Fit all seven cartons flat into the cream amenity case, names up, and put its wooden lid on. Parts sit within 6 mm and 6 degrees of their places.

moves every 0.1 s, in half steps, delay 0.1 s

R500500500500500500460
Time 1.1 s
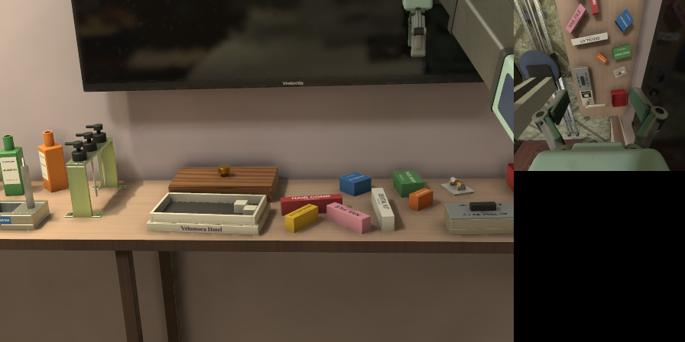C520 R575571612500600500514500599096e578523589

R497506498500504500460
R491518496500510500460
R480536491500518500460
R467558484500526500467
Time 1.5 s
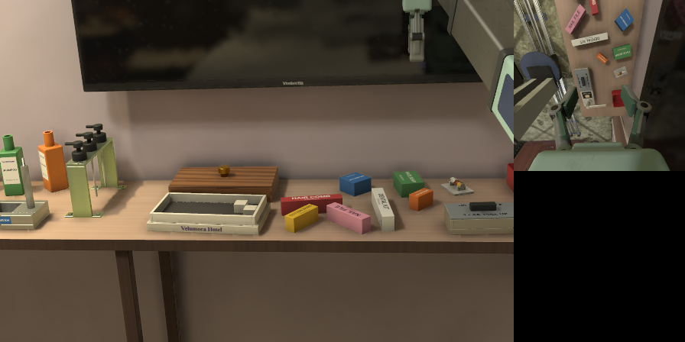C520 R575572612500600500517500599060e578524589

R454578478500532500500
R446598472500536500500
R440608471500536500500
R437616468500536500500
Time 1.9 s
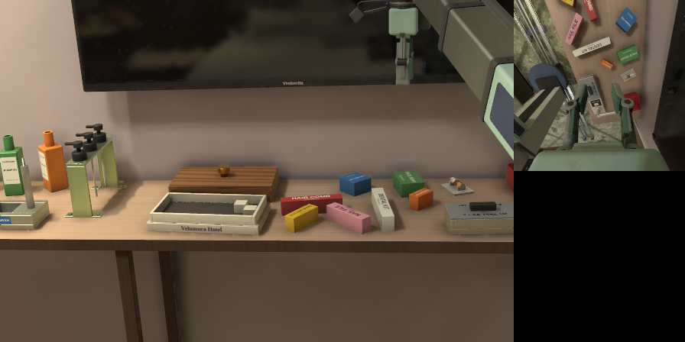C520 R568584609500600500533500594041e573533586

R434616469500536500500
R435618467500538500500
R433618466500538500500
R435618467500538500500
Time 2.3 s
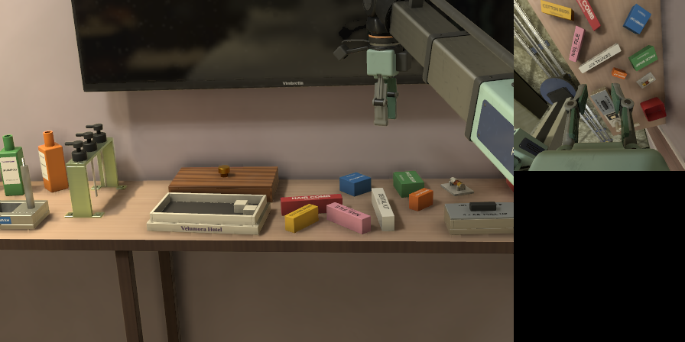C520 R558602604500600500551500586041e564549581

R433618466500536500500
R434618469500536500500
R438610470502536501500
R443598473502536501500
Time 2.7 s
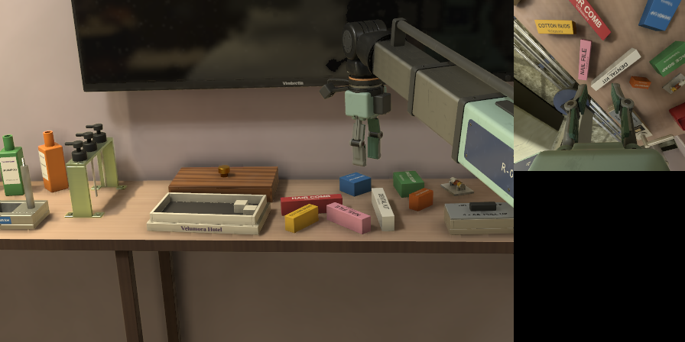C520 R548620599501600500567500574041e556565576

R455578477502532501500
R468556483500526500500
R480534491
R489518495499510502500
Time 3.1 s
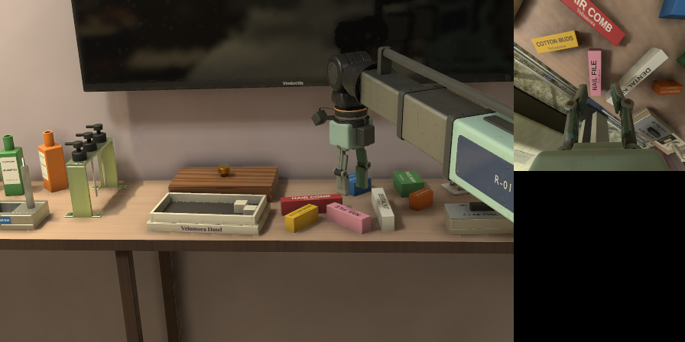C520 R541633595501600500578499562041e549577572

hold
R498504499
R500502500500500500500
hold
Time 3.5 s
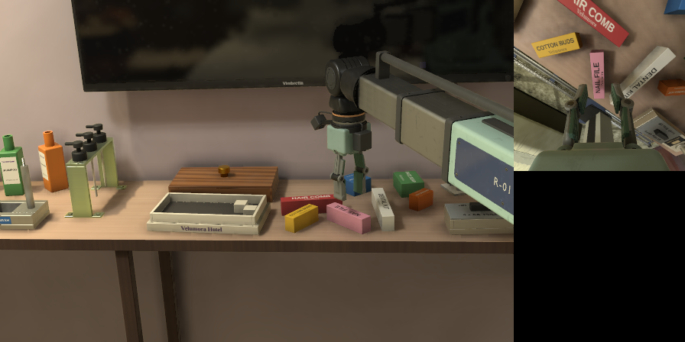C520 R540634595500600500580500560041e548579572

hold
R500504500
R497522501
R494540501
R494554501
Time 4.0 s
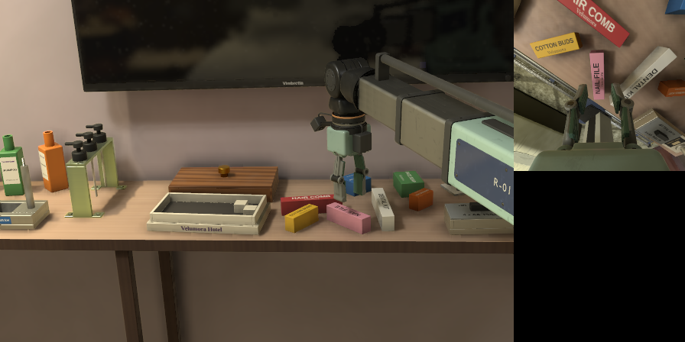C520 R540636595500600500580500560041e548579572

R496554499
R498542499
R500530500
R500516500
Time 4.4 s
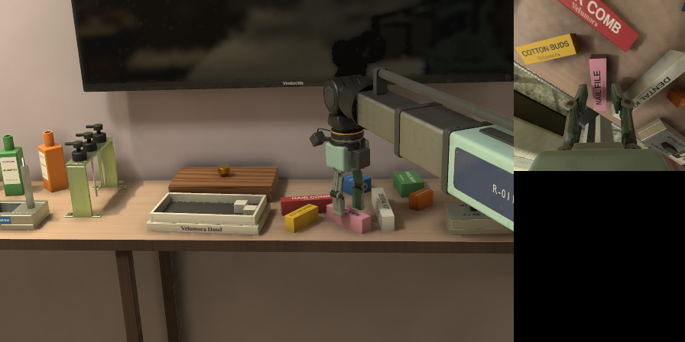C520 R539643595500600500580500560041e547586572

hold
hold
hold
R500500500500500500478
hold
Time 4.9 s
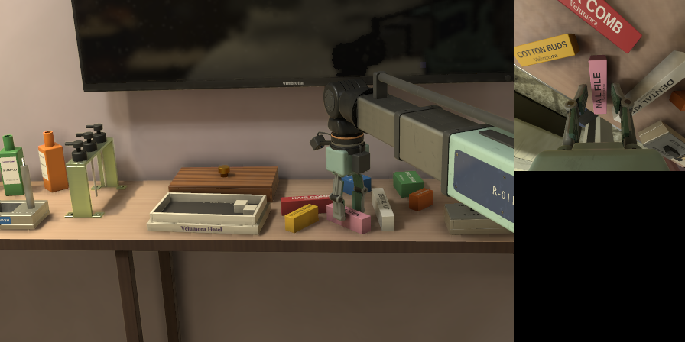C520 R539645595500600500580500560041e547588572

hold
hold
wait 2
R500498500500500500494
R500486500
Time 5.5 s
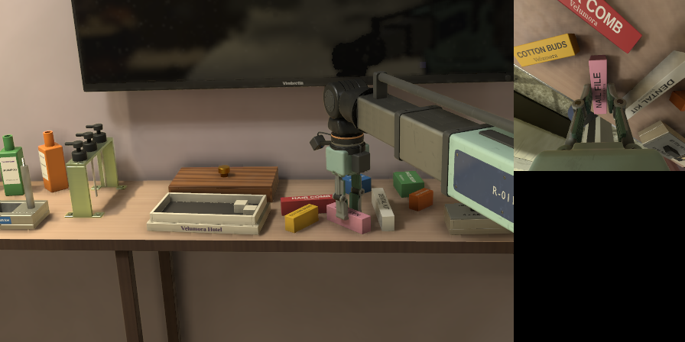C520 R539645595500600500580500560024e547588572

R500470500
R500444500
R497424501500498500500
R488418504500494500500
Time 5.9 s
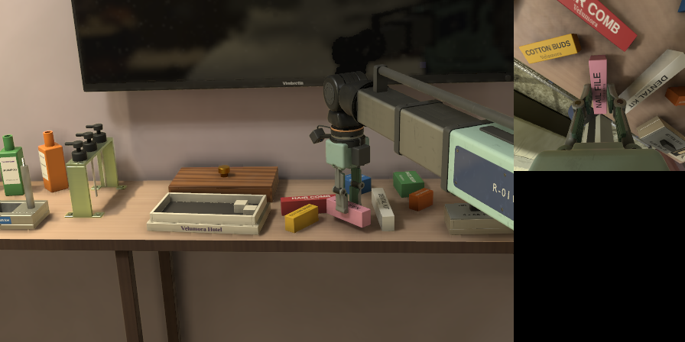C520 R539640595500600500580500560023e547585572

R473426511500486500500
R449442521500478500500
R424456530500470500500
R398470539500464500500
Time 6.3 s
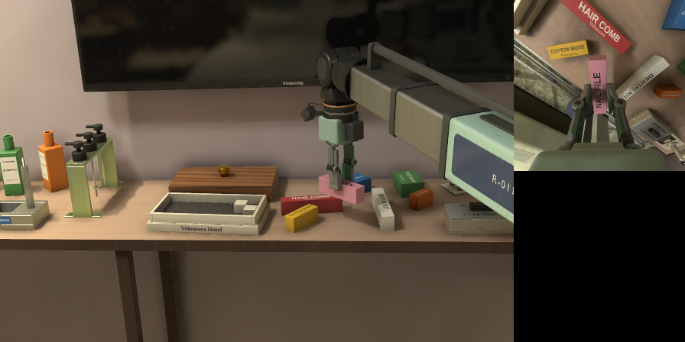C520 R535629597500600500575500566023e545575573

R381482546500462500500
R370490551500462500500
R366496553500462500500
R363498554499462502500
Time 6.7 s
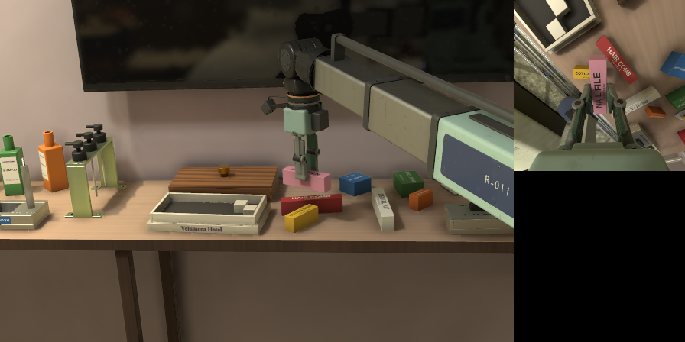C520 R517625604501600500561500579023e529571580

R362500553499462502500
R362502553499462502500
R364506552500462500500
R378514547500462500500
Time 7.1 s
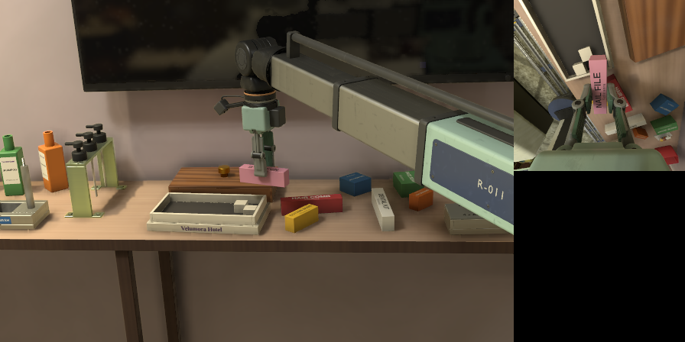C520 R496625612500600499543500590023e510571590

R397522540502464501500
R425528528502470501500
R448532520502476501500
R472530510
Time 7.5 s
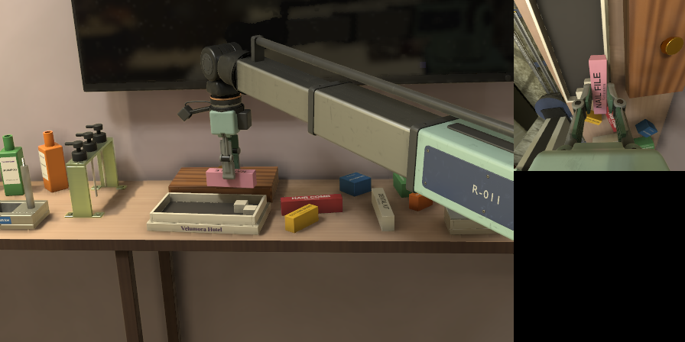C520 R480629618501600500526500597023e494573597

R487524505
R496516502
hold
hold
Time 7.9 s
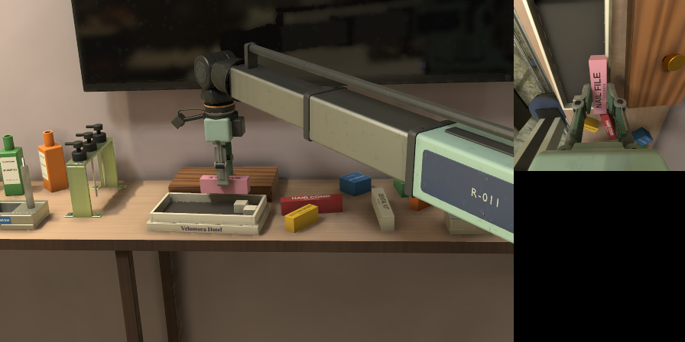C520 R477632619500600500522500598023e491577598

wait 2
R500512500
R498524499
R498536499
R498540499
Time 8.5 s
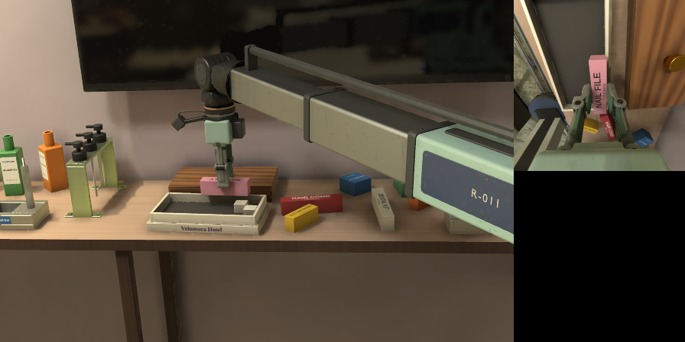C520 R477634619500600500522500598023e491578598

R500534500
R500526500
hold
hold
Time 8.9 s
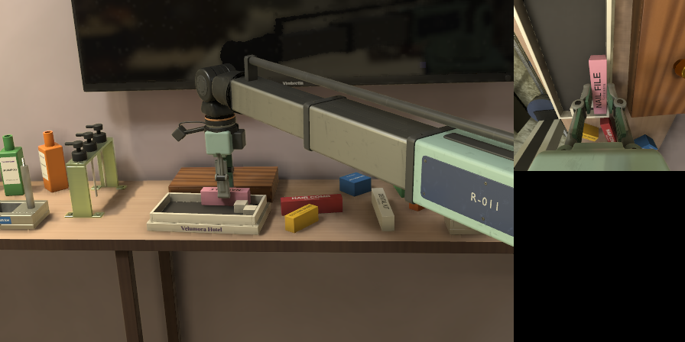C520 R477639619500600500522500598023e490583598

hold
R500502500500500500540
R500502500500500500540
R500502500500500500540
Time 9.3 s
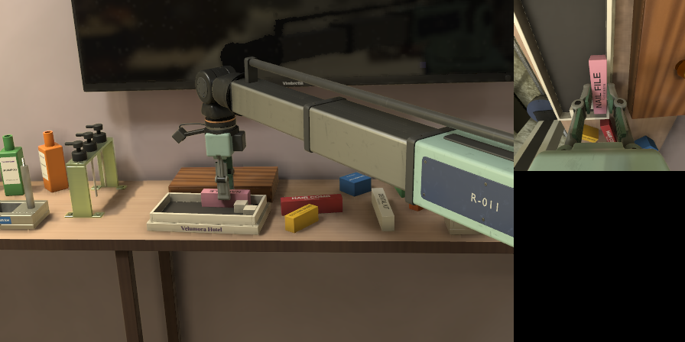C520 R477640619500600500522500598030e490584598

R500500500500500500540
R500500500500500500531
hold
hold
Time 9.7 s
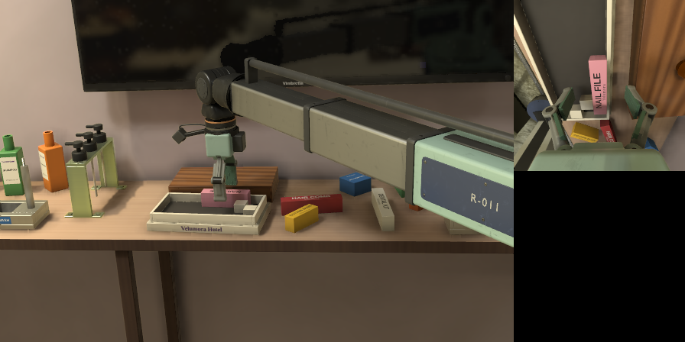C520 R477640619500600500522500598091e490584598

hold
R500496500
R500478500
R503460499
R512450494500506500500
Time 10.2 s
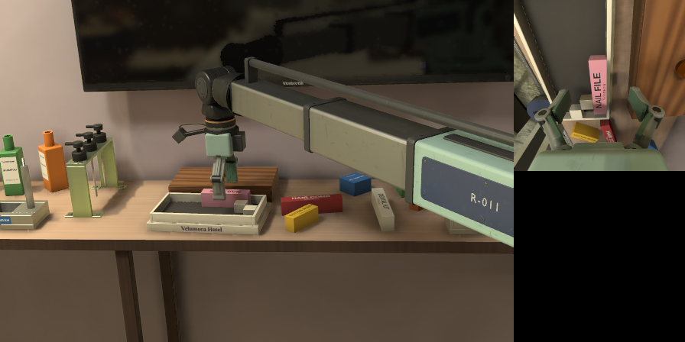C520 R477640619500600500522500598093e490583598

R525452485500514500500
R548460472500524500500
R571470461500534500500
R594482448500538500500
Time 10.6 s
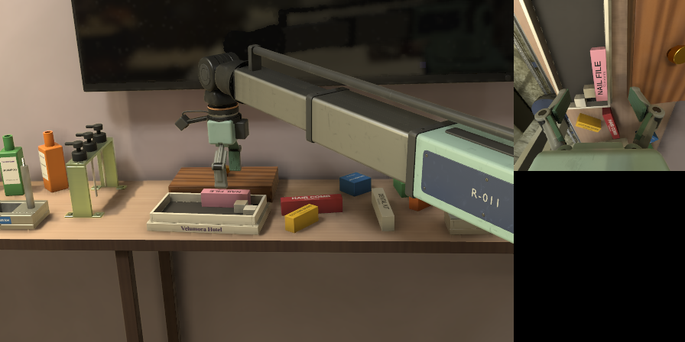C520 R480632617500600500527500596093e493577596

R611490441500540500500
R620498435500540500500
R621508433500542500500
R614520437500542500500
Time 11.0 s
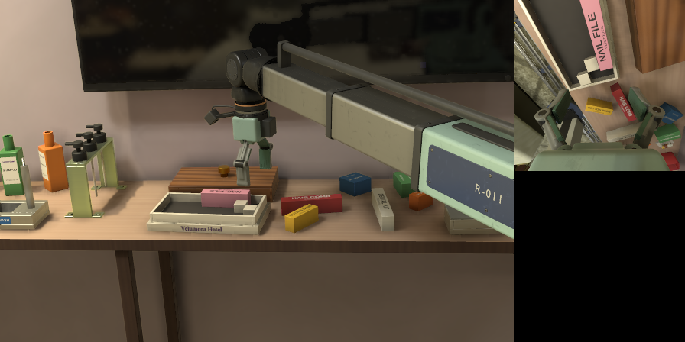C520 R496630609500600500546500589093e508575587

R599534444500540500500
R577546459498532499500
R555552470498524499500
R531542483498514499500
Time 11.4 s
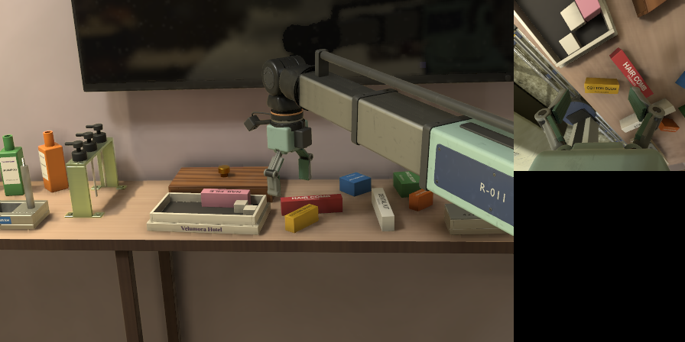C520 R512634600500600500564500577093e523579578

R516524491500508500500
hold
hold
R500502500
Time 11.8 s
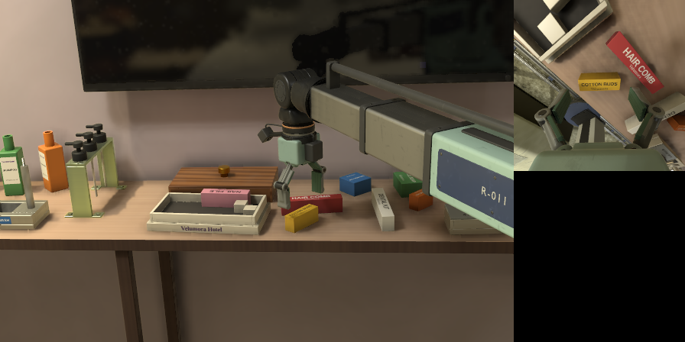C520 R516639598500600500569500573093e527583576

hold
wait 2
R500520500
R500540500
R500548500
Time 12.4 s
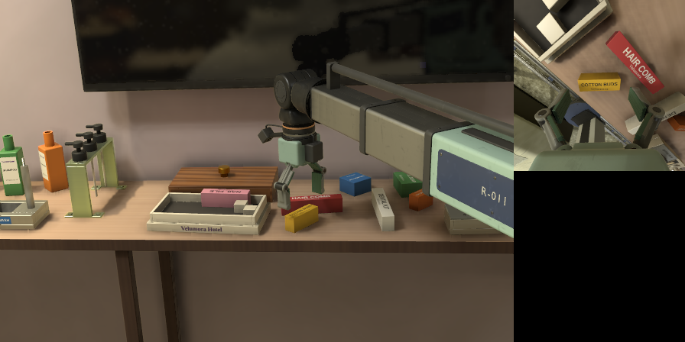C520 R516640598500600500569500572093e527584576

R500540500
R500524500
hold
hold
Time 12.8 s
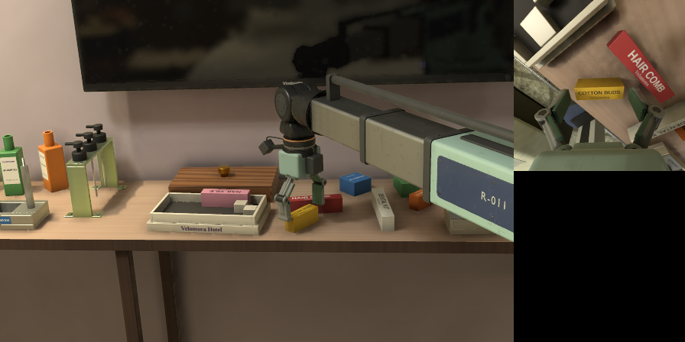C520 R516646598500600500569500572093e527589576

hold
hold
R500500500500500500478
hold
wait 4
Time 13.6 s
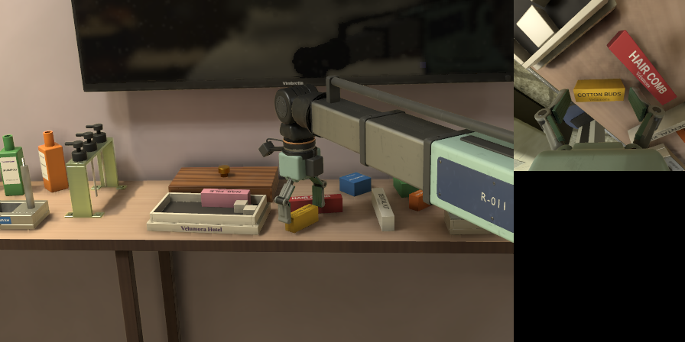C520 R516647598500600500569500572090e527590576

hold
hold
R500492500
R500480500500500500494
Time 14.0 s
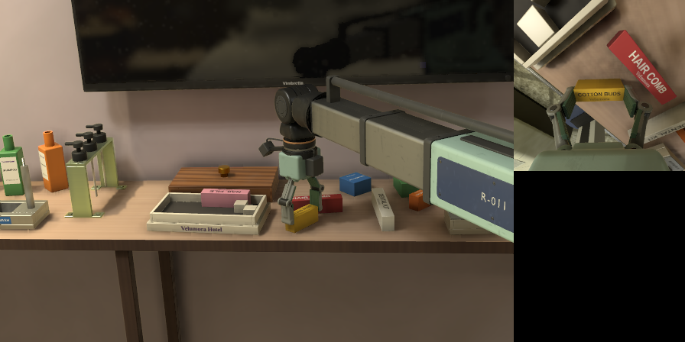C520 R516647598500600500569500572075e527590576

R500456500
R500432500
R496420502500506500500
R488420504500512500500
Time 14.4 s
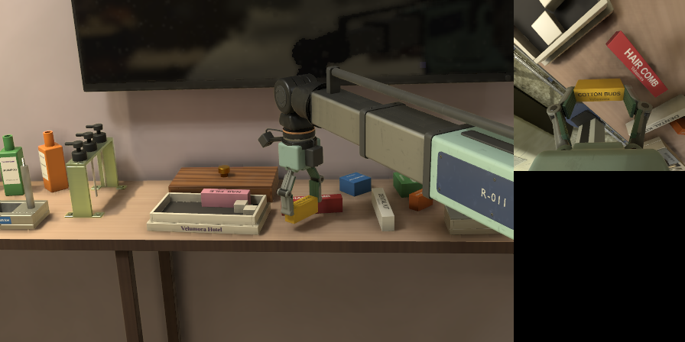C520 R516640598500600500569500572075e527585576

R475434507500524500500
R462448513500534500500
R446464519500542500500
R432476524500546500500
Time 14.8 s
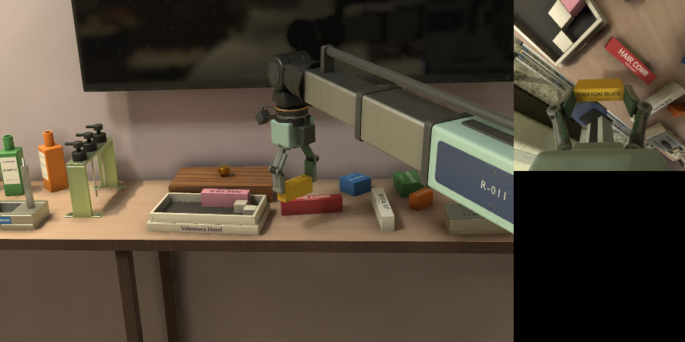C520 R512630599500600500578500563075e524576577

R423486527500546500500
R417494528500548500500
R417498528500548500500
R416500527500548500500
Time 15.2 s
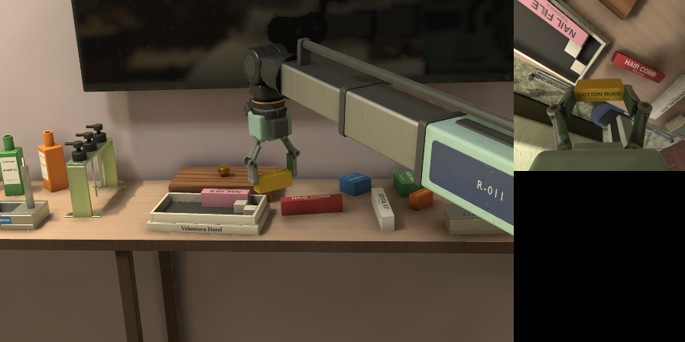C520 R501627603500600500591500542075e514573581

R416500527500548500500
R417500528500548500500
R415500529500548500500
R415502529502548501500
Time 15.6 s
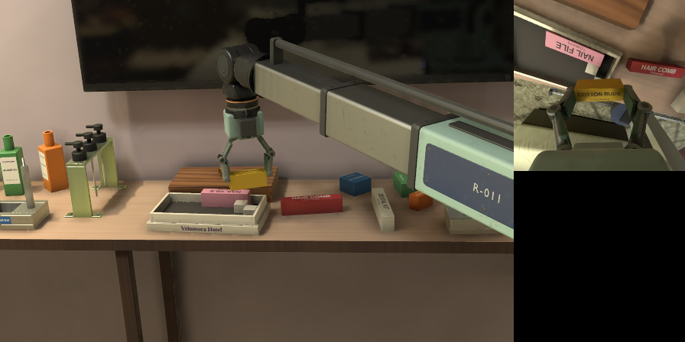C520 R488627608501600500599499517075e502573586

R420506528502548501500
R431510523501546503500
R446512519499542502500
R462514513499534502500
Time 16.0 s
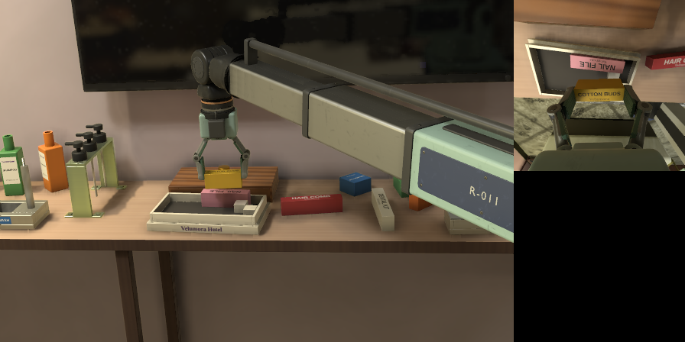C520 R476628612500600500600500492075e490573590

R475516507500524500500
R488518504
R494516501
hold
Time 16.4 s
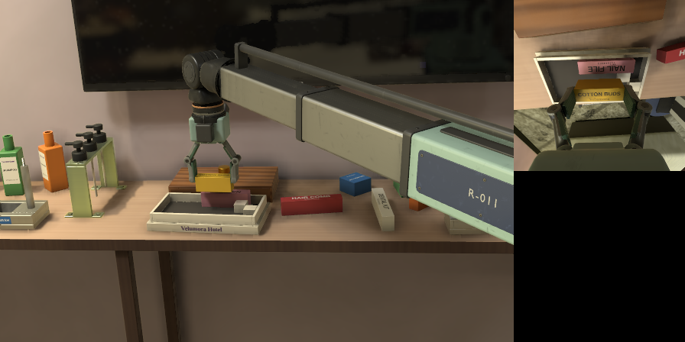C520 R472631613500600500598500479075e486575592

hold
hold
hold
R500508500
R500518500
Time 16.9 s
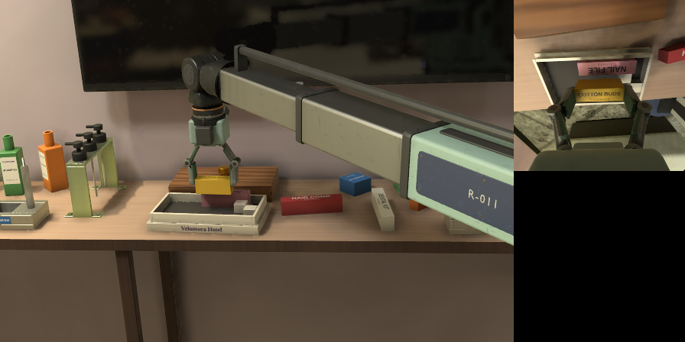C520 R472632613500600500598500479075e486576592

R500530500
R502538501
R502542501
R504542501
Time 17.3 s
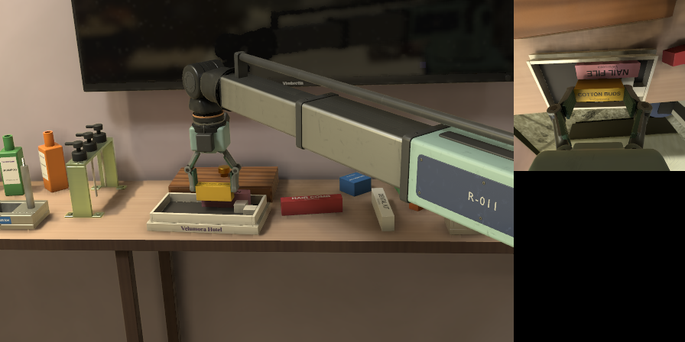C520 R472636613500600500598500479075e486580592

R503536499
R503528499
hold
hold
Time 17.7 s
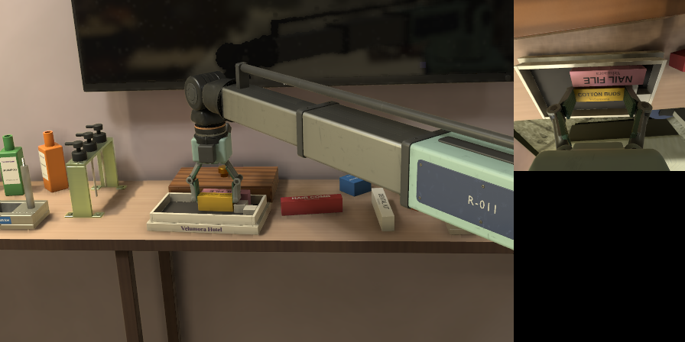C520 R472642613500600500598500479075e486585592

hold
R500502500500500500512
hold
hold
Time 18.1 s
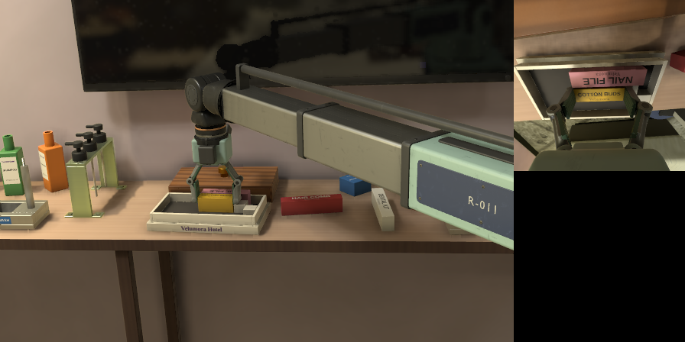C520 R472642613500600500598500479081e486585592

hold
R500496500
R500478500
R502458501
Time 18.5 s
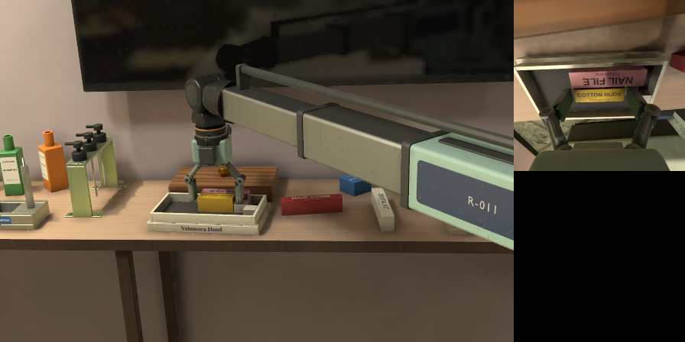C520 R472642613500600500598500479087e486586592

R512444504500498500500
R530444506
R558452511503494499500
R585462517504492501500
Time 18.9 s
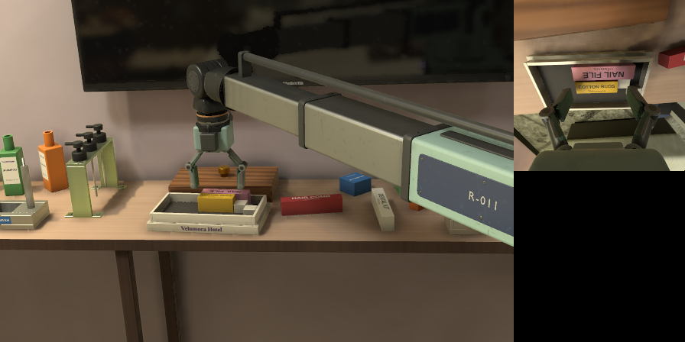C520 R474634613500600500598500479087e488580593

R613474522506490499500
R633484526506490499500
R646492528506490499500
R650496529507490500500
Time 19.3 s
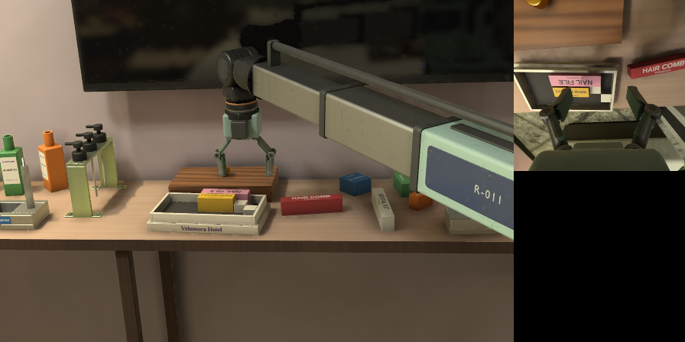C520 R491630617500600503599500484087e501575593

R652498530507490500500
R652500530506490499500
R652500530506490499500
R653500528506490499500
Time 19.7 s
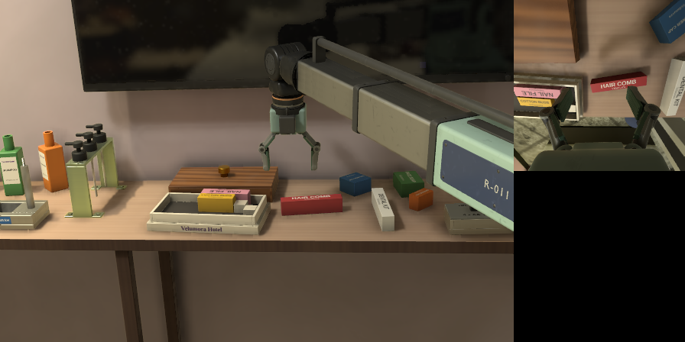C520 R515630621500600506599501490087e522575595

R653500528506490499500
R653500528506490499500
R652500530506490499500
R652500530506490499500
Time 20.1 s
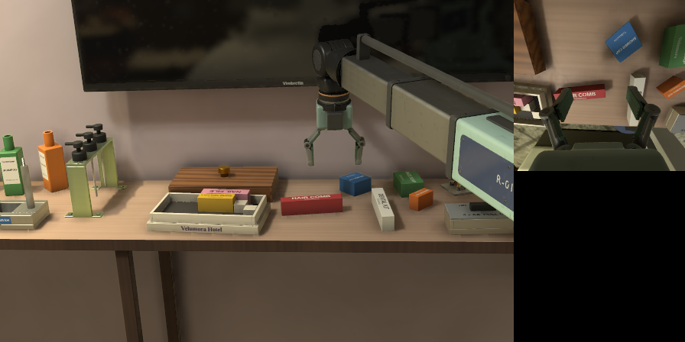C520 R538630626499600509600501495087e544575597

R652502530507490497500
R650508529507490497500
R637518527507490497500
R621528522506490499500
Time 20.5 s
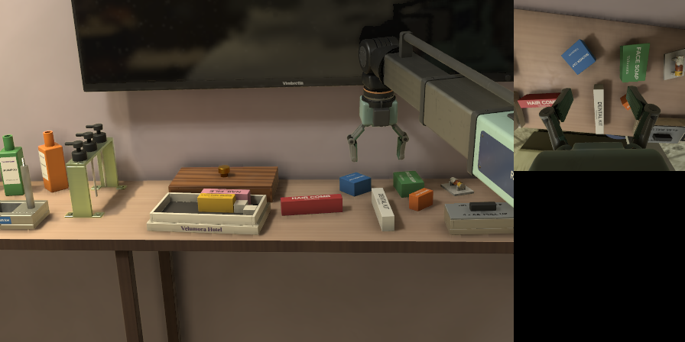C520 R562630630499599512600501501087e564575599

R592538518504492498500
R565542511504494498500
R537534506
hold
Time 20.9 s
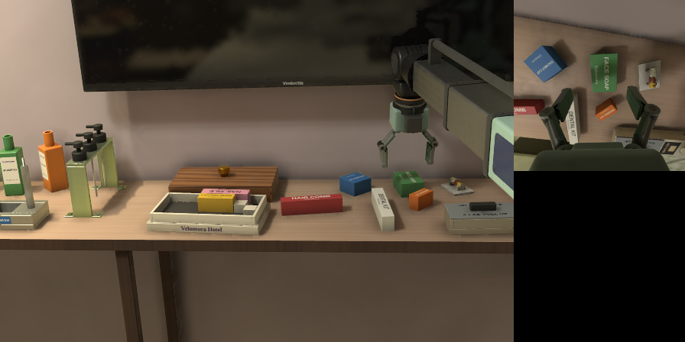C520 R576636633499599514600500505087e579580600

hold
R502502501500500500500
hold
hold
R500522500
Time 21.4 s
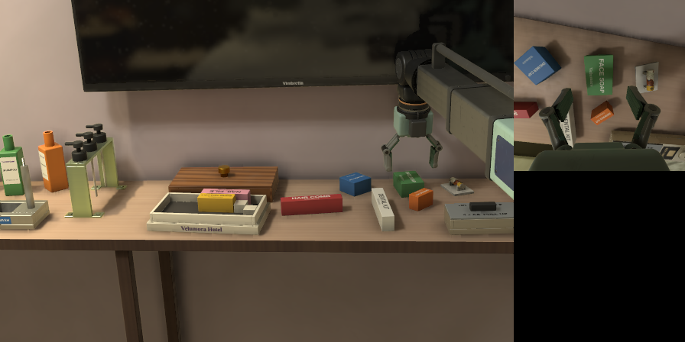C520 R578637633499599515600500506087e581582600

R500540500
R500548500
R500540500
R500524500
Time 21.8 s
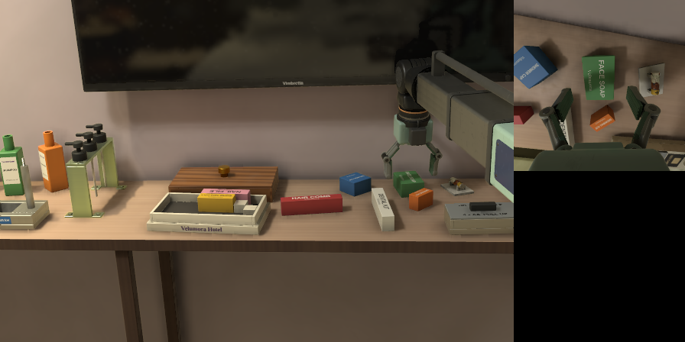C520 R578643634499599515600500506087e581586600

hold
hold
hold
hold
R500500500500500500460
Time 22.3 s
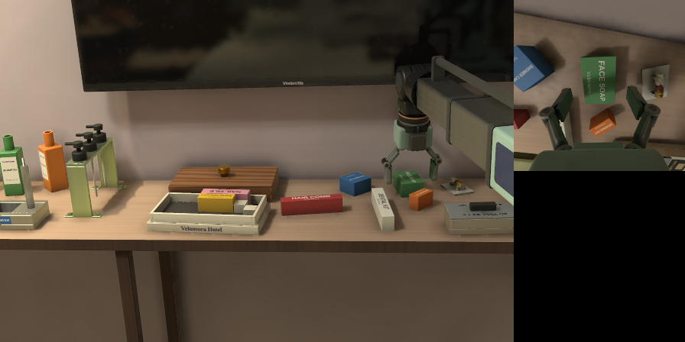C520 R578645633499599515600500506087e581589600

R500500500500500500460
R500500500500500500460
R500500500500500500471
hold
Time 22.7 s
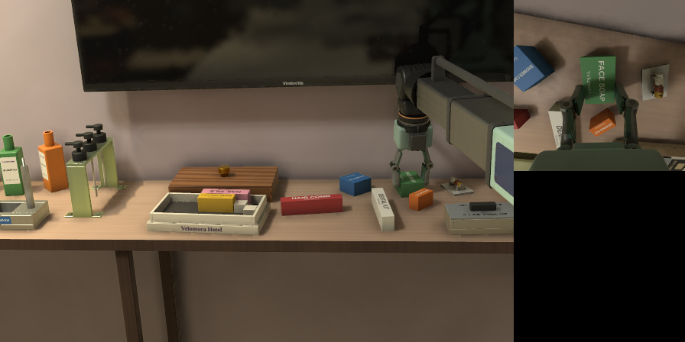C520 R578645633499599515600500506050e581589600

R500502500
R500494500500500500493
R500480500500500500504
R500456500
R500432500
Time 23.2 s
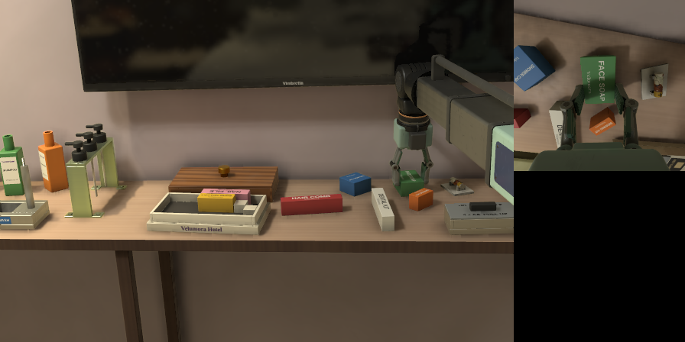C520 R578644633499599515600500506050e581588600

R493424500500496500500
R480434498500490500500
R457452495498482499500
R435468492498472499500
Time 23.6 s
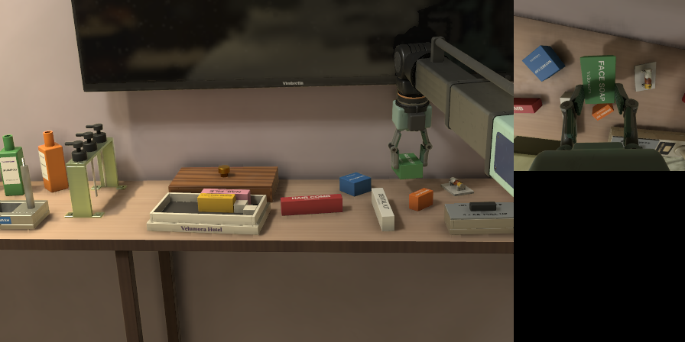C520 R576633633499599515600500508050e580579600

R409474488498466499500
R385470486497460501500
R369468485497460501500
R359472486497460501500
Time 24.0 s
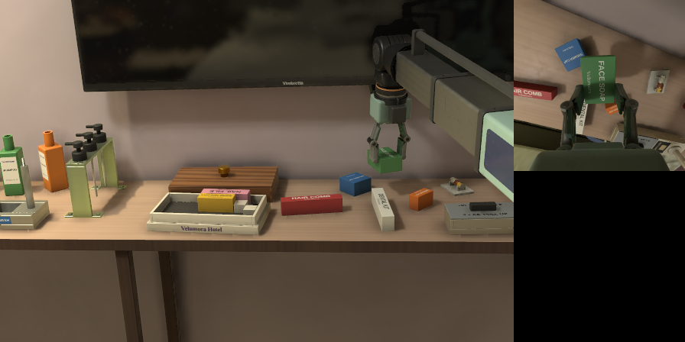C520 R562628632497599513597499526050e570575600

R358482484497460501500
R356492483498458499500
R356496483498458499500
R356498483500458500500
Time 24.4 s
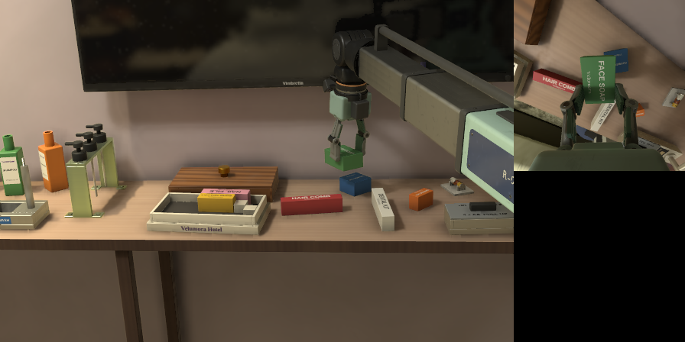C520 R540626629495599511589499546050e552572599

R359500483499460502500
R359500483499460502500
R359500483499460502500
R356500483499460502500
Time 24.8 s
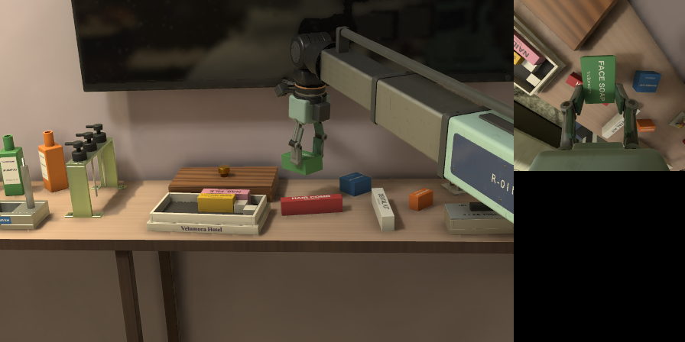C520 R518626627493599509577500564050e534571598

R356500483499460502500
R358500484501460503500
R358498484501458503500
R356498483501458503500
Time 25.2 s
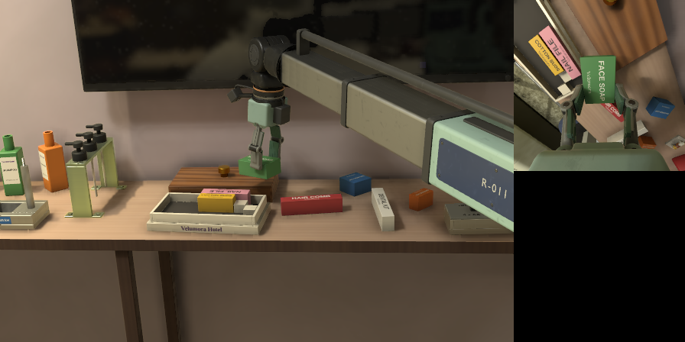C520 R496626624490599507561500579050e515571598

R356500483501458503500
R356502483501460503500
R366504483501460503500
R381508486502460504500
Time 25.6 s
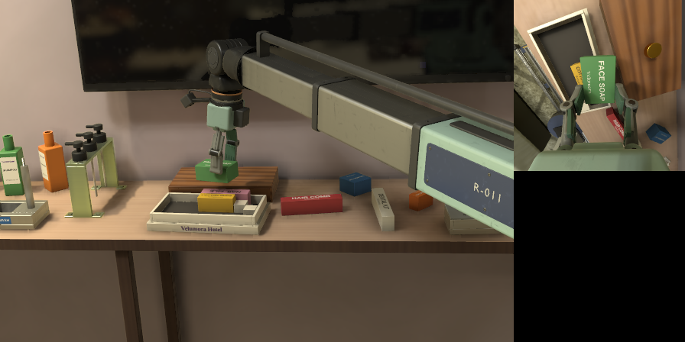C520 R474626622488599505542501591050e496571598

R408512490502464504500
R434514493502472504500
R460516494502482501500
R478516497
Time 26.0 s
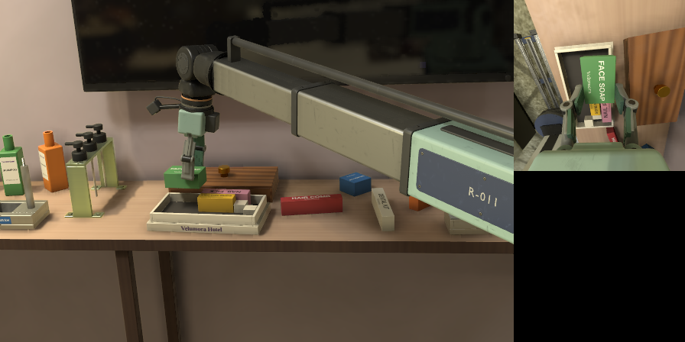C520 R460628620486599503525500597050e483573598

R489514498
R497510501500498500500
hold
hold
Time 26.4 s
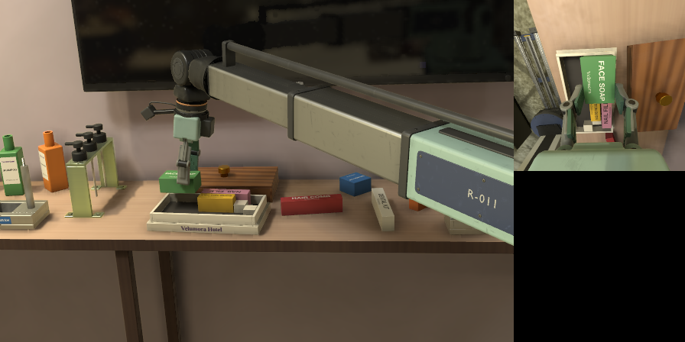C520 R458630620486599503522500598050e480575598

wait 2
R501506498
R502516497501500503500
R504528498
R506538499
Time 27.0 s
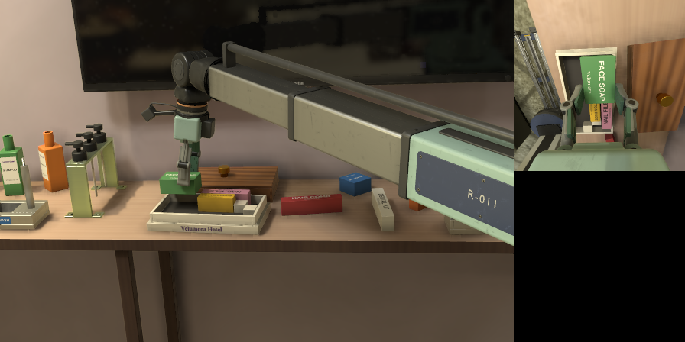C520 R458631620486599503521500598050e480576598

R503544502
R502544504
R501536503
R502526501
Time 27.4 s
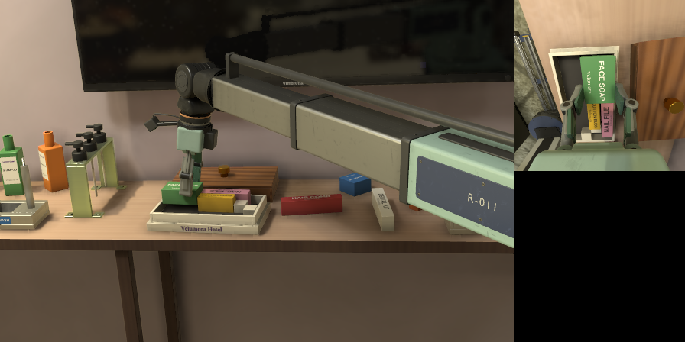C520 R458637620485599503521500598050e482582598

R500514500
R500506500
hold
hold
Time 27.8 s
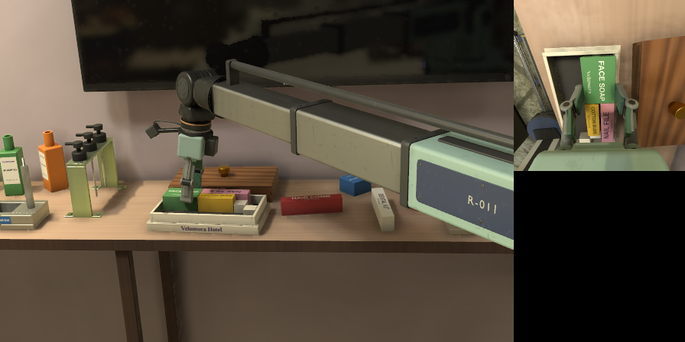C520 R459640620485599503521500598050e481584598

R500504500500500500511
hold
hold
hold
hold
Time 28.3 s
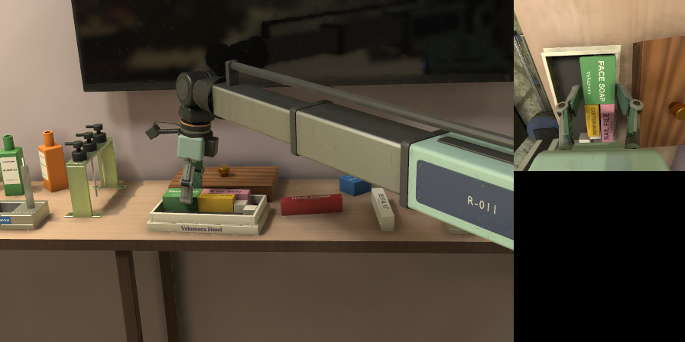C520 R459641620485599503521500598061e481585597

hold
R500488500
R500468500
R507452500
R518448498499498497500
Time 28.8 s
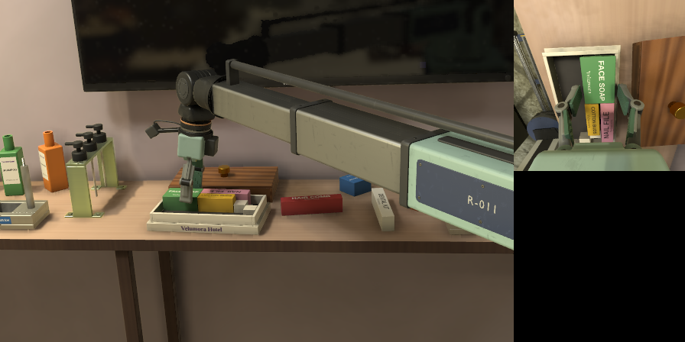C520 R459639620485599503521500598061e482583597

R541456497501494496500
R566466497499492494500
R593476496499490494500
R615484495500490493500
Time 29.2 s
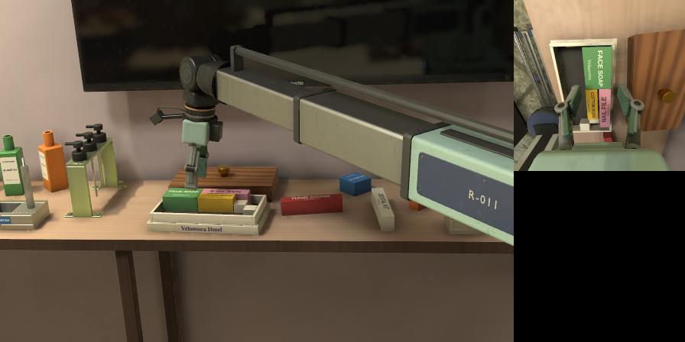C520 R463632620486599503519499598061e485577597

R631492493500490493500
R638496491500488493500
R642498491498488492500
R642500491498488492500
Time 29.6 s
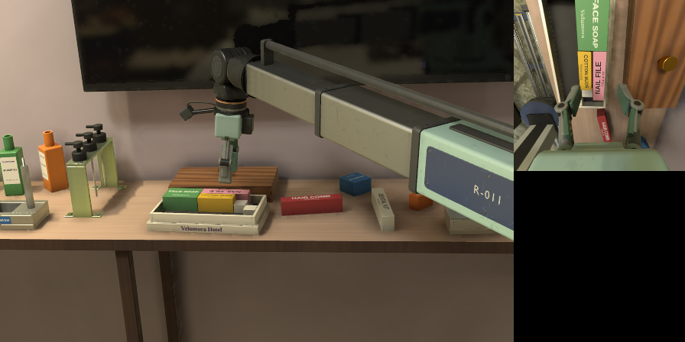C520 R482630619490599503514499599061e500575596

R644500492498490492500
R644500492498490492500
R642502491498490492500
R642504491498488492500
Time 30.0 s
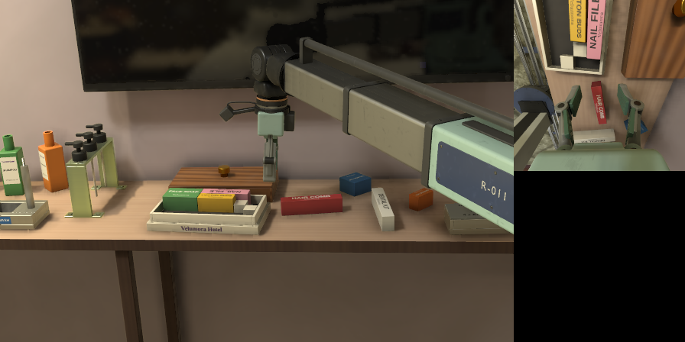C520 R504630617494600501508499600061e519575594

R637512492498488492500
R622522492498488492500
R598532495
R573542497499492494500
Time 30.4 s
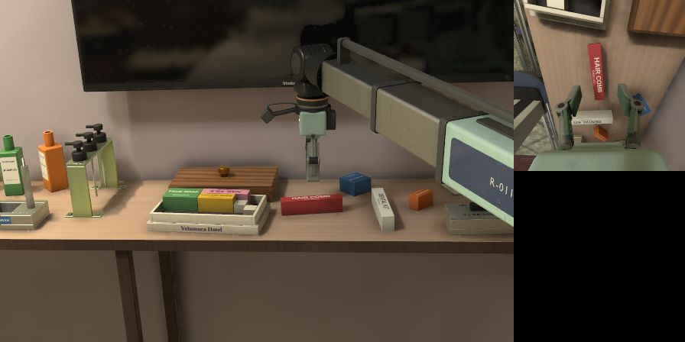C520 R525631616497600500501500600061e536576593

R547538499
R527528499
hold
hold
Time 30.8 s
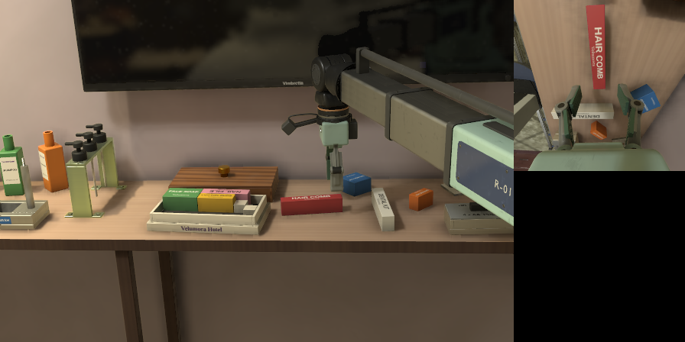C520 R535637616500600500498500600061e543581592

hold
hold
R498520499
R498540499
R498548499
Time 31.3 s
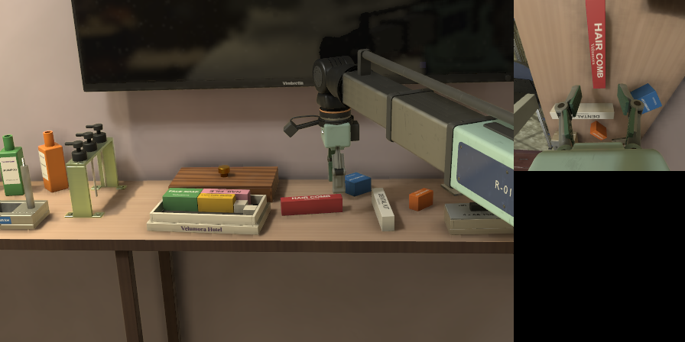C520 R535638616500600500498500600061e543582592

R500542500
hold
R500512500
hold
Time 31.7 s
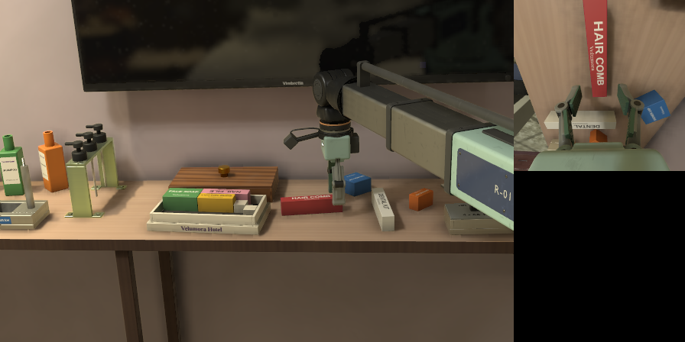C520 R535644616500600500498500600061e543588592

hold
hold
hold
R500500500500500500460
R500500500500500500460
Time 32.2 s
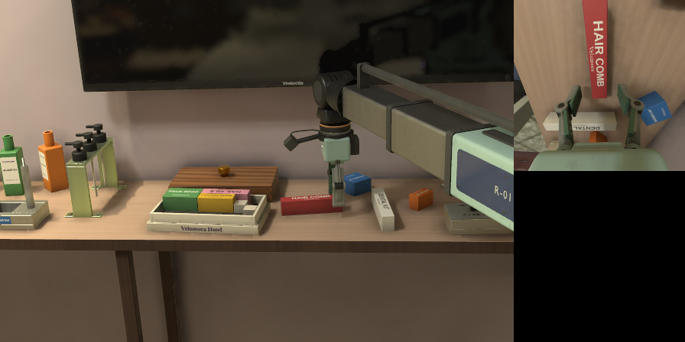C520 R535645616500600500498500600061e543588592

R500500500500500500460
hold
hold
hold
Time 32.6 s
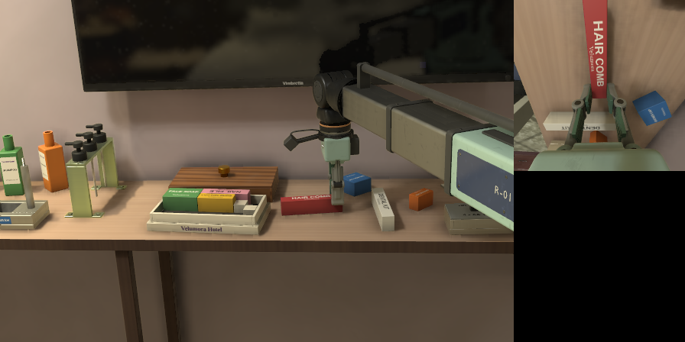C520 R535645616500600500498500600024e543588592

R500492500500500500494
R500478500
R500456500
R500432500
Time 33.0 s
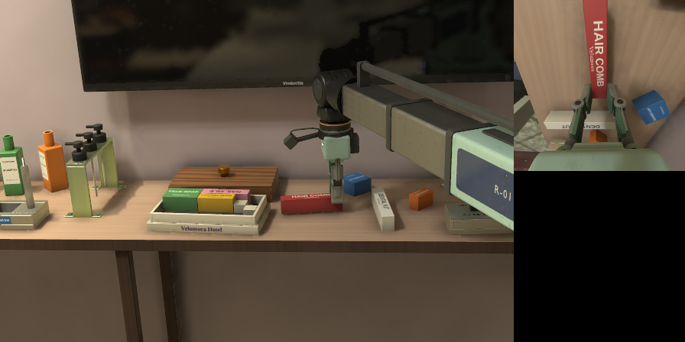C520 R535643616500600500498500600023e543587592

R494420498
R482422495500504500500
R461432490500508500500
R437448486500510500500
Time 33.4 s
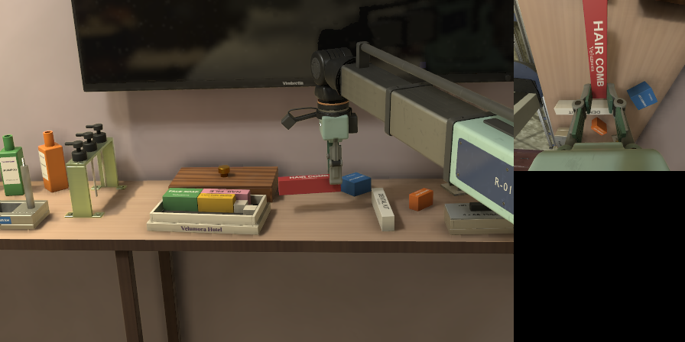C520 R534632615500600500499500600023e543578592

R412462480500512500500
R389476474500514500500
R372488470500516500500
R363494469500516500500
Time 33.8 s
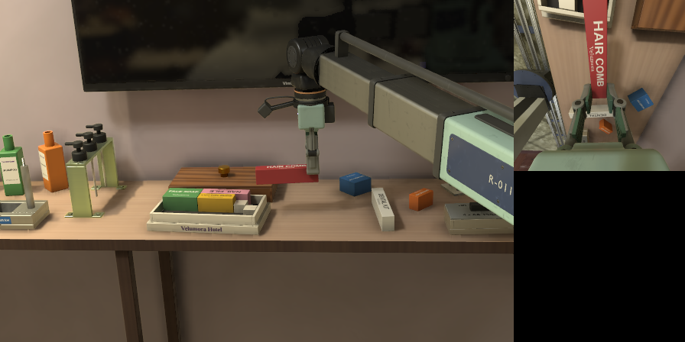C520 R520626612500600500505500600023e532572590

R362498468500514500500
R362502468499514502500
R371506469499514502500
R386510472499514502500
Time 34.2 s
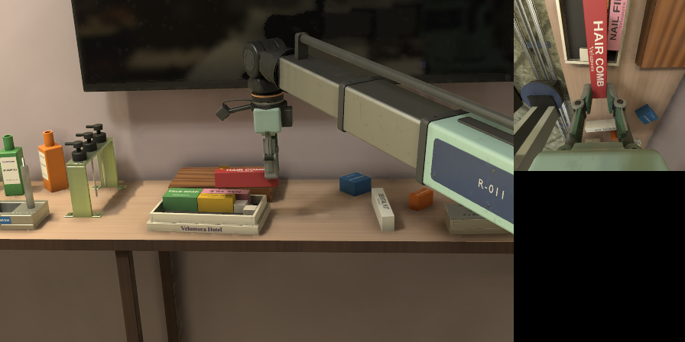C520 R499626607500600500513500599023e513571586

R410512479500514500500
R435516485
R460518492502508501500
R479518495
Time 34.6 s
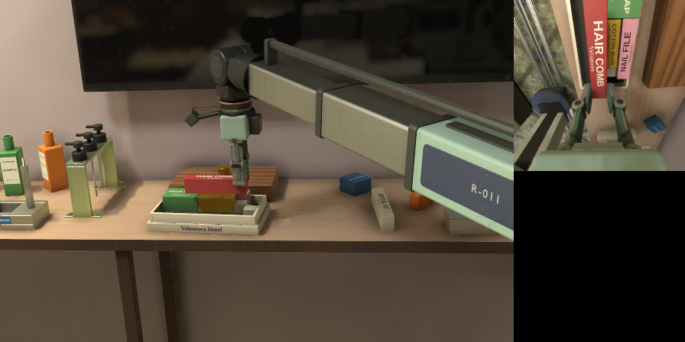C520 R485628604501600500520500598023e499572583

R491516499
hold
R500504500
hold
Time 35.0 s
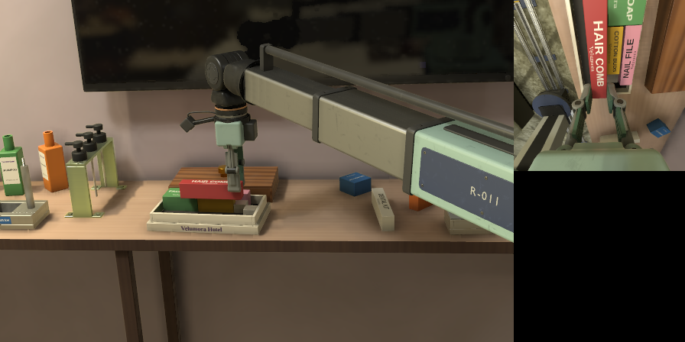C520 R484630604500600500521500598023e497575583

hold
R500508500
R500518500
R500530500
R501538503
R503544502
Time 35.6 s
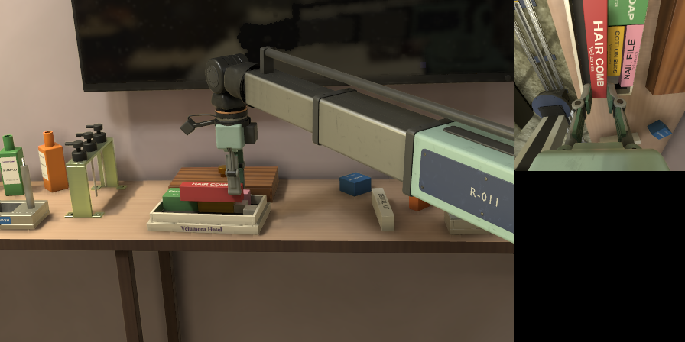C520 R484632604500600500521500598023e497577583

R503544502
R503536502
R502526501
hold
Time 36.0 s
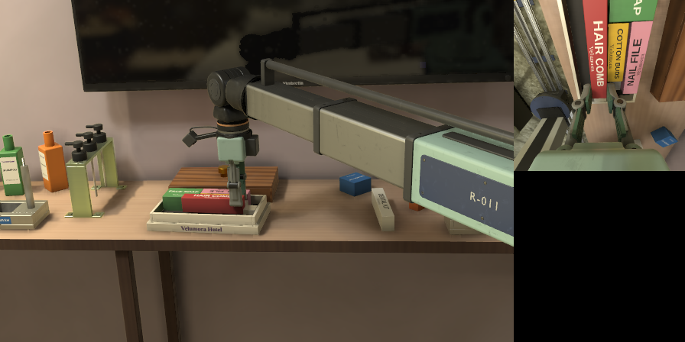C520 R484638604500600500521500598023e498582583

hold
hold
R500504500500500500529
hold
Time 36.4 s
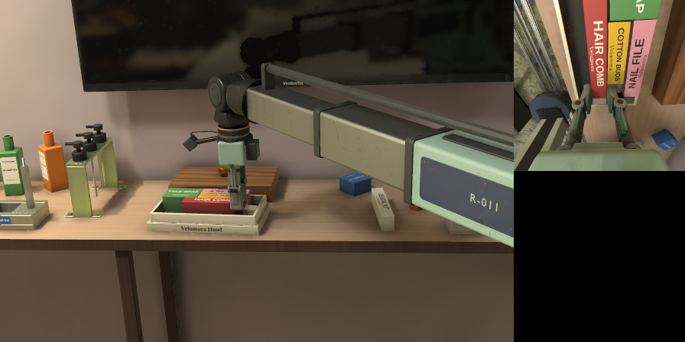C520 R484640604500600500521500598023e498584583

hold
hold
hold
hold
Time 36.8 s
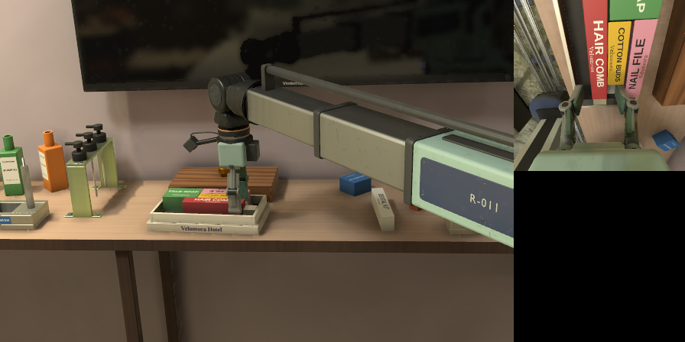C520 R484641604500600500521500598053e498584583

R500496500
R500478500
R502458501
R511448505502506501500
R525450513503512502500
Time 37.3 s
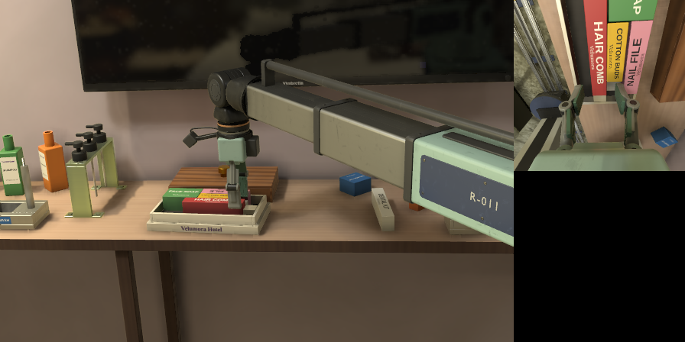C520 R484637604500600500522500598053e498582583

R547460523505522503500
R568470535505528506500
R592480546507534507500
R609488556509536508500
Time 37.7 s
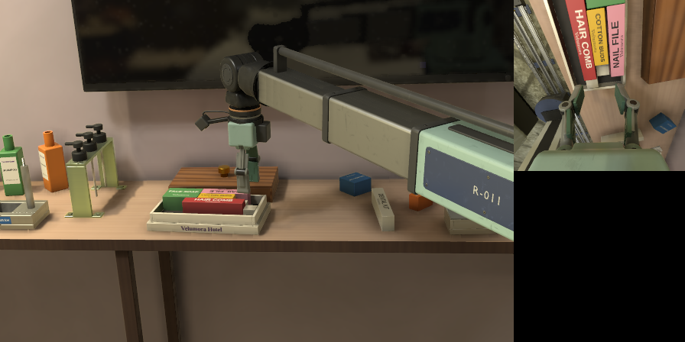C520 R491631608498600503532498595053e504576584

R619494560509536508500
R622498562509536508500
R624498564509536508500
R625498565508536510500
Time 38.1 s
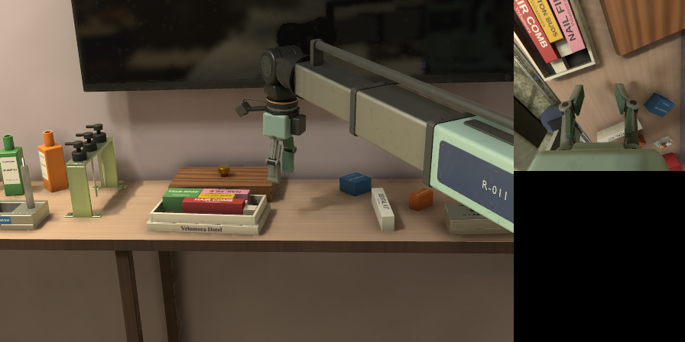C520 R509630617494599508550496587053e521575589

R625500565508536510500
R625500565508536510500
R624504564508534510500
R623508561506534512500
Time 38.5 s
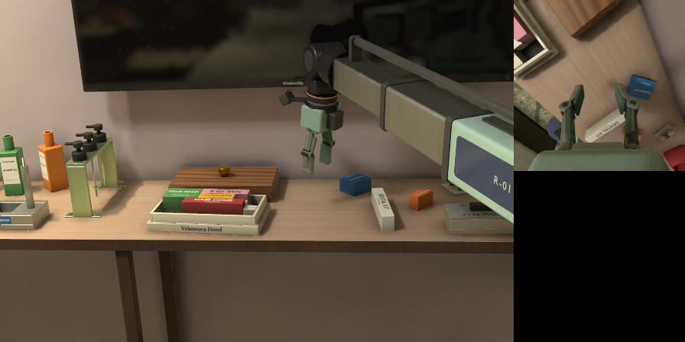C520 R528630627491599513566496575053e540575595

R614518557506534512500
R600528549505534511500
R575538539503528509500
R554542528503522507500
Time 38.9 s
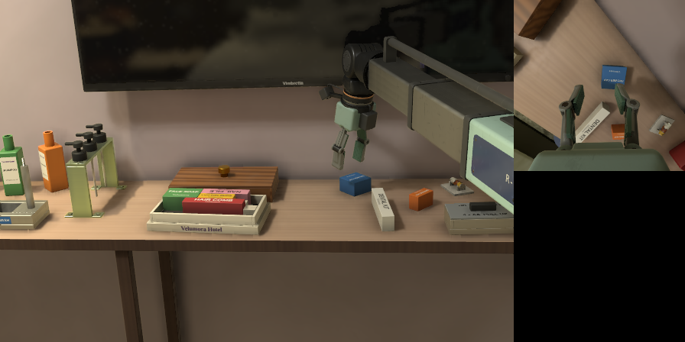C520 R546632636487597518578498562053e557578600

R530532516
hold
hold
hold
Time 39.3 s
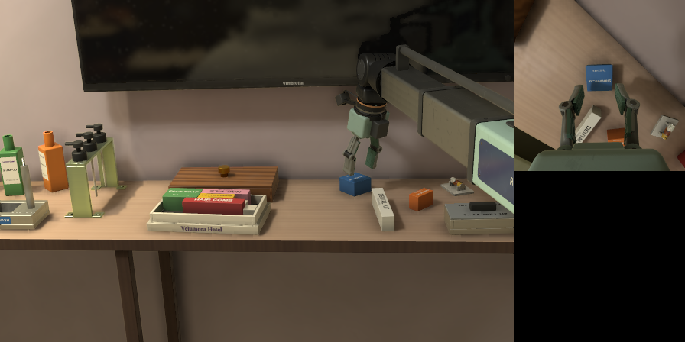C520 R551637638486597520583500556053e564583602

hold
R500504500500500500514
R500508500
R500512500
R500516500
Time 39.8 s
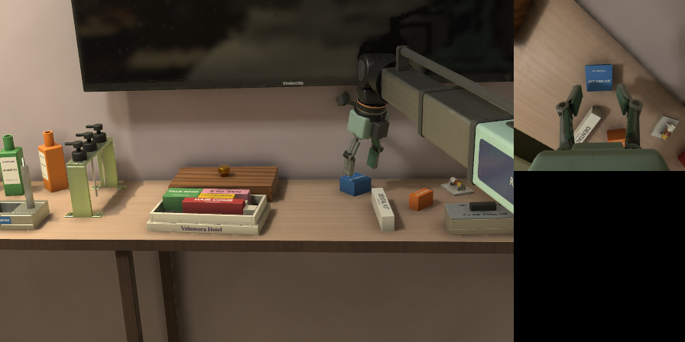C520 R551638638486597520583500556065e564583602

R500526500
R500534500
R500534500
R500528500
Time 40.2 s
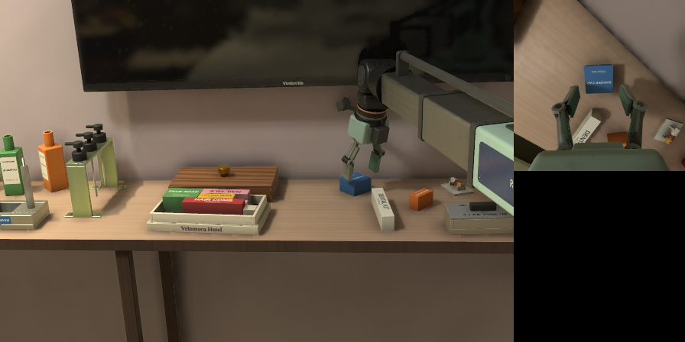C520 R551641638486597520583500556067e564586602

R500518500
hold
hold
hold
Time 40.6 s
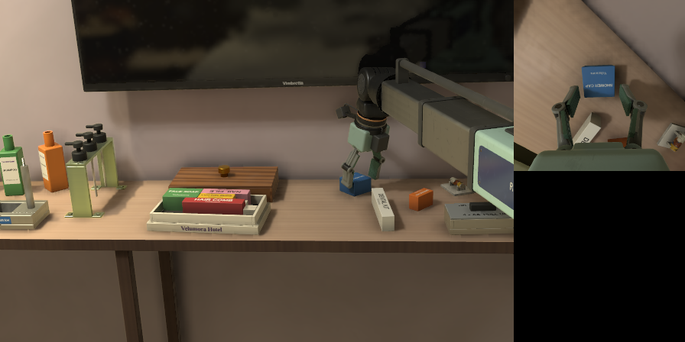C520 R551645638486597520583500556067e564589602

hold
R500500500500500500478
hold
hold
hold
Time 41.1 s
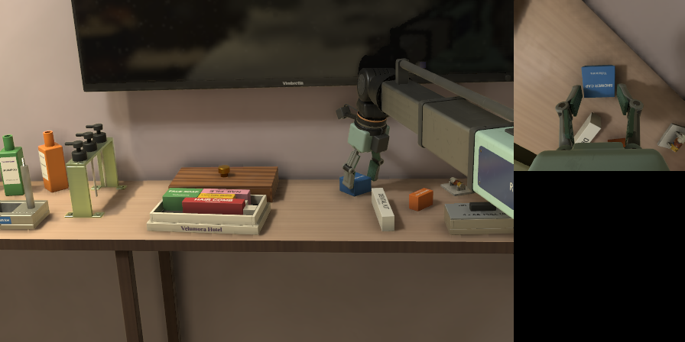C520 R551645638486597520583500556050e564589602

hold
R500500500500500500494
R500494500
R500480500
R500456500
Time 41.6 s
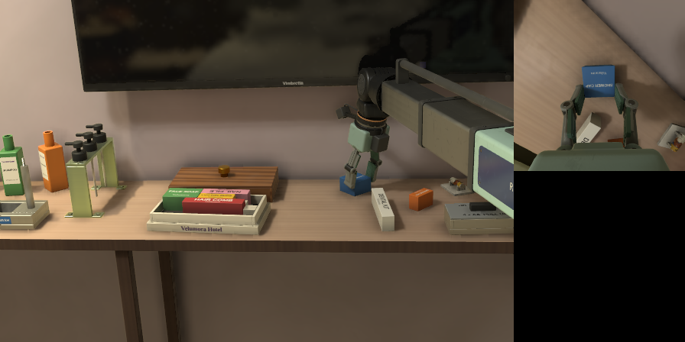C520 R551644638486597520583500556049e564589602

R500432500
R492424497500502500500
R480434494500508500500
R460446487500514500500
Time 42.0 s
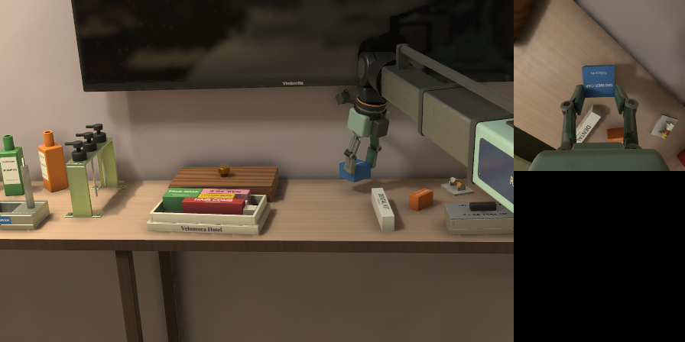C520 R551635638486597520583500556049e564582602

R436448480498520499500
R413454471498524499500
R390464463497526501500
R375478460497526501500
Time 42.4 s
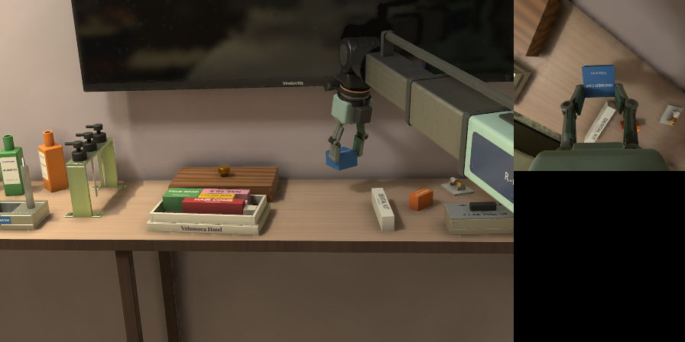C520 R541627635489597521588500547049e556575600

R365490456497526501500
R363498456498526499500
R362500453500528500500
R362500453500528500500
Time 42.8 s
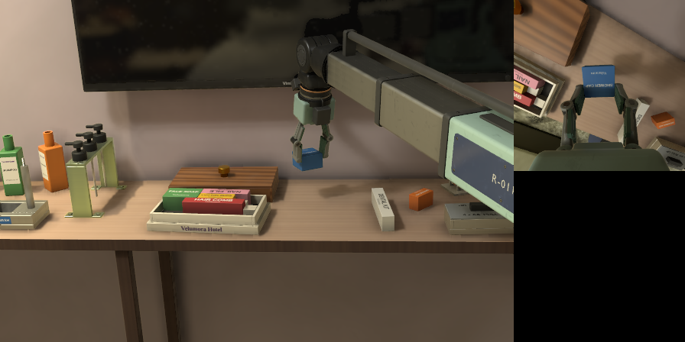C520 R520625629492597521594500534049e537572594

R362500453500528500500
R362500453499528502500
R364500455500526500500
R364500455500526500500
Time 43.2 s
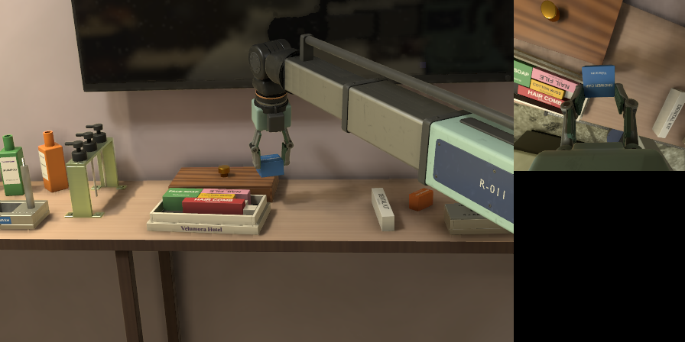C520 R499625621496597522598500519049e516572588

R363500456500526500500
R363500456500528500500
R363500456500528500500
R362502453502528501500
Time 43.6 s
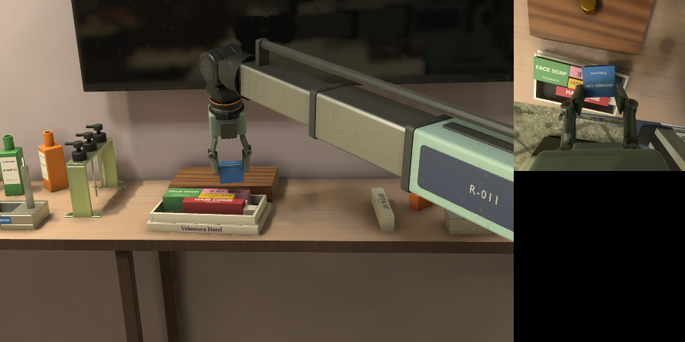C520 R478625615499597523600500505049e495572582

R362502453502528501500
R370504456502526501500
R385508462502526501500
R411512470502524501500
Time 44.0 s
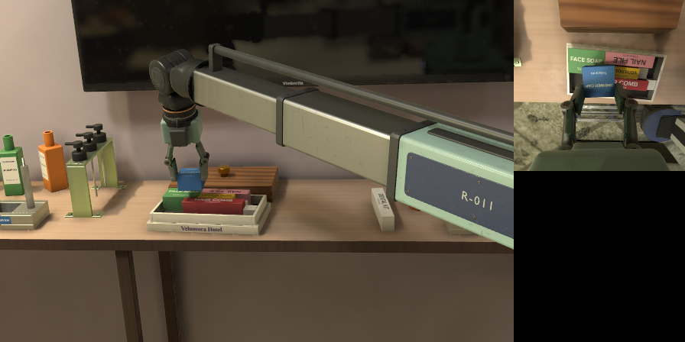C520 R457626608502597523599500490049e474572576

R437516478502520501500
R460516487
R480518494500508500500
R491516499
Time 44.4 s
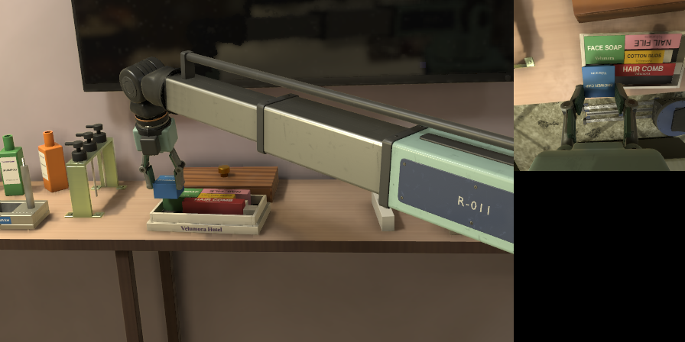C520 R447628604505597524598500480049e462574573

hold
hold
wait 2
R501508498
R501516498
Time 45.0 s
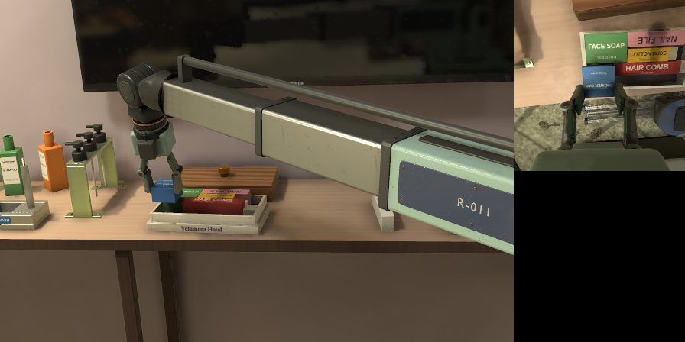C520 R446630604505597524598500478049e461576573

R503528499
R502538501
R502542501
R499542502
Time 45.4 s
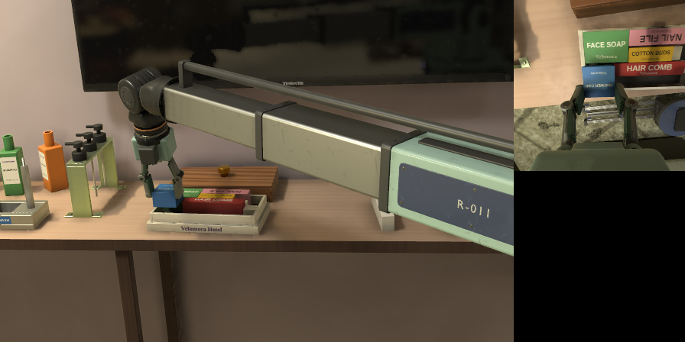C520 R447633604505597523598500478049e461579573

R497536501
R498528499
hold
hold
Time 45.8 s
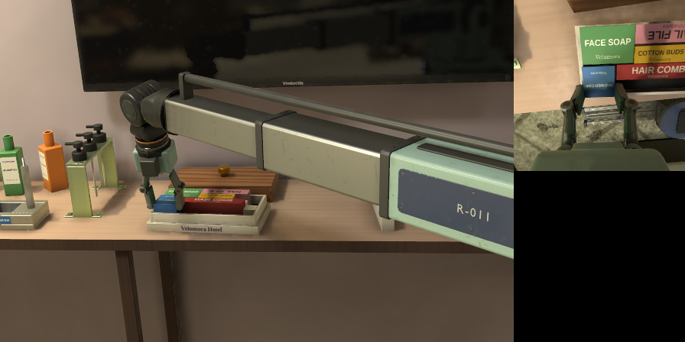C520 R447639604505597524598500479049e461584573

hold
R500502500500500500512
hold
hold
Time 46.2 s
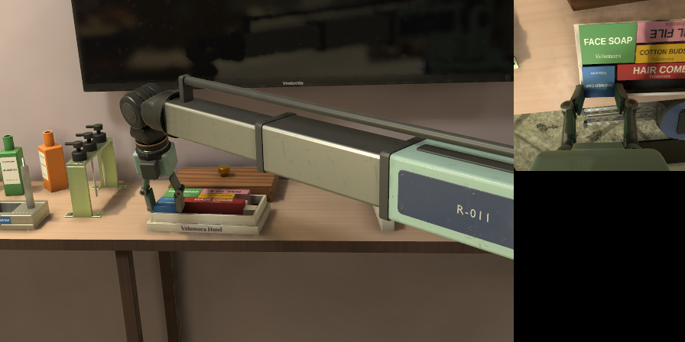C520 R447640604505597524598500479050e461585573

hold
R500496500
R500478500
R502458501
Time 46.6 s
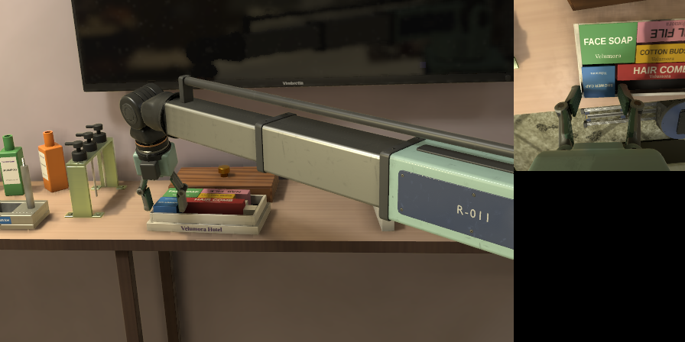C520 R447640604505597524598500479061e461585573

R513448502497500501500
R528452505496498499500
R555464509493496500500
R579472513493494500500
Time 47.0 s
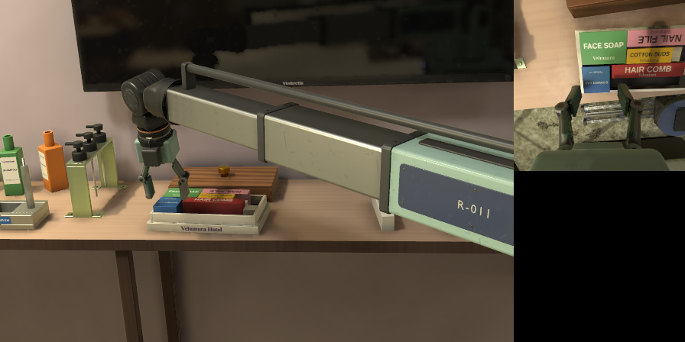C520 R449633605505597523598500479061e462579573

R608482516493494500500
R627490520493494500500
R638496522492494502500
R642498523492494502500
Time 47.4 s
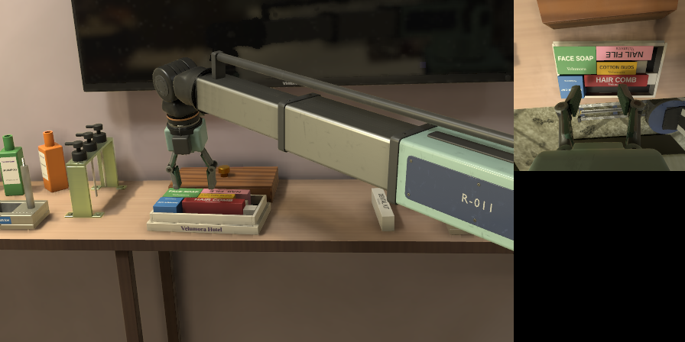C520 R465630607504598519598499482061e476576576

R645498522492492502500
R645500522493492500500
R645500522491492499500
R645500522491494499500
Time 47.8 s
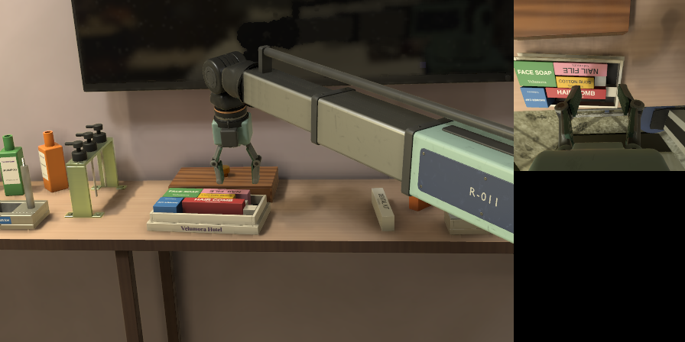C520 R487630611503599515599499486061e497575581

R645500522490494500500
R645500522492494502500
R645500522492494502500
R645500522493494500500
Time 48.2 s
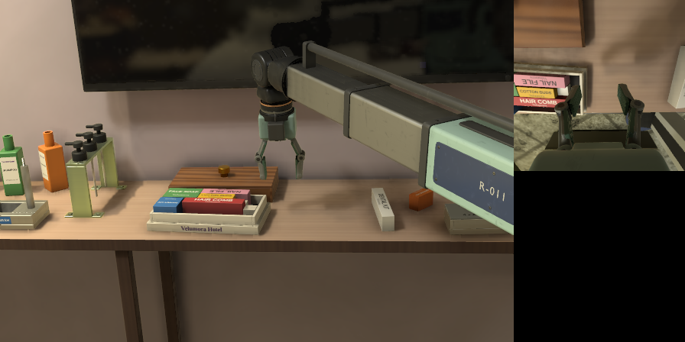C520 R509630614502599510599499490061e517575586

R644500524493494500500
R644500524493492500500
R645504522492492502500
R643508521492492502500
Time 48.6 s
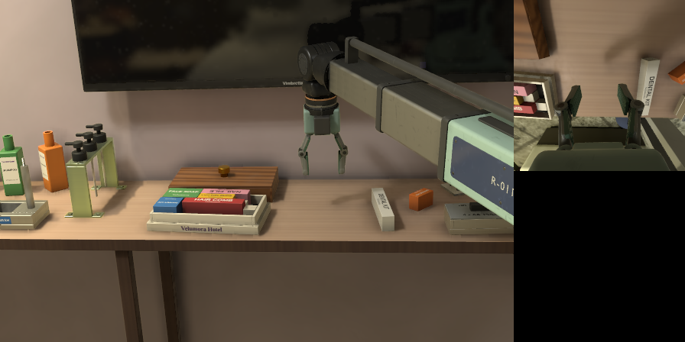C520 R532630618501600506600499493061e537575590

R630518519492494502500
R614528518493494500500
R586538513493496500500
R562542509496496499500
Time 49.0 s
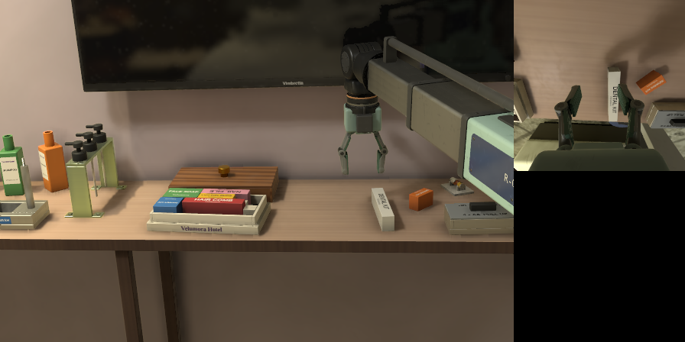C520 R552633621500600502600500497061e556577595

R535532505
R518520503
hold
hold
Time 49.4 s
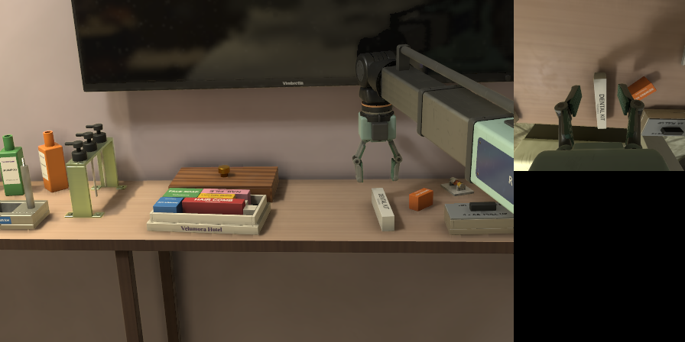C520 R558637622500600500600500498061e563581597

hold
hold
R500520500
R499540502
R500548500
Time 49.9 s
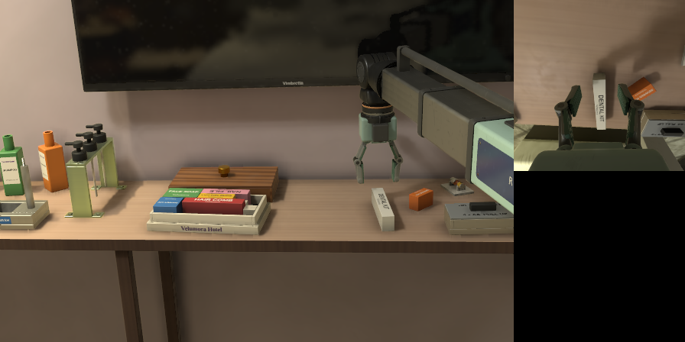C520 R558639622500600500600500498061e563582597

R500540500
R500524500
hold
hold
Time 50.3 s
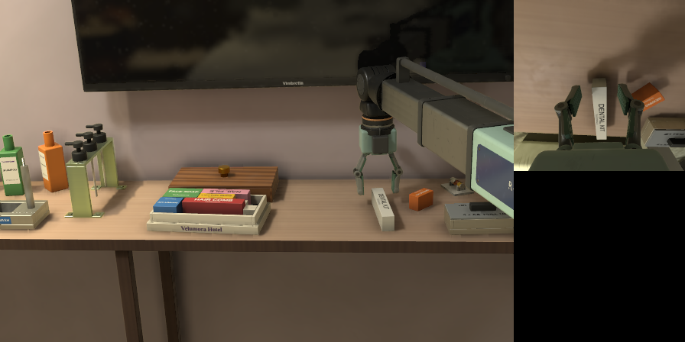C520 R558645622500600500600500498061e563588597

hold
hold
R500500500500500500460
R500500500500500500460
R500500500500500500460
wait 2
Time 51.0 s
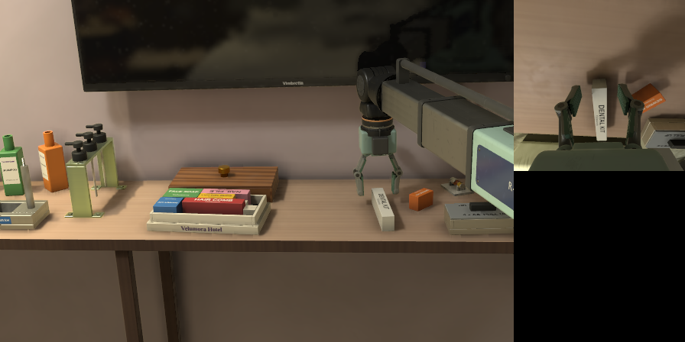C520 R558645622500600500600500498060e563588597

R500500500500500500464
hold
hold
R500492500
R500480500500500500494
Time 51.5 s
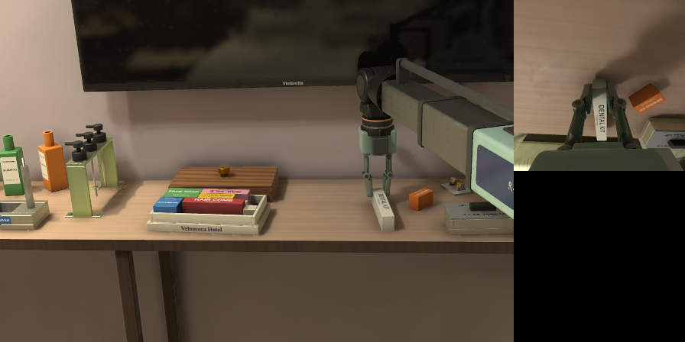C520 R558645622500600500600500498024e563588597

R500456500
R500432500
R497420498500504500500
R489422495500512500500
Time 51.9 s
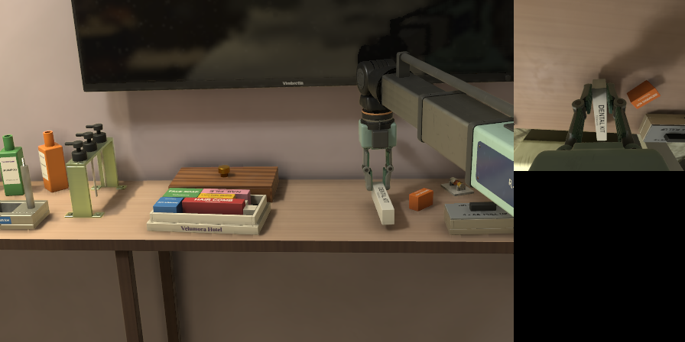C520 R558640622500600500600500498023e563584597

R477434491500524500500
R466448486498536499500
R452462481498544499500
R440476478499548502500
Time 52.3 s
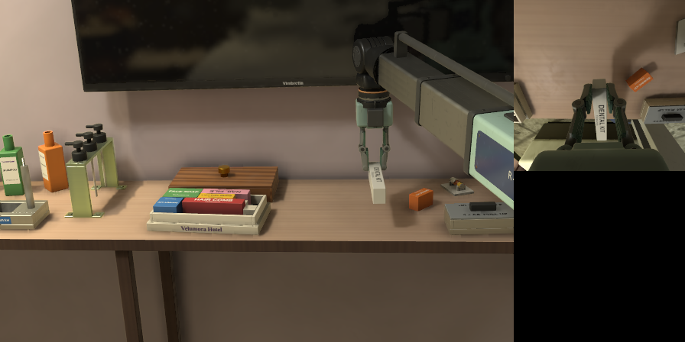C520 R555629621500600500599500489023e561574596

R431486474500550500500
R426494473500552500500
R424498472500552500500
R424500472500552500500
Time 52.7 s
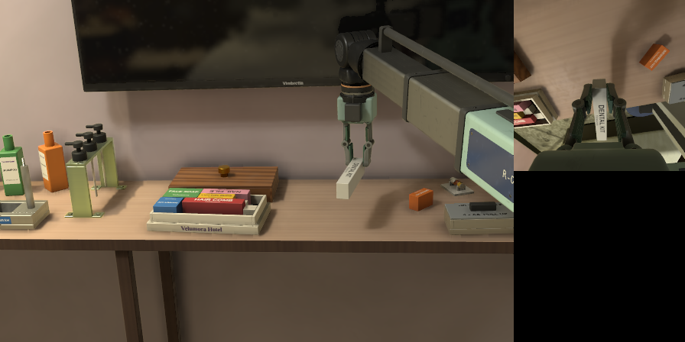C520 R545626617500600500593500463023e552571593

R424500472499550502500
R424500472499550502500
R424500472499550502500
R424500472500552500500
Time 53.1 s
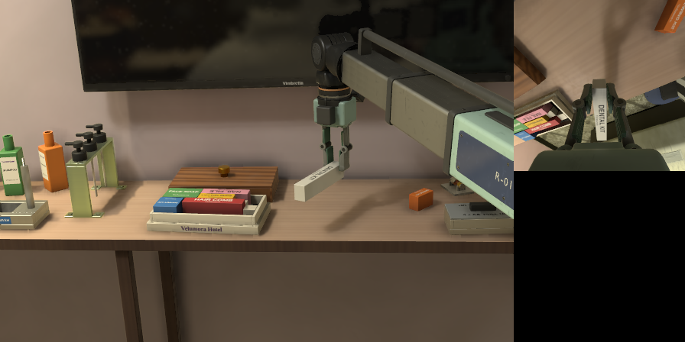C520 R534626613500600500579500439023e542571590

R424500472500552500500
R426500470500552500500
R426500470500550500500
R426500470500550500500
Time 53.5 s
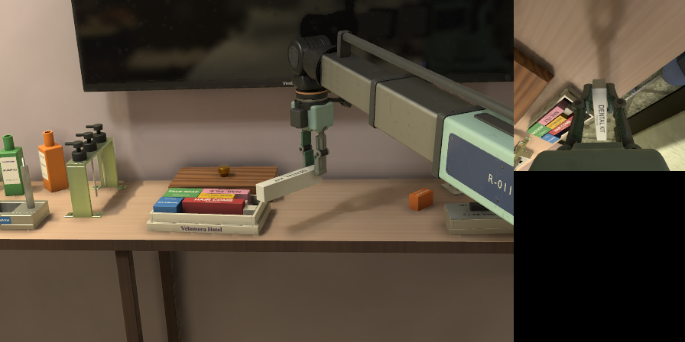C520 R522626609500600500560500420023e532571586

R424500472500550500500
R424500472500552500500
R424500472502552501500
R424500472502552501500
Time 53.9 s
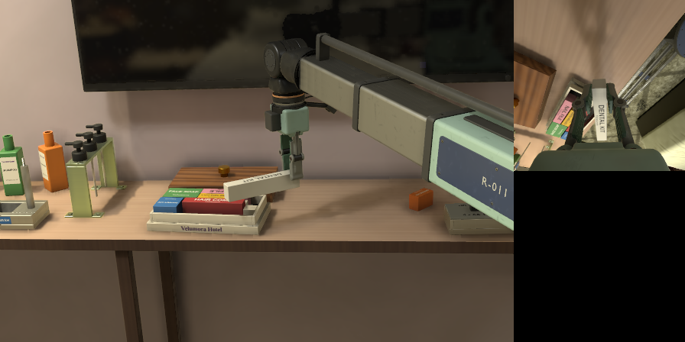C520 R511626604501600500536500407023e521571582

R424500472499550502500
R424502472499550502500
R429504473499550502500
R438508477500550500500
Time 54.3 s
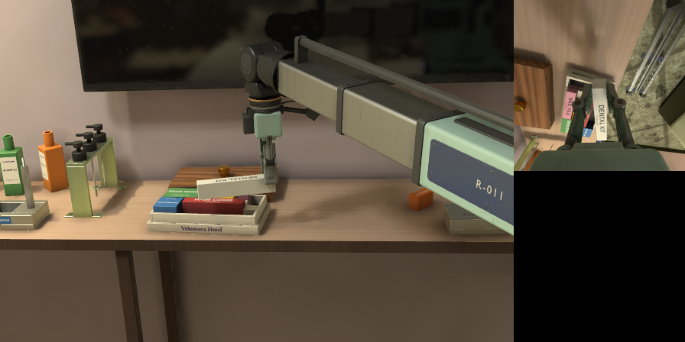C520 R499626600500600500510500400023e511571579

R452512481500546500500
R465514488500536500500
R478518492500526500500
R488518496
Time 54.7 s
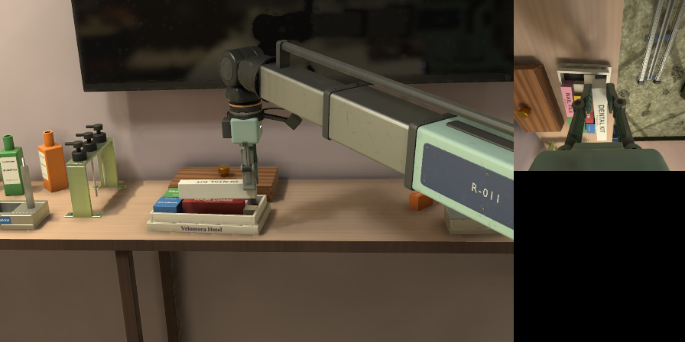C520 R490627597500600500485500401023e504573576

R495516497
R498510499
hold
hold
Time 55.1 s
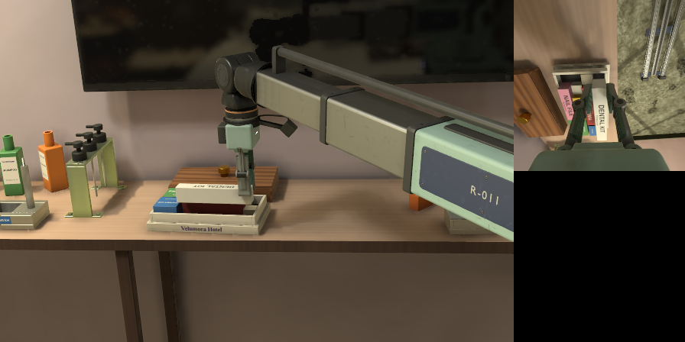C520 R489630596500600500478500402023e502575575

hold
R500508500
R500516500
R499530502
R498538503
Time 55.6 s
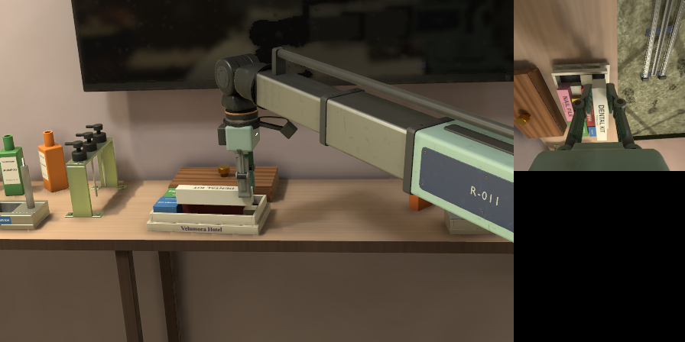C520 R489631596500600500478500402023e502576575

R501544503
R501544503
R502536501
R500526500
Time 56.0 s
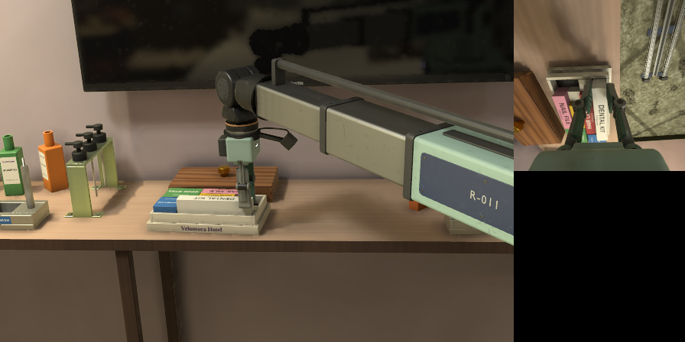C520 R489637596500600500479500402023e502581576

hold
hold
hold
hold
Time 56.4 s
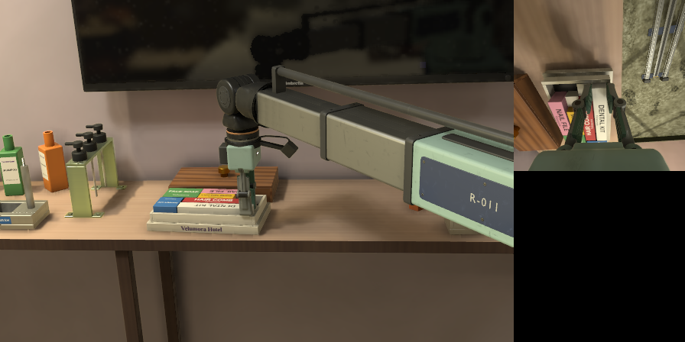C520 R489640596500600500479500402023e502584576

R500502500499500502540
R500502500499500502540
R500502500500500500540
R500502500500500500540
R500500500500500500523
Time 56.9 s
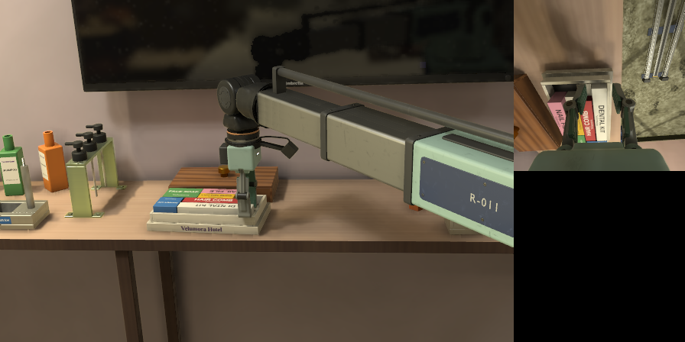C520 R489640596500600500479500402056e503584576

hold
R500488500
R500468500
R509452501500502500500
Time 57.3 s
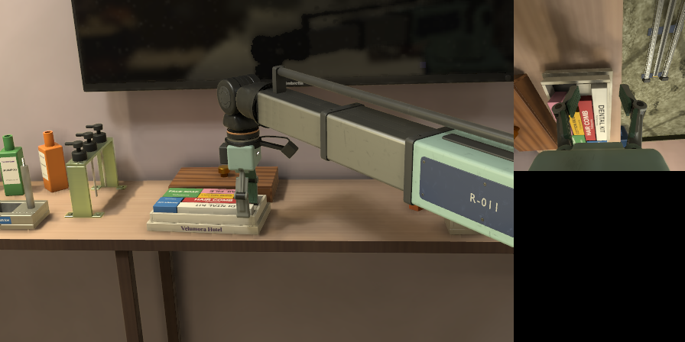C520 R489640596500600499479499402066e503584576

R519448504500506500500
R543456508500514500500
R569466513500520500500
R597478518500524500500
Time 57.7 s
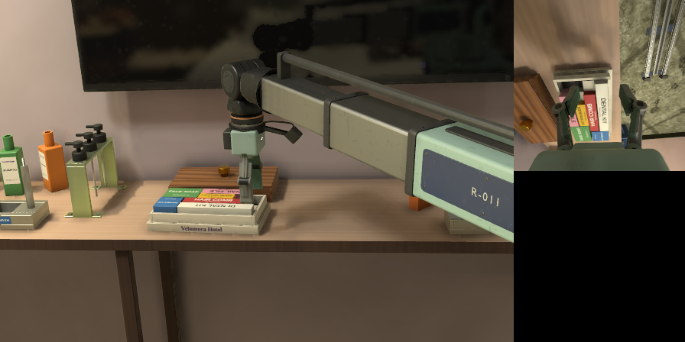C520 R492632597500600500475499403066e505578576

R621486522500526500500
R636492526500526500500
R644496527501528498500
R648498529501528498500
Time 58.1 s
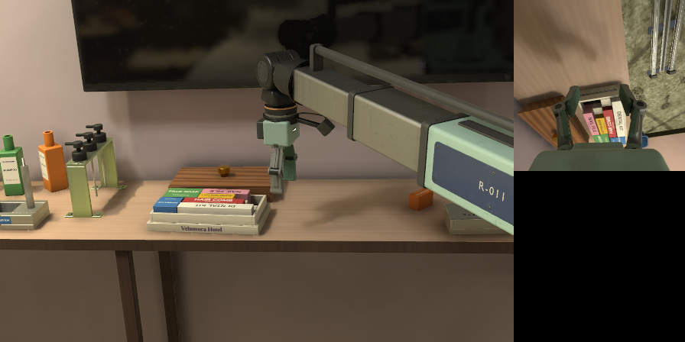C520 R510630601499600500462499408066e520575578

R648498529499528497500
R648500529498526499500
R648500529500526500500
R649500527500528500500
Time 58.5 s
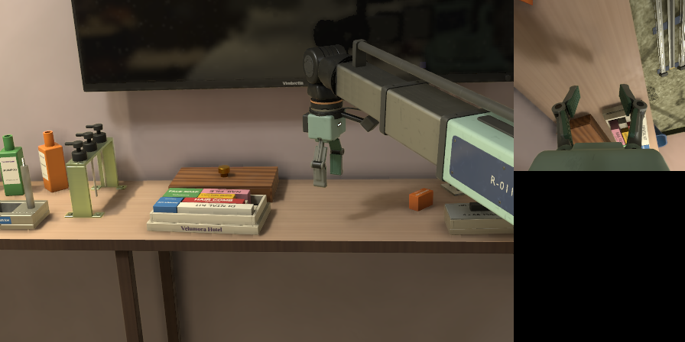C520 R533630605500600499449499414066e539575582

R649500527501528498500
R649502527501528498500
R648506529501526498500
R640514526500526500500
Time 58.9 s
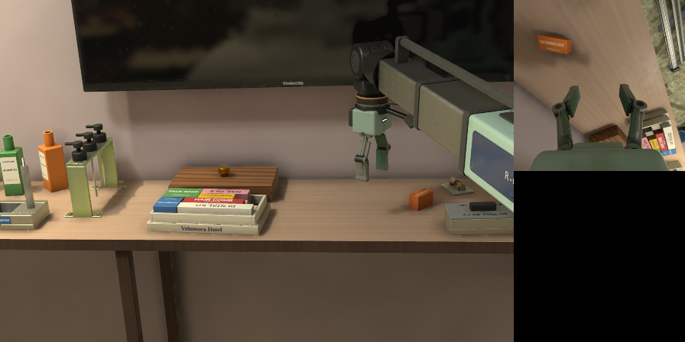C520 R556630609500600500436500423066e559575585

R627524524500526500500
R603534520500524500500
R575544515501520498500
R549540510501514498500
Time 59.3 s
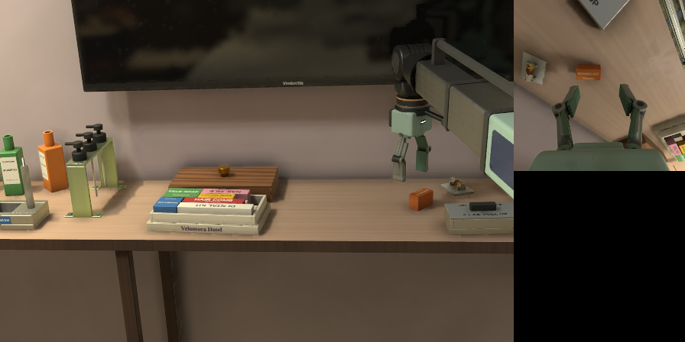C520 R575633613499600500427499432066e577578588

hold
R512514501
hold
R500502500
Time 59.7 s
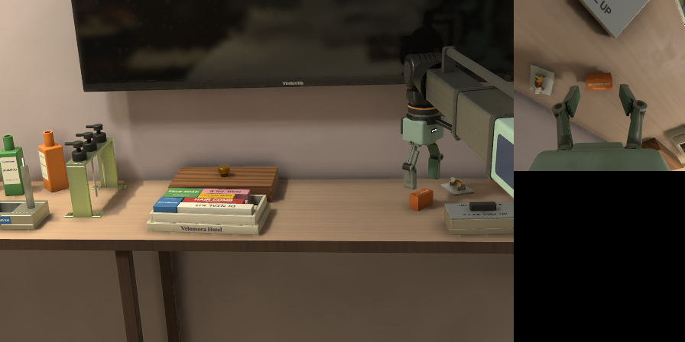C520 R580638614500600500423500436066e582582589

hold
hold
R500520500
R500540500
R500548500
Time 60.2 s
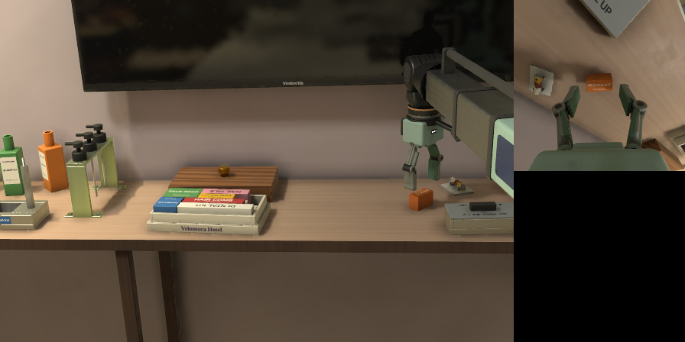C520 R580639614500600500423500436066e582582589

R500542500
hold
R500512500
hold
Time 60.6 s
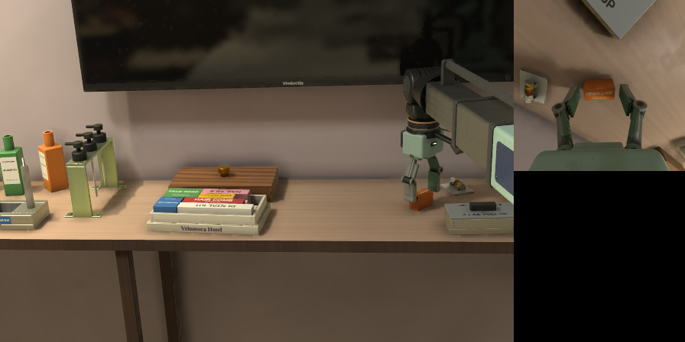C520 R580645614500600500423500436066e582588589

hold
hold
R500500500500500500478
hold
hold
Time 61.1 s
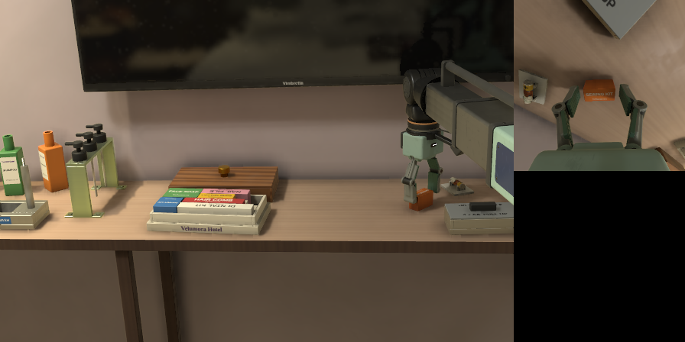C520 R580645614500600500423500436066e582589589

hold
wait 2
R500498500500500500494
R500486500
R500468500
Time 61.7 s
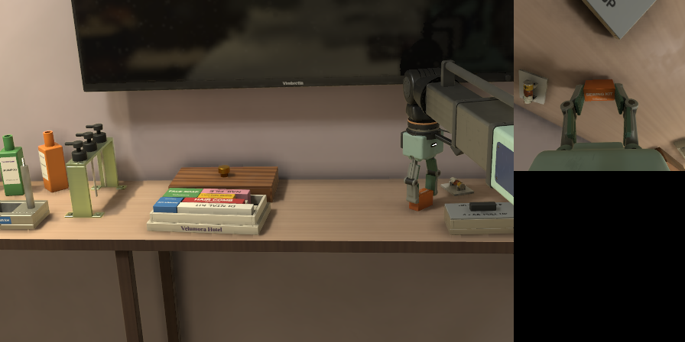C520 R580645614500600500423500436049e582589589

R500444500
R497424501
R486420500498496499500
R471426500498490499500
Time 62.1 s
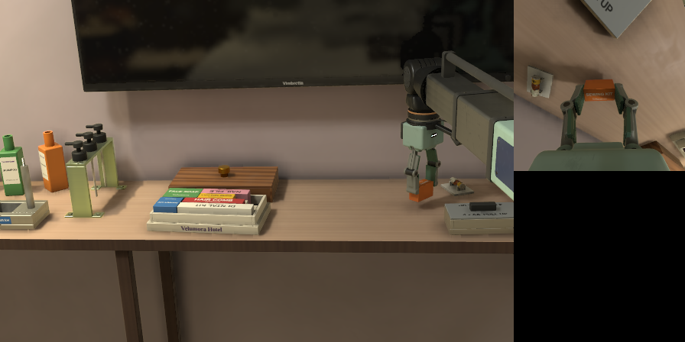C520 R580639614500600500423500436049e582583589

R445440499498484499500
R422456500500478500500
R395470498500474500500
R375482499499472502500
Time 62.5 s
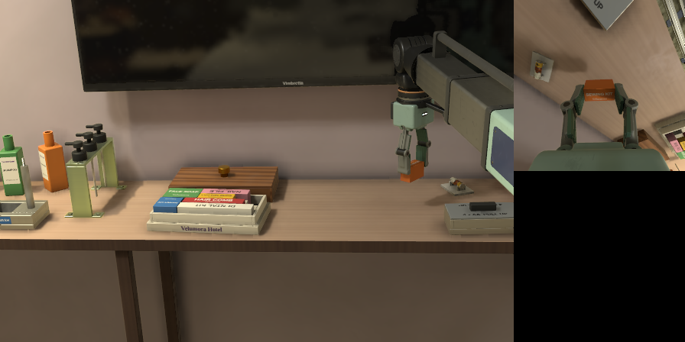C520 R573628614500600500428500431049e576574589

R363490498499472502500
R359496497499474502500
R357498496502474501500
R357500496502474501500
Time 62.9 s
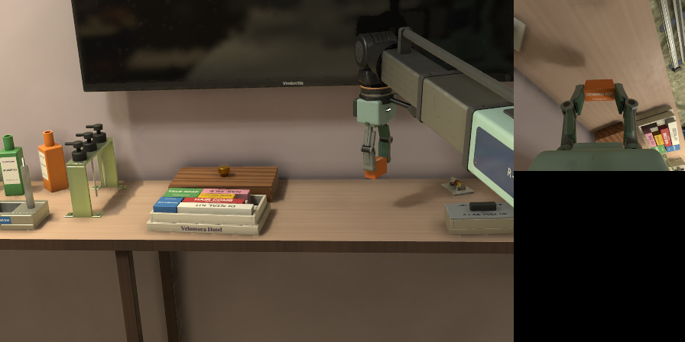C520 R553626614500600499439500421049e559572590

R356500498502472501500
R356500498499472502500
R356500498499472502500
R356500498499472502500
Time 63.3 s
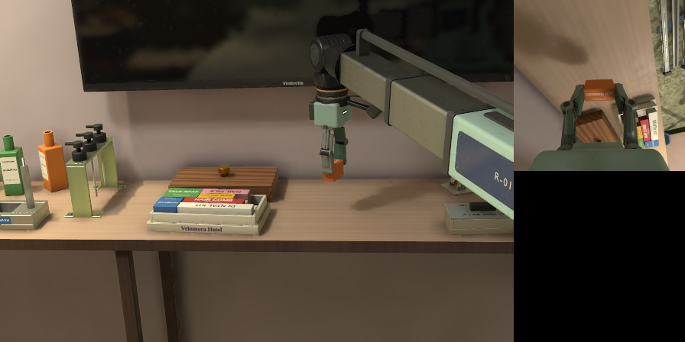C520 R531626613500600500451500413049e540572590

R356502498500472500500
R359504497500474500500
R373508497500474500500
R392510498502474501500
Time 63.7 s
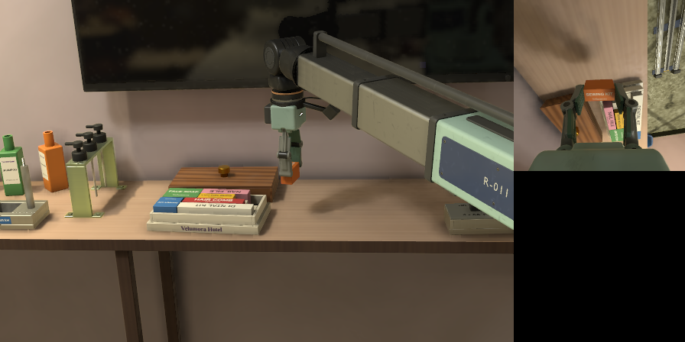C520 R509626613500600500465500406049e520572591

R421514499501478503500
R445516499501484503500
R470518498499490502500
R486518500
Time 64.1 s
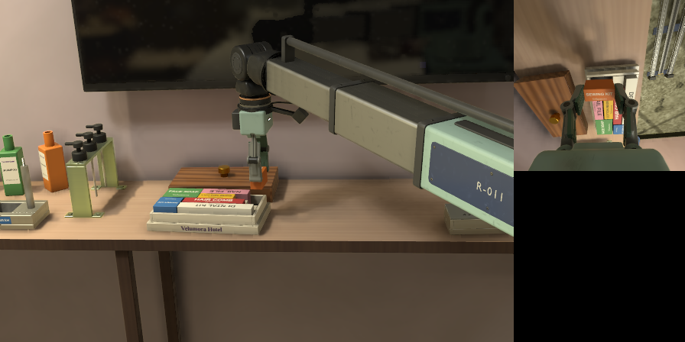C520 R495628613500600500476500403049e507573591

hold
R500508500
hold
hold
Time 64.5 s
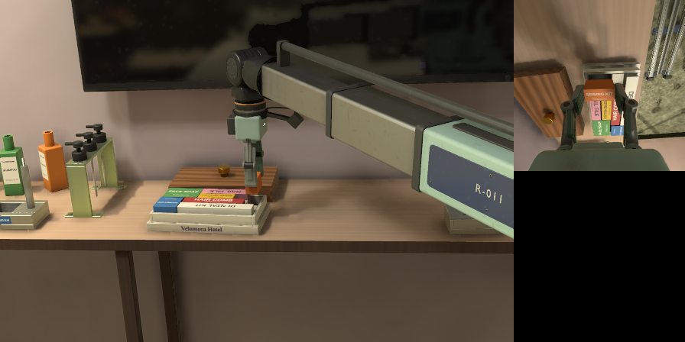C520 R493630613499600500479499402049e505575591

hold
hold
R500506500
R500516500
R498528499
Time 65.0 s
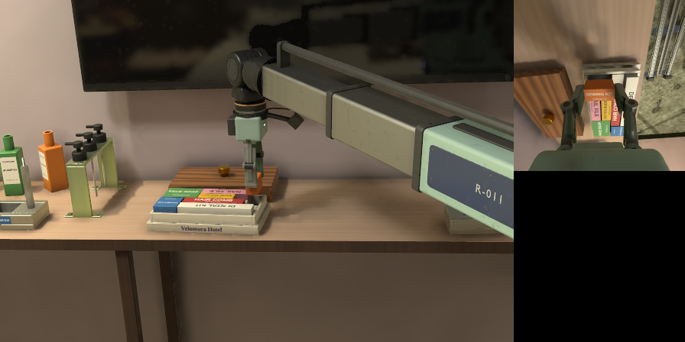C520 R493631612499600500479500402049e506575591

R498538499
R498544499
R498544499
R498536499
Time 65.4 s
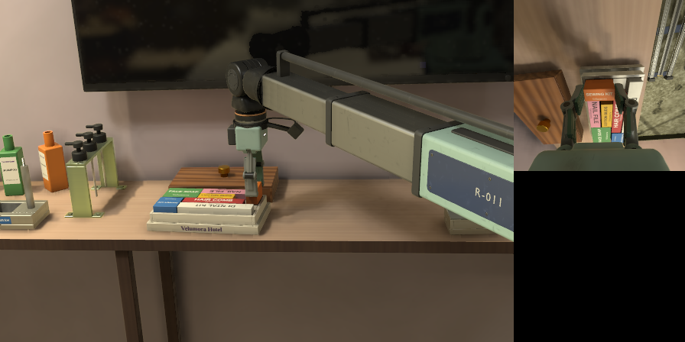C520 R493637612500600500479499402049e505580591

R500526500
R500516500
hold
hold
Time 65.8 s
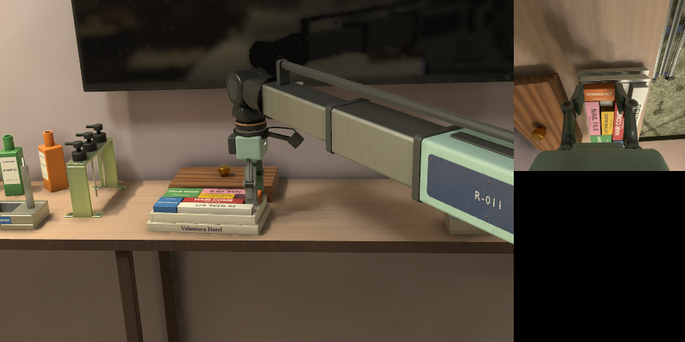C520 R492641612499600500479500402049e505584591

hold
R500502500500500500512
hold
hold
hold
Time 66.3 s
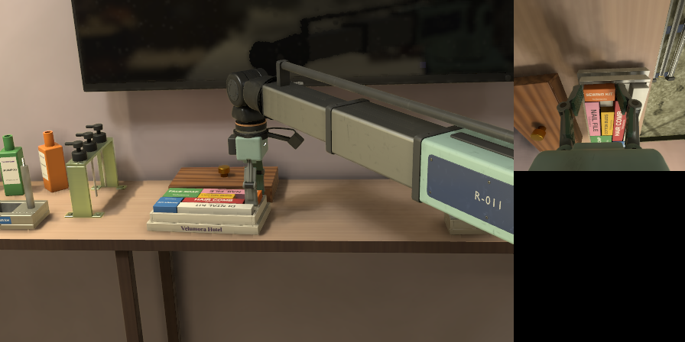C520 R492641612500600500479500402061e505585591

R500488500
R500468500
R499450502503496499500
R498440506503488499500
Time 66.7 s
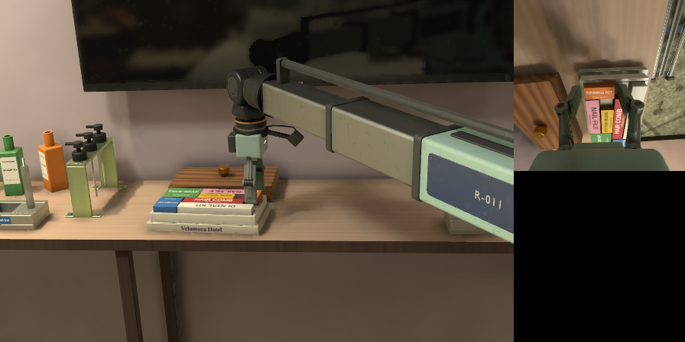C520 R492638612499600500479500402061e505583591

R494442513506476499500
R490450522508464498500
R485464529511454495500
R482476536512450496500
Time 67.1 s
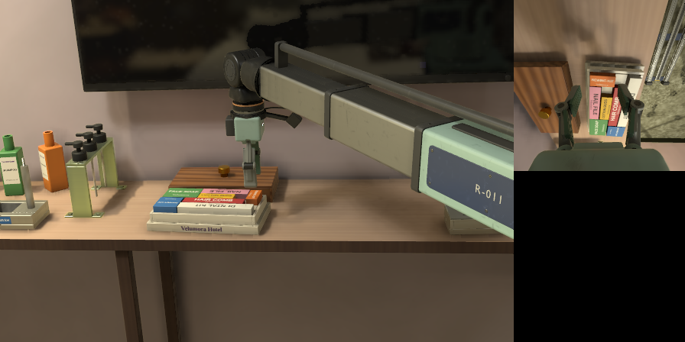C520 R491630614500600503491503400061e504576591

R482486541513448495500
R479494544512450494500
R479498544512450494500
R478500546513450492500
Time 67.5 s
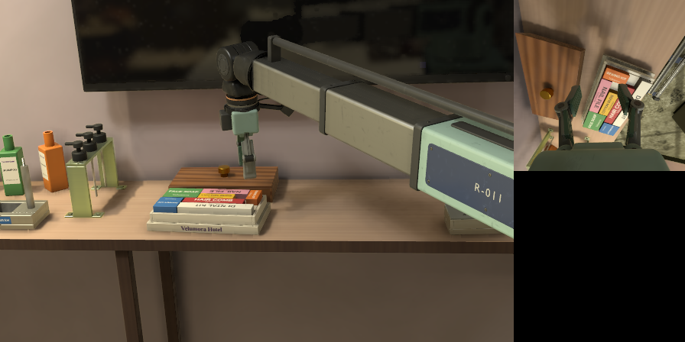C520 R489628620501600510518509402061e501573593

R478500546513448492500
R479500544511448491500
R479500544512450489500
R479500544511450488500
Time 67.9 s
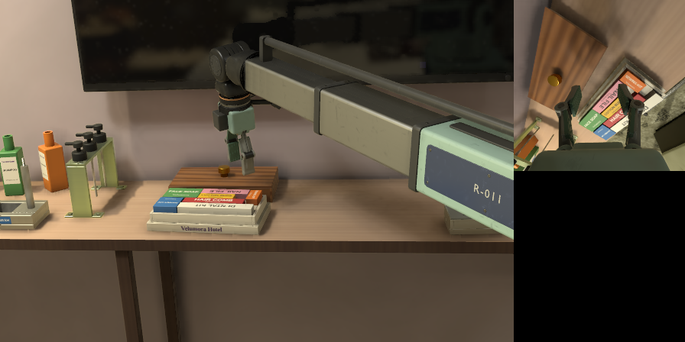C520 R485628627502599516545514412061e498573596

R479500544511450488500
R478500546511450488500
R478500546511450488500
R478498546510450485500
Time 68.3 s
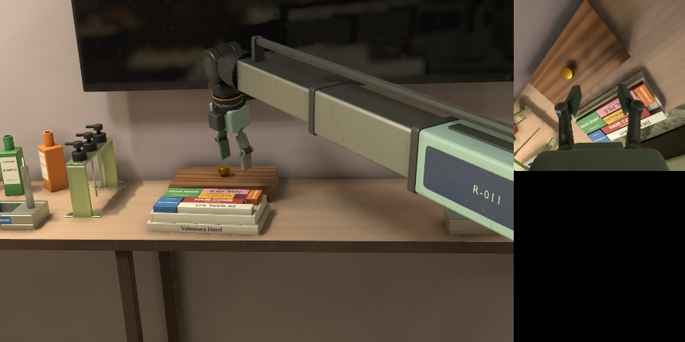C520 R482628634503597523568515428061e494574600

R479498544511450484500
R479500544511450484500
R479500544511452484500
R479502544510452482500
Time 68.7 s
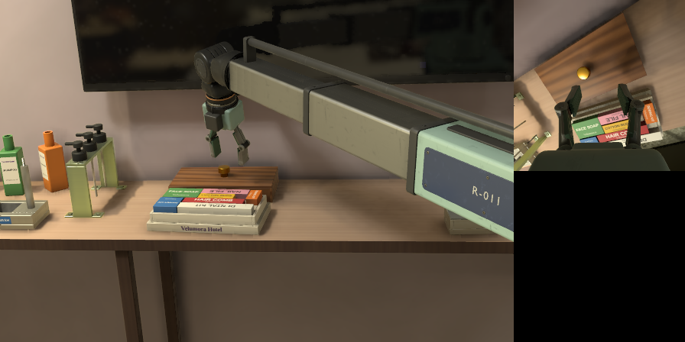C520 R479627641504596529585512449061e490575603

R480504542510452482500
R481506538511452481500
R486508531510458482500
R489510524507466486500
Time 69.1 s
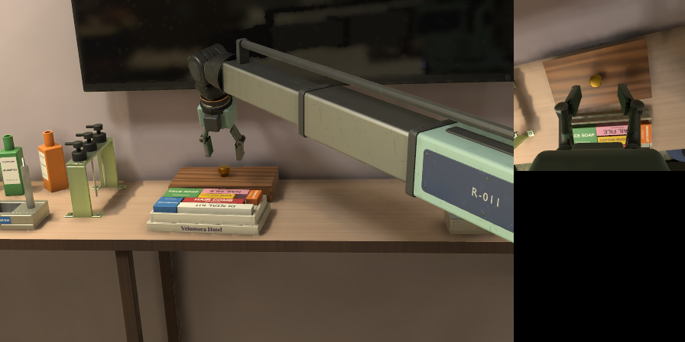C520 R476628648505593535596505473061e487576606

R493510514504478491500
R495506507502488494500
hold
R499500502
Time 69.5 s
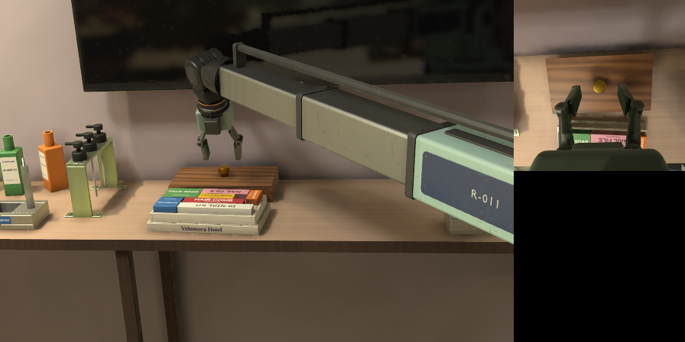C520 R475629650506592538599500486061e485578607

hold
hold
R500526500
R500550500
R500560500
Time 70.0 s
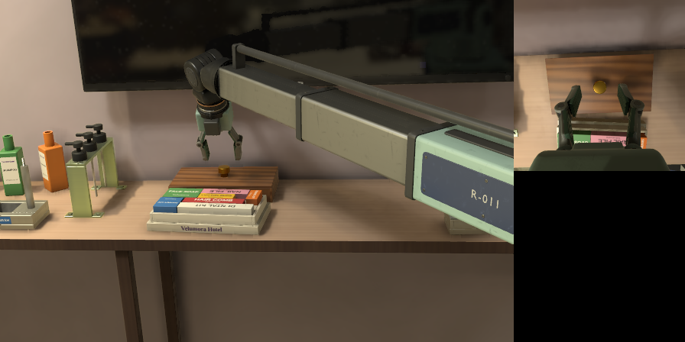C520 R475631650506592538599500486061e485579607

R500548500
R501528498
hold
hold
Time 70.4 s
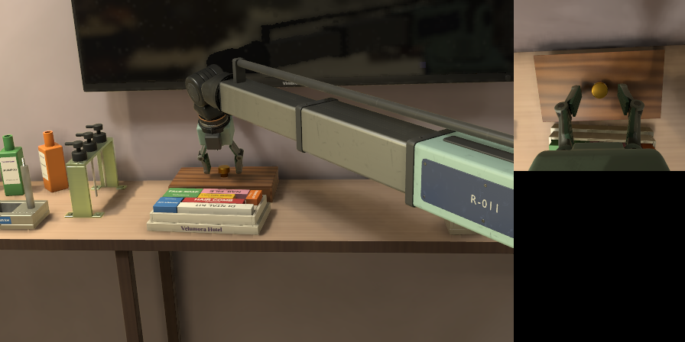C520 R475638650506592538599500486061e485586607

hold
R500500500500500500460
R500500500500500500460
R500500500500500500460
hold
R500500500500500500467
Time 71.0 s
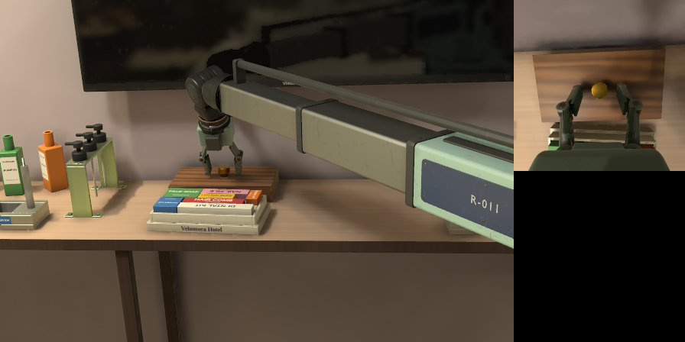C520 R475638650506592538599500486050e485586607

hold
R500498500
R500486500
R500468500
R500436500
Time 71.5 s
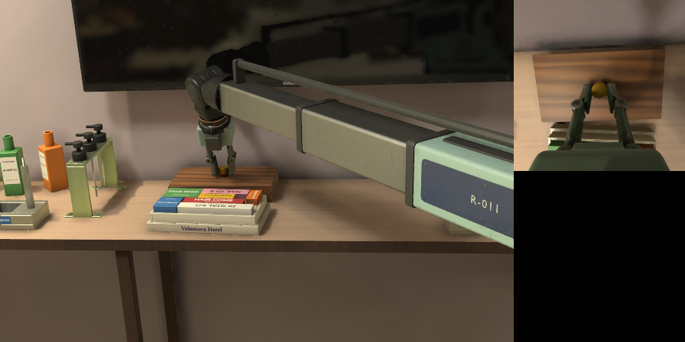C520 R475638650506592538599500486026e485586607

R501412498
R499414487
R497430473500502500500
R490454447
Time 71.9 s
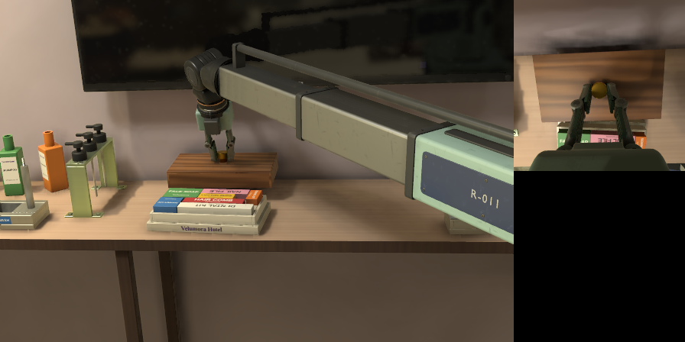C520 R475627650506592538599500486026e485576607

R486470425500504500500
R483480398500506500500
R481486380500506500500
R479494369500506500500
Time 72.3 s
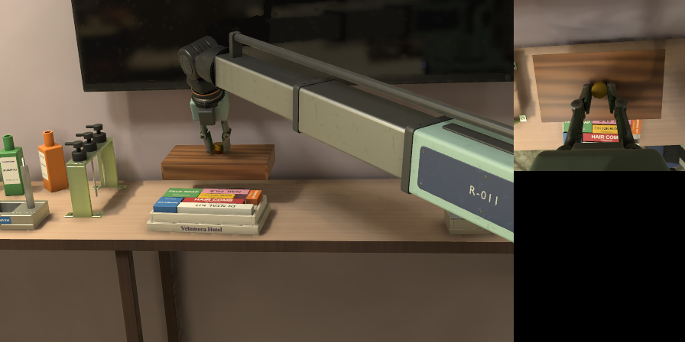C520 R473621640506592538599500484026e483571598

R477498368500506500500
R481502380500506500500
R484502397
R489504424500504500500
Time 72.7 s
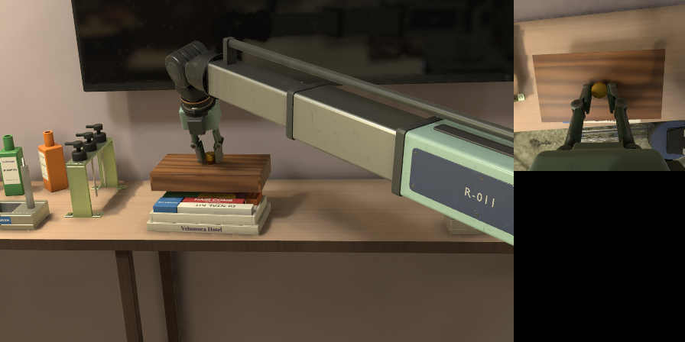C520 R469621620508592538598500481026e481571579

R492504448
R495510472
R497512486
R499510494
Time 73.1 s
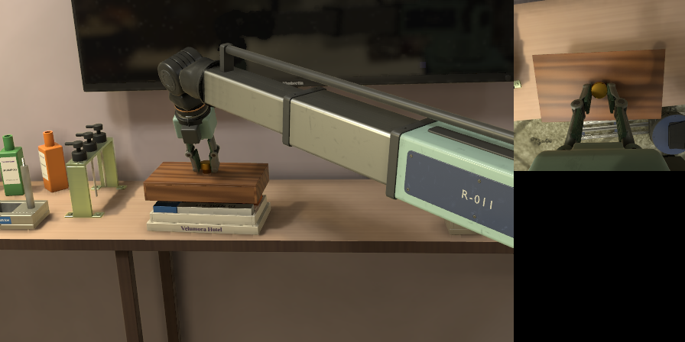C520 R468622610508592538598500479026e479572570

hold
hold
hold
R500510500500502500500
R500520500
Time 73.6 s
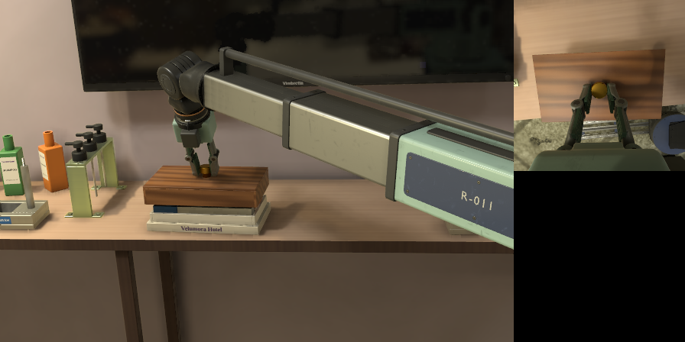C520 R468623610508592538598500479026e479573569

R500530500
R500536500
R501540498
R501542498
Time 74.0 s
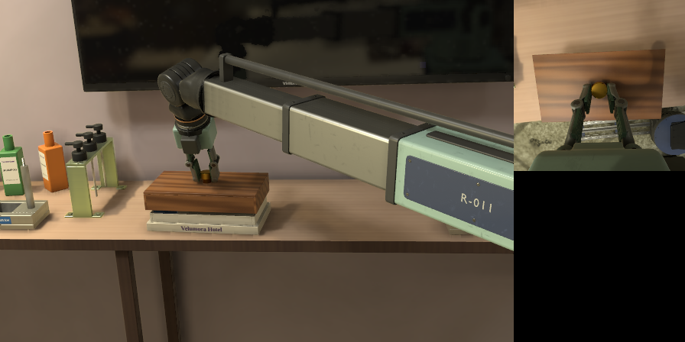C520 R468627610509592538598500478026e479576569

R501536498
R500526500
hold
R500506500
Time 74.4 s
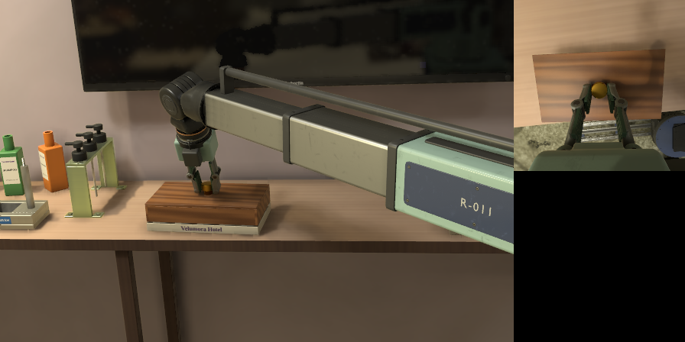C520 R468633610509592538598500478026e479582569

hold
hold
R500506500500500500524
hold
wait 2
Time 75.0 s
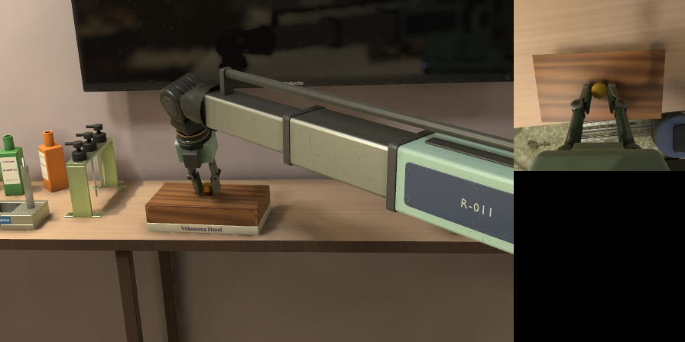C520 R468634610509592538598500478031e479582569

hold
hold
R500488500
R500464500
R501432496
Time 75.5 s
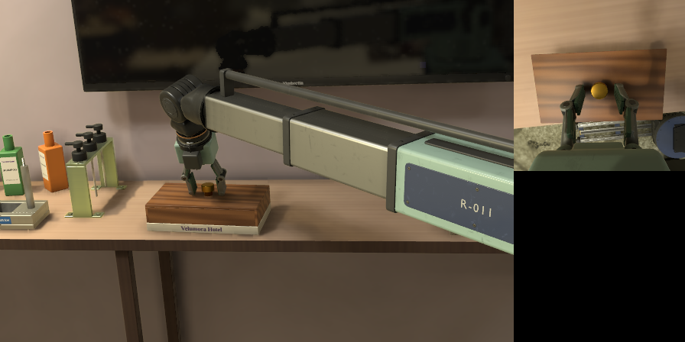C520 R468634610509592538598500478050e479582569

R498402489
R497384476
R495382462
R495398458
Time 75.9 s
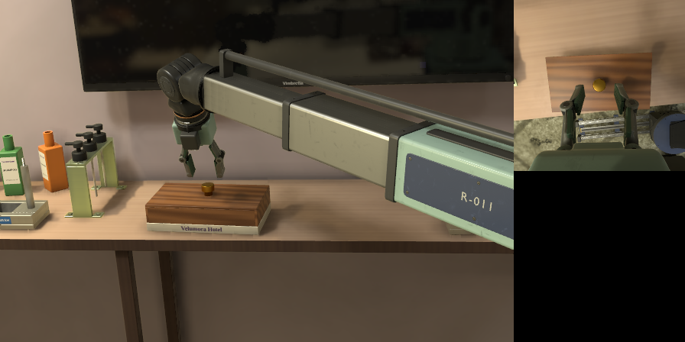C520 R468622608509592538598500478050e479572568

R495424462
R497452473
hold
R498490492
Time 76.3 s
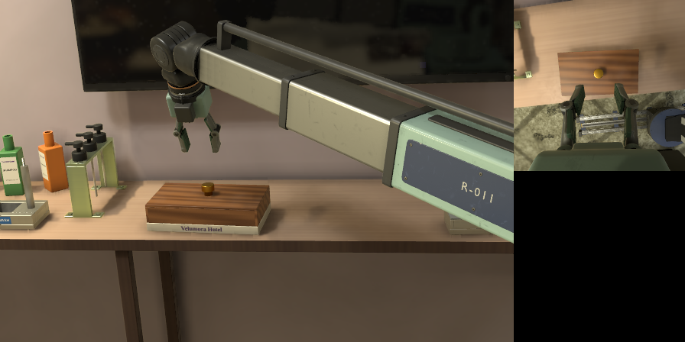C520 R467608602509592538598500478050e479559563

hold
hold
hold
hold
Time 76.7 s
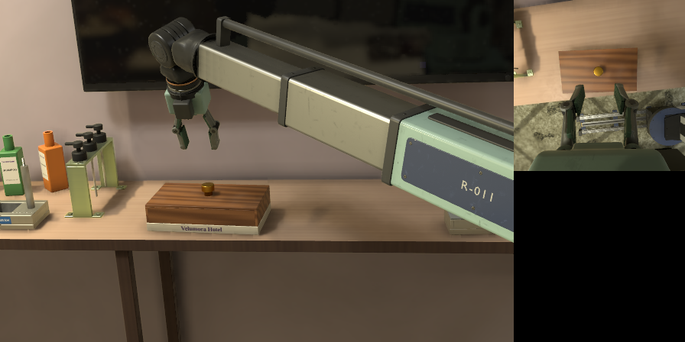C520 R467607601509592538598500478050e478558562

hold
hold
hold
hold
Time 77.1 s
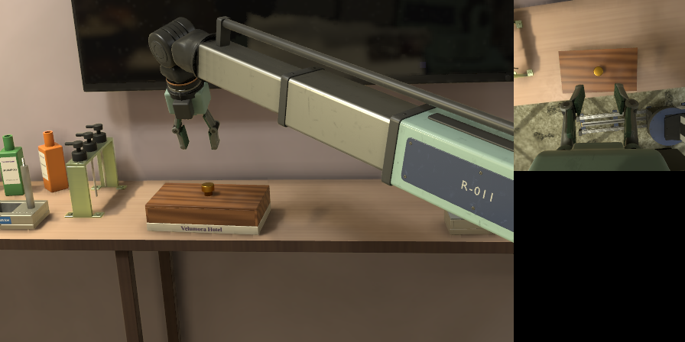C520 R467607601509592538598500478050e478558562

hold
hold
hold
hold
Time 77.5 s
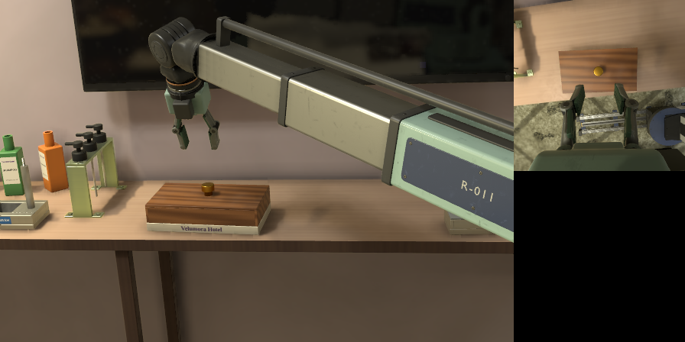C520 R467607601509592538598500478050e478558562

done
